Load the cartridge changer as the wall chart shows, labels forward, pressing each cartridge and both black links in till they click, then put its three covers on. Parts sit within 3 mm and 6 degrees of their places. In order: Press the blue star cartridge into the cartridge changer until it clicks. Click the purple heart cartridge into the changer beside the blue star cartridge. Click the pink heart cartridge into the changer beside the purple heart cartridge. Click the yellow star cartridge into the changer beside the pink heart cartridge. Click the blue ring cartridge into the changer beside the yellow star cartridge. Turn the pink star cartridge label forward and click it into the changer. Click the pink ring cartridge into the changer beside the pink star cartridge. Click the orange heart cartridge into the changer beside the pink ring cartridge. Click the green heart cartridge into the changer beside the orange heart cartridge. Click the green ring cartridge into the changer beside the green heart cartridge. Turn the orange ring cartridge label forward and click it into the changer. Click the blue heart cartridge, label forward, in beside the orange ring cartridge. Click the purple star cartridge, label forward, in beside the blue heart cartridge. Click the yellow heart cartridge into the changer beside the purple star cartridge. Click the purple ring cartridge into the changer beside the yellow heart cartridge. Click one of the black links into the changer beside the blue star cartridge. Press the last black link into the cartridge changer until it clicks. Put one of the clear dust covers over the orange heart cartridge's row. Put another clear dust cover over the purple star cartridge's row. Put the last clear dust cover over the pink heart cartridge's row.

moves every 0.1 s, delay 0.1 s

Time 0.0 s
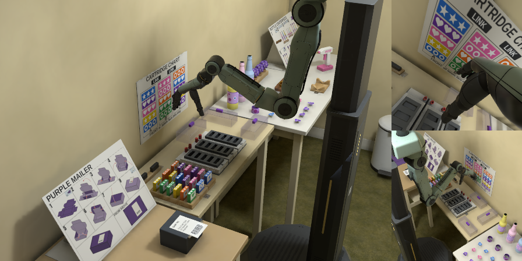C530 R486753740500600500413500549115t519487648i527625649m505626650r484626645e589730704

hold
R500497500
R500490500e500491500
R500482500e500482500
R500478500e500478500
R501478500e500479500
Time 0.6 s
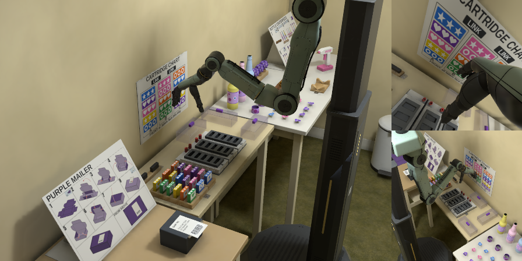C530 R485746740500600500413500549115t519487648i527625649m505626650r484626645e589724704

R500481500e501480500
R500488500e501484500
hold
hold
hold
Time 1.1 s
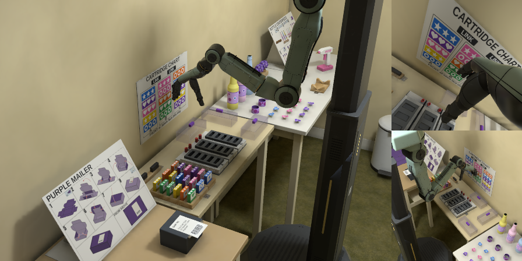C530 R486741740500600500413500549115t519487648i527625649m505626650r484626645e589718704

hold
hold
B500500503
B500500510
B500500519
B500500526
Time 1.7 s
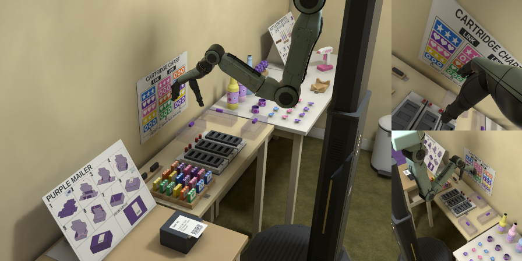C530 R485741738500600500412500547115t519487648i527625649m505626650r484626645e589718704

R499500499 B500500533
B500500539
R500500499 B500500545
B500500551
B500500556
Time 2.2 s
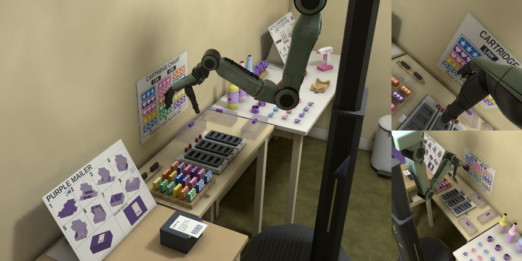C530 R479741717500600500406500534115t519487648i527625649m505626650r484626645e587718700

B500500559
R500500499 B500500562
B500500565
B500500566
B500500566
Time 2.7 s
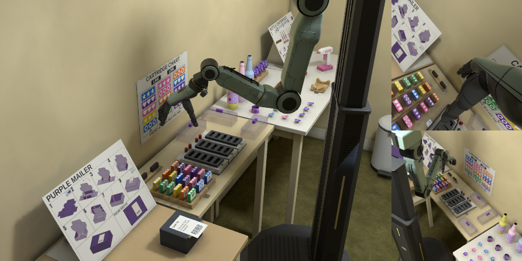C530 R476741684500600500401500511115t519487648i527625649m505626650r484626645e586718692

B500500566
B500500565
B500500562
B500500559
B500500556
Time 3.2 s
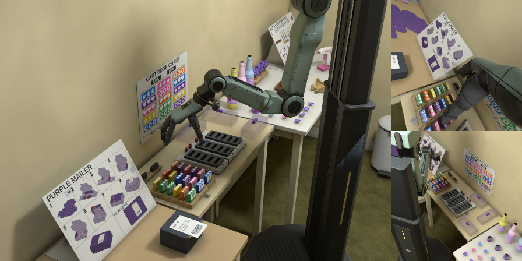C530 R482741649500600500401500486115t519487648i527625649m505626650r484626645e586718684

B500500551
B500500545
R500500501 B500500538
B500500532
B500500525
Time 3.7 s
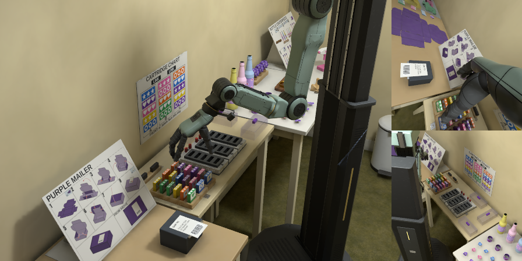C530 R492741625500600500405500468115t519487648i527625649m505626650r484626645e588718678

B500500518
R499500501 B500500510
hold
hold
B500500500
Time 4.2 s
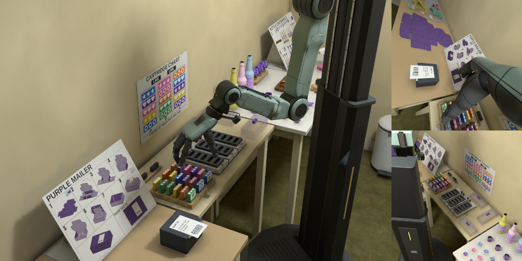C530 R495741620500600500406500465115t519487648i527625649m505626650r484626645e589718677

Ri499500500m500496500
Ri497500500m500472496r500482501
Ri494500500m501440475r500449490
Ri494500499m502440453r502427457
Rm502463451r503446438
Rm502486471r502478449
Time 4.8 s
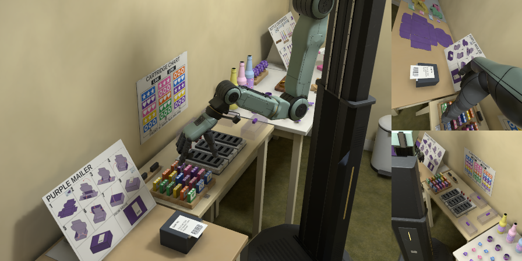C530 R495741620500600500406500465085t519487647i521622649m507560613r485557617e589718677

Rm501496490r501500480
Rm500498493r500500494
R500500501t500501500i499500500r500500497
R494503508500496500500t500504501i499497500
R487507518500491500500t500507501i500494500r500500499
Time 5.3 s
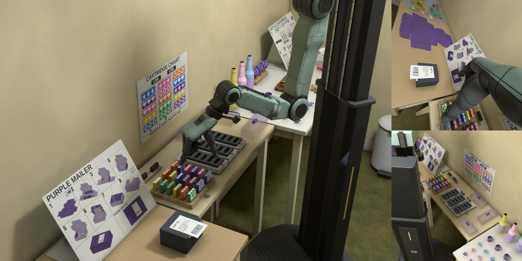C530 R495741621500600500406500465080t520487648i520620650m508552590r486548581e589718677

R480511528500486500500t500509501i500491500
R475514534500483500500t500511500i500491499
R472516537500482500500t500511500i500490500
R471516539500481500500t500511500i500490500
R471516540500480500500t500510500i500490500
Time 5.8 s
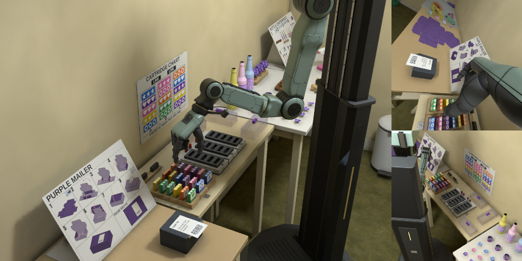C530 R482748638500600500422500438056t520503649i520605650m507552590r486548580e581717680

R471516539500480501500t500511500i500490500
R474514536500482501500t500511500i500495500
R478511531501485500500t500510500i500495500
R484508522501489500500t500502500i500495500
R491505512500494500500t500498500i500499500
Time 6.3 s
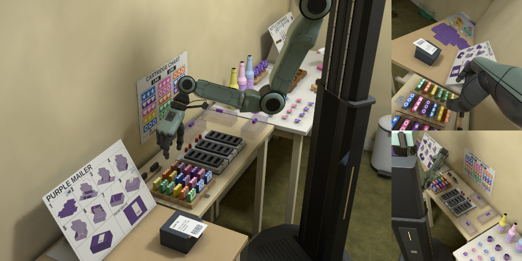C530 R470756657500600500445500417036t520518649i520594650m507552589r486548580e567713684

R496503506501497500500t500501500i500498500
R498501503t500505499i500495499
R499500501t501517498i502483497m501500497r500500497
R499500500500500500500t500501500i499500500m500501500r501500500
Rt499497501i499506501r500500501
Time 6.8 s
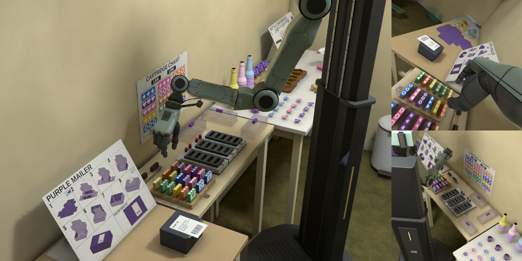C530 R467757661500600500451500413020t520528648i521581648m508552588r486548578e562712685

Rm500500502
R501500500
R510503502
R522509504
R535515507
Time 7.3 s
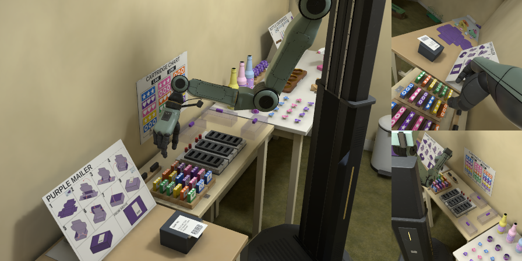C530 R468758661500600500451500413031t519522649i520590650m508552590r486548580e564712685

R544519509
R548521509
R548522509
R545523509
R540524508
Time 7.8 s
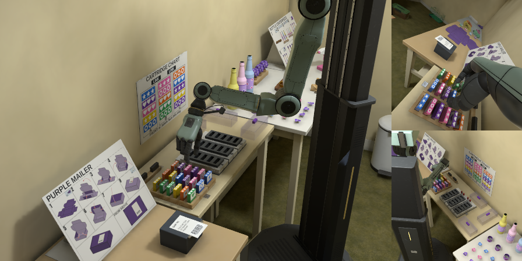C530 R492768665500600500450500413031t519522649i520590650m508552590r486548580e588718684

R528525506
R516527503
R506522501
R501513500
R500505500
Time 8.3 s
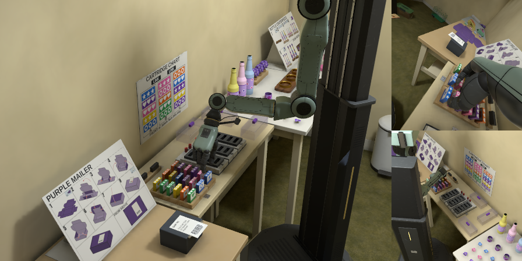C530 R505781667500600500451500413031t519522649i520590650m508552590r486548580e600719683

R500502500
hold
hold
R500508501
R501516501
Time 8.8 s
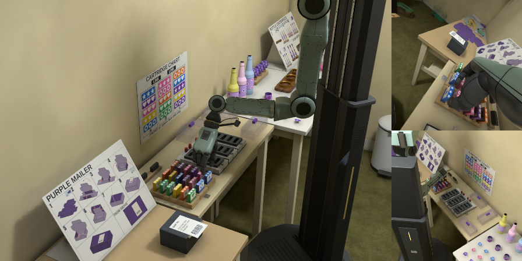C530 R505783667500600500451500413031t519522649i520590650m508552590r486548580e600719683

R501517500
R501515500
R501509500
hold
R500500501
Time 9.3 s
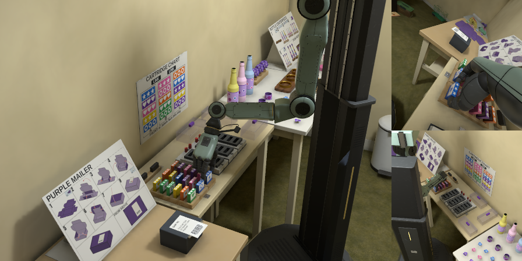C530 R506791667500600500451500413031t519522649i520590650m508552590r486548580e600719683

Rt500504500i500498500
Rt500507500i500495500
hold
Rt500501500i500499500
Rt501510498i501490498m500500499r500500498
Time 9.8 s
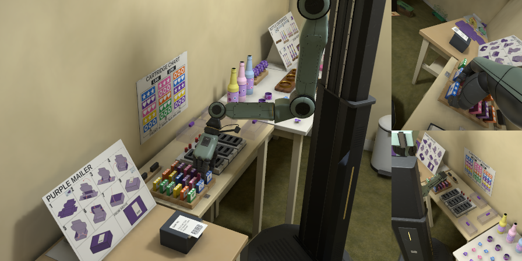C530 R506791668500600500451500413025t519526649i520588650m508552590r486548580e600719683

Rt502520495i503480496m500500496r500500496
R500498500t503529492i504472493
R500487500t502527492m500500496r500500496
R500475500t502528492i504472492m500500496r500500497
R500467501m500500496r500500497
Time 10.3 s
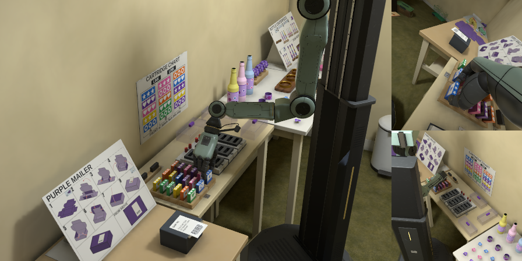C530 R506788667500600500451500413022t520528649i520587650m508552585r486548576e600719683

R498463504m500500496r500501497
R493470518
R487480533m500500496r500501497
R483489542
R481495546m500501497r500501497
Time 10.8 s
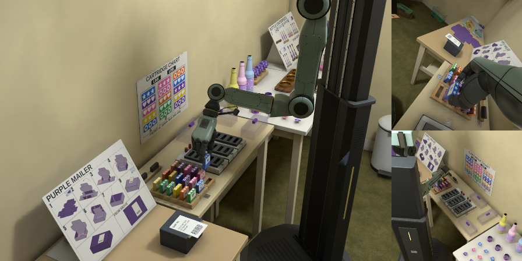C530 R502771678500600500451500413022t519528649i520587650m508552578r486550570e594718685

R481498547
R482499548
R482499547m500501499r500501499
R482501545
R484507540
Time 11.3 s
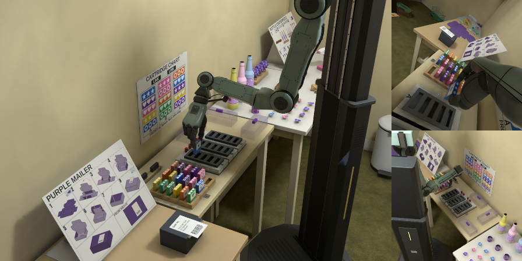C530 R493771703500600500451500413023t519528649i520587650m508554576r486551568e578716695

R487513534
R493519520
R498522506
R500517499
R500509499
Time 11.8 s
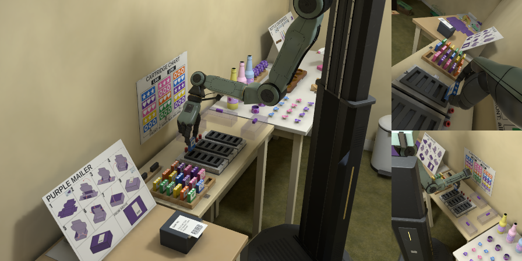C530 R489779716501600500451500413023t519528649i520587650m508554576r486551567e572713700

hold
hold
hold
hold
R500502501499499501500
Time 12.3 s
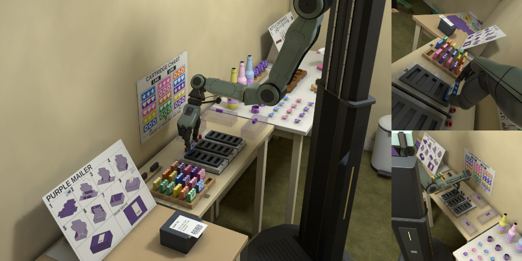C530 R489781716500600500451500413023t519528649i520587650m508554576r486551567e572713700

R500505502498499501500
R499509502498500500500
R499511501
R500512500
R501514499
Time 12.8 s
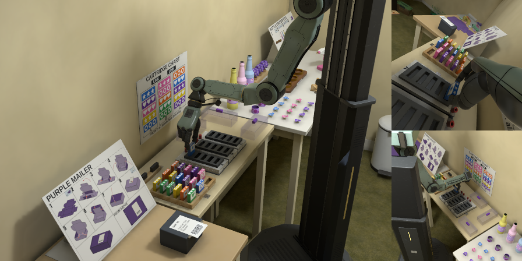C530 R488785716500600498451498413023t519528649i520587650m508554576r486551567e570713701

R501516499
R500513499t504528492
R501513499t502528492
hold
hold
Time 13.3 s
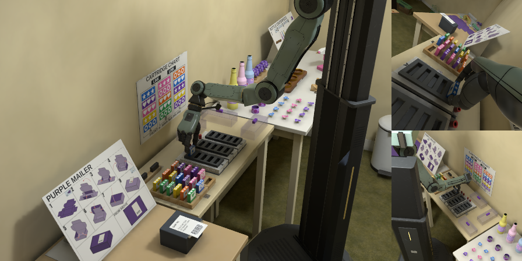C530 R488789716499600498451498413023t520528648i520586650m508554576r486551567e569712702

R501505499t501521495i502479495
R501503499t501507499i501493499
R501501500t501500500i501500500
R500497500t500499500i501500500
R500487500i500500499
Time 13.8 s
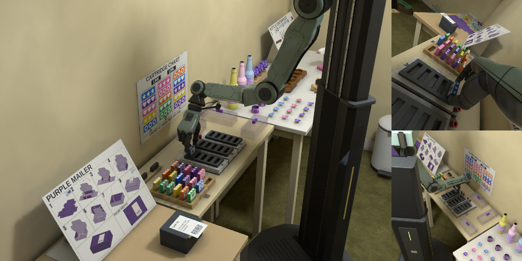C530 R489789716500600498451498413025t520527649i520588650m508554576r486551567e570713702

R500476497t500499500i499500500
R496476483t500498500i500502500
R491483467t500496500m500499505r500499504
R487491456501500499500i500501500m500499507r500499506
R485498452i499500500m500500507r500499506
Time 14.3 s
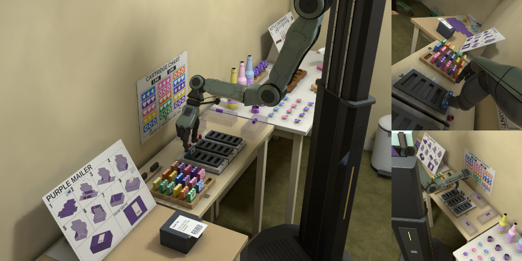C530 R486779709500600498451498413029t520524649i521590650m508554577r486551568e572714698

R486502453m500500507r500499506
R488505457500500501500m500499506r500499506
R491510467m500499505r500499505
R493513478
R496511489
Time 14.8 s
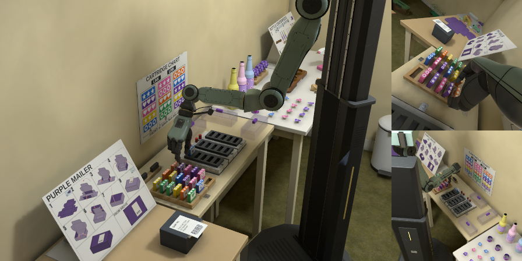C530 R479782685500600500451501413030t520522649i520590650m508552589r486549579e570714691

R499508497
hold
R500501501
hold
hold
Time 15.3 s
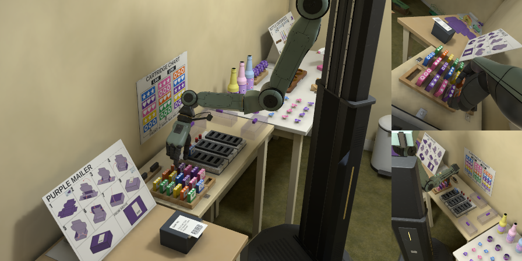C530 R478785683500600500451500413030t520522649i520590650m508552589r486549580e570714691

R500506500
R500513500501501500500
R500515500
R499512500
R500507500
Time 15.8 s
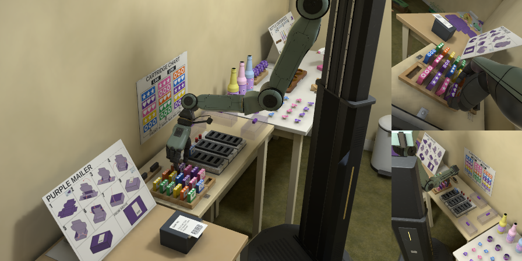C530 R478789683500600500450500413030t520522649i520590650m508552589r486549580e570714691

hold
hold
Rt500501500i500499500
Rt500505500i500496500
hold
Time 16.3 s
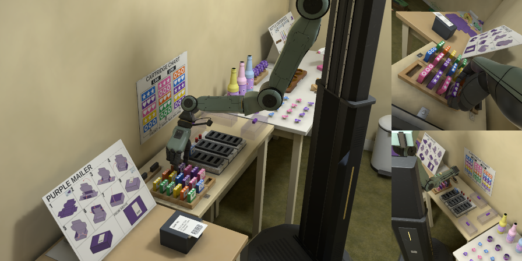C530 R478791683500600500450500413029t520523649i520590650m508552589r486549580e569714691

Ri500496500
Rt500504500
Rt501514497i502486497m500500497r500500497
Rt501524494i503476494m500500496
Rt502526493i504474493m500500496r500500496
R500498500t502527493i504472493m500500496r500500497
R500486500m500500496r500500497
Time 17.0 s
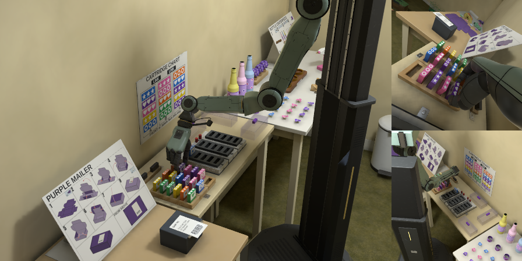C530 R478791683500600500450500413023t520528648i520586649m508552585r486549576e569714691

R500473500m500500496r500500497
R501463502m500500496r500501497
R504461507
R512470520t502528492m500500497r500501497
R520482534
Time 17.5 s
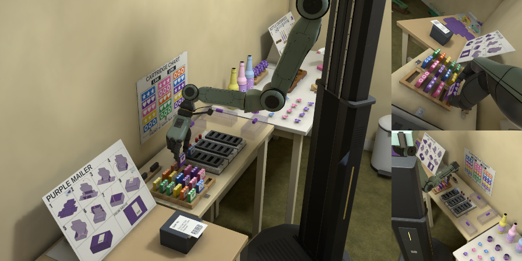C530 R478776684499600501450500413023t520527649i520586650m508552579r486550572e572715691

R525491543m500501498r500501497
R527497545
R526505542
R521511537
R513519523
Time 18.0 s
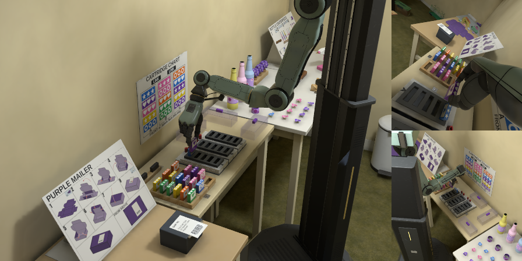C530 R493772707499600500450499413023t520528648i519586650m508553577r486551568e579716695

R505524509
R502520502
R500511501
R500505500
hold
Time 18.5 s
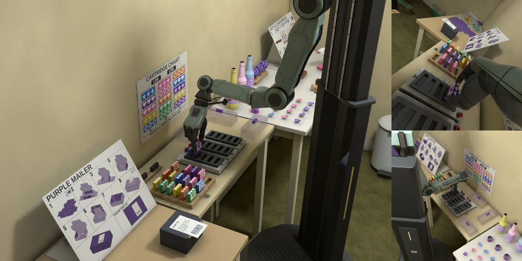C530 R496781712500600500450500413023t520528648i519586650m508553577r486551568e579716696

hold
hold
R500501501499500500500
R500503501
R500508501
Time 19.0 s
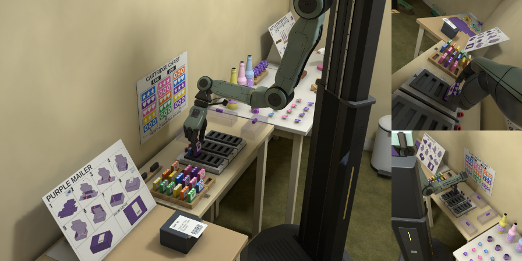C530 R496782712500600500450500413023t520528648i519586650m508553577r486551568e579716696

R501512500
R501513500
R500513500
R500514500
R501513500
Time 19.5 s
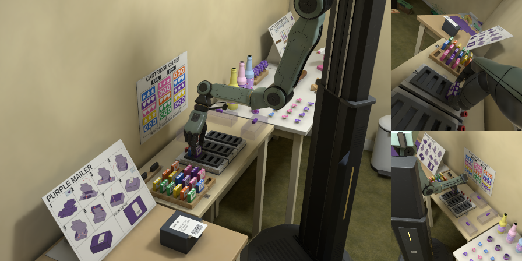C530 R495787712500600499450499413023t520528648i519586650m508553577r486551568e578715697

R502512499
hold
hold
R501505500t501514497i502486497
R500502500t500501500i500499500
R500500500t500499500i500501500
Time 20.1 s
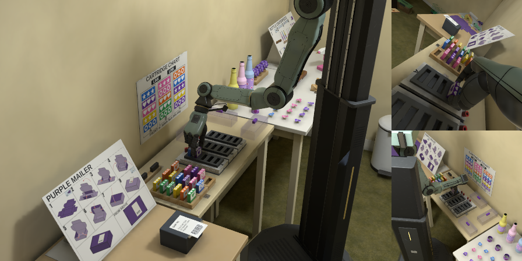C530 R496789712500600499450499413024t520527648i519587650m508553577r486551568e578715697

R500497500
R501487500t500499500
R500476497i500501500
R499476482t500497500i500503500
R498483466i500502500m500499504r500499504
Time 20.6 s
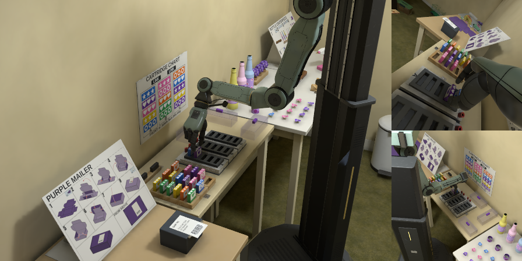C530 R495782711500600500450500413027t520525648i519589650m508553577r486551568e579716696

R497491456t500497500m500500507r500499506
R496497452m500500507r500499506
R497500450m500500507r500499506
R497501450m500499506r500499505
R497501450r500499504
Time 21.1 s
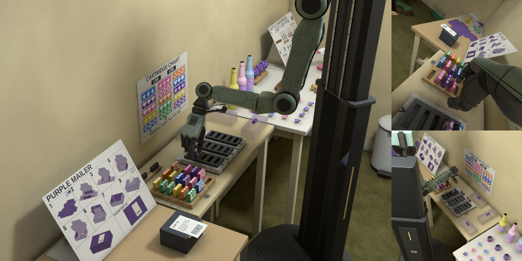C530 R493778686500600500450501413030t520522648i519591650m508553586r486549576e584717688

R496501450
R496502451
R497505455m500501501r500500501
R498510466
R499513478
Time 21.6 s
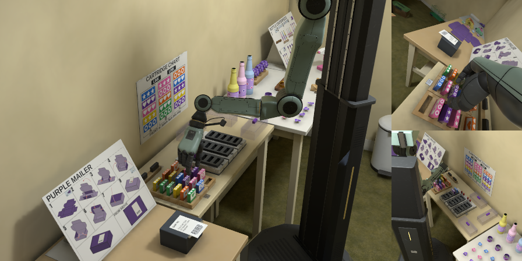C530 R490780660500600500451501413030t520522648i519591650m508552589r486548580e586718684

R500512490
R500508497500500501500
R500504500
hold
hold
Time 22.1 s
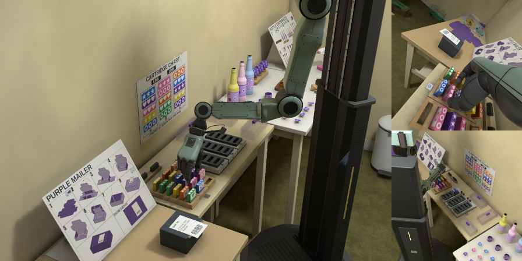C530 R490785656500600500450500413031t520522648i519591650m508553590r486548580e586718683

hold
R500507500
R500513500
R500515500
R499512500
R500507500
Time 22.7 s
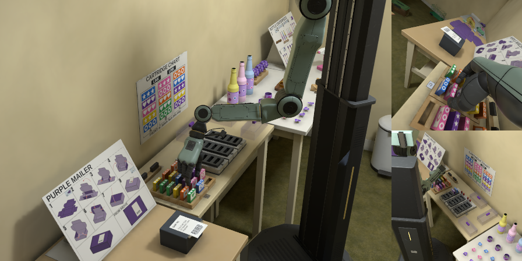C530 R490789656500600500451500413031t520522648i519591650m508553590r486548580e586718683

hold
hold
Rt500501500i500498500
Rt500504500i500495500
Rt500504500i500495500
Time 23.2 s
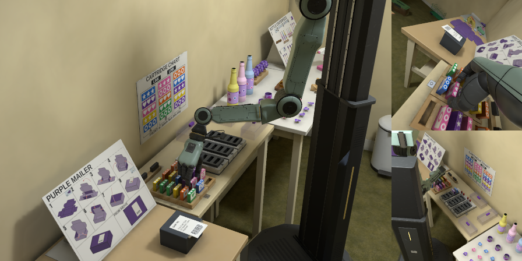C530 R490791656500600500451500413030t520523648i519590650m508553590r486548580e585718683

Rt500504500i501495500
Rt500504499i501495499
Rt501514497i502485496m500500497r500500497
Rt502525494i503475493m500499496r500500496
Rt502527493i504474493
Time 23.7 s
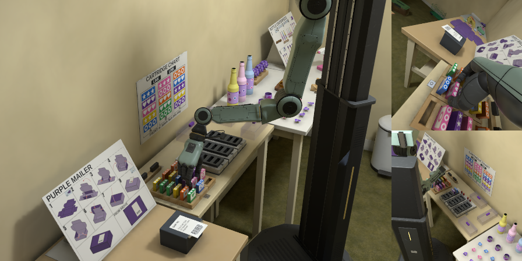C530 R490791656500600500451500413025t520525648i520586650m508553589r486548579e585718683

R500498500t502528493i504474493m500500496r500500496
R499487500m500500496
R500475500m500500496r500500497
R500465501m500500496r500501497
R501462505
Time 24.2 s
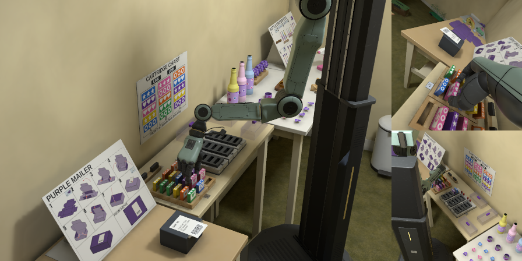C530 R490783656499600500450500413023t520526648i520585649m508552582r487548573e587718683

R504470520500499499500m500500496r500501497
R508481537
R510490547m500501497r500501497
R510496550
R511499551
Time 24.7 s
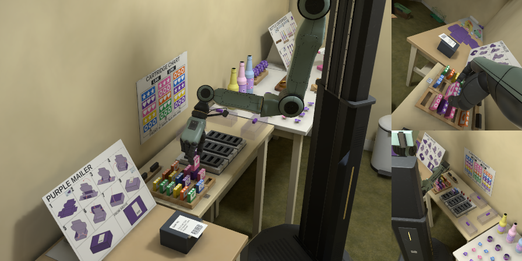C530 R493771670499600500451500413023t520526648i520585649m508553577r486550569e589718685

R511499551m500501499r500501499
R510500550
R510502550
R509507546
R508512538
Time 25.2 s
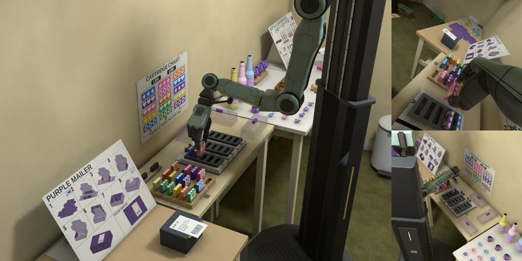C530 R500771697499600499451499413024t520526648i520585649m508554575r486551567e588718689

R505519523
R502524509
R501519501
R500510500
R500504500
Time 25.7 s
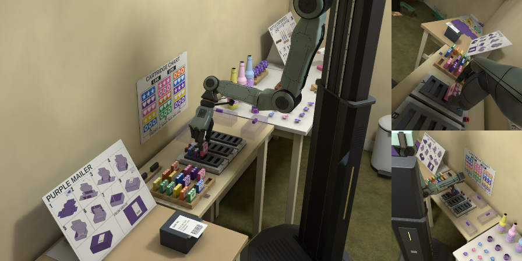C530 R503780708500600500451500413024t520526648i520585649m508554575r486551567e586717692

hold
hold
R500502500500501500500
R500505501
R500508501500501500500
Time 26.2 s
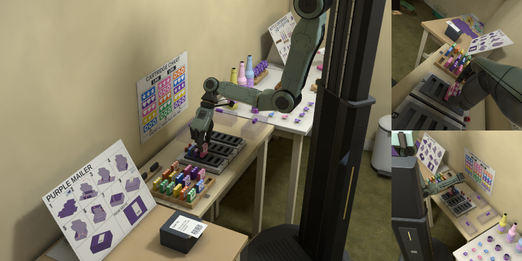C530 R503782708500600500451500413024t520526648i520585649m508554575r486551567e586717692

R500511500
R501513500
R501513500
R501514500
R500513500
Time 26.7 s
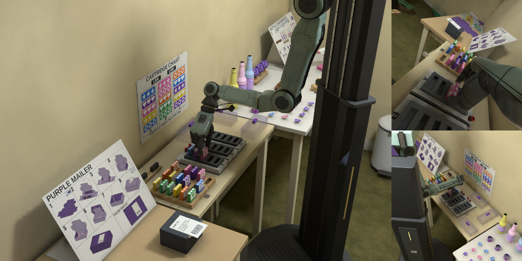C530 R503787708500600500450500413024t519526648i520585649m508554575r486551567e585717692

R501512500
hold
hold
R501504500t501513497i502486497
R501502500t500501500i500499500
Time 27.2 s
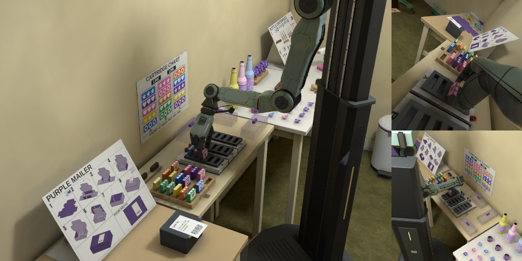C530 R503789708500600500450500413024t520527648i520585649m508554575r486551567e585717692

R500500500t500499500i500501500
R500496500
R500485500t500499500
R497474497i501500500
R487476484t500498500i500502500
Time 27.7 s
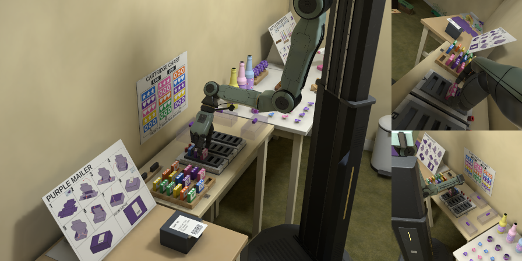C530 R502784708500600500450500413027t519525648i519587650m508554575r486551567e586717692

R476484469t500497500i500502500m500499506r500498505
R469492460m500499507r500497507
R466498457i500501500m500500507r500497508
R465500457m500500507r500499507
R466500457499499501500m499500506r500500505
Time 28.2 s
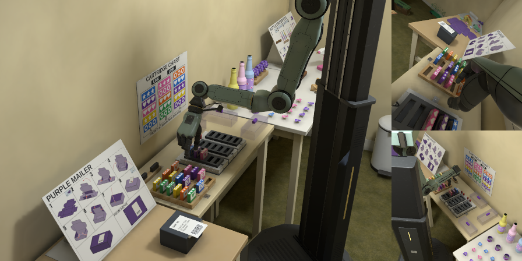C530 R487778690501600501450501413030t519522648i520590650m508553583r486548575e580717690

R467501457m499499505
R469504460r500500502
R475509468
R482513477
R490512488
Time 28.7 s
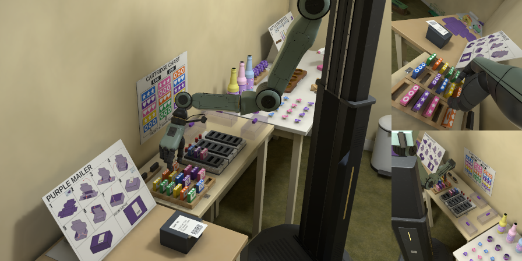C530 R470782669501600501451501413030t519522648i520590650m507552589r486548580e565712687

R497509497
hold
hold
hold
hold
R500507500
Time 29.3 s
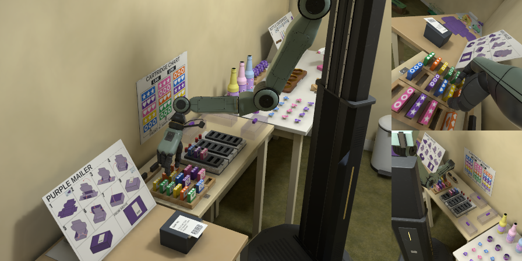C530 R469784668500600500451500413030t519522648i520590650m507552589r486548580e564712687

R500514500
R500515499
R499512499
R500507500
hold
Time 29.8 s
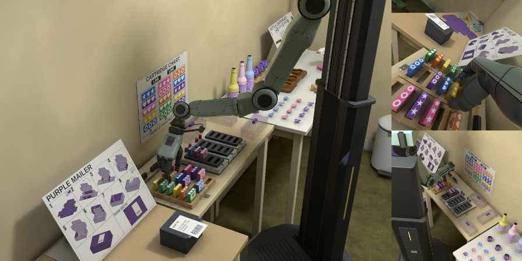C530 R469790668500600500451500413030t519522648i520590650m507552589r486548580e562712687

hold
Rt500501500
Rt500504500i499496500
hold
Rt500504500i500496500
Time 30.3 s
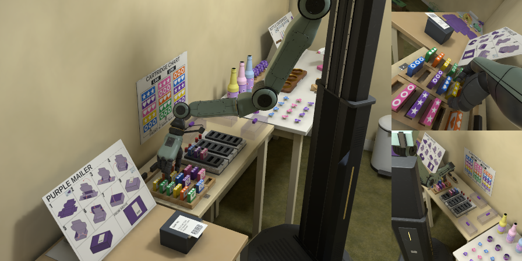C530 R469791668500600500451500413027t519524648i519589650m507552589r486548580e562712687

Rt500499500i501500500
Rt501508499i502490499m500500499r500501498
Rt502519496i503480496m501500497r500500496
Rt502527493i503473493m501500496
R500498499i503475493m500500496r500500496
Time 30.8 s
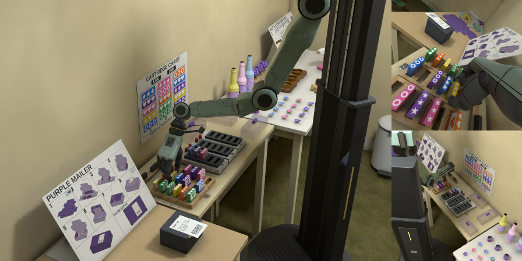C530 R469791668500600500451500413024t520526648i521586650m508552587r486549578e562712687

R500487499t502528493i503474493m500500496r500500497
R500474500m500500496r500500497
R501465502m500500496r500501497
R504462505
R515470515t503527493i504473492m500500496r500501497
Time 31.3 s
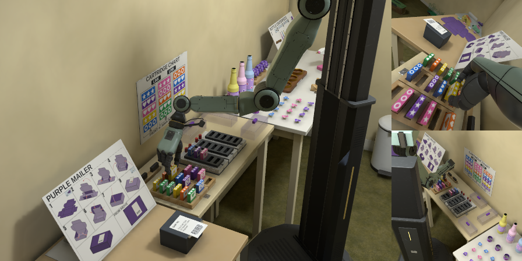C530 R470779668499600500451500413023t519527648i519586650m508552580r486549572e566713687

R527481526
R535490533m500501498r500501497
R538496536
R538499536m500502499r500501498
R538500536
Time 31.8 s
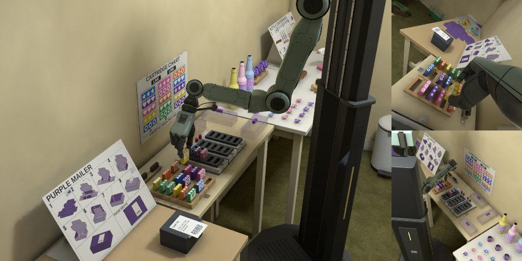C530 R484771681499600500451499413023t520527648i520586650m508553577r486550568e578716689

R537501536
R537502535
R534506532
R529513527
R518520517
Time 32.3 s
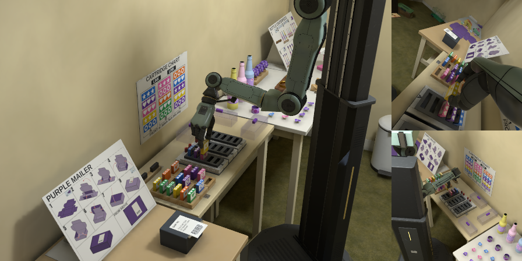C530 R505771699499600500451499413024t520527648i520586650m508554576r486551567e591718688

R506524507
R501520501
R500511500
hold
hold
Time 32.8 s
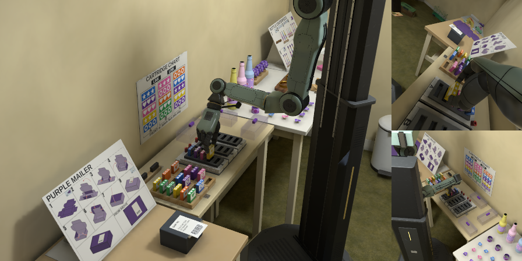C530 R510781704500600500451500413024t520527648i520586650m508554576r486551567e593718687

R500500500
hold
hold
R500502501
R500504502499499499500
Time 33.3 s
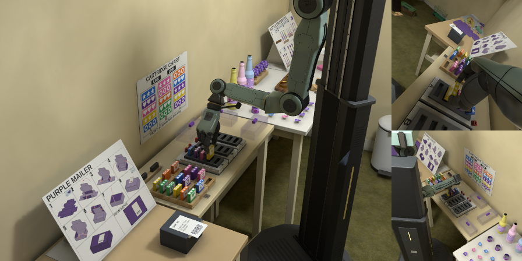C530 R510781704500600500451500413024t520527648i520586650m508554576r486551567e593718687

R500508501
R500511500
R500513500
R501513500
R501514500
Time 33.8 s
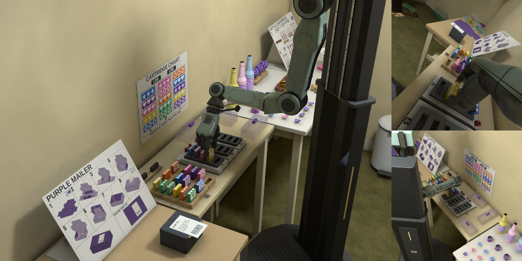C530 R510786704501600499452500412024t520527648i520586650m508554576r486551567e591718688

R501513500
R501512500
hold
R501507500
hold
Rt501520495i503479495r500501500
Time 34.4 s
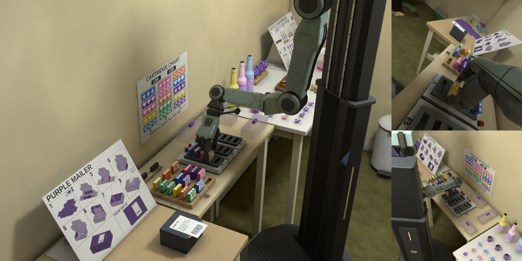C530 R509789704500600499452499412024t520527648i520586649m508554576r486551567e591718689

R501505500t500507499i501493499r500501500
R501502500t500499500i500501500r500499500
R500500500r500499500
R500497500t500499500
R501487500t500499500i501500500
R500477498t500498500i500501500
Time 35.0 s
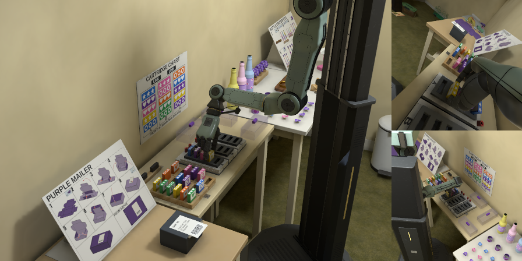C530 R510786704501600499452500413027t520525648i520588650m508554576r486551567e591718688

R497476485i500501500
R494482470t500498500m500499504r500499504
R491490459t500498500i500501500m500498508r500499506
R490497454m500498509r500499506
R490500452m500500507r500499507
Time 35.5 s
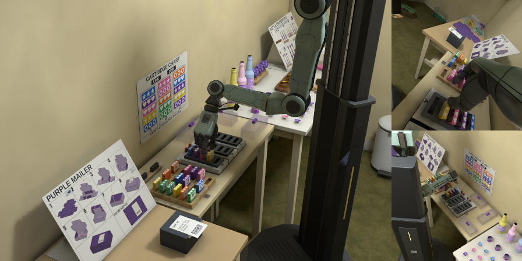C530 R506778690501600500452501412029t520523648i520589650m508552582r486549572e594718686

R490500452499501501500m500500505r500499506
R490500452m500500504
R491501452r500500502
R491503454500500501500
R491506459r500500501
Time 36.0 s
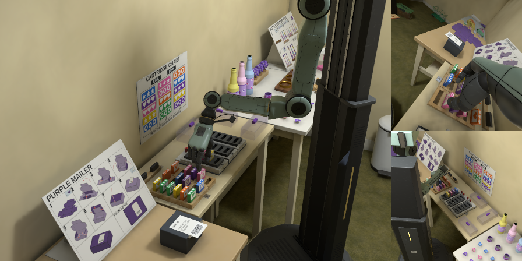C530 R500779664501600501451501413030t520522648i520590650m508552589r486548579e596719684

R493510469
R496513480
R498512491
R500508497
R500503500
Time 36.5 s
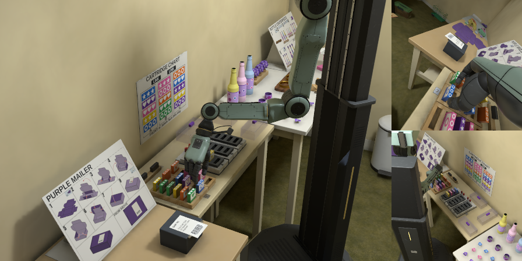C530 R497784652500600501451501413030t520522648i520590650m508552589r486548580e593718683

hold
hold
hold
R500507500
R500514499
R499515499
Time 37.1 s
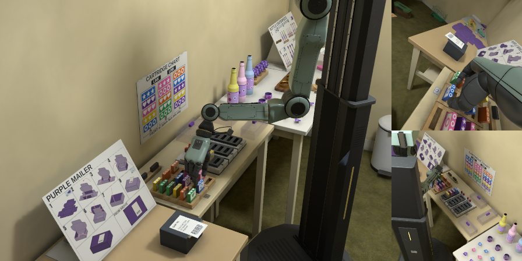C530 R497786652500600500451500413030t520522648i520590650m508552589r486548580e593718683

R500512499
R500507500500501501500
hold
Ri500501500
Rt500501500i500500501
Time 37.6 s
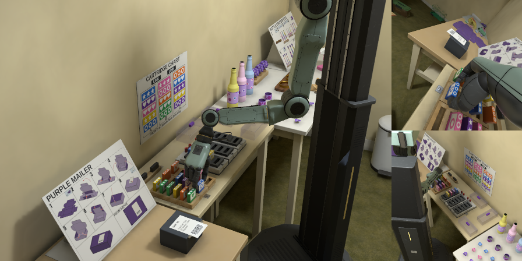C530 R497791652500600500450500413030t520522648i520589650m508552589r486548580e592718683

Rt500504500i500496500
hold
Rt500504501i500495500
Rt500503500i500496500
Rt501513497i502486497m500500497r500500497
Rt502524494i504476493m500499496r500500496
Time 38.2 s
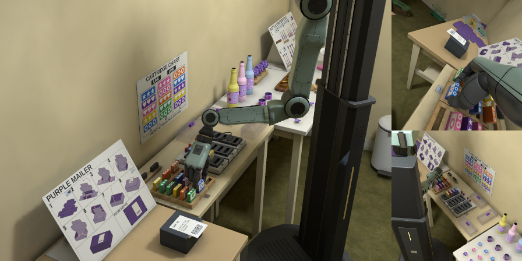C530 R497791652500600500450500413024t520526649i520586650m508552589r486548579e592718683

Rt502526493i504473492m500500496
R500498500t502528493i504473493m500500496r500500497
R500487500m500500496r500500497
R500475500m500500496r500500497
R501466501m500500496r500501497
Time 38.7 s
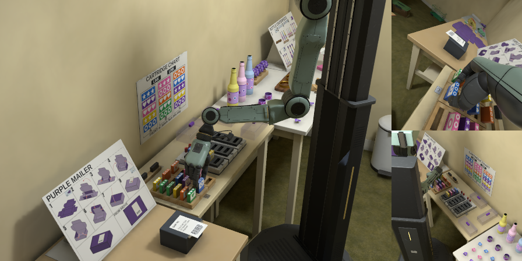C530 R497785652499600500450500413023t519526648i521585650m508552582r487548573e593718683

R502463505m500500496r500501497
R506469518
R512480533m500501497r500501497
R516490543
R518495547
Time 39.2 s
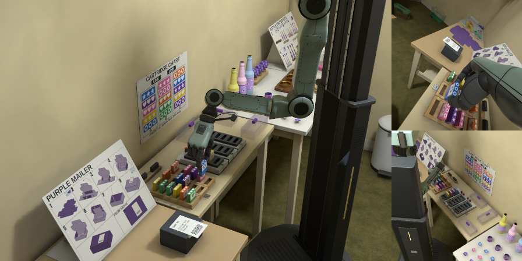C530 R502771665499600500450499413023t519526648i521585650m508553576r486550569e599719683

R518498548t503528493m500501499r500502499
R518500548
R517500547501499499500
R517502546
R515507542
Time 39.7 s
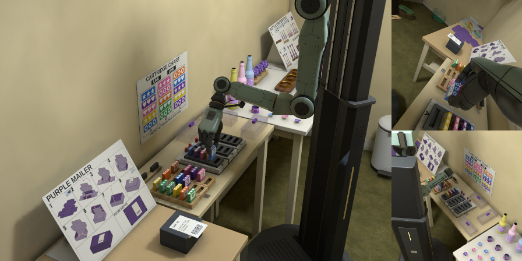C530 R512771688499600499451499413024t519527649i521585650m508554576r486552568e601719682

R513513535t504527493i503474492
R508520521
R502523507
R500518501
R500510500
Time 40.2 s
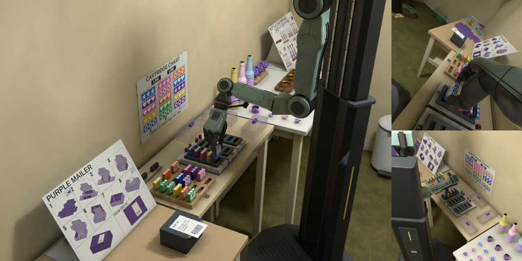C530 R517780700500600500451500413024t521526649i520585650m508554576r486552568e600719683

hold
hold
hold
R500503500
R499506500
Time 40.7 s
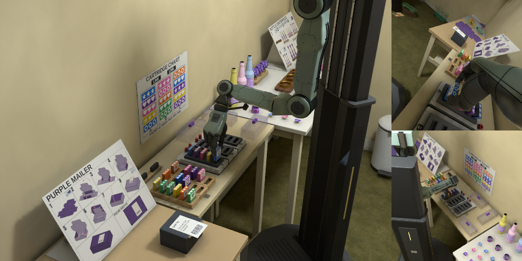C530 R517781700500600500451500413024t521526649i520585650m508554576r486552568e600719683

R499509501501500500500
R500511501
R501512500
R501514500
R501515500
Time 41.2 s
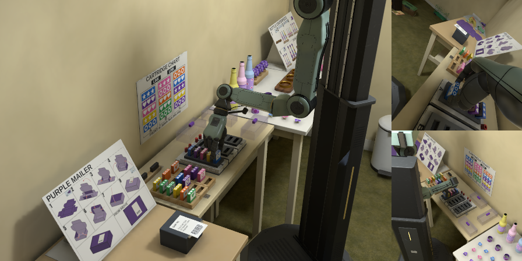C530 R517787700500600501451501413024t521526649i520585650m508554576r486552568e599719683

R501513500
R500511500
Rt501527493i504473493
hold
hold
R501505500t501514497i502486497
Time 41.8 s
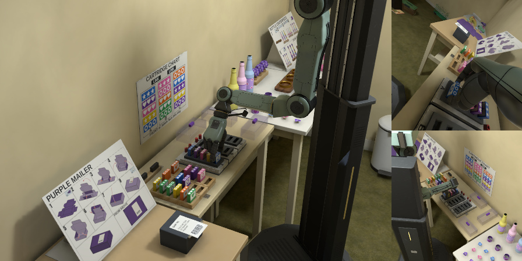C530 R516789700499600501451501413024t521527648i520585650m508554576r486552568e599719683

R501503500t501500500i500499500
R500501500t500499500i500501500
R500497500
R500486500t500499500
R497475498i501500500
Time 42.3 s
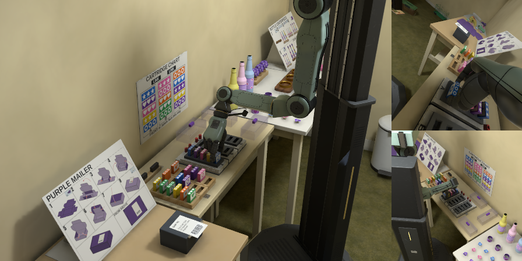C530 R516788700500600501451501413027t521525649i520587650m508554576r486552568e599719683

R485475489t500498500i500502500
R470483479m500499505r500498504
R461492473499500499500t499498500m500498508r500499506
R457498470i500501500m500499510r500499506
R457501470m500500508r500499506
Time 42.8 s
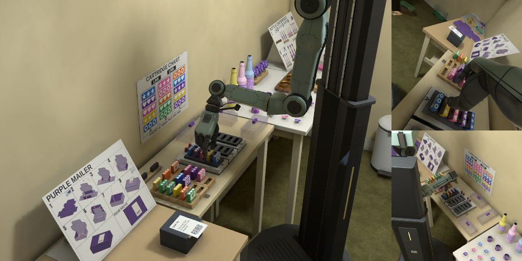C530 R503778691501600501451502413029t520522649i520589650m508552582r486551572e590718687

R460504472r500498505
R469509478m500500503r500498504
R478513485
R488512492
R496508498r500500501
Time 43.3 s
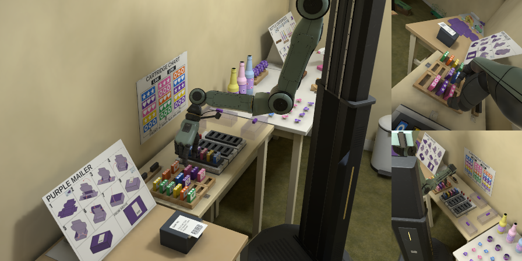C530 R485783679501600501451501413030t520522649i520590650m508552589r487548579e578716688

R501505500
hold
hold
hold
R499506500
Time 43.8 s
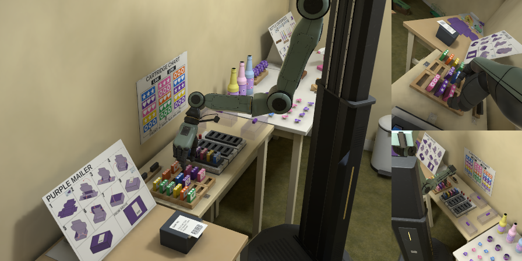C530 R485785679500600501451501413030t520522649i520590650m508552589r487548580e578716688

R499513500
R500514500
R501512499t499502500i499499500
R500507499t500505500i500496500
Rt500505500
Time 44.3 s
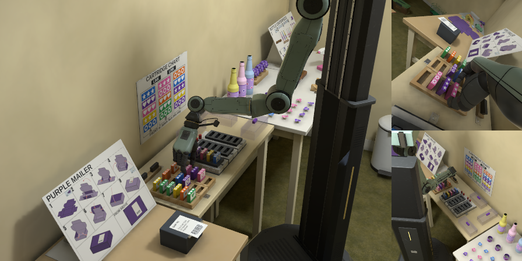C530 R485791679501600500451501413029t520523649i519589650m508552589r487548580e577716688

Rt500504500i500495500
Rt500504499
Rt501515497i502485497m500500497r500500497
Rt502525494i504475494m500500496r500500496
Rt502526493i504473492m500500496
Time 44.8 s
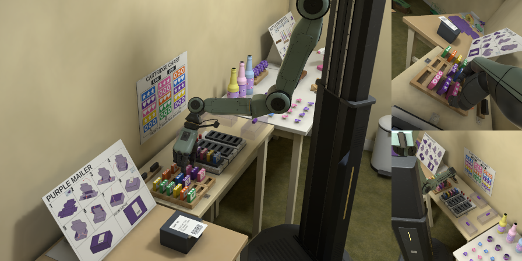C530 R485791679500600501451501413024t520527648i520586650m508552587r487548578e577716688

R500498500t502528493i504472492m500500496r500500497
R500487500m500500496r500500497
R500475501m500500496r500500497
R501465502500502500500t502528492m500500496r500501497
R501462504500507500500m500500496r500501497
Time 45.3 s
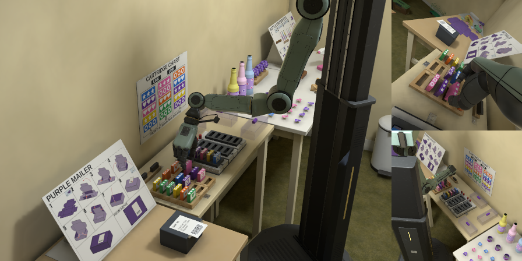C530 R485783679500600501450500413023t520527649i520585650m508552581r487548573e578716688

R503471512500519500500
R505484520499530500500m500501498r500501497
R506492523499535500500
R506496524500537500500m500502498r500501498
R506498524501537500500
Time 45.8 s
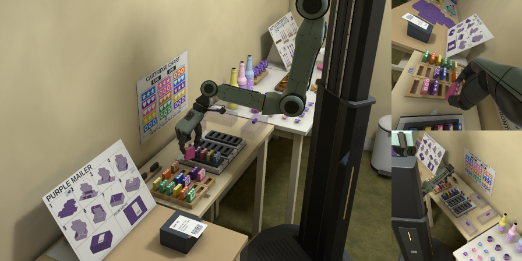C530 R487772688500600499416500445023t520527648i520586650m508553577r487550569e591718686

R506499524501536500500r500501499
R505500522501534500500
R505500521501533500500
R505499521501532500500
R505500520501531500500
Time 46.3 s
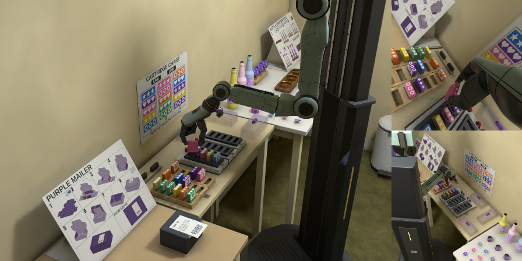C530 R491771701501600499401501514024t520527648i520586650m508554575r486551567e605718682

R504500520501531500500
R505500520501531500500
R505500521501532500500
R505501522501533500500
R505500522501534499500
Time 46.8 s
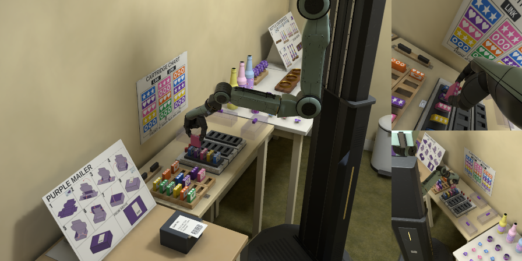C530 R494771713499600499427500568024t520527648i520586650m508554575r486551567e605718682

R505500523501535499500
R505500524501536499500
R506500524501537499500
R506500524501537499500
R505501524501537498500
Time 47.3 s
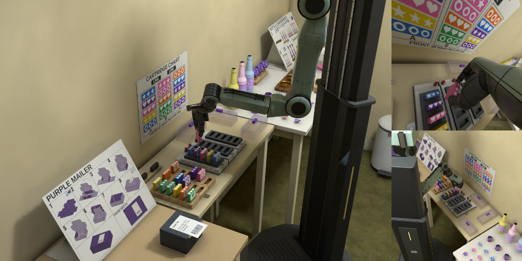C530 R498770726499600499487501599024t520527648i520586650m508554575r486551567e592718684

R505503524501537498500
R505506524501537499500
R506511523500535499500
R504517516500524499500
R502522507500510499500
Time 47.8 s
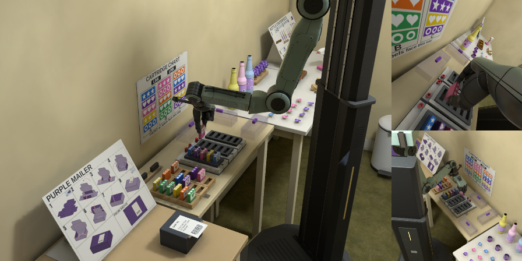C530 R501774737499600499545501589024t520527648i520586650m508554575r486551567e577716688

R501519501
R500511499
R499504500501500500500
hold
R500500500
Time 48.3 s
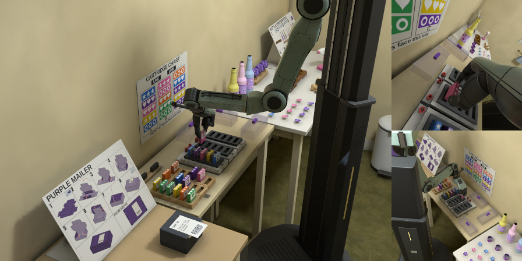C530 R501781738500600500549500587024t520527648i520586650m508554575r486551567e573715689

hold
hold
R500501499
R499503499
R499507500
R500511500
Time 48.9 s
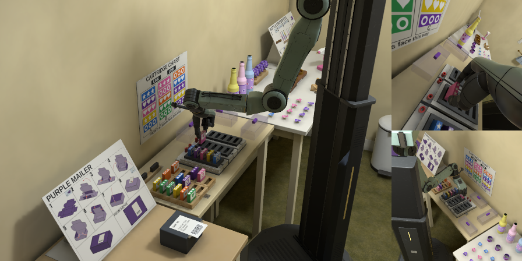C530 R501782737500600500549500587024t520527648i520586650m508554575r486551567e573715689

R500513500
R500513500
R501514500
R501513500
R502512500500500500500
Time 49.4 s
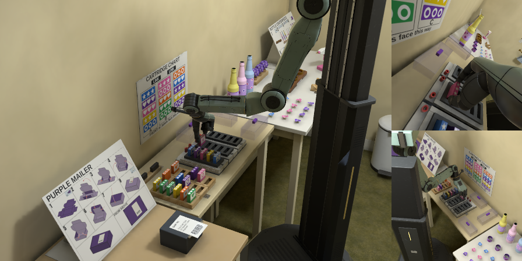C530 R501788737500600500549500587024t520527648i520586650m508554575r486551567e572715689

hold
R501507500
hold
Rt502522495i503478495
R501505500t501509499i501491499
R501502500t500499500i500501500
R501501500
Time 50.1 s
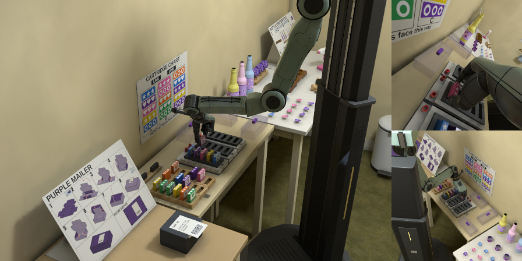C530 R501789737499600500549500587026t519526649i519587650m508554575r486551567e572715689

R500498500
R500486499500499500500t500500499i500501500
R501474498500497500500t500498500i500502500
R501476489500485500500t500497500i500502500
R500485478500470500500m500499505r500498504
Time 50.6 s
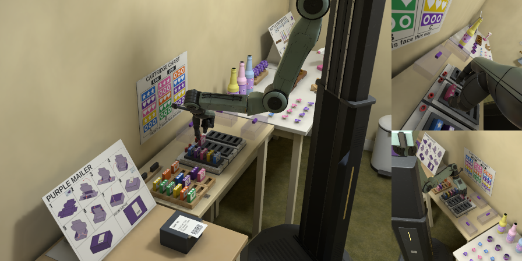C530 R501781735499600500540500592029t519523648i519589650m508554575r486551567e577716688

R500492472500463500500m500498509r500497507
R501496471500462500500m500498509r500498509
R501499472500461500500m499500507r500499507
R500500472500461500500m499500505r500500505
R500500472500461501500
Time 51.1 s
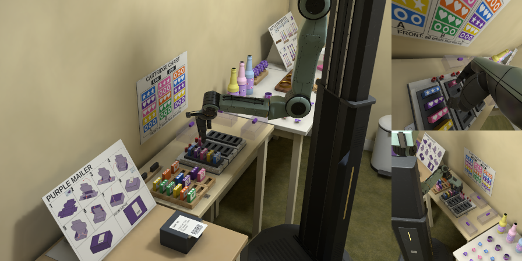C530 R501778722501600500477500597030t519522648i519590650m508552586r487548578e595719684

R500500472499461501500m500500502
R500500473499463501500
R500500474499466501500
R500501476499468501500
R500500478499469501500
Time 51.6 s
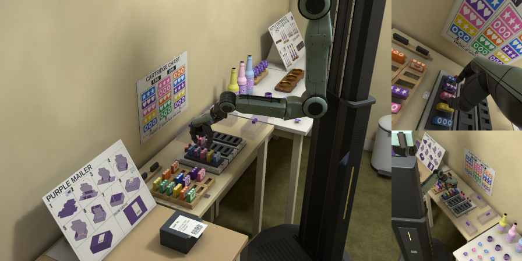C530 R500778706500600500417500556030t519522648i519591650m508552589r487548579e613718681

R500500478499470501500m500500501
R499500478500470501500
R500500479500471500500
R500500479499471500500
R500500479499470500500
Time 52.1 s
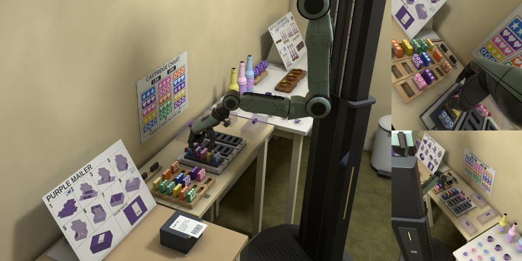C530 R500778694500600501400500503030t519522648i519591650m508552590r487548579e614717680

R500500478499469500500
R499501476499467500500
R499501474499465500500
R499501472499463500500
R500503472499462499500
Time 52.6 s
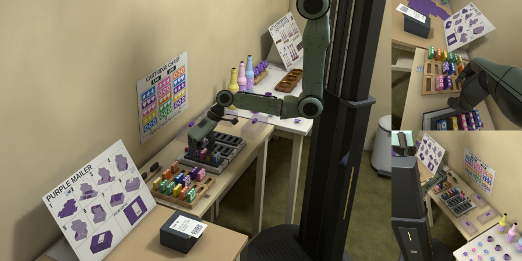C530 R499779682500600501414501449030t519522648i519591650m508552590r487548579e608718681

R500507475499465499500
R500512479498470500500
R500512486498481500500
R500509494499492499500
R500505499
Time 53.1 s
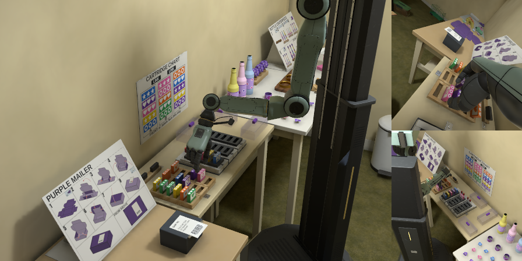C530 R499784671500600500450500413030t519522648i519591650m508552590r487548579e594718684

R500502500
hold
hold
R500507500500501500500
R500513500
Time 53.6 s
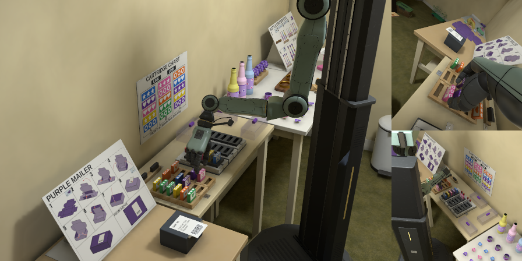C530 R499786671500600500451500413030t519522648i519591650m508552590r487548579e593718684

R500514500
R500512500
R500507500
R500502500
hold
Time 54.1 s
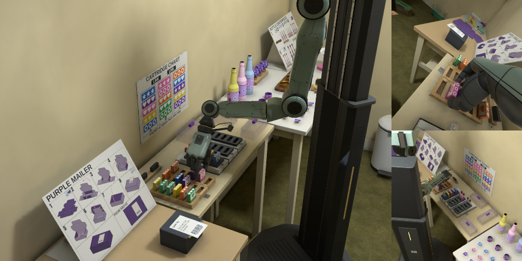C530 R499791671500600500450500413030t519522648i519591650m508552590r487548579e592718684

Rt500501500i500498500
Rt500504500i500495500
hold
Rt500504500i500495500
hold
Rt501513498i502486497m500500497r500500498
Rt502523495i503476494m500500496r500500496
Rt502527493i504473492m500500496
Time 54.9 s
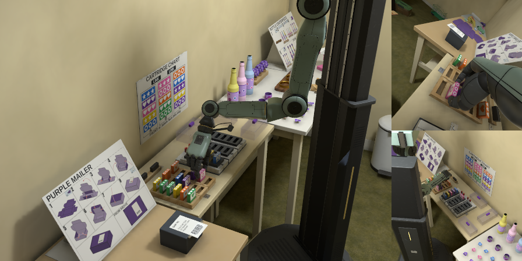C530 R499791671500600500450500413024t519526648i520585650m508552587r487548577e592718684

R500498500t502528492i504473492m500500496r500500497
R500487500m500500496r500500497
R500475500t503528493m500500496r500500497
R500466501m500500496r500501497
R501463505m500500496r500501497
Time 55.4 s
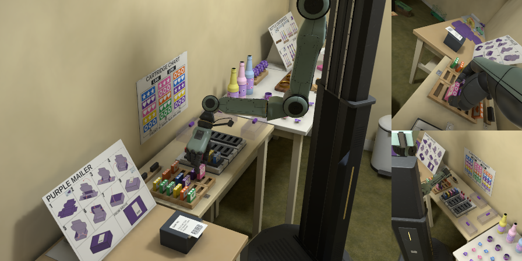C530 R499783671500600500450500413023t519526648i520585650m508552581r487549573e593718684

R502470520
R504481536m500501497r500501497
R505490545
R505495549
R506498551m500501499r500502499
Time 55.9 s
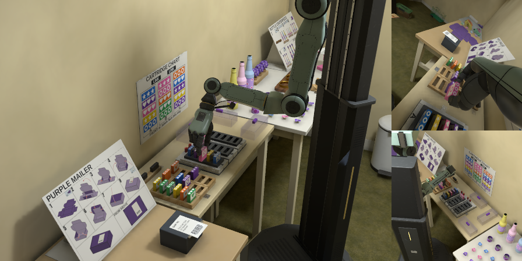C530 R501771687499600500450499413023t519527648i520585650m508553576r487550568e593718685

R506499552
R506499551
R506499551
R506500551
R505502549
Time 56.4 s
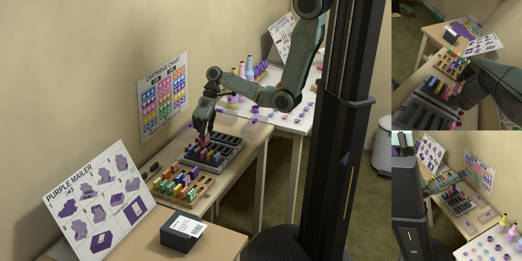C530 R506770715499600499450499413024t519527648i520585650m508554576r486552568e586717692

R505507544
R504513537
R502520522501499500500
R501523508
R500517501
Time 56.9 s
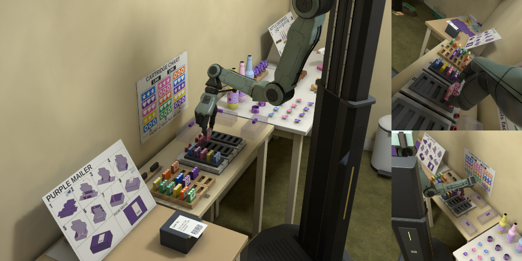C530 R508777733500600499451499413024t519527648i520585650m508554576r486552568e580715703

R500509499
R501504499
hold
hold
hold
R499502500500501499500
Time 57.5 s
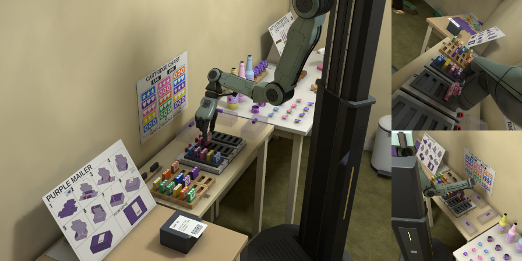C530 R508781733500600500451500413024t519527648i520585650m508554576r486552568e580715703

R499504500
R499507501500500499500
R500511500
R501513500
R500513500
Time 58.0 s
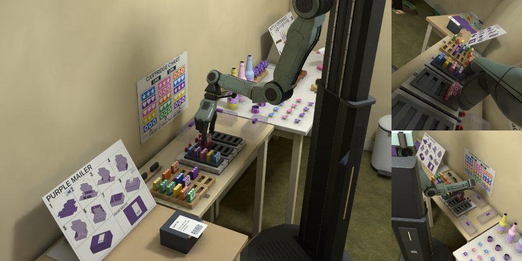C530 R508785734501600500451500413024t519527648i520585650m508554576r486552568e579714703

R500514500
R501513500
R501511500
hold
R501507500
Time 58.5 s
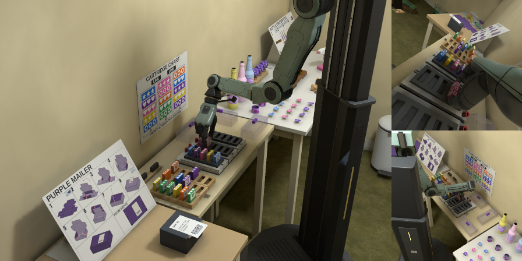C530 R508789734501600500451500413024t520527648i520585650m508554576r486552568e578714704

hold
Rt502520495i503479495
R500504500t501507499i501493499
R500502500t500499500i500501500
R500500500
R501496500t500499500
R500485500i501500500
R498475498t500498500i500502500
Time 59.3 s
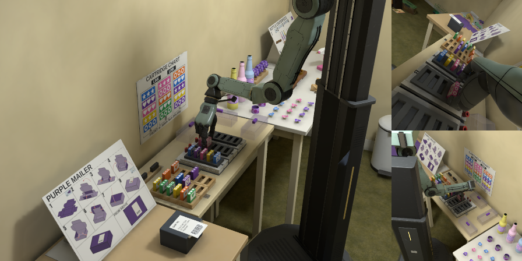C530 R508788734501600500451501413027t519525648i519588650m508554576r486552568e578714704

R489477485t500498500
R479484471t500497500m500499506r500498505
R472492462m500498509r500499506
R470497459m500498509r500499506
R469500458m500500507r500499506
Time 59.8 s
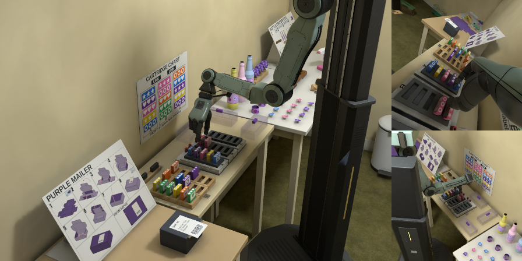C530 R500778723502600500451501413030t519522648i519590650m508553581r487551572e577715700

R469500458m500501505r500498505
R469500458499500502500r500498504
R469500458
R470502460m500500501
R472505463r500500501
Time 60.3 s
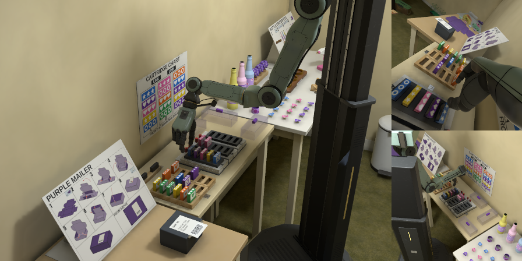C530 R480779698501600501451501413031t519522648i519590650m508553589r487548579e568713695

R478509471
R485513480
R492512490
R498508498
R500504501
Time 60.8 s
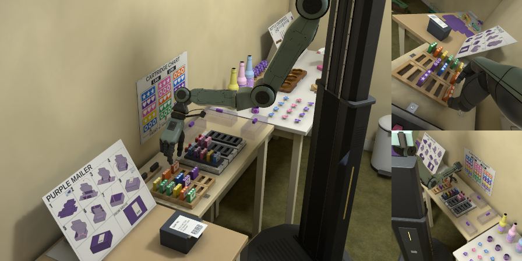C530 R471784687501600500451501413030t519522648i519590650m508552589r487548580e563711693

R501501500500500501500
R500500500
hold
R500501500
R500507500
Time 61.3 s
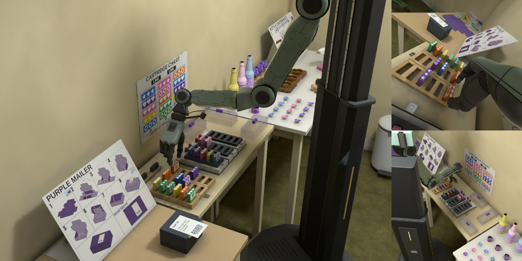C530 R471785687500600500451500413030t519522648i519590650m508552589r487548580e563711693

R500513500
R499514500
R499512499
R499507499
hold
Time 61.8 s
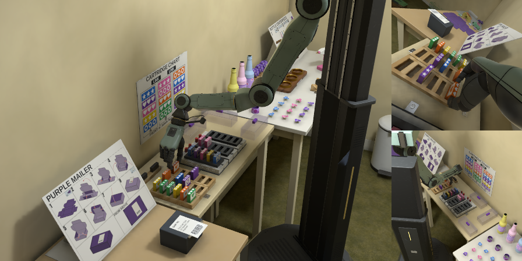C530 R471791687500600500451500413030t519522648i519590650m508552589r487548580e561711694

hold
Rt500501500i500499500
Rt500504500i500496500
hold
Rt500504500i500496500
Rt500499500i500499500
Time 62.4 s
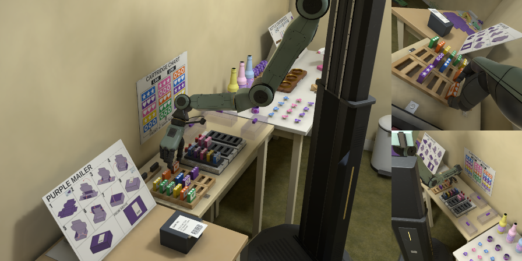C530 R471791687500600500451500413026t520524648i520587650m508552589r487548580e561711694

Rt500509499i501490499m500500498r500500498
Rt502520496i503480495m500500496r500500496
Rt502528493i504474493
R500498500m500500496r500500496
R500488500t503528493i504474493m500500496r500500497
R500476500m500500496r500500497
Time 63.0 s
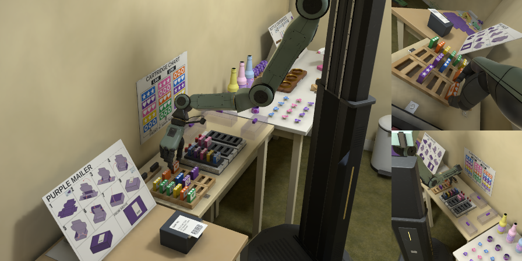C530 R471789687500600500451500413023t519526648i520585650m508553583r487548574e562711694

R501466501m500500496r500501497
R503463503
R513470513i503473492m500500496r500501497
R524480525
R531489532m500501497r500501497
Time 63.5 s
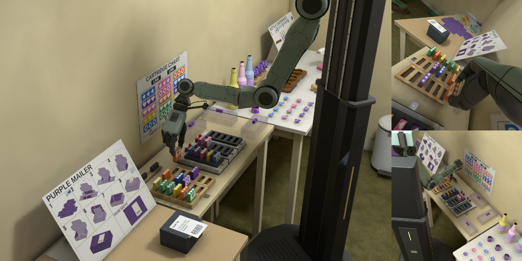C530 R476772692499600500451500413023t520526648i520585650m508553577r487550570e569713694

R534495535
R536499536
R536500536r500502499
R536499536
R536500537
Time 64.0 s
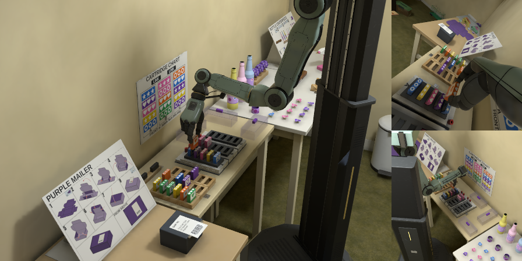C530 R496770711499600500451499413024t520526648i520585650m508554576r487552567e580716695

R535501536
R534503534
R530508531
R525514526
R515520515
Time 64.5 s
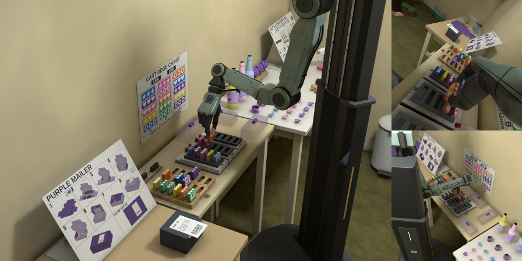C530 R514774728499600500451499413024t520526648i520585650m508554576r487552567e585717697

R505523505
R501517500
R500509500
R500504500
hold
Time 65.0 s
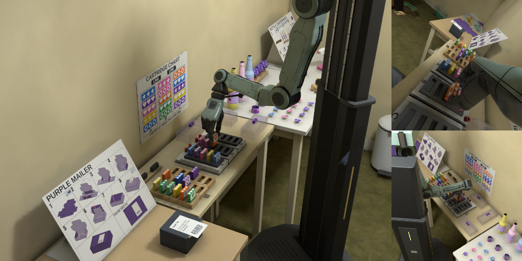C530 R515781730500600500451500413024t520526648i520585650m508554576r487552567e585717697

hold
R500502500500499500500
R499504500
R499507500
R500511500
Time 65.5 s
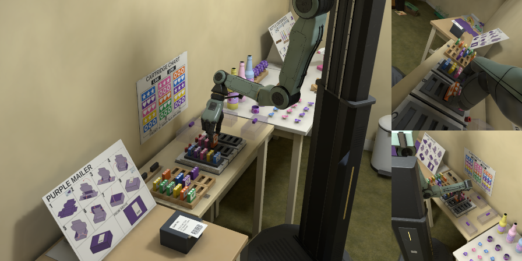C530 R515783730500600500452500412024t520526648i520585650m508554576r487552567e585716698

R500513500
R500513501
R501514500
R501513500
R501512499
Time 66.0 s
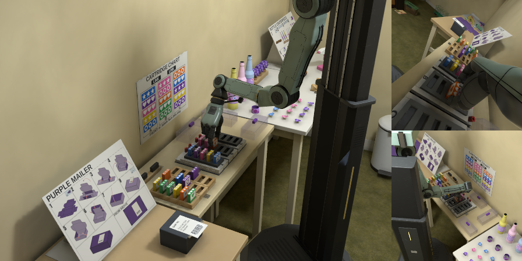C530 R515789730500600500452500412024t520527648i520585650m508554576r487552567e584716699

hold
hold
R501505500t501514497i502486497
R501502500t500499500i500499500
R501500500i500501500
R500497500
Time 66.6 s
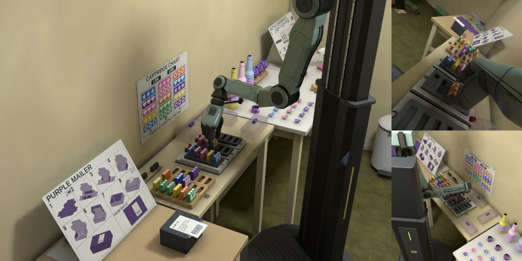C530 R515789730500600500452500412025t520526648i519586650m508554576r487552567e584716699

R500485500t500499500
R499475497i501500500
R496476481t500498500i500502500
R491484464m500499505r500498505
R489492453t500498500m500500507r500498506
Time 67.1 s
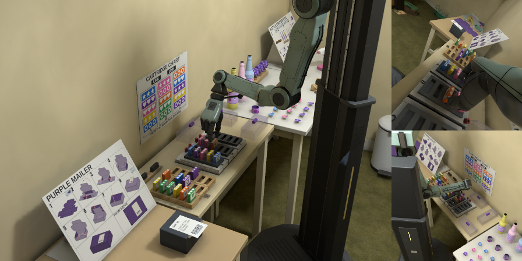C530 R513780724500600500452500413029t520523648i520588650m508554576r487552567e587717694

R488497449i500501500m500500507r500499506
R487500448m500500507r500499506
R487500448m500499506r500499506
R487500448m500500505r500498505
R488501448
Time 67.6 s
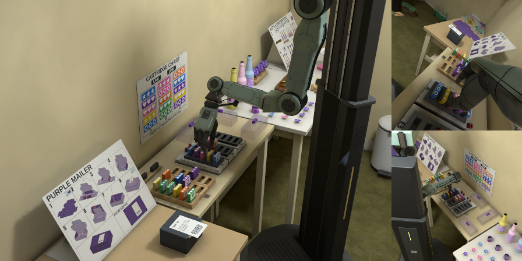C530 R505778697501600501452501412030t520522648i520590650m508552588r487549578e592718686

R487500448
R487500448
R487501448
R488501448
R488500448
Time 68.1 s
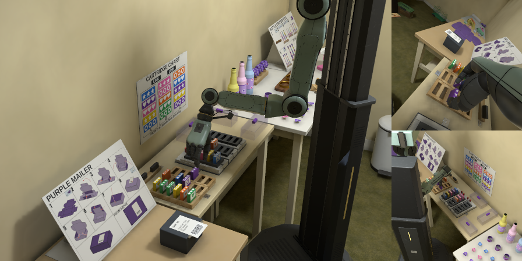C530 R498778668501600501452501412030t520522648i520590650m508553589r487548580e592718684

R487500448499501501500
R487502450
R488504453
R490509463
R494513474
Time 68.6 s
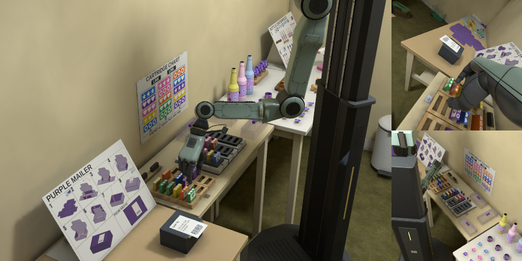C530 R491779644501600501451501413030t520522648i520590650m508553589r487548580e586718682

R497512487
R499508496
R500504500
hold
R500501500
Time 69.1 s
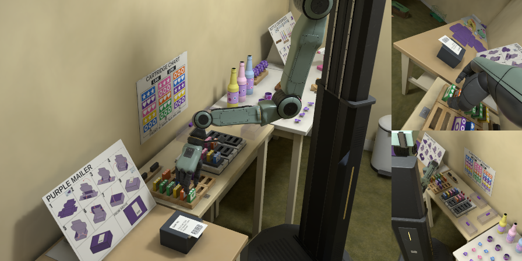C530 R489784637500600500451500413030t520522648i520590650m508553589r487548580e583717680

hold
R500501500
R500506500
R500513499
R500515499
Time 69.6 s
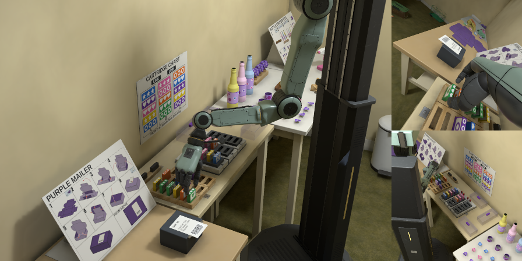C530 R489786637500600500451500413030t520522648i520590650m508553589r487548580e583717680

R499512499
R499506500
R500502500
hold
Rt500501500i500499500
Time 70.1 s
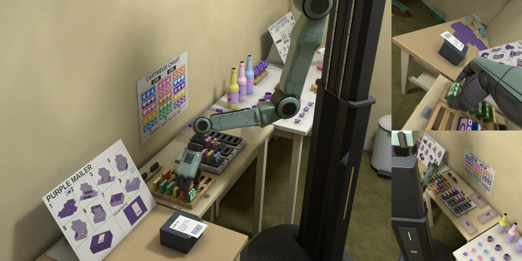C530 R488791637500600500451500413030t520522648i520590650m508553589r487548580e582717680

Rt500505500i500496500
hold
Ri500496500
Rt500503500i500496500
Rt501514497i502486497m500500497r500501497
Rt502524494i504476494m500499496r500500496
Rt502527493i504474493
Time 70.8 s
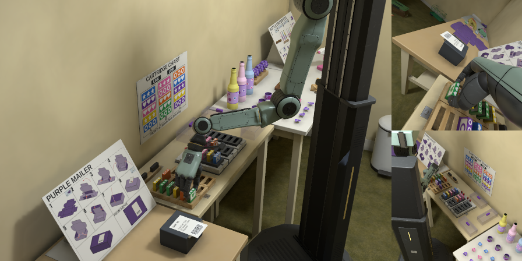C530 R488791637500600500451500413024t520527648i520586650m508553587r487549577e582717680

R500498500t502527493i504473493m500500496r500500497
R500486500i503473492m500500496r500500497
R500472501t502527493m500500496r500500497
R501463503m500500496r500501497
R503462508m500500496r500501497
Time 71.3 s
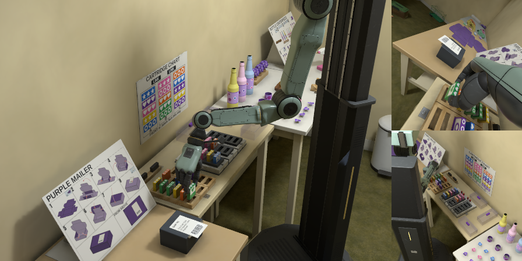C530 R488783637499600500451500413023t520527648i520585650m508552581r487548573e583717680

R508471523
R513483539m500501497r500501497
R517493548
R518498552
R518500552m500501499r500502499
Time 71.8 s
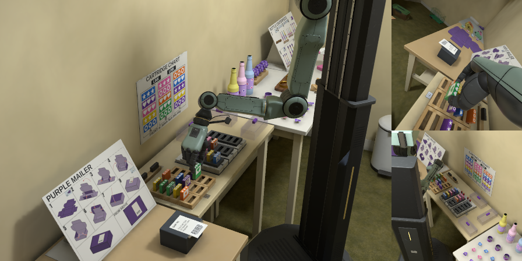C530 R496771658499600500451499413024t520527648i520585650m508553576r487550568e593718683

R518500552
R518500552
R518500553
R518500552
R518500552
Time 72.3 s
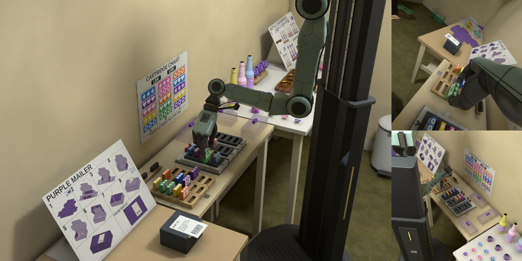C530 R506770683499600499451499413024t520527648i520585650m508554576r487552568e598719684

R518500553
R518500553
R517501552
R517502551
R516506548
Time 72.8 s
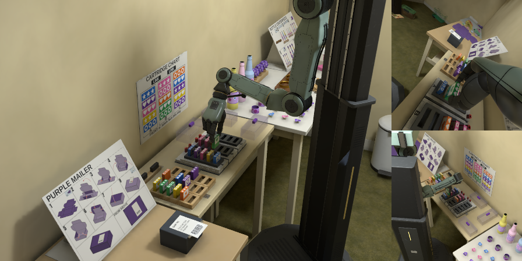C530 R516770711499600499451499413024t520527648i520585650m508554576r487552568e595718686

R514512541
R509519525
R504524510
R501520503
R500512501
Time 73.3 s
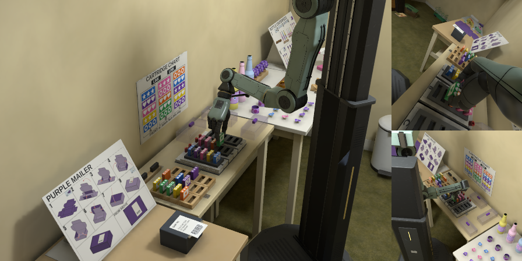C530 R522779726500600500451499413024t520527648i520585650m508554576r487552568e591718692

hold
hold
hold
R501502500
R501505500
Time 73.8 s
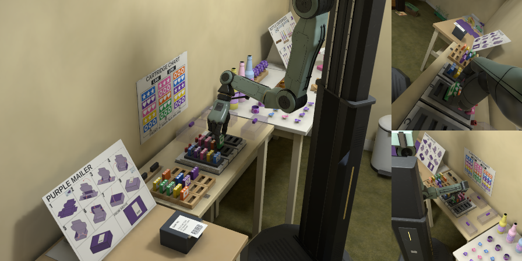C530 R522781726500600500451500413024t520527648i520585650m508554576r487552568e591718692

R501509499
R500511500
R500513500
R500513500
R501514500
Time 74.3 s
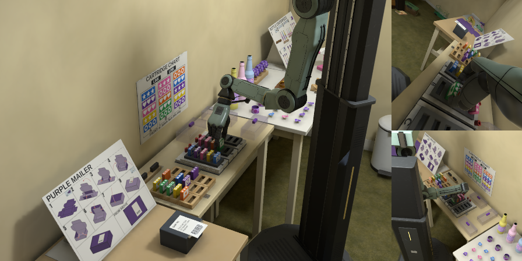C530 R522787726500600500451500413024t520527648i520585649m508554576r487552568e590718693

R501513500
R501511499
hold
R501507500
hold
Rt502521495i503480495
R501504500t501507499i501493499
R501502500t500499500i500500501
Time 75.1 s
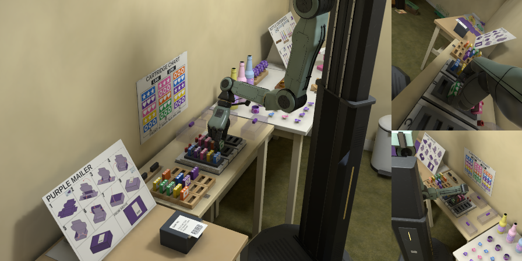C530 R522789726499600501451500413024t519527648i520586649m508554576r487552568e590718693

R500500500i501500500
R500497500t500499500i500500499
R500485500t500499500i500500499
R499475497t500498500i500501500
R490476485
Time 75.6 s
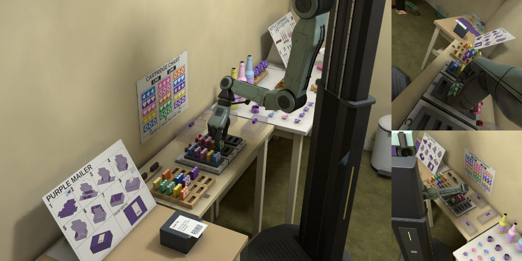C530 R522786726500600500451500413028t519525648i520588649m508554576r487552568e591718692

R480483470t500498500m500499506r500498505
R474491461t500498500i500501500m500499507r500497508
R472497458m500500507r500497508
R471500457m500500507r500499506
R471500456m500499506r500500504
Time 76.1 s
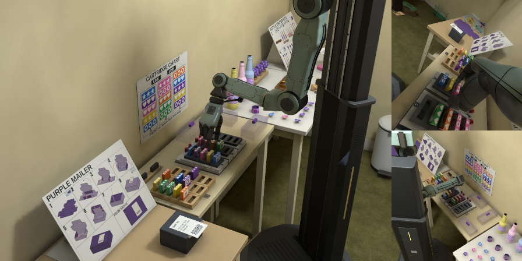C530 R511778710501600501451501413030t519522648i520590649m508553583r487549575e591718689

R471500456
R471500456m500500502
R470500456
R470500456
R471500456
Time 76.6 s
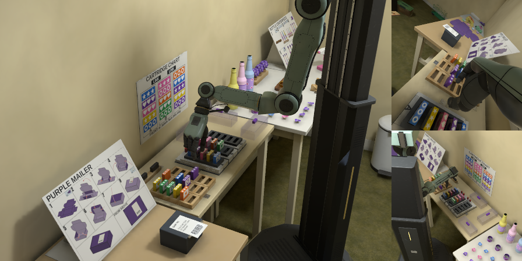C530 R495778687501600501451502413030t519522648i520590649m508553589r487549579e586718688

R471500456
R471500456
R471500456
R472502458
R473504461
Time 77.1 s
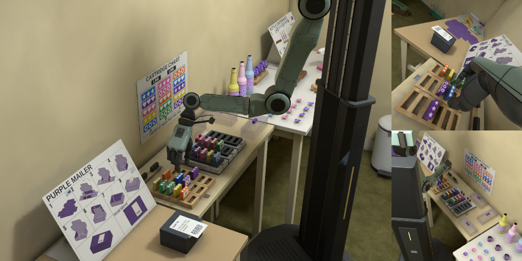C530 R476779661501600501451501413030t519522648i520590649m508553589r487549579e570714684

R479509470
R486512479
R493511489
R498508497
R500504500
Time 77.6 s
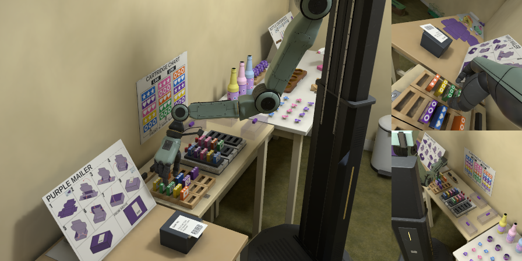C530 R468784649501600501451501413030t519522648i520590649m508553589r487549579e563712681

hold
hold
R499507500
R499513500
R499515500
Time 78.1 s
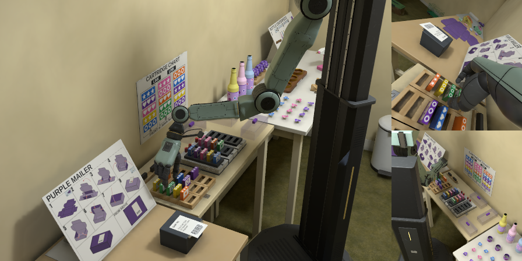C530 R468787649500600500451500413030t519522648i520590649m508553589r487549579e562711681

R499513500
R500507500
hold
R501500500
Rt500503500i500498500
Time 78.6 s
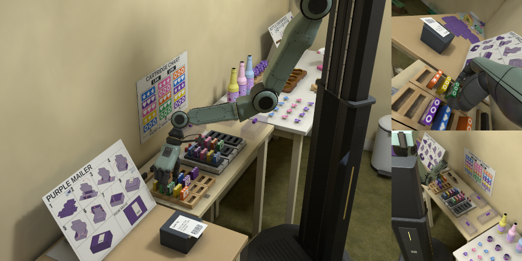C530 R467791649500600500451500413030t519522648i520590649m508553589r487549579e561711681

Rt500504500i500497500
Rt500504500i500497500
Rt500503500i500497500
Rt500504500i500496500
Rt501514498i502486498m500500497r500500498
Rt502524494i503476494m500500496r500500496
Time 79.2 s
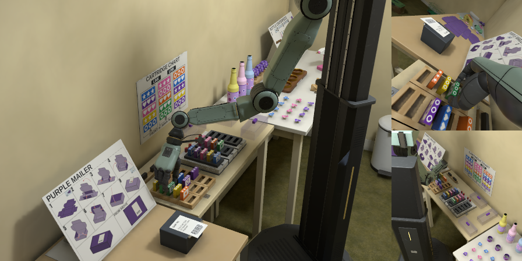C530 R468791649500600500451500413024t519526649i520587650m508553588r487549579e561711681

Rt502526493i504474493m500500496
R500493500t502528492i504472492m500500496r500500497
R500479500m500500496r500500497
R501467501m500500496r500500497
R503461503m500500496r500501497
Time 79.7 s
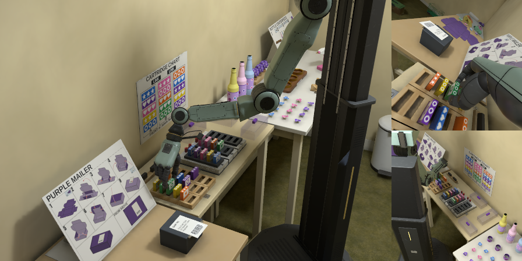C530 R467785649500600500451500413023t519528648i519586650m508553582r487549573e562712681

R510465513m500500496r500501497
R521477527
R529489537m500501497r500501497
R533495542
R534498544
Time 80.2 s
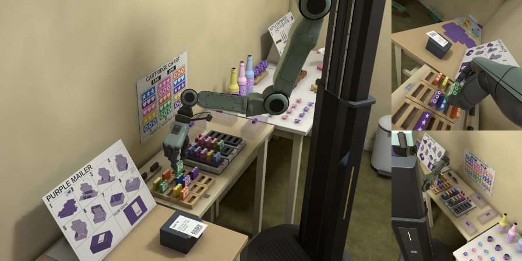C530 R478771661499600500451499413023t519528648i519586650m508554576r487551569e573715684

R534500544
R534501543r500501499
R535501543
R535500544
R535500544
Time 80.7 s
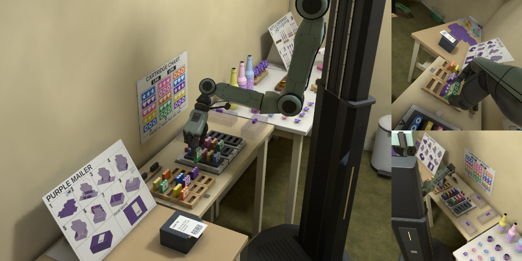C530 R498771684499600500451499413023t519528648i519586650m508554576r487552567e589718686

R534500544
R534500543
R534501543
R534501543
R532503541
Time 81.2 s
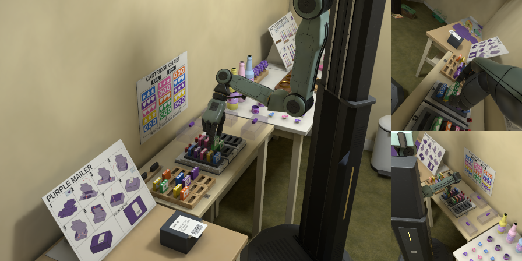C530 R519770710499600499451499413023t519528648i519586650m508554576r487552567e597719685

R530508538
R522516528
R511524514
R504523505
R501515502
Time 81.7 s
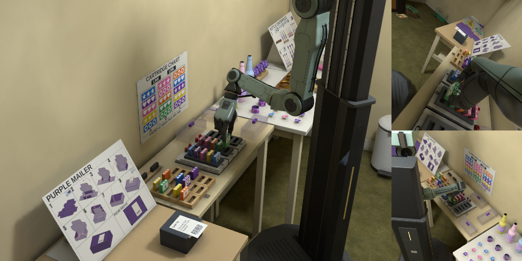C530 R529778721499600499451499413023t519528648i519586650m508554576r487552567e596719686

R500507501
R500503500
hold
hold
hold
R500501501499499500500
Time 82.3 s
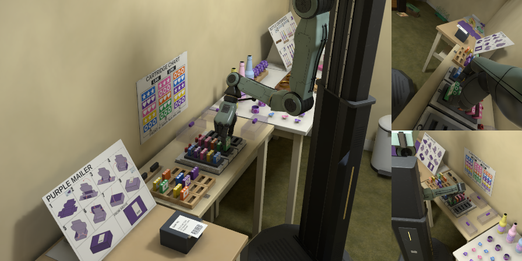C530 R529781722500600500451500413023t519528648i519586650m508554576r487552567e596718687

R500504502
R500508501499500500500
R501511500
R500512500
R500513500
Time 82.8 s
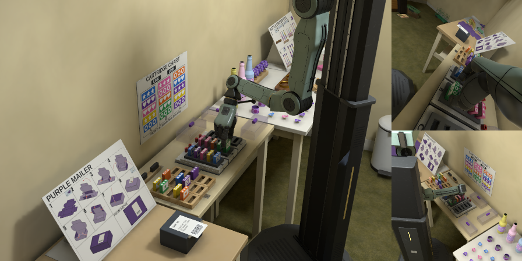C530 R529786722500600499451499413023t519528648i519586650m508554576r487552567e595718688

R501515499
R500513500
R501511499
hold
hold
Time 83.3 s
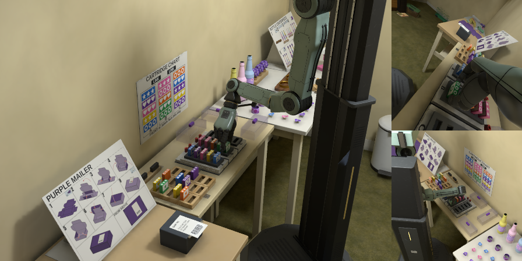C530 R529789722499600499451499413023t519528648i519586650m508554576r487552567e595718688

R500504500t502520495i503479495
R500502500t501507499i501493499
R500500500t500499500i500501500
R501497500
R500486500
R497475498t500499500i500499500
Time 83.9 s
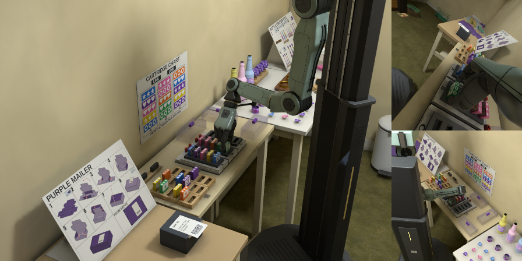C530 R529788722500600499451499413026t519526648i519589650m508554576r487552567e595718688

R485476488t500498500i500502500
R472483477t500496500i500502500m500499505r500498504
R464491471m500499507r500499506
R460497468m500500507r500499506
R459500467m499500507r500499507
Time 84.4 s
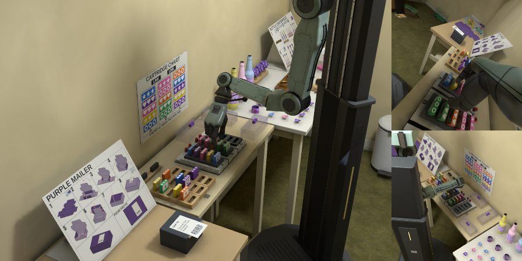C530 R516778712501600499452500413030t519523648i519590650m508553581r487550572e594718688

R459500467m499500506r500499506
R459500467m500499505r500499505
R458500467500501501500m500500502
R458500467m500500501
R458500467m500500501
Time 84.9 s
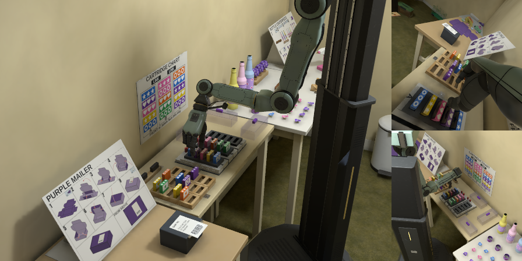C530 R493779695501600500451501413030t519522648i519590650m508552589r487549580e583717690

R459500467
R459500467
R460501468
R463503470
R471509476
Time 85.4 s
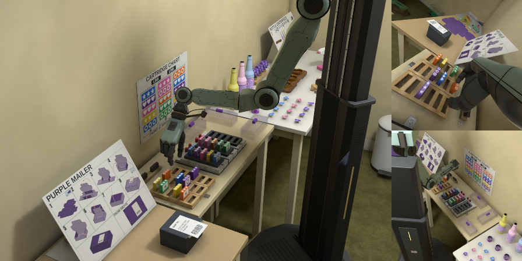C530 R470779678501600500451501413030t519522648i519590650m508552589r487549580e565713690

R480513484
R490512492
R496507498
R500504500
hold
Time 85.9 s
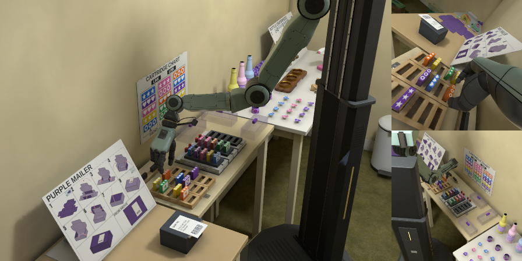C530 R462785672500600500451500413030t519522648i519590650m508552589r487549580e556709689

hold
hold
R499507500
R499513500
R499514499
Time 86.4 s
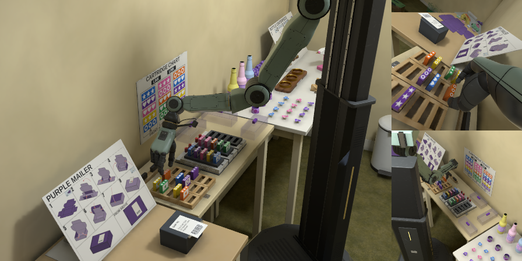C530 R462787672500600500451500413030t519522648i519590650m508552589r487549580e555708689

R499512499t500501500i500499500
R500507500t500504500i500496500
hold
Rt500504500i500496500
R500500500501500500500
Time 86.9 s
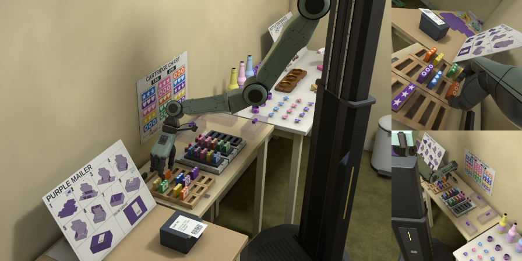C530 R462791672500600500451500413026t519525648i520588650m508552589r487549580e554708690

Rt501513498i502486498m500500497r500500497
Rt502523495i503476494m500500496r500500496
Rt503526493i504474493m500500496
R500498500t502528492i504473492m500500496r500500497
R500487500m500500496r500500497
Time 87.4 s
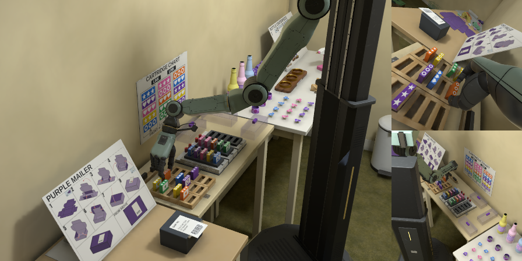C530 R462791672500600500451500413023t520527648i520586650m508552584r487549575e554708689

R500474500t502527493m500500496r500500497
R501464501500502500500m500500496r500501497
R503462505500506500500m500500496r500501497
R510472517500517500500
R515483527499527500500m500501497r500501497
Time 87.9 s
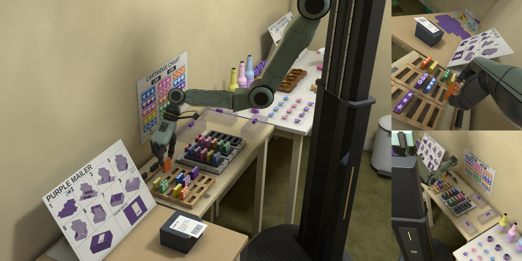C530 R463775674499600501444500417023t519527648i520586650m508552578r487550571e559710689

R519491533499533499500
R520496536500536499500
R520499537501537500500m500501499r500501499
R520500537501538500500
R520500537501538500500
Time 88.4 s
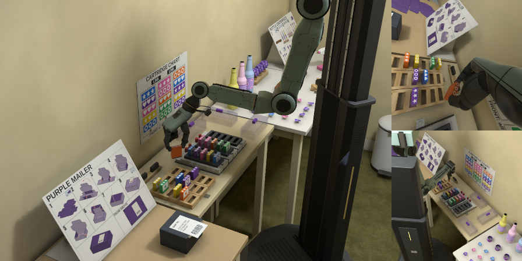C530 R474771692500600500405500467024t519527648i520586650m508554576r487551568e582717687

R520500537501537500500
R520500536501536500500
R519500536501536500500
R519500535501536500500
R519500535501536499500
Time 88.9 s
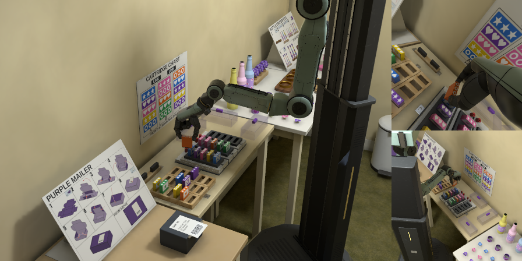C530 R487771713500600499409500542024t519527648i520586650m508554576r487552568e599719683

R519500536501536499500
R519500536501536499500
R520500537502537499500
R520500537502538499500
R520500537501538499500
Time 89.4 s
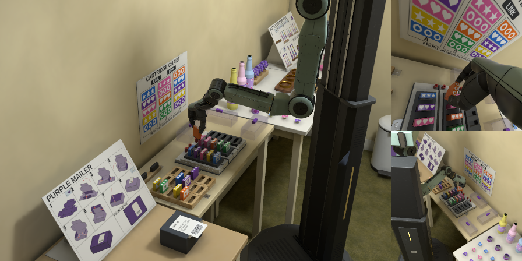C530 R497770731500600499451501587024t519527648i520586650m508554576r487552568e599719683

R520500537501537499500
R520501537501537499500
R520501538501538499500
R519504537501537498500
R518509535501535498500
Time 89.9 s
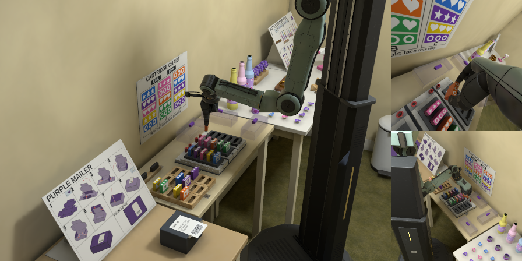C530 R510771753499600499526501596024t519527648i520586650m508554576r487552568e585717689

R514517526500526499500
R507523512500513499500
R503521503
R501513500
R500506500
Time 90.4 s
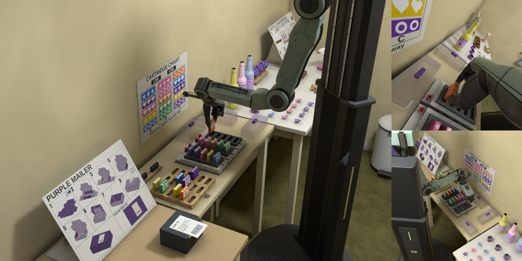C530 R514780759500600499549501587024t519527648i520586650m508554576r487552568e579716693

R499502500
R500501500
hold
hold
R501501499501500501500
R501503498
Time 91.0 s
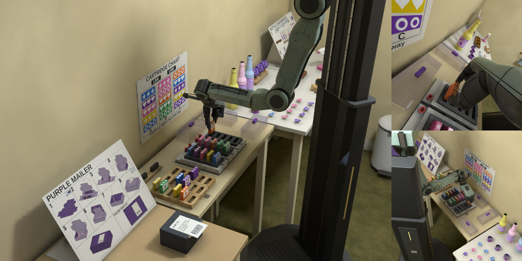C530 R514781759500600500549500587024t519527648i520586650m508554576r487552568e579716693

R501506498501501501500
R500509499
R500512500500500500500
R500513500
R501514500
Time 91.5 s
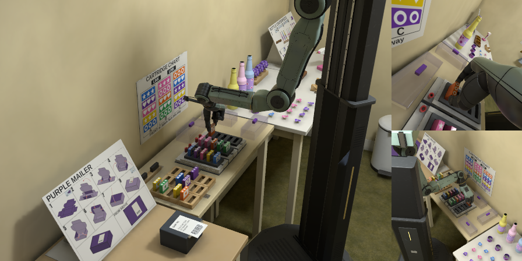C530 R514785759499600501549500587024t519527648i520585650m508554576r487552568e580716692

R500514500
R501513500
hold
hold
R501505500t502520496i503481496
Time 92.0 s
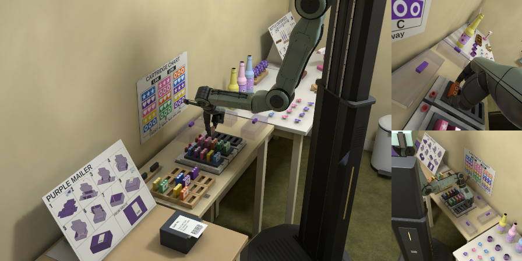C530 R514789759499600501549500587024t519527648i520585649m508554576r487552568e579716693

R501503500t501506499i501494499
R500501500t500499500i500501500
R500497499
R500485499
R499474496500496500500t500499500i500500499
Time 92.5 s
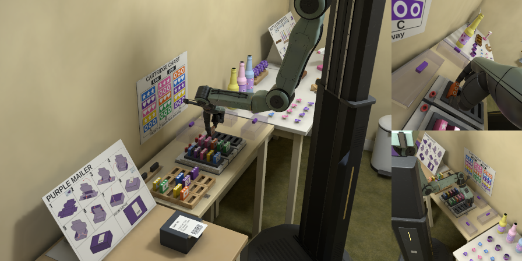C530 R514786759499600501549500587027t519525648i519588650m508554576r487552568e580716692

R494476482500483500500t500498500i500501500
R489485468500470500500t500497500m500499505r500498504
R487492460500463500500t501497500i500502501m500498508r500497507
R485497459500461500500m500498509r500497508
R485500459500461500500m500500507r500499507
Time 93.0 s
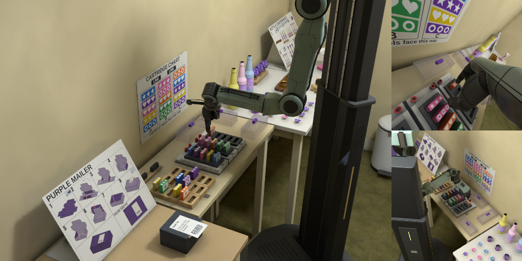C530 R507778743499600501498499600030t519522648i519590650m508552583r487548575e594718685

R485501459499461500500m500501506
R485501458499461501500r500500503
R485500458499461501500m500500502
R486500459499461501500r500500501
R486500460499462501500
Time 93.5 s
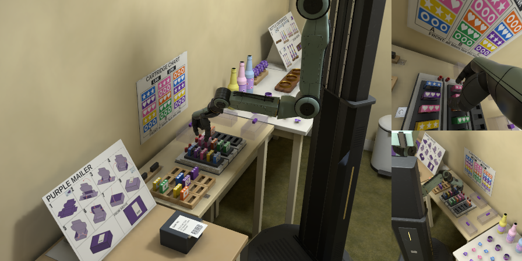C530 R499778720500600500431500573030t519522648i520590650m508552589r487548580e606718681

R486500462499464500500
R486500463499465501500
R486500464499466501500
R487500464499466500500
R486499464498466500500
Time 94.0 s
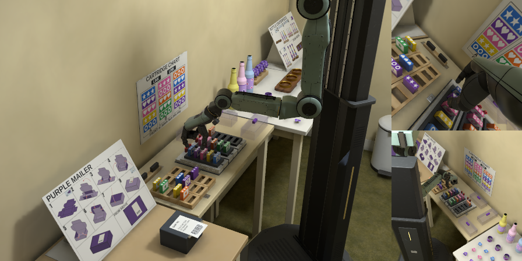C530 R491778700501600501401501515030t519522648i520590650m508552589r487548580e605718682

R486500463498465500500
R486500462499464501500
R486500461499463501500
R485500459498462500500
R484501458498461500500
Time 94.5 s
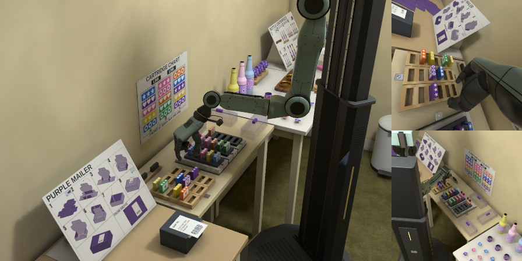C530 R484779682500600501411501455030t519522648i520590650m508552589r487548580e595719684

R485504460499462500500
R487509466499468500500
R491512475499476500500
R495511486499487500500
R499508496499496500500
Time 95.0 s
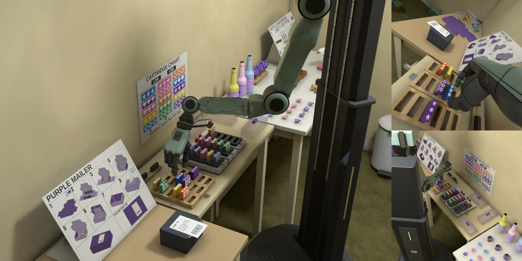C530 R476783664500600501449501414030t519522648i520590650m508552589r487548580e574715685

R500504500499499500500
R500501500
hold
hold
R500506500
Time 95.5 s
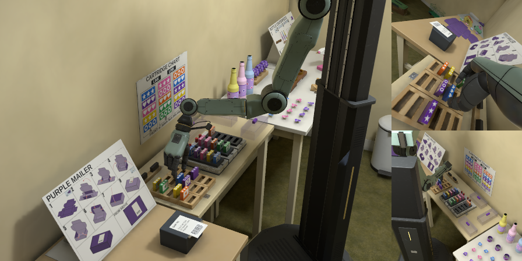C530 R476785664500600500451500413030t519522648i520590650m508552589r487548580e572715686

R500512500
R500514500
R500512499t500501501i500498500
R500508499t500504500i500495500
Rt500505500i500495500
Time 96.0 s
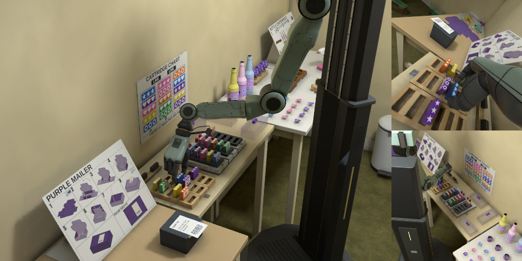C530 R476791664500600500451500413028t519523649i520588650m508552589r487548580e570714686

Rt500505500i500494500
Rt500505499i500494499
Rt501515497i502484496m500500497r500500497
Rt502525494i504475493m500500496r500500496
Rt502528493i504474492m500500496
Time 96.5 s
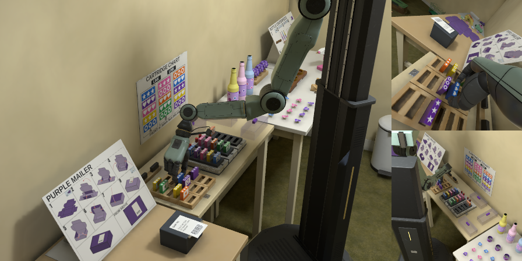C530 R476791664500600500451500413024t519525649i520585650m508552587r487548578e570714686

R500497500t502529492i504473492m500500496r500500496
R500486500m500500496
R500474501500501500500m500500496r500500497
R501465502500502500500m500500496r500501497
R503463506500506499500
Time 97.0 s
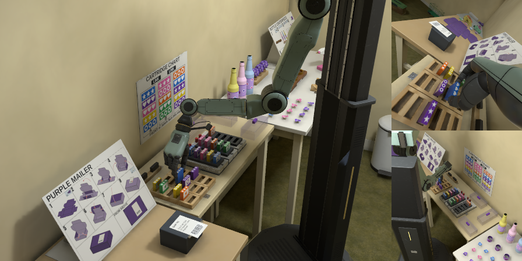C530 R476783664499600500450500413023t519526648i520585650m508552581r487548573e572715685

R508471518500518499500m500500497r500501497
R514483531500530500500
R517491537500535500500m500501498r500501498
R518496539500537500500
R517499538500537500500m500501499r500502498
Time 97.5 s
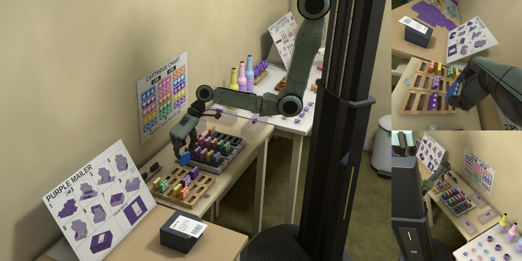C530 R483771678500600500417500445024t519526648i520585650m508553577r487550569e588718685

R517500538501537500500
R517500538501538500500
R517500538501537500500
R517500538501536500500
R517500537501536500500
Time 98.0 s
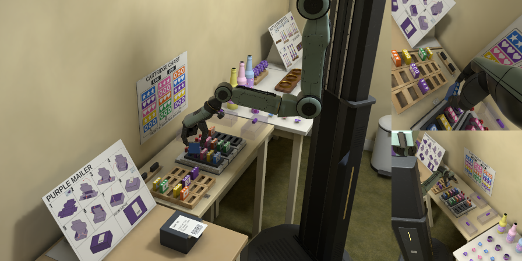C530 R493771698500600499401500512024t519526648i520585650m508554576r487552567e606718682

R516500537501536499500
R516501537501536499500
R516500537502536499500
R517500538502537499500
R516500539502537500500
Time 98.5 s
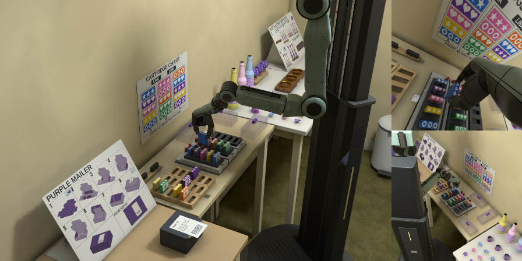C530 R503771718500600499431501572024t519526648i520585650m508554576r487552567e611718680

R516500539501537499500
R517500538501537499500
R517500539501538499500
R517500539501538499500
R517501538501537499500
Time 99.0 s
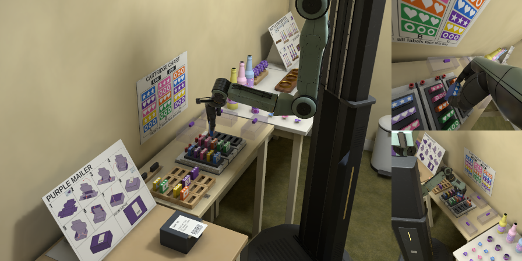C530 R514770741499600499501501600024t519526648i520585650m508554576r487552567e599719683

R517506537501537498500
R515511536501535498500
R510518525501523499500
R505523511501510499500
R502520502
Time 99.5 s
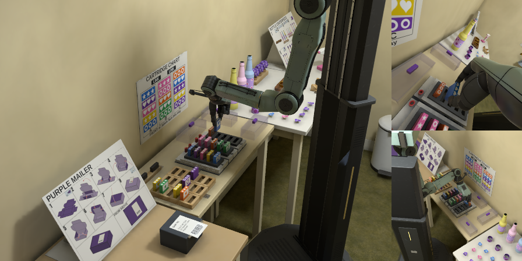C530 R520777755499600500548501588024t519526648i520585650m508554576r487552567e588718689

R501511500
R500505500
hold
hold
hold
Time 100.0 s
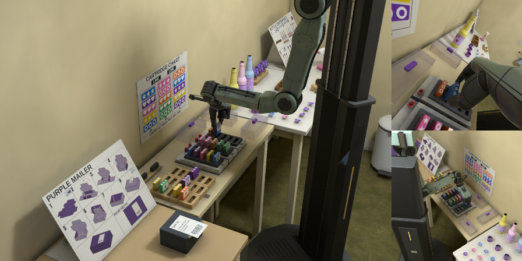C530 R520781756500600500549500587024t519526648i520585650m508554576r487552567e587718689

R500501499500501500500
R500504498500501501500
R499508499
R500512500
R500513500
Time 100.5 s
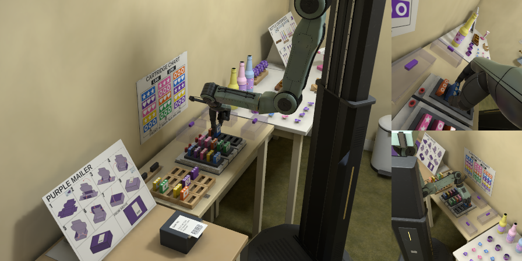C530 R520784755499600500550500587024t519526648i520585650m508554576r487552567e586718689

R500513500t503528492
R500514499
R500512499
R501512499
hold
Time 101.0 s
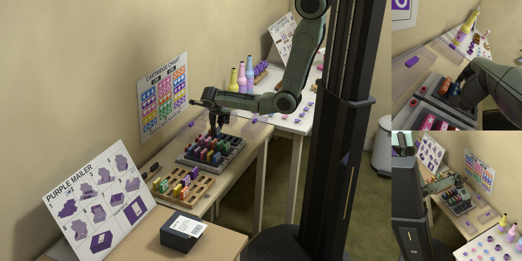C530 R520789755499600501550500587024t519527648i520585650m508554576r487552567e586717690

hold
hold
R500504499t501514497i502486497
R500501499t500499500i500499500
R500500500i500501500
R500496500t500499500
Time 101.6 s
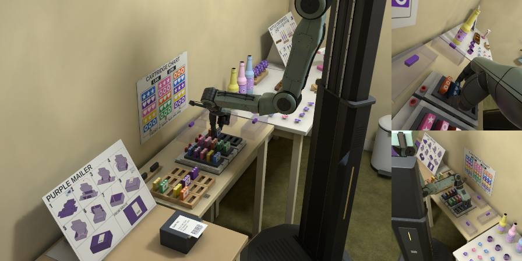C530 R520789755499600500550500587026t519525648i519586650m508554576r487552567e586718690

R500484499
R499473496500497500500t500499500i501500500
R495476485500483500500t500497500i500502500
R492485472500469500500m500499505r500498504
R490493466500463500500t501498500m500498508r500498506
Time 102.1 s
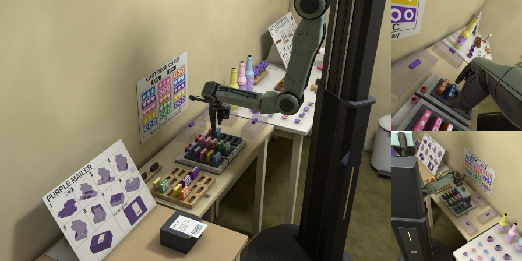C530 R519780753499600500540500592028t519524648i520588650m508554576r487552567e590718687

R489497465500461500500i500501500m500498509r500499506
R489500465500461500500m500500507r500499507
R489501466500461500500m500501505r500499506
R489501466499461501500t500500501r500499505
R489500466499462501500
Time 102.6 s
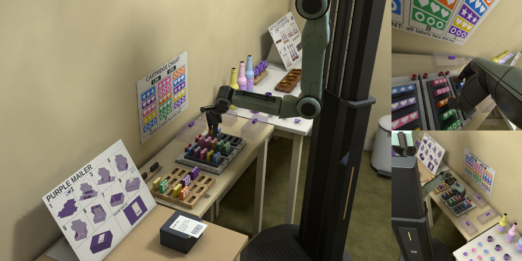C530 R512778732501600501462500593030t519522648i520590650m508552588r487549578e611718680

R490500467499464501500
R491500469499466501500
R491500471499467501500m500500501
R491501472499468501500
R491501473499469501500
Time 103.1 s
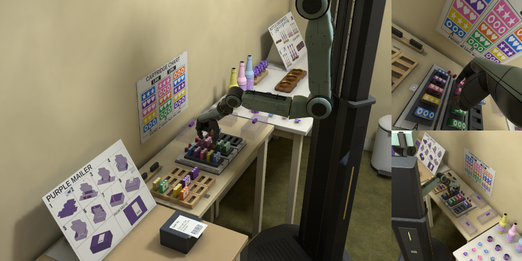C530 R507778717501600501417500555031t519522649i520590650m508553589r487549580e616717678

R491500473499469500500
R491500472499469500500
R491500471498468500500
R490500470498466500500
R489500469499464500500
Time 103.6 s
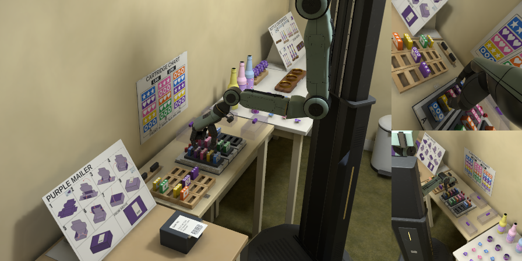C530 R502778702501600501400501499031t519522649i520590650m508552590r487549580e613718678

R489501466499463500500
R489501465498462500500
R488502465498461500500
R489506468499463500500
R491511473499469500500
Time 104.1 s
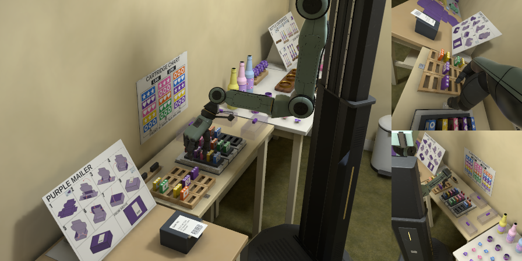C530 R495779684500600501425501434031t519522649i520590650m508552590r487549580e597719684

R494512480498478499500
R497510490499489499500
R500507498
hold
hold
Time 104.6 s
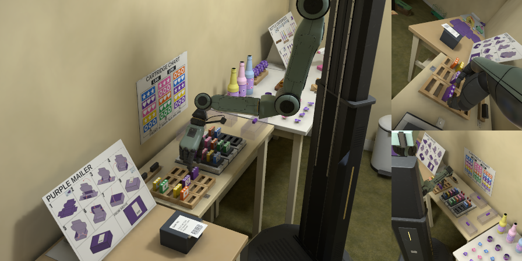C530 R492785675500600501451501413031t519522649i520590650m508552590r487549580e586718686

hold
hold
R499507500
R499513500
R500514500
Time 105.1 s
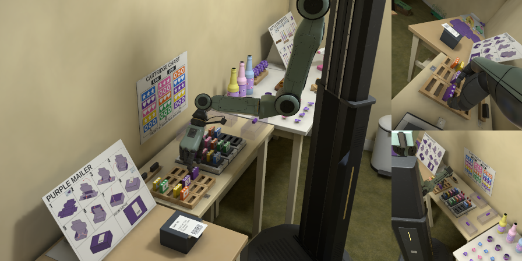C530 R492787675501600500451501413031t519522649i520590650m508552590r487549580e585718686

R500512499t500503500i500499500
Rt500506500i500495500
R500501500
R500500500t500505500i500495500
Rt501510498i501491498m500500499r500500499
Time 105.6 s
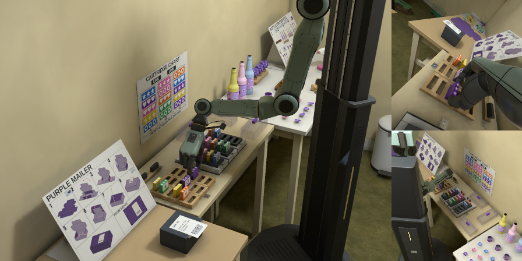C530 R492791675500600500451501413025t519526649i519587650m508552590r487549580e585717686

Rt502520495i503481496m500499496r500500496
R500498500t502528492i504473493
R500487500m500500496r500500496
R500474500t502528492i504472492m500500496r500500497
R501465502500502500500m500500496r500500497
R502462506500506500500m500500496r500501497
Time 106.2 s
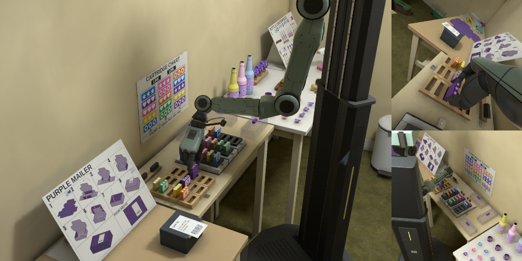C530 R492785675500600501451500413022t520528649i520587650m508552584r487549574e586718686

R506471516500518500500
R509483527500531500500m500500496r500501497
R510492532499536500500
R509496533500537500500m500501497r500501497
R507499533501537500500
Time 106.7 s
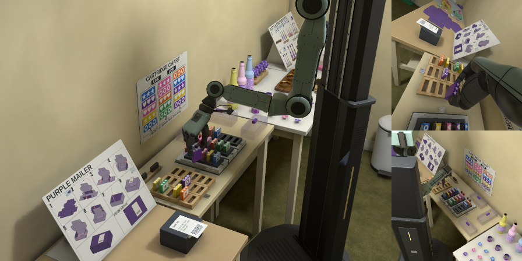C530 R495771685500600500421500439022t520528649i520587650m508552578r487550570e599719683

R506500534501537500500
R506500534501537500500m500501499r500501499
R507500532501536500500
R508500531501535500500
R508500530501534500500
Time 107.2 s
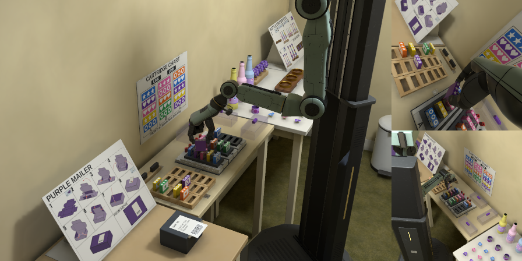C530 R500771703500600499400500504023t520528649i520587650m508554576r487551567e611718679

R510500530501533500500
R511500529502533500500
R513500529502534499500
R515500529501535499500
R517499530501536500500
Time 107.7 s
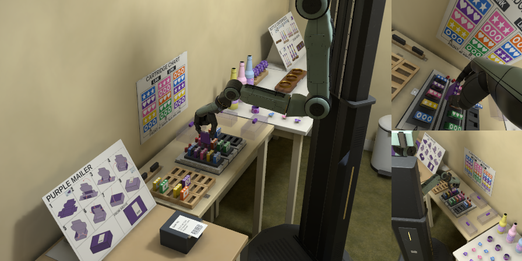C530 R506771719500600499422501563023t520528649i520587650m508554576r487552567e614717678

R519499530502536500500
R521500530501537499500
R521500530501537499500
R521501530501537498500
R520501530501538498500
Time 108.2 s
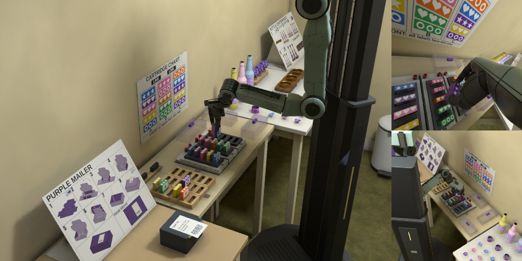C530 R518770737499600499487501599023t520528649i520587650m508554576r487552567e607718680

R519504530501538498500
R517509531501537499500
R513515525500529499500
R507522514500516498500
R503522504
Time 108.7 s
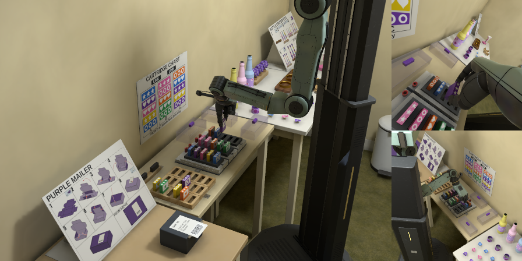C530 R527774750499600499545501589023t520528649i520587650m508554576r487552567e596719685

R501515500
R501507500501500500500
R500502500
R500501500
hold
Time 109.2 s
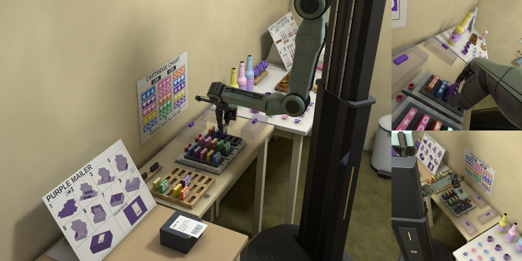C530 R527781751500600500549500587023t520528649i520587650m508554576r487552567e594718686

hold
R501502498501500501500
R501504497502500501500
R500508498
R499511499
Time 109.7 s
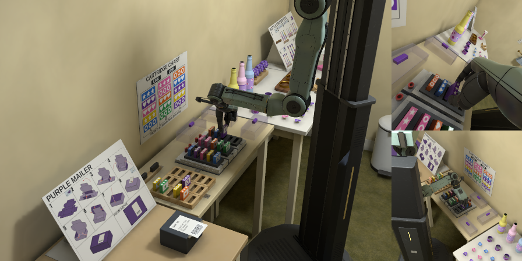C530 R528783751499600502549499587023t520528649i520587650m508554576r487552567e595718685

R499513500
R500513500
R501514500
R501513500
R501512499
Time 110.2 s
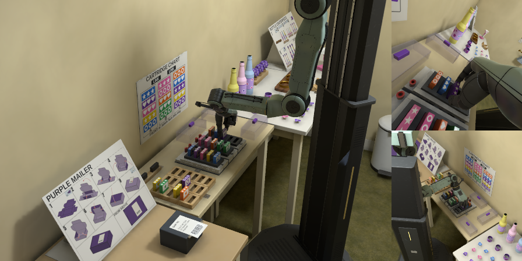C530 R527788751499600502549499587023t519528649i520586650m508554576r487552567e594718686

hold
hold
R501505500t502521495i503479495
R501502500t501507499i501493499
R501501499t500500499i500501500
R501497499t500499500
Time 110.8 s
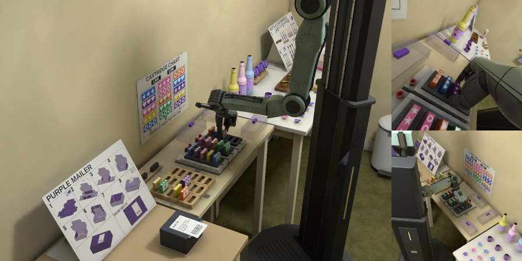C530 R527789751499600502549499587024t519527648i519587650m508554576r487552567e594718686

R501486500
R498475497500498500500i500501500
R489476485500487500500t500498500i500502500
R480483472500474500500t500496500m500499505r500498504
R474491465500467500500i500501500m500499507r500499506
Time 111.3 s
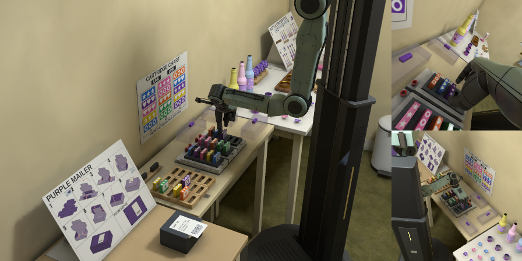C530 R524780747499600502536499593028t519525648i519590650m508554576r487552567e599719683

R472497462500464500500m500500507r500499507
R472500461499463500500m499500507r500499507
R472500461499463500500m499500506r500499506
R471500461499464501500m500499505r500499504
R471501461499463501500m500500502
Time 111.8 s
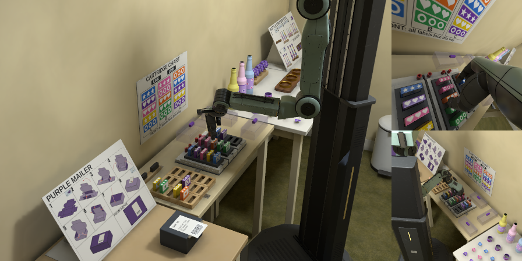C530 R510778728500600501476499597030t519522648i519590650m508553587r487549578e606718682

R471501461499463501500m500500501
R471500462499464501500m500500501
R471500462499463500500
R471500461499463500500
R472500462499465501500
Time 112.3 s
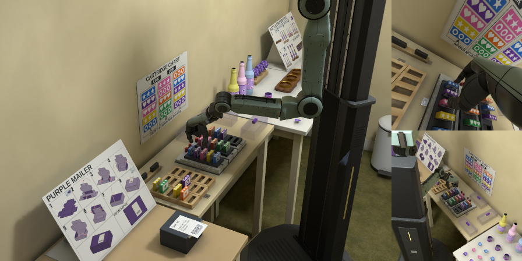C530 R492778705500600501416500554030t519522648i519591650m508552589r487549579e604718682

R473499464498466501500
R473499465498466501500
R473500465499467501500
R473500464499467500500
R473500464499466500500
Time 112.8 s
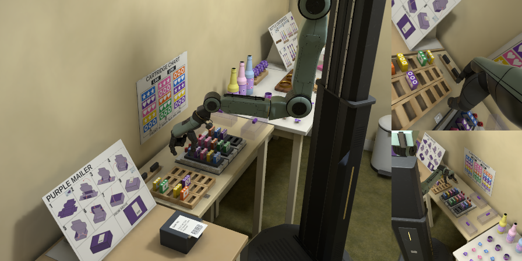C530 R478778688500600501400500499030t519522648i519591650m508552590r487549579e594718684

R472500463499464500500
R471500462498463500500
R472500463498465500500
R474501466499468500500
R477503470499472500500
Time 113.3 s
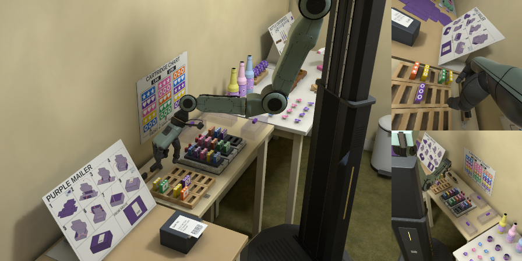C530 R463779668500600501422501437030t519522648i519591650m508552590r487549579e569714685

R481508475499477500500
R487512482499483500500
R494511491499491501500
R498507498
R501503500
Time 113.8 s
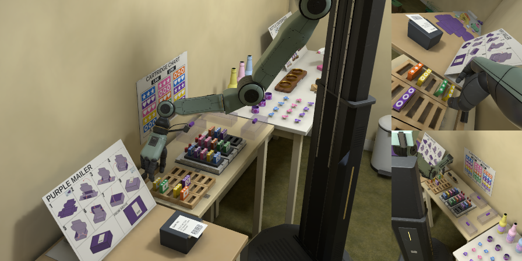C530 R454784657500600501451501413030t519522648i519591650m508552590r487549579e547704684

hold
hold
hold
R499507500
R499513499
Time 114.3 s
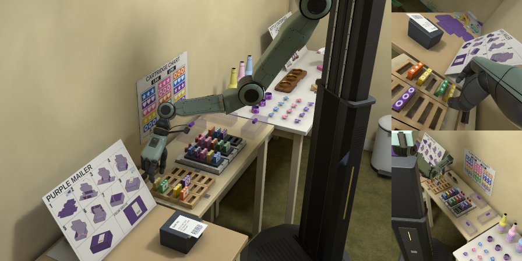C530 R454785657500600500451500413030t519522648i519591650m508552590r487549579e547704684

R499514499
R499512499
R500507499500501500500
hold
hold
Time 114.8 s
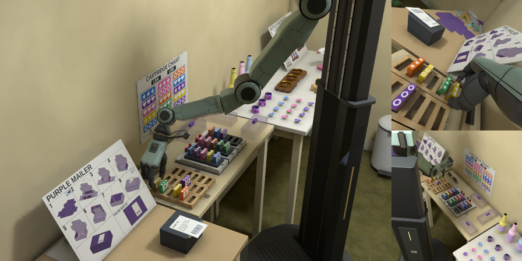C530 R454791656500600500451500413030t519522648i519591650m508552590r487549579e544703684

Rt500501500i500499500
Rt500505500i500496500
hold
Ri500496500
Rt500499500i500501500
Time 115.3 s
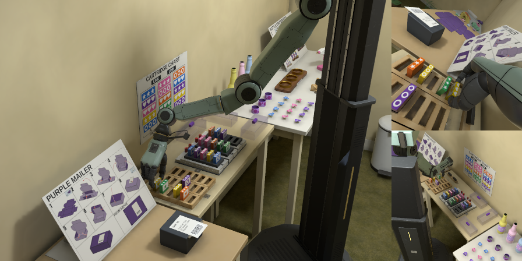C530 R454791656500600500450500413026t519525649i520588650m508552590r487549579e545703684

R500500500t501509499i501491499m500500498r500500499
Rt502520496i503480496m500500496r500500496
Rt503528493i504473493
R500498500m500500496r500500496
R500487500t503528492i504473492m500500496r500500497
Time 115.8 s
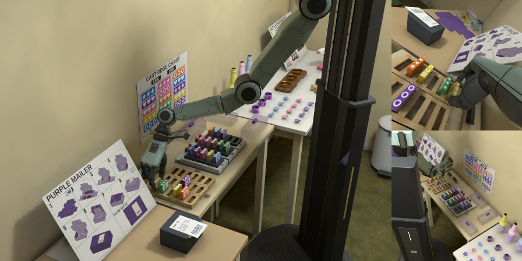C530 R454791656500600500450500413023t519527648i520586650m508552586r487549576e545703684

R500475500m500500496r500500497
R501465501m500500496r500501497
R504462504
R513470516m500500496r500501497
R523482528
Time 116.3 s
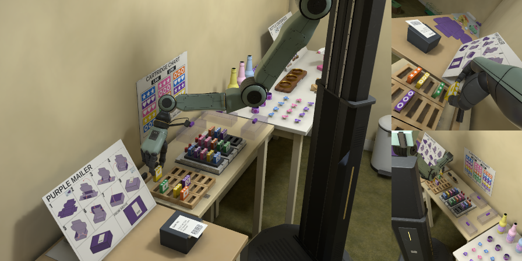C530 R455775658499600500450500413023t520528648i520586650m508552580r487550571e550706684

R530491536m500501497r500501497
R533496539
R534499540500499499500
R533501540
R533501540
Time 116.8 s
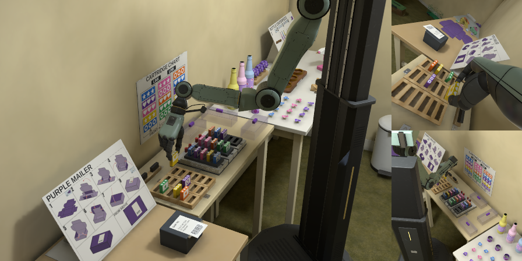C530 R472771677499600500451499413023t520528648i520586650m508553576r487551568e566713689

R533501540
R534500541
R534500541
R533501540
R533501540
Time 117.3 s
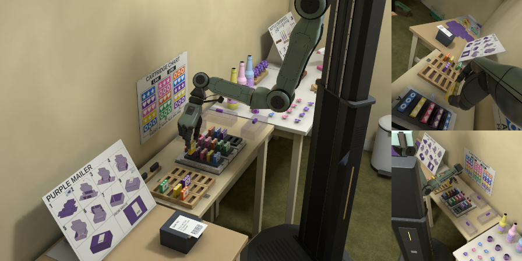C530 R491770699499600500451499413023t520528648i520586650m508553576r487551568e579716692

R533500540
R534500540
R534500540
R534500541
R533500541
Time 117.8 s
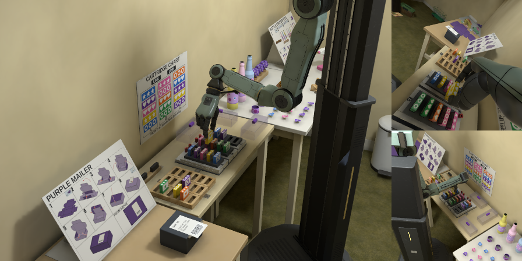C530 R511770720499600500451499413023t520528648i520586650m508553576r487551568e586717694

R533500540
R532501539
R531503539
R529508536
R525513529
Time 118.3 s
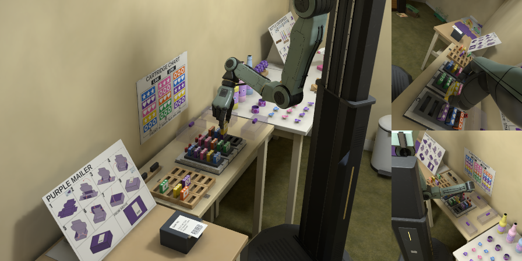C530 R529771741499600500451499413023t520528648i520586650m508553576r487551568e588717699

R514519517
R505523507
R501519501
R500510500
R500504500
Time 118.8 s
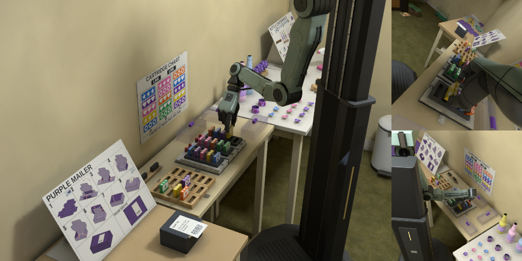C530 R534781747500600500451500413023t520528648i520586650m508553576r487551568e588716703

hold
hold
hold
R500502500
R501504501499501500500
R501507501
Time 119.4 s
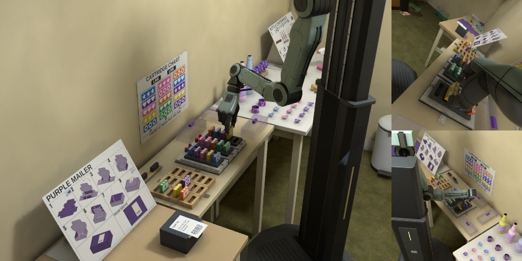C530 R534782747500600500451500413023t520528648i520586650m508553576r487551568e588716703

R500511501
R500513500
R500513500
R500514500
R500513500
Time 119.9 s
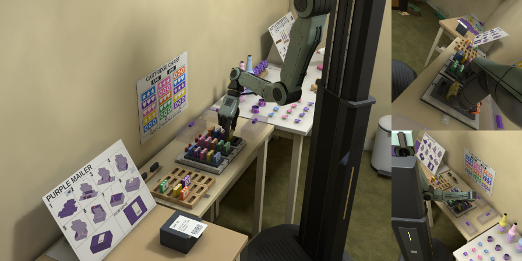C530 R534787748500600499450499413023t520528648i520586650m508553576r487551568e587716704

R501511500
hold
hold
R500504499t501520495i502479495m500501500r500501500
R500502499t501507499i501493499m500501500
R500500500t501500500i500501500m500499500r500499500
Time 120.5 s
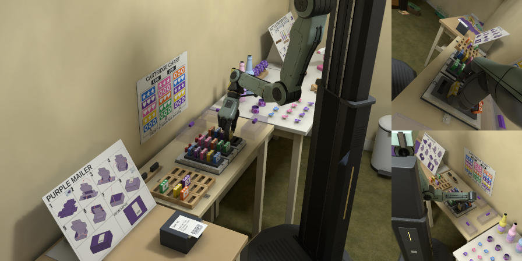C530 R534789748500600499450499413023t520528648i520587650m508553576r487551568e587716704

R500497500t501500500m500499500r500499500
R500486500t500499500
R499476497i501500500
R492476485500500501500t500498500i501502500
R485483470500500501500t500496500i500502500m500499505r500499504
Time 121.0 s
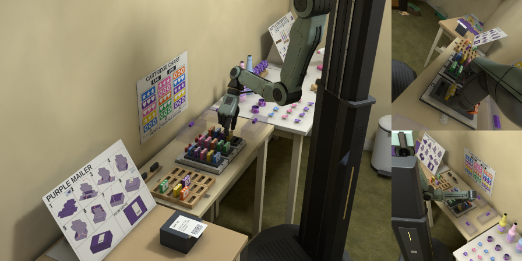C530 R534783747500600500450499413026t520526648i520588650m508553576r487551568e588716703

R479491460i499501500m500500507r500499506
R477497457501500501500m500500507r500498508
R476499456m500500508r500499507
R476500455500500502500r500499505
R477501454m500500504r500500503
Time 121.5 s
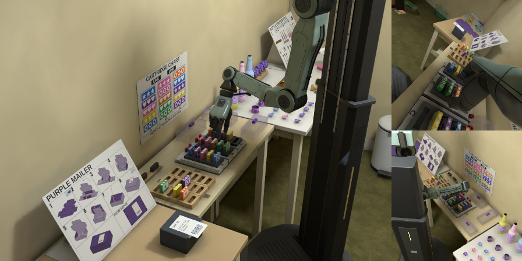C530 R521778725499600502450501413030t520522648i520590650m508552587r487548577e592718690

R477500455500500502500
R476500455
R475500455499500502500m500500501
R476501454499500503500
R476501455500500503500
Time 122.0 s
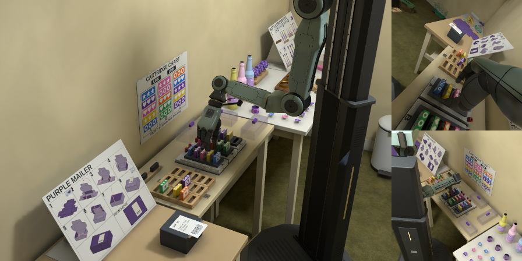C530 R508778703497600503450501413030t520522648i520590650m508552589r487548579e594718686

R477500455
R476500455500500502500
R476500455
R476501455499499502500
R476502457499499503500
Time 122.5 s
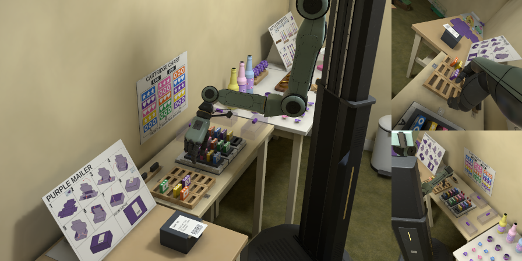C530 R495778679495600505450502413030t520522648i520590650m508552590r487548579e591718685

R479505461
R484509470
R489512480
R494511490500500501500
R499508497
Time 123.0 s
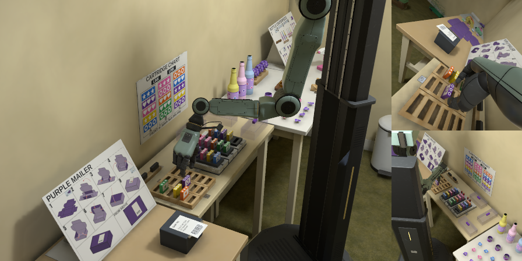C530 R484782661493600505451501413030t520522648i520590650m508552590r487548579e584717684

hold
hold
hold
R499508500
R499514500
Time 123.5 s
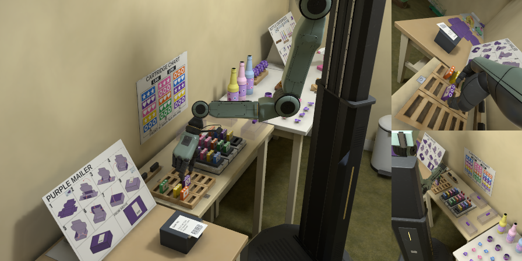C530 R484784660493600505451501413030t520522648i520590650m508552590r487548579e584717684

R499515500500501500500
R499512499
R500507499
hold
hold
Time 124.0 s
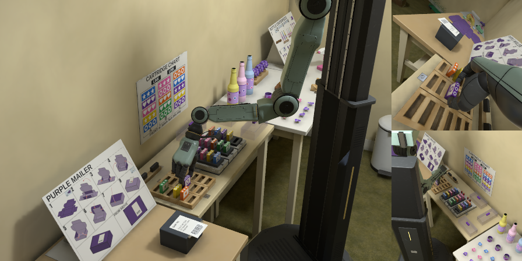C530 R483791660493600505450501413029t520522648i520589650m508552590r487548579e582717684

Rt500501500i500499500
Rt500504500i500496500
hold
Rt500504500i500496500
hold
Rt501514497i502486497m500500497r500500498
Rt502524495i503476494m500499496r500500496
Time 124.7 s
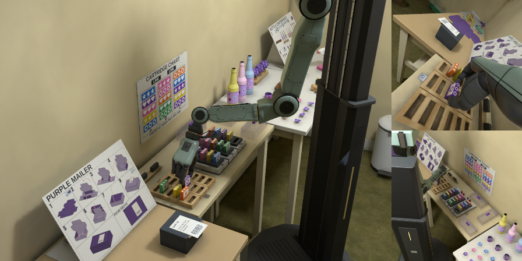C530 R483791660493600505450501413025t520525648i520587650m508552589r487548579e582717684

Rt502526493i504474493m500500496
R500498500t502527493i504473493m500500496r500500496
R500487500m500500496r500500497
R500474501m500500496r500500497
R501465502t502527493m500500496r500501497
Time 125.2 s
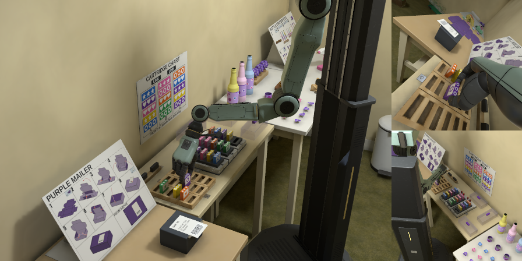C530 R483785660492600505450500413023t520527648i520585650m508552582r487548573e583717684

R504462505500500500500
R512470518m500500496r500501497
R521482532
R527492541m500501498r500501498
R528496544
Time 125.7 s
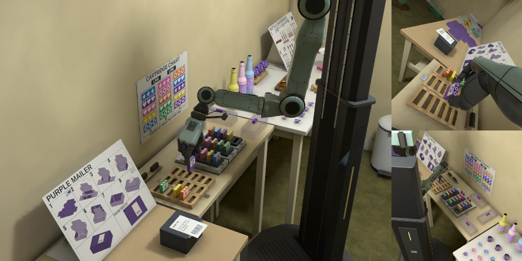C530 R490772669492600505450500413023t519527648i520585650m508552577r487550569e589718684

R529499544t503527493m500502499r500502499
R529500544
R529501545
R529501545
R529500545
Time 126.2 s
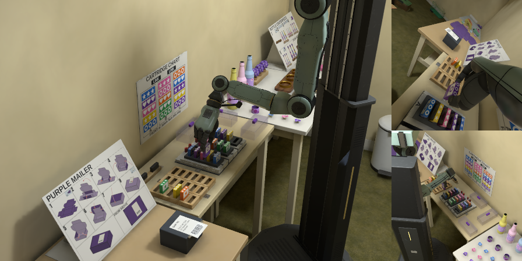C530 R507771693491600504450499413024t520527648i520585650m508554576r487552568e599719683

R530500545
R529500545
R529500544
R529500545
R529500545
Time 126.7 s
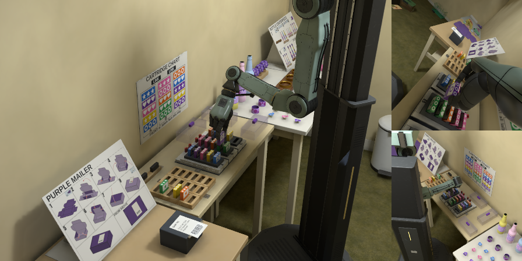C530 R523770717491600504450499413024t520527648i520585650m508554576r487552568e600719683

R529501544
R528502543501499499500
R526507540
R521512534
R513520521
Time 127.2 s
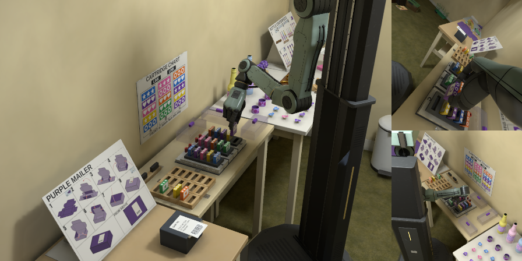C530 R539772740491599504451499413024t519527648i520585650m508554576r487552568e595718690

R505524508
R501519501
R500510500501500499500
R500504500
hold
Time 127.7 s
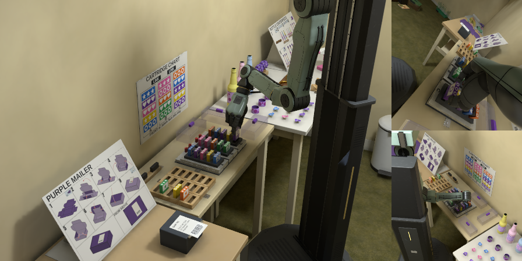C530 R541781743492600504451500413024t519527648i520585650m508554576r487552568e594718693

hold
R500503500500501500500
R500505500500502499500
R500508500t504528493
R500511500
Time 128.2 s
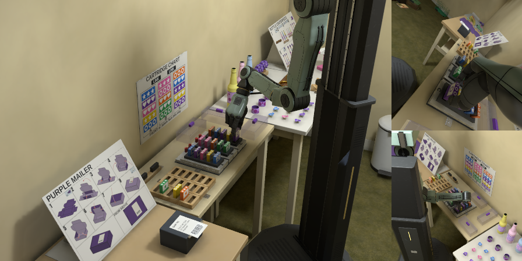C530 R541783743493600505450501414024t520527648i520585650m508554576r487552568e594718693

R500513500
R501514501
R501514500
R501513500500500500500
R500511500
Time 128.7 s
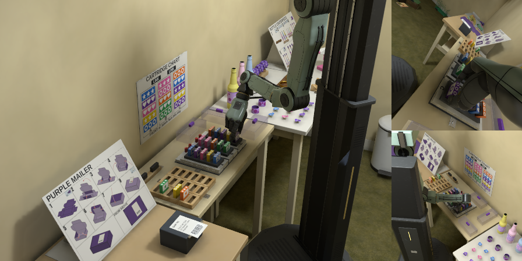C530 R541789744493600504450500414024t520527648i520586650m508554576r487552568e594718694

Rt502526493
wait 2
R501505500t501514497i502486497
R501503500t501500500i500499500
R500501500t500499500i500501500
R500498500t500499500
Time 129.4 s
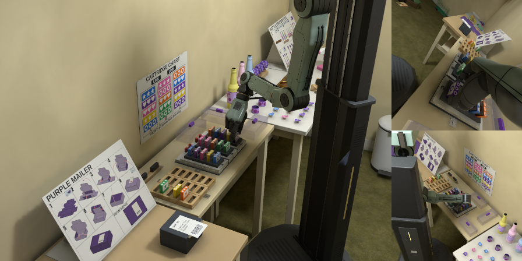C530 R541789744493600504450500414025t520527648i520587650m508554576r487552568e594718694

R500486500t500499500
R498475498i500499500
R485476488500500501500t500497500i500502500
R471483478t500498500i500502500m500499504r500498504
R462491472501500501500t500496500i500503500m500498508r500497507
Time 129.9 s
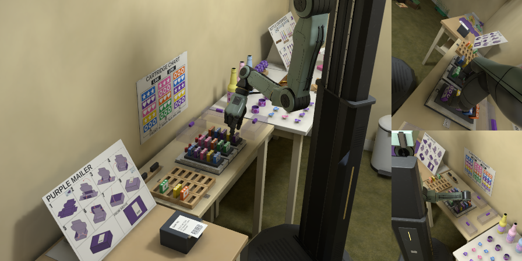C530 R537780740492600505450500414029t520524648i520589650m508554576r487552568e594718692

R458497469501500502500t500498500m500498509r500497508
R457500467500499503500t500495500i500504500m500500507r500499507
R457500467500500504500t500494500i500506500m500500505
R457500468501500504500m500500504r500500503
R457501468
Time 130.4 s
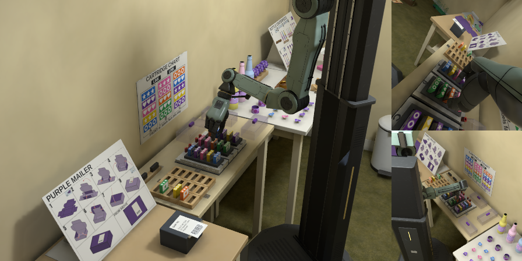C530 R513778724490599507450501413037t520517648i520595650m508552588r487549578e592718690

R456501467500500503500
R456500468500500504500
R457500468500500504500
R457500468501500503500
R457500467501500503500
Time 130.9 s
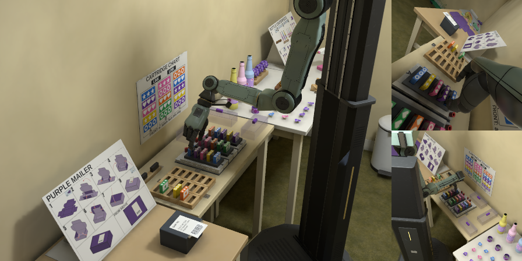C530 R489779707486599509450501413039t520516648i520597650m508552589r487548580e582717691

R456500467500500504500
R456500468500499504500
R456500468
R456500468501500503500
R457500468501500503500
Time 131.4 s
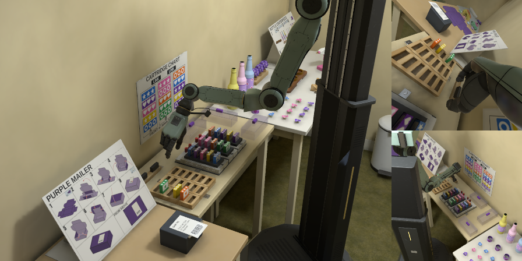C530 R467779692483598511451501413039t520516648i520597650m508552589r487548580e569714692

R458500468500500503500
R459502469500500503500
R462507472501500503500
R468512476501500503500
R482519486
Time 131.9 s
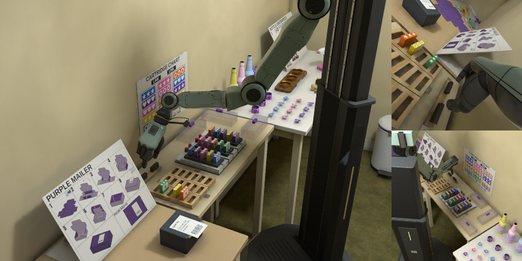C530 R443781676479597513451501413039t520516648i520597650m508552589r487548580e549705689

R494523495
R500519499
R501510500
R501505500
hold
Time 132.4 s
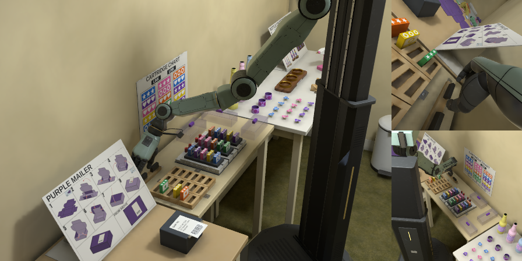C530 R439790673478597513451501413039t520516648i520597650m508552589r487548580e541700688

hold
hold
R499506500
R498511500
R497513499
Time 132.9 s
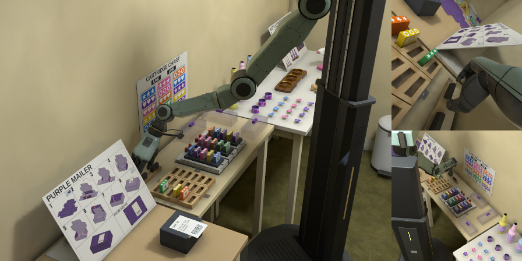C530 R438792673478597513451500413039t520516648i520597650m508552589r487548580e538698688

R498511499
R500506500
hold
hold
Rt500503500i500498500
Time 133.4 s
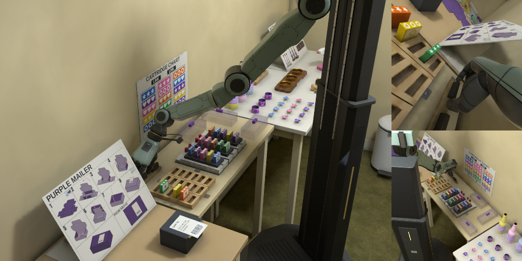C530 R438796673478597513451500413039t520516648i520597650m508552589r487548580e535696688

Rt500507500i500495500
Rt500510500i500492500
Rt500504500i500490500
Rt500498500i500499500
Rt500510498i501489498m500500499r500500499
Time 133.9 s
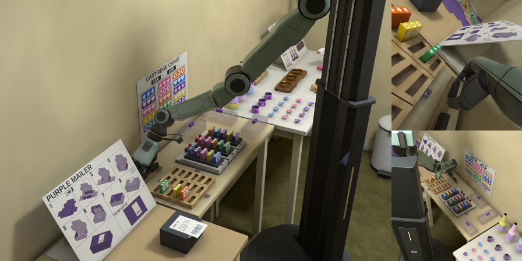C530 R438796673478597513451500413030t520523648i520591650m508552589r487548580e535696688

Rt502525495i503478495m500500496r500500496
Rt503534491i505468491
R499498500m500500496r500500496
R499489499t503534491i504466490m500500496r500500497
R500479499m500500496r500500497
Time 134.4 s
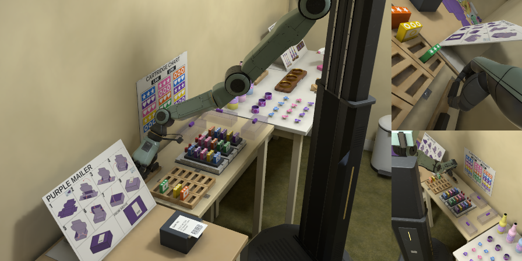C530 R438796673478597513451500413027t520524648i521589650m508552585r487548575e535696688

R502474502m500500496r500500497
R505471506i505467491m500500496r500501497
R507469510t503532491i505468491m500500496r500501497
R515474520
R524481532t503531492i505469492m500501498r500501498
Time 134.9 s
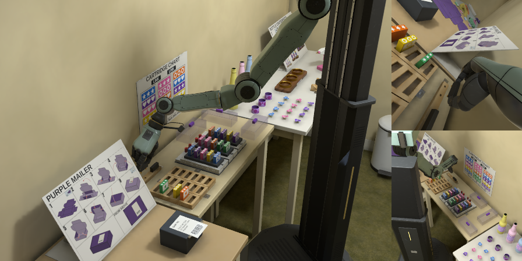C530 R440780676477596513451500413027t520524648i519589650m508552578r487549570e549705689

R530490540
R532496543
R534500545t502530492i504470492m500501499r499502499
R533501545
R533502544
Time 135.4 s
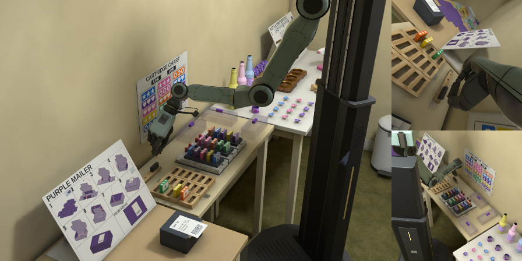C530 R456776695477596513451500413028t520524648i519589650m508553576r487551568e562711694

R534502544t502529492i505471492
R534501545
R533501545
R531505542t502530492i504470492
R529509539t503531492i504469491
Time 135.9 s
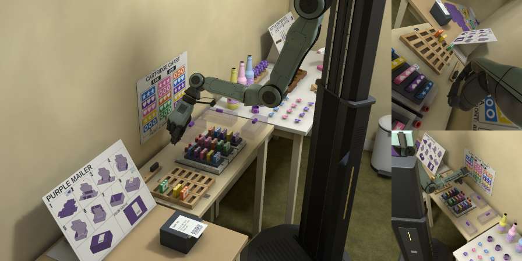C530 R477776721477596513451500413028t519524648i520589650m508554576r486552568e575714699

R522516529
R513522518
R506520508
R502513502
hold
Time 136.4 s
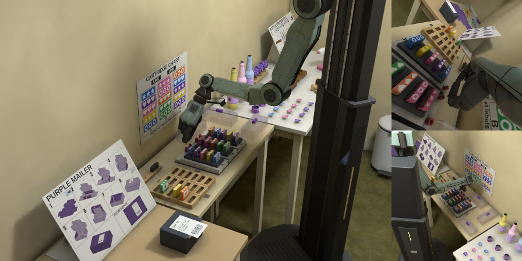C530 R485784732477597513451500413028t519524648i520589650m508554576r486552568e576714701

R500501500
hold
hold
R499501500499500500500
R499503500t503530492i505470492
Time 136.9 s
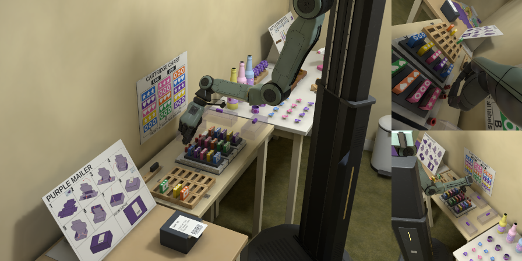C530 R485786732478597513451500413028t519524648i520589650m508554576r486552568e576714701

R500506501
R500509500
R500510500t503531492i503468491
R500510500t503533491i503467490
R501512499
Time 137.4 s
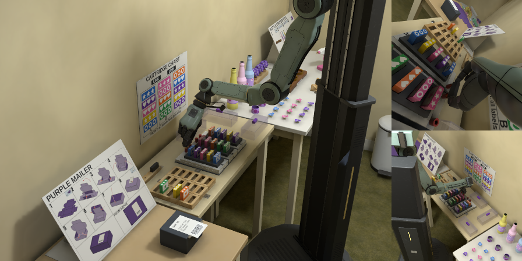C530 R485790732478597512451500413028t520524648i520589650m508554576r486552568e575714702

R499510500
R500511500t503531491i505469491
R500512500
R499512500
Rt503533492i504467491
Rt503533491
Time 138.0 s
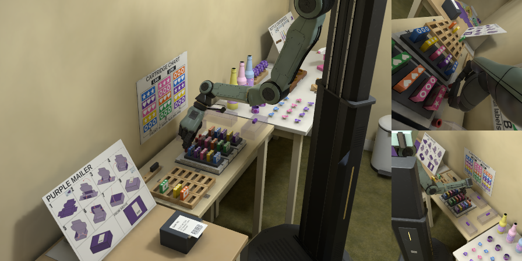C530 R485792732477596513450499413028t519524648i519588649m508554576r486552568e574713703

hold
R499511500
R499507500
R499502500
R499499500
R499497500
hold
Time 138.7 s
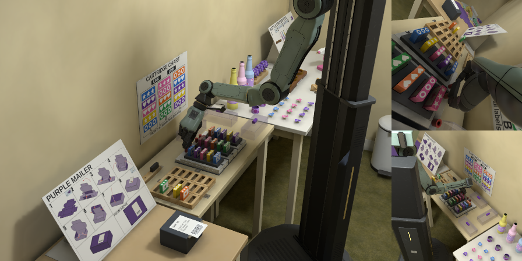C530 R485791732478597512451500413028t519524648i519588650m508554576r486552568e575714703

hold
R499499500t502525495i504476494
R499501500t500509499i501492499
Rt499500500i500501500
Rt500500499
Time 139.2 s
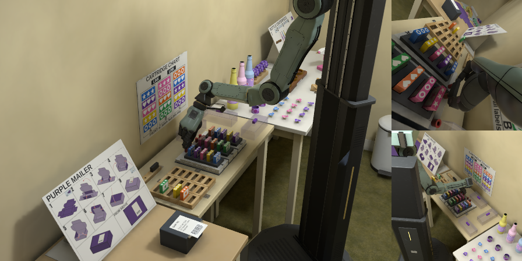C530 R485791732478597512451500413030t520523648i520589650m508554576r486552568e574714703

Rt500500499i500501500
Rt500500499
Rt500498500i500502500
Rt500494501i500507500m500499504r500498503
Rt500492501i500508500m500499507r501497507
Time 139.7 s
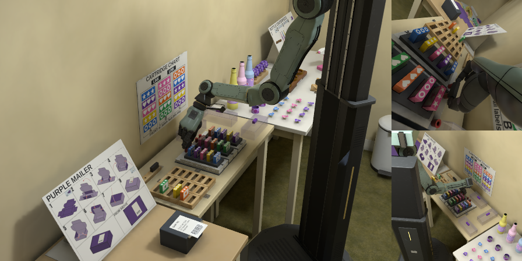C530 R485791732477597512451500413034t520520647i519592650m508554576r486552568e574714703

Rt500496501i500504500m500500507r501497508
Rm500500507r500499507
Rt500501500m500500506r500500505
R501499500m500499505r500500503
R501496500
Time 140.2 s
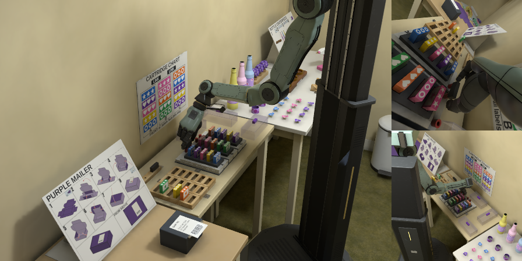C530 R485791732478597512451500413041t520515649i519597650m508553587r486549578e574714703

R500485500m500500502
R498474498
R490472489499500499500
R480476478r500500501
R471486468499500498500
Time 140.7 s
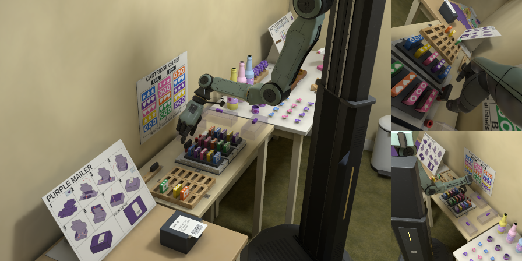C530 R482781729478597512450499413041t520515648i519597650m508553590r487549579e574714701

R466495461499500498500
R464500459499499498500
R464500459499499498500
R464501459499500498500
R465502459498500499500
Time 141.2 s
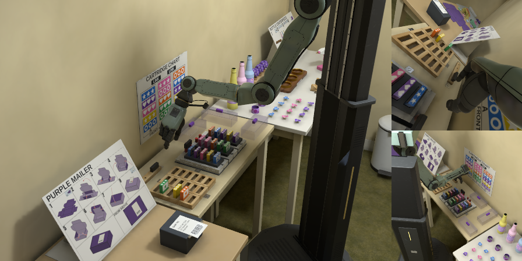C530 R465779710482598511451501413041t520515648i519597650m508553590r487549580e564711699

R468506463498500499500
R472512469
R483520481499500500500
R495525493
R500520499
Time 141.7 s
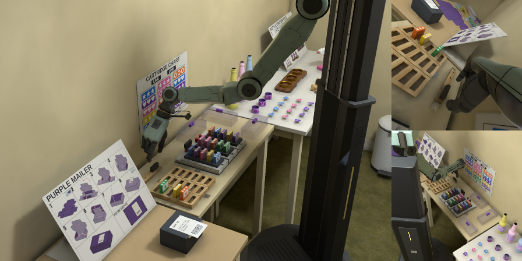C530 R449784693486599509451501413041t520515648i519597650m508553590r487549580e548704696

R501512501
hold
hold
hold
R500507500
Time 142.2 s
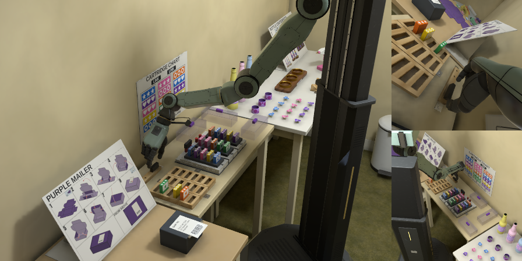C530 R449790692485598508451500413041t520515648i519597650m508553590r487549580e546703697

R499513500
R499514500
R498511500
R500507500
hold
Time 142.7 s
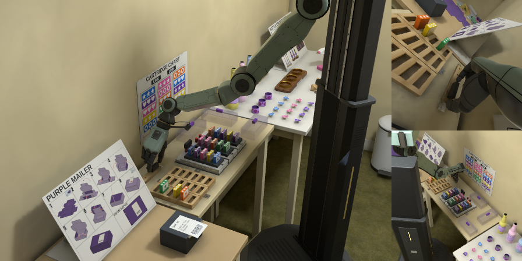C530 R449796692485598508451500413041t520515648i519597650m508553590r487549580e542700698

hold
Rt500502500i500498500
Rt500505500i500495500
Rt500508500i500492500
Rt500510500i500490500
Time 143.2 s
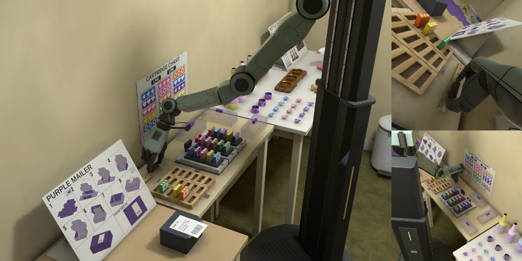C530 R449796693485598509451500413038t520517648i519595650m508553590r487549580e542700698

Rt500503500i501496500m500500499r500500499
Rt501513498i502486498m500500497r500500497
Rt502526494i504474493m500499496r500500496
Rt503532491i505467490m500500496r500500496
R500498500i504468491m500500496r500500497
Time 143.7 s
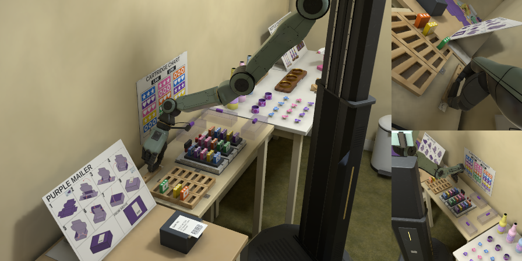C530 R449796693485598509451500413028t520524648i520588650m508552586r487549577e542700698

R500487500t503534491i504466490m500500496r500500497
R500475500m500500496r500500497
R503466503m500500496r500501497
R507463508t503533491i505468491m500500496r500501497
R514469519t503531492i505470492m500500497r500501497
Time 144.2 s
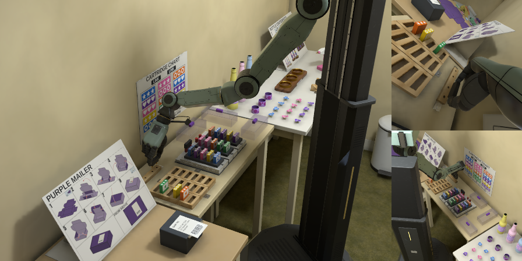C530 R449787693484598509451500413028t520524649i519588650m508553580r487549572e548704697

R521478529m500501497r500501497
R527488536t502530492i504471492
R530496540r500501498
R531500541m500501499r500501499
R531500541
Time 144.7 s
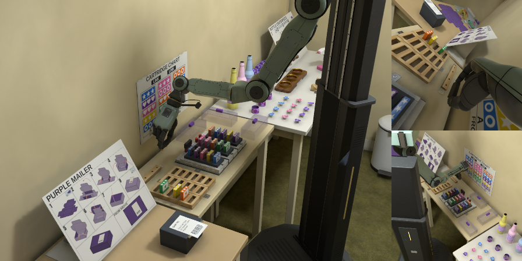C530 R463776711484598508451499413028t520524649i519588650m508554576r487551568e562710701

R530500541
R531501541
R531501542
R531501542
R530501541
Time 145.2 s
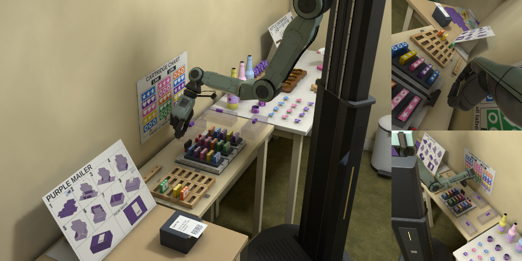C530 R479776731484598508451499413028t520524649i519588650m508554576r487551567e568711705

R530502540
R528507537
R525512532
R517517522
R508520512
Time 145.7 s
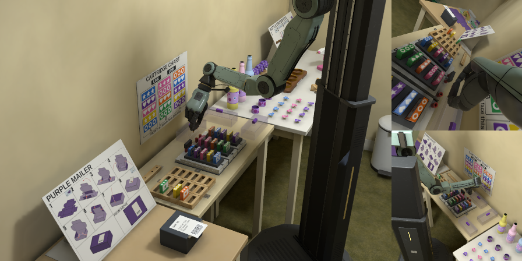C530 R495779751484598508451499413028t520524649i519588650m508554576r487551567e572710713

R503517504
R501510501
hold
hold
hold
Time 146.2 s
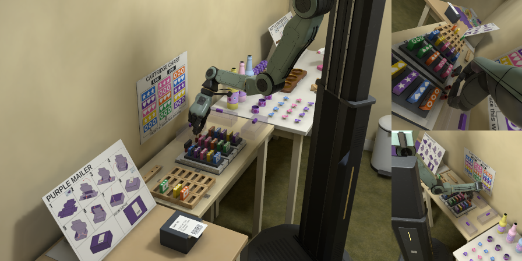C530 R498786754485598508451500413028t520524649i519588650m508554576r487551567e572709715

hold
R499501499
R499503499
R500506499
R500509500
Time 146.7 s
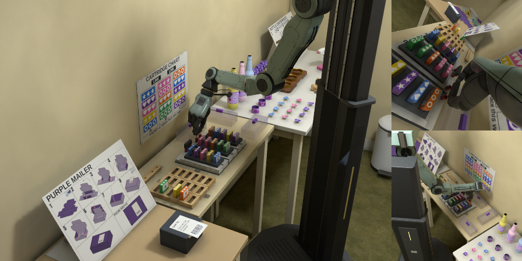C530 R497787753485598508451500413028t520524649i519588650m508554576r487551567e571709715

R500510500
R500510500
R500510499
R500509499
R500510499
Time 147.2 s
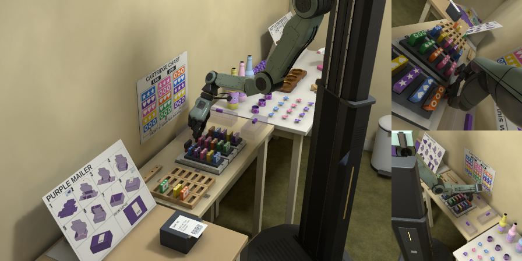C530 R497791754485598509451500413028t520524648i519588650m508554576r487551567e570709716

R500512499t502531492i505470492
R500512499t503532491i505468491
Rt503534491i505467491
Ri505467490
hold
R500510499
R500506499
R500502499
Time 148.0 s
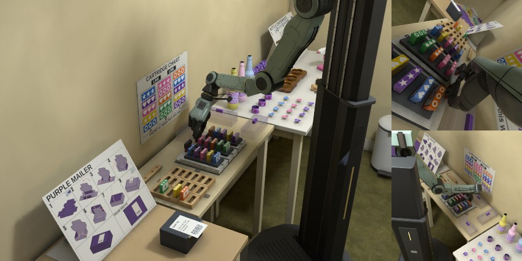C530 R497792754484598509451500413028t519524648i519588649m508554576r487551567e570709716

R500499500
R500497500
R500497500
hold
Rt503533491i505469491
Rt503532492
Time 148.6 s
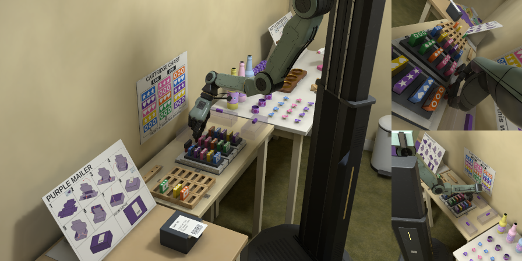C530 R497791754485599509451500413029t520523648i519588650m508554576r487551567e571709716

Rt502524495i504477495
R500499500t500508499i501492499
R500501499t499500500i499500500
Rt499500500i499500500
Rt499500500i500501500
R500501500t500500499
Rt500498500i500503500
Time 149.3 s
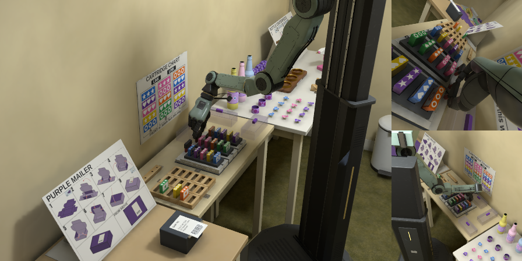C530 R497791754485598509451500413033t519521649i519590650m508554576r487551567e571709716

Rt500493500i500507500m500499504r500499503
Rt500493500i500507500m500498508r500497507
Rt500496500i500504500m500498509r500497508
Rt500499500m500499508r500499507
Rt500501500m500500506r500500505
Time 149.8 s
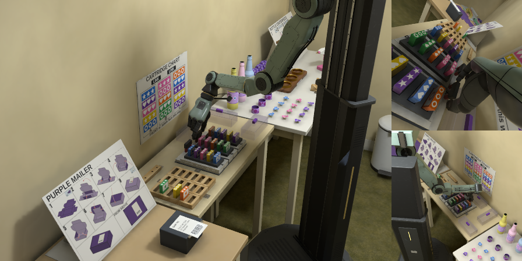C530 R497792754485598509451500413041t519514648i519597650m508552584r487548575e571709716

hold
R500499500r500500502
R500496500
R500485500
R500475501500501499500t500502500i500498500m500500501
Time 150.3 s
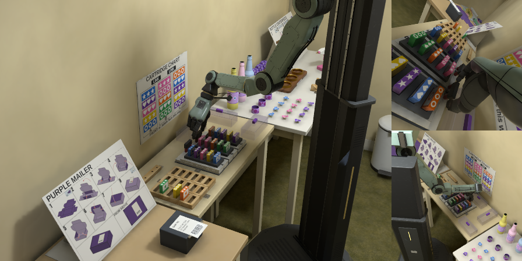C530 R497789754485598509451500413040t519515648i519597650m508552589r487548579e571709715

R498473504499510498500t500503500i500497500
R495476509498521498500t500511499i501490499m500500498r500500498
R493485513498529498500t500502500i500498500m499500500r500500501
R492493515497534497500t500503500i500497500r500500501
R491497516497536498500t500503501i500496501m500500501
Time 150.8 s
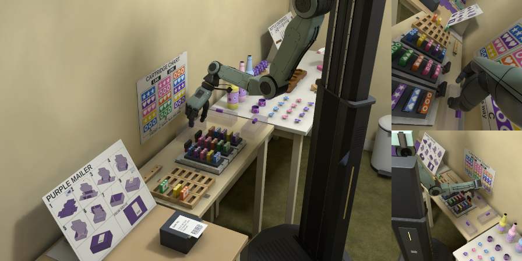C530 R495778758492599510424500435031t519521648i520591650m508552589r487548579e575711712

R491499516497537499500t500508500i500491500
R492500516497537499500t500510500i501489500
R492501516497536499500t500505500i500494500
R492501516497535500500t500503500i500496500
R493502515498533501500t500503500i500498500
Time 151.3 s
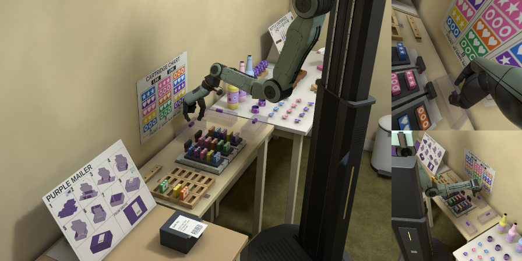C530 R492778767501600504400501498017t519530649i520581650m508552589r487548580e578714707

R494503514498530501500t500502499i500496499
R494505513498527501500t501509498i502489497m500500498r500500497
R496506509499520501500t500501500i500500501m500501500r500500499
R498506504500511500500t500501500i500499500
R499504502501505500500t499497501i499506501r500500502
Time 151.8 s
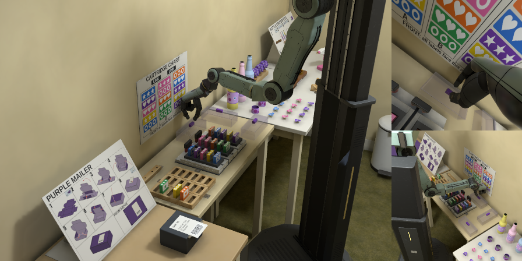C530 R489781773500600499411501546010t520535648i521576650m508553589r487548579e578714704

Ri499503500m500500501r500500501
hold
Ri500501500
R500501500
R500506500500501500500
R501512501
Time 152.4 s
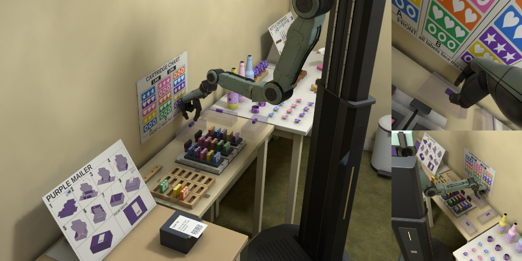C530 R489782774500600500412500547013t519533648i521579650m508553590r487548580e578714704

R501515502500501500500
R501515502500502500500
R501510502t500504500i500497500
Ri500496500
R500500500t500504500
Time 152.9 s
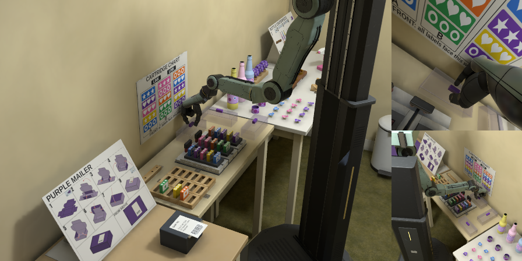C530 R489788775500600500413500549011t519535648i521577650m508553590r487548580e578714705

Rt500504500i500496500
Ri500496500
Rt500503500i501496500
Rt500504500i501496500
Ri501496500
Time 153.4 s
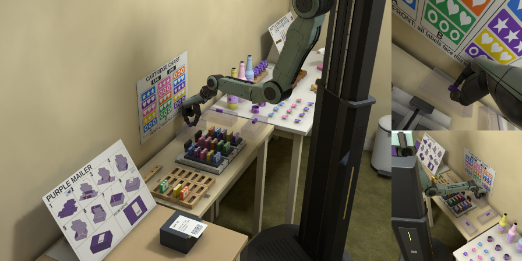C530 R489788775500600500413500549003t520540649i521572650m508553590r487548580e578714705

Rt500503499i500497499
Rt501508497i501492497m500500497r500500497
Rt501514495i502486495m500499496r500500496
hold
R500491500t501514496i502486495m500500496r500500497
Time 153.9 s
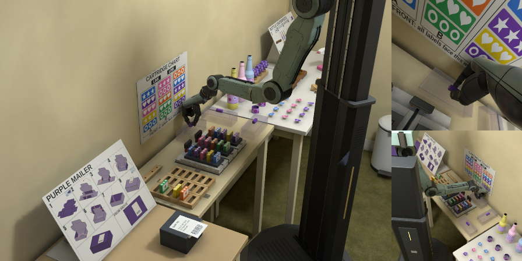C530 R489788775500600500413500549000t520542648i522570650m508552586r487548576e578714705

R500478500m500500496r500500497
R500467500m500500496r500500497
R500462500m500500496r500501497
R504464492500493500500m500500496r500501497
R510471481499482499500
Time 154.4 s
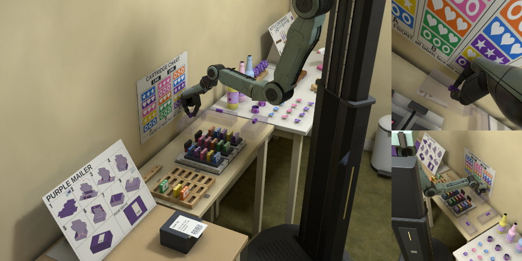C530 R490772773500600501411499545000t519542648i521570650m508553580r487549571e580715703

R516481472498473499500t502513496m500500497r500501497
R518490467498468499500
R520497464499465499500m500501498r500501498
R520499464499464499500
R519500463498464498500
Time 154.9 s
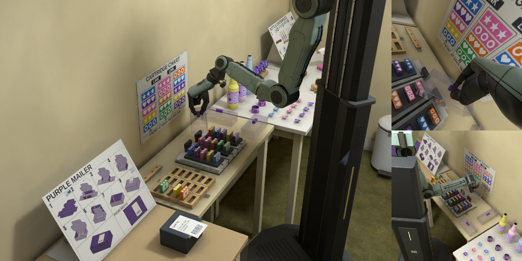C530 R498766757501600501400501495000t519542648i522570650m508553577r487551568e584716700

R520501463498464498500
R520501463498464498500
R520502463498465498500
R519505464499465498500
R518509466499467498500
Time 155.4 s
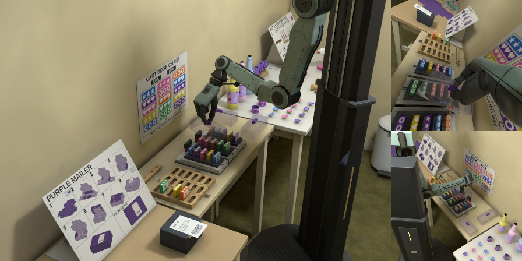C530 R509767737503600502425503434000t519542648i522570650m508554576r487551568e585716698

R512515476499477498500
R505521490
R501519498499498499500
R501512500
R500505500
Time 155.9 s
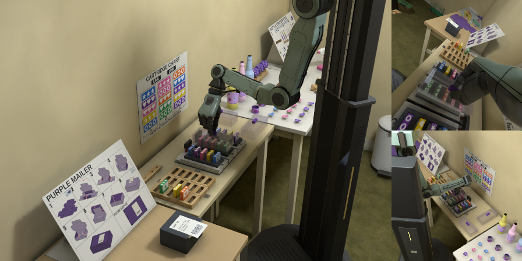C530 R513775729505600502446504416000t519542648i522570650m508554576r487551568e585717697

R500501500
hold
hold
R500503499
R500506498501499501500
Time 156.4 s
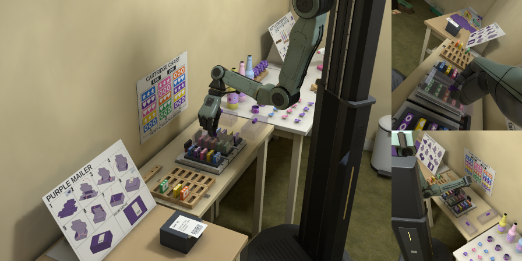C530 R513776729505600502446504416000t519542648i522570650m508554576r487551568e585717697

R503505500t503514496m500501499r500501499
R507502502
R507502503498500502500
R504505503497500503500
R502507502497500504500
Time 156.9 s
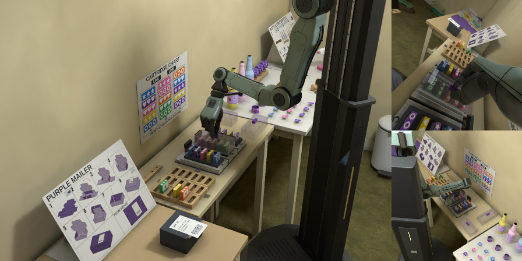C530 R515779729502600500447501415001t520542648i521570650m508555576r487552567e586717697

R500506501498500504500
R500505500
R500504500
hold
hold
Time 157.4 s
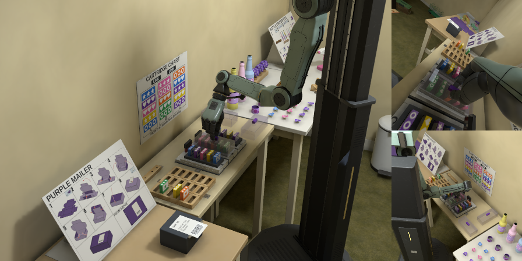C530 R515782729498600499447498415001t520542648i521570650m508555576r487552567e587717697

hold
R500499500499500500500t501507498i501493498
Rt500501500i500499500
R500498500t500499500i500501500
R500497499
R500496499t500499500i500501500
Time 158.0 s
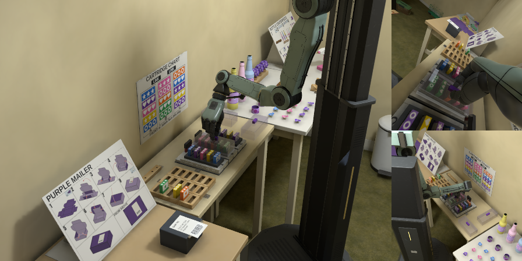C530 R515781730498600498447497415003t519541649i521571650m508555576r487552567e586717697

R501494501500501500500i500501500
R506489506501505500500t500495500i499505500m500500501r500500501
R513486513501510500500t500494500i499506500m500501504r500498506
R522489523501517501500m500498508
R530494531501523501500m500498509r500499506
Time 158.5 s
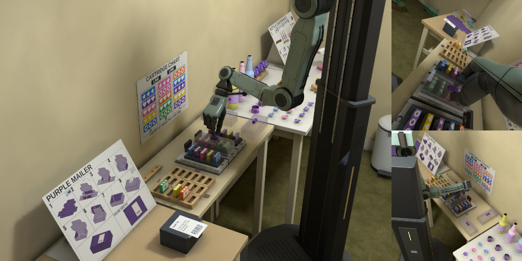C530 R519776734497600499437498422011t519535649i521577650m508555578r487550571e591718694

R535497536501526500500i500501500m499499507r500499506
R536500537502527500500m499501504r500499506
R535501537502527500500m500500503
R535501537503527499500m500500502
R535501537503528499500m500500502r500500501
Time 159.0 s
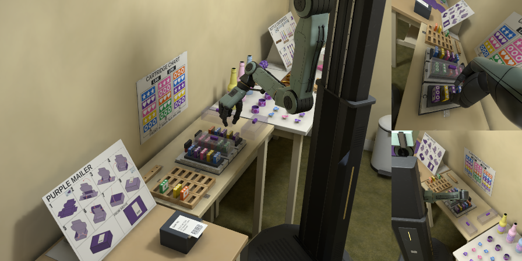C530 R536775751496600502410497457013t519534649i521579650m508553587r487549579e597718688

R535500537503528499500
R536500537502527498500m500500501
R535501537502527498500
R533503536503527498500
R530505533503524498500
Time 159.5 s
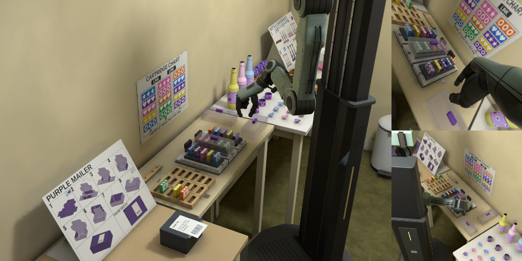C530 R557775771499600506400499508013t519534649i521579650m508553589r487549580e599719685

R523510525502518498500
R515514517502512499500
R508513508501506499500
R502508502501502499500
R500504501
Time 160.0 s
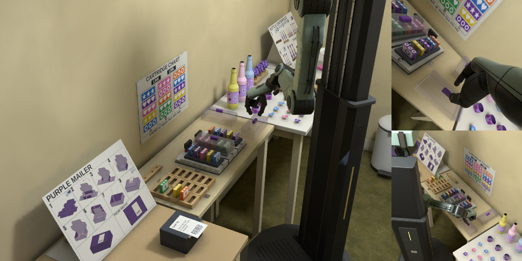C530 R568780782503600507407500537013t519534649i521579650m508553589r487549580e599719686

hold
R500500500
hold
R500501499500501500500
R500506498500506500500
R500512496500511500500
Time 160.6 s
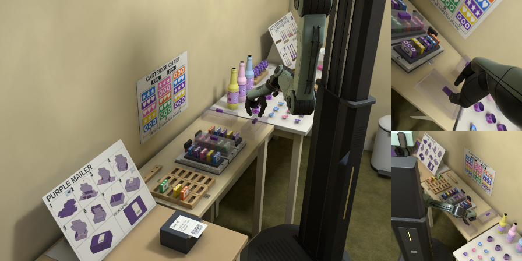C530 R568781782503600508407500538013t519534649i521579650m508553589r487549580e599719685

R500515496500509500500
R500515498500505500500t500502500i500498500
R500509500t500505500i500495500
Ri500494500
R500500500t500504500i500494500
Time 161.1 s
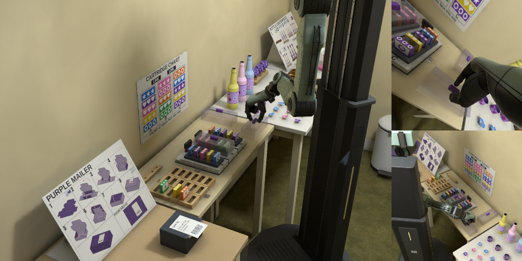C530 R568788781504600507413500549010t519536649i521577650m508553589r487549580e599719681

Rt501504500i501494500
Rt500504500i501494500
Rt500501500i500499500
Rt501505499i501494498m500500499r500500499
Rt501510497i502488496m500500496r500500496
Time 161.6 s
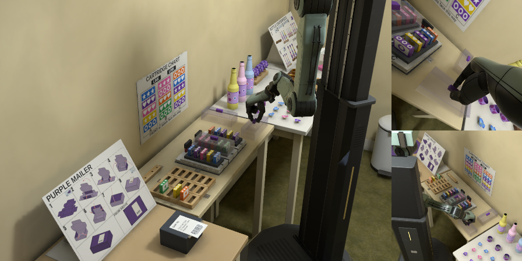C530 R568788781504600507413500549002t519540649i521570651m508553589r487549579e599719681

Rt502515495i503484494
R500498500m500500496r500500496
R500488500t501515495i502484494m500500496r500500497
R500475500m500500496r500500497
R500465500m500500496r500501497
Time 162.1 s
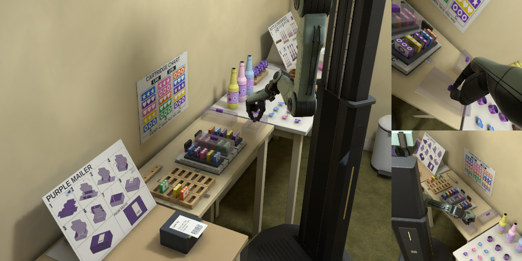C530 R568783781504600507413500549000t519541648i522569650m508553582r487549573e599719681

R498462499500498500500
R490466492500489499500m500500497r500501497
R480474485499480499500m500500497r500501497
R473485480498472499500
R468493476498466500500t503515495i503485495m500501497r500501498
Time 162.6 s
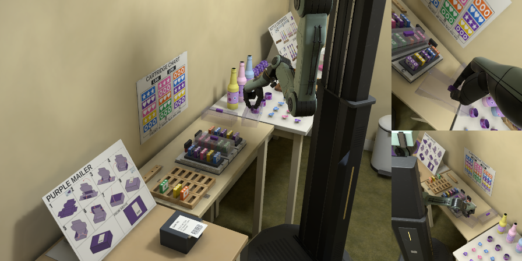C530 R562767777504600508405501530000t519541648i522569650m508553578r487550569e599719682

R466497474498464500500
R466499474499464499500
R466500474499464499500
R466500474498465500500
R465501475498465500500
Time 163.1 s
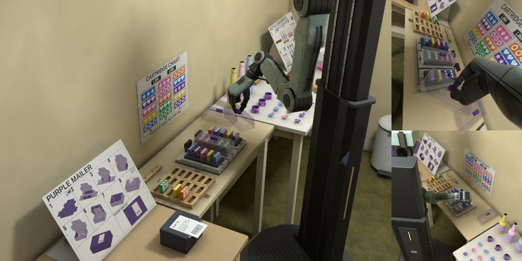C530 R543766763501600509407504464001t519542648i523569650m508554576r487551568e597718692

R465502475499464499500
R467506475499466499500
R471511478499470500500
R483517486499482500500
R494521495499493500500
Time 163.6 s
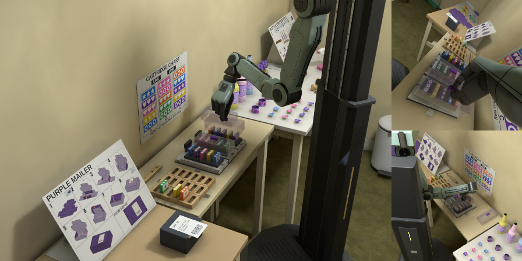C530 R526770751498600508444505418001t519542648i523569650m508554576r487551568e587716702

R499517499
R500509500
hold
hold
R500500499
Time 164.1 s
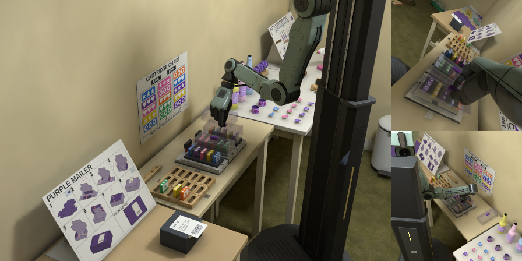C530 R525776750498600507446504416001t519542648i523569650m508554576r487551568e586716704

hold
R500500500500501501500t504515496
R500500499500502502500
R500501498501504503500
R500503498
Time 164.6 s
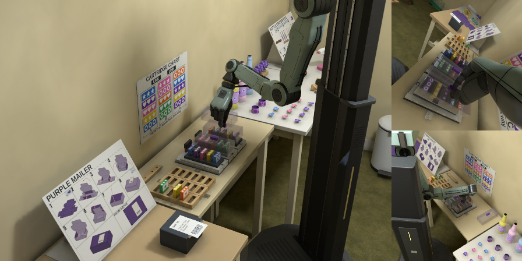C530 R525776750496600507444503417001t520542649i523569650m508554576r487551568e587716703

R501505499
R503504502
R506502504
R507502503499500502500
R505504502497500504500
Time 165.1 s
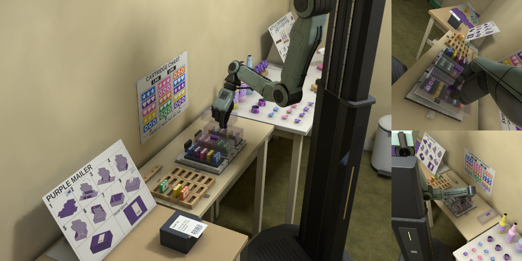C530 R527778751494600507442503418001t520542649i523569651m508554576r487551568e588716701

R502506501497500504500
R500508501498500503500
R500510500498500501500
R499511499499500500500t501514495i502484494
R499512499
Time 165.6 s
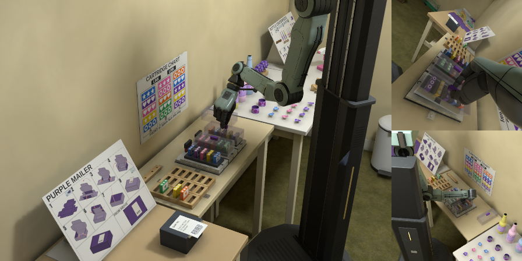C530 R527779751488599503442496418000t520542648i523570651m508554576r487551568e589716703

hold
hold
R499504500
R499498499
R497493499501499498500
R496491498502498495500
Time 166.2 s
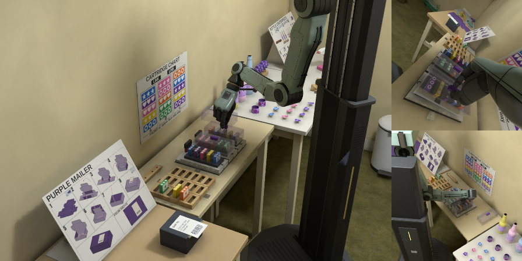C530 R527779751489599503442496418001t519542648i523569650m508554576r487551568e589716702

R495494497502497494500
R495498498502497495500
R496499499502498497500
hold
hold
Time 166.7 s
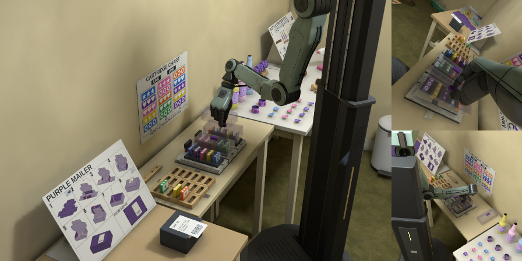C530 R525776750498600507446505416001t519542648i523569650m508554576r487551568e586716703

hold
hold
R500501499499503501500
R500501499498506502500
R500503499
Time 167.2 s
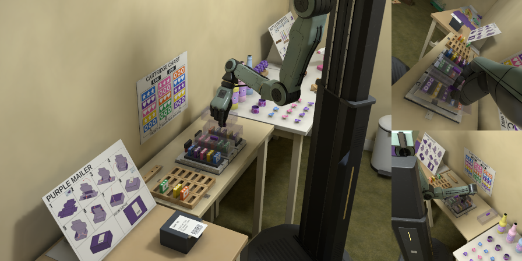C530 R525776750497600506444504417001t519542648i523569650m508554576r487551568e586716703

R501505500
R504504501
R506502503
R506503503499500502500
R505505502498500504500
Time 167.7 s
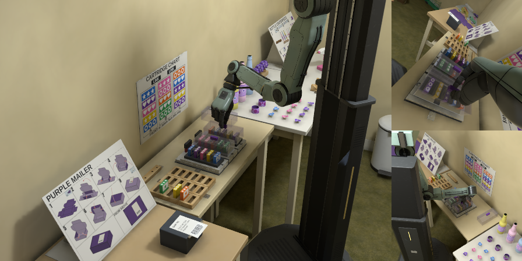C530 R526778751496600505441502419001t519542648i523569650m508554576r487551568e588716702

R503506502497500504500
R501506501497500503500
R499505501
R499504500
hold
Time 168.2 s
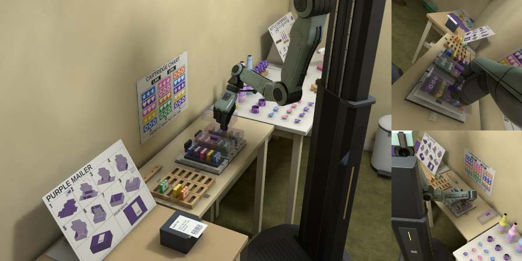C530 R527781751490599501442495419001t519542648i523569650m508554576r487551568e588716704

Rt503515496
R500500500
hold
Rt502511497i501488496
R500499500t501504499i500496499
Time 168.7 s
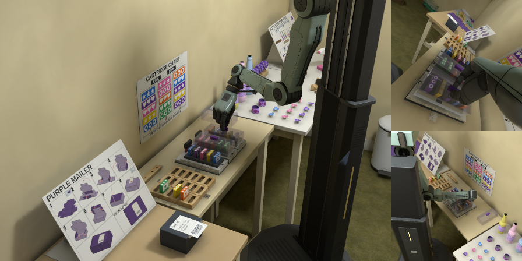C530 R527782751490599501442495419001t519542648i523569650m508554576r487551568e588716704

Rt500499500i501500500
R500498500i501500500
R500497500t500499500i500501500
R500496500
R500495501500502500500t500497499i499503499
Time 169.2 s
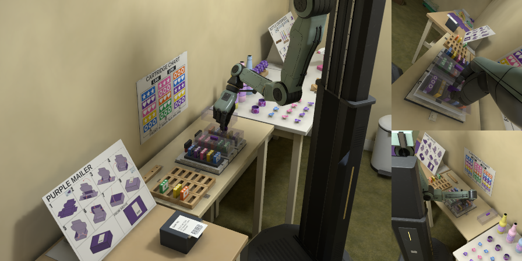C530 R527781751490599501442495419004t519540649i523571651m508554576r487551568e588716704

R500490505500509500500t501494500i499507499m500498503r500499503
R499487510499516500500i499507500m500500505r500499506
R499489516499525499500i498505500m500499509r500499506
R499494521499532498500t500499500i499502500r500499507
R499497524499535498500m500501505r500499506
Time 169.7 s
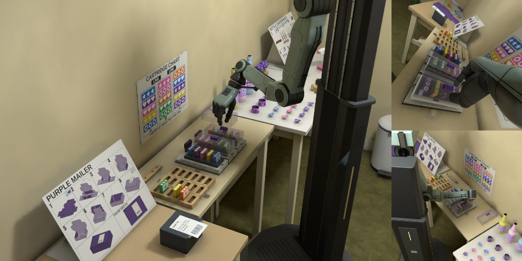C530 R527776756491600503424495435013t520534649i521578650m508553581r487550573e590717701

R498499524499536499500m500500503r500499504
R498499524499536499500m500500503r500499502
R499500523499536499500
R498500524499536500500m500500502
R498500524499536500500
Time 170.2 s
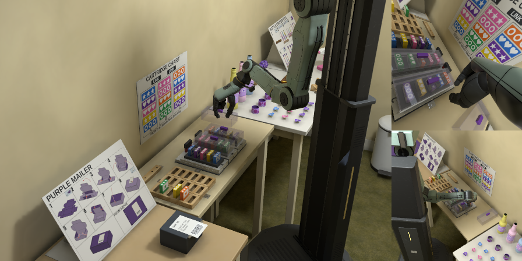C530 R527775769497600502400497498013t520534648i521579650m508553588r487548579e594718695

R499500523499535500500
R499500522500533500500
R499500521500531500500
R498500519500530500500
R498500519500529500500m500500501
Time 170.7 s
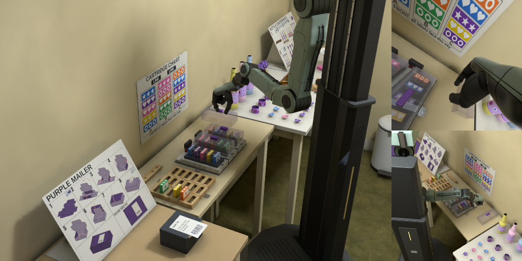C530 R527775782498600500419498559013t520534648i521579650m508553589r487548579e595718691

R499500519500528501500
R499500518500528501500
R499500518499528501500
R499500519499527501500
R499501519500528500500
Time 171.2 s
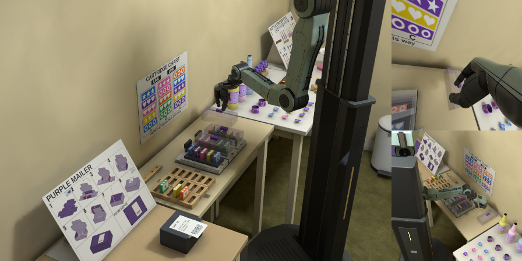C530 R526775793495600499467499594013t520534648i521579650m508553590r487548579e591717696

R499501519500529500500
R499501519500530501500
R499501520500531501500
R499503521500532501500
R499507520500529501500
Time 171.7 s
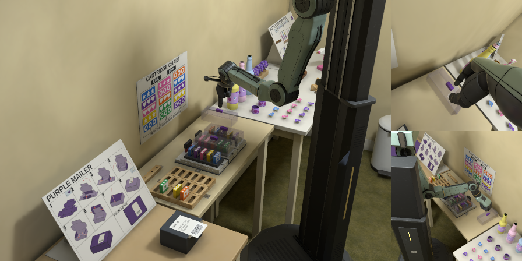C530 R526776804493600502523500597013t520534648i521579650m508553590r487548579e580714707

R499511516500524500500
R499512510500517500500
R499509504
R500506500
hold
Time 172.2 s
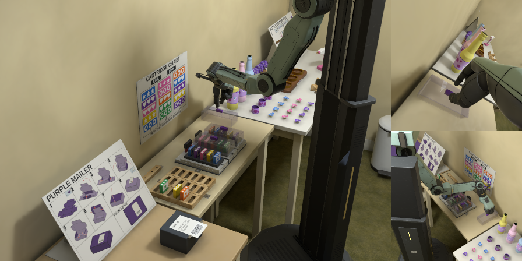C530 R526781810492600504552501585013t520534648i521579650m508553590r487548579e573710715

hold
hold
hold
R500507500
R500514499500498500500
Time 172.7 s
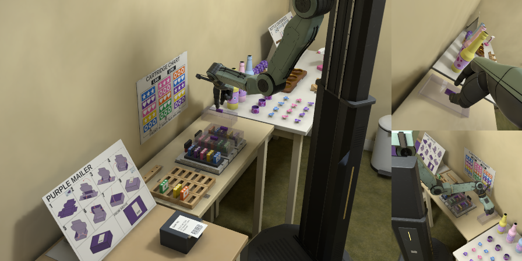C530 R526781810492600504552501585013t520534648i521579650m508553590r487548579e573710715

R500515499500497500500
R500513500
R500508500501499500500
hold
hold
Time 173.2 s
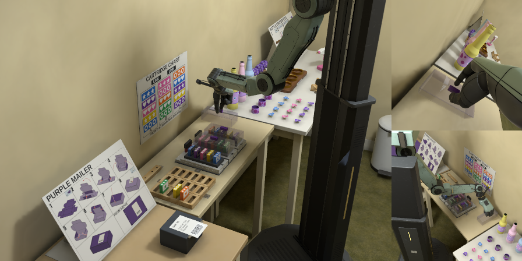C530 R526788810493600504549500587013t520534648i521579650m508553590r487548579e572710715

Rt500501500i500499500
Rt500504500i500496500
hold
Rt500504500i500495500
Rt500503500i501495500
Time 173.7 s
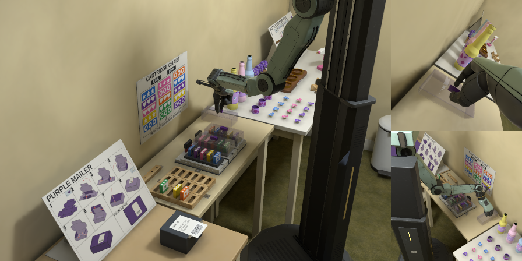C530 R526788810493600504549500587008t520537648i521576650m508553590r487548579e572710715

Rt500503500i501495500
Rt500503500i501495500
Rt499504500i500495500
Rt500502499i500497499
Rt501508498i501492497m500500497r500501498
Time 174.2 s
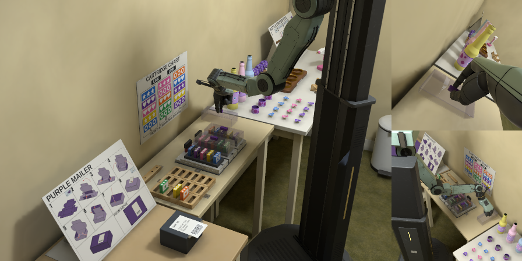C530 R526788810493600504549500587002t519540649i521570651m508553590r487548579e572710715

Rt501513496i502487495m500499496r500500496
Rt501514495i502486495
R500497500t501515495i502485495m500500496r500500497
R500486500m500500496r500500497
R500473500t502514496m500500496r500500497
R500463500m500500496r500501497
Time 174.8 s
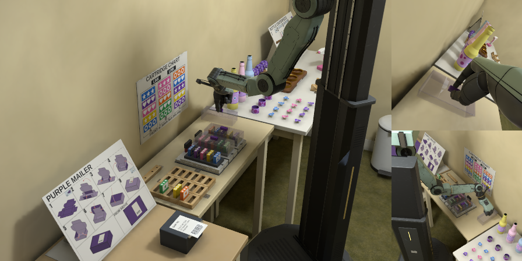C530 R526786810493600504549500587000t519542648i522569650m508552584r487549574e573710714

R500458498m500500496r500501497
R498459492
R497465483499500500500m500500497r500501497
R495477468499501500500
R492489455m500501498r500501498
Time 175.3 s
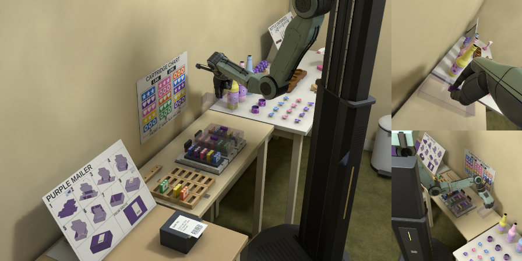C530 R525765806492600505549500587000t519542648i522569650m508552578r487550570e575712710

R491496448499501500500
R491499446
R491501446499501501500
R491501447
R491501447
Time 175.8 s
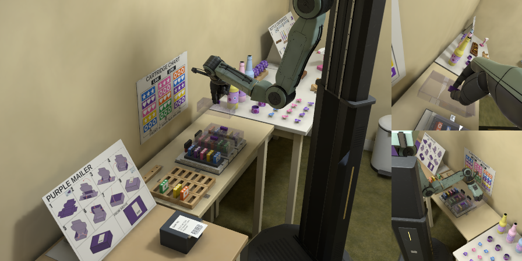C530 R520761779491599505551501586000t519542648i522569650m508553576r487551568e581716697

R491501446498501500500
R491501446498501501500
R490501446
R491501446
R491500446499501501500
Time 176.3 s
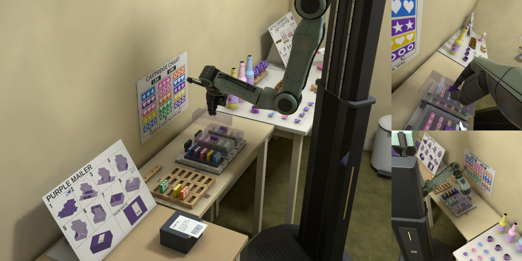C530 R514762750490599504552502585000t519542648i522569650m508553576r487551568e587718688

R491501446499501502500t503515496m500501499r500501499
R491502446499501503500
R492502448499501504500
R492505452499500504500
R493513463498500501500
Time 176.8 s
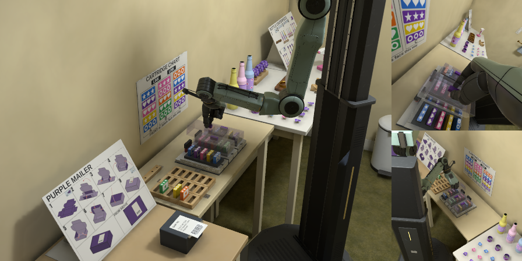C530 R507762718484599506553504584001t519542648i521569650m509554576r487552567e589718683

R495522475498500498500
R497527488498500497500
R499527497498500497500
R500519500498500498500
R500510500
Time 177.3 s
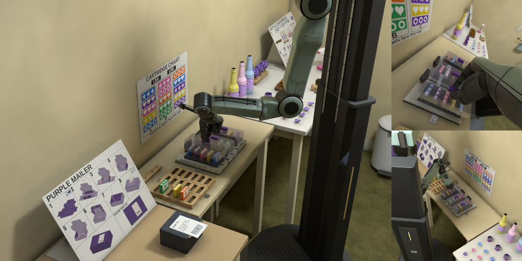C530 R505773709487599504554503584001t519542648i521569650m509554576r487552567e586718682

R500504500
hold
hold
hold
R499503500500501500500
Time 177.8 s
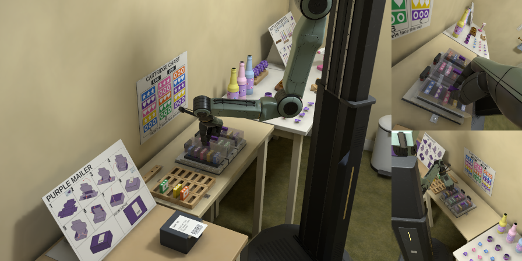C530 R505776709488599503554504584001t519542648i521569650m509554576r487552567e585718682

R498505499500501501500
R496504498t504514495
R493502497500500500500
R493502496501500498500
R496504497502500496500
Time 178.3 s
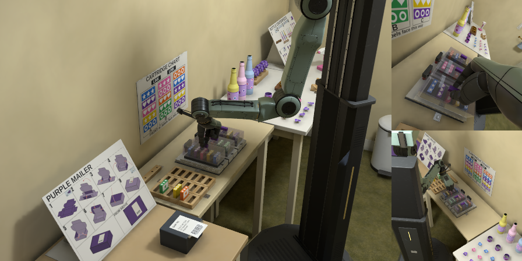C530 R503778708489599503554503584001t520542648i522569650m509554576r487552567e582717682

R498506498503500496500
R500507499503500497500
R501506500
R501504500
hold
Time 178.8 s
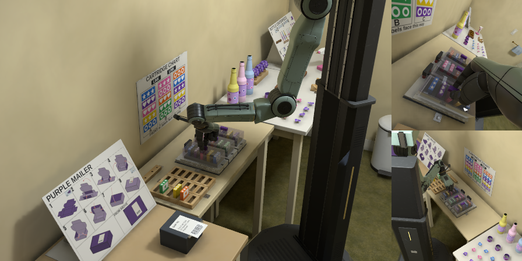C530 R503781708493600507554498584001t520541648i522569650m509554576r487552567e579717682

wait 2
Rt502508498i501493498
R500499500t501500500i500499500
R500498500t500499500i500501500
R500497500
R500496500t500499500i500501500
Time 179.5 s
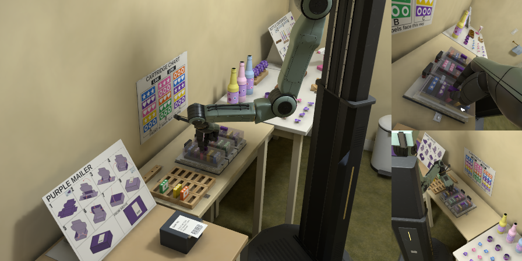C530 R503781708493600507554498584004t519539649i521570650m509554576r487552567e579717682

R500493500
R500485500t500495500i499505500m500500501r500500501
R501476500500499500500t500499500i499503500m500500502r500498506
R503467499501495502500t500497500i499505500m500498508r500496508
R506464497501490504500t500499500i500502500m499498510r500497508
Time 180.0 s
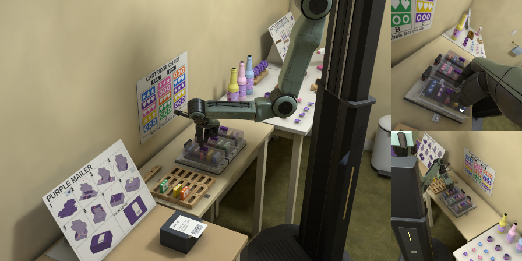C530 R503774708493600507554498584009t519536649i521574650m509554577r487551569e580717682

R508466497501486503500t500495500i499504499m499500506r500499506
R509471497501484501500t500498500i500501500m500501504r500500504
R508473496501483499500t500496500i499504500m500500503
R507475496501484497500t500498500m500500503r500500502
R505480497500488497500t500495500i499505500m500500502
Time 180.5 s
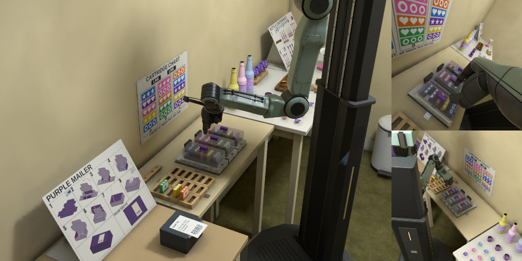C530 R507756706488599506530498595014t519533648i520578650m508553587r487548579e592718682

R503487498499491497500t500492500i499507500m500500502
R501494499t500490500i499510500
R500499500500499499500t501489500i500511500
R500500500t500491500i500509500
Rt500495500
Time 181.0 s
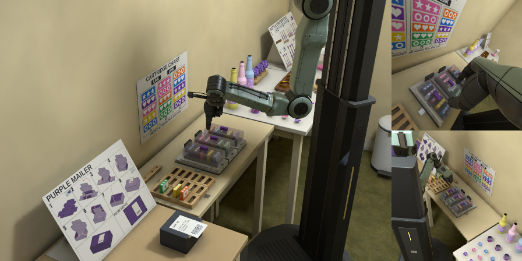C530 R508750705491600503517498599031t519521649i519590650m508553590r487548580e594718682

hold
hold
hold
hold
hold
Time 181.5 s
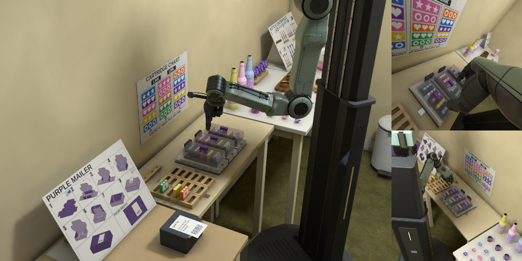C530 R508750705491600504517498599038t519516649i519595650m508553590r487548580e594718682

hold
hold
hold
hold
hold
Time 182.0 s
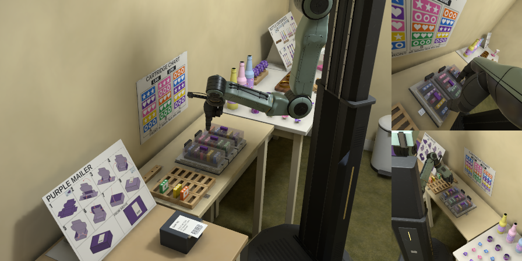C530 R508750705491600504517498599038t519516649i519595650m508553590r487548580e594718682

done
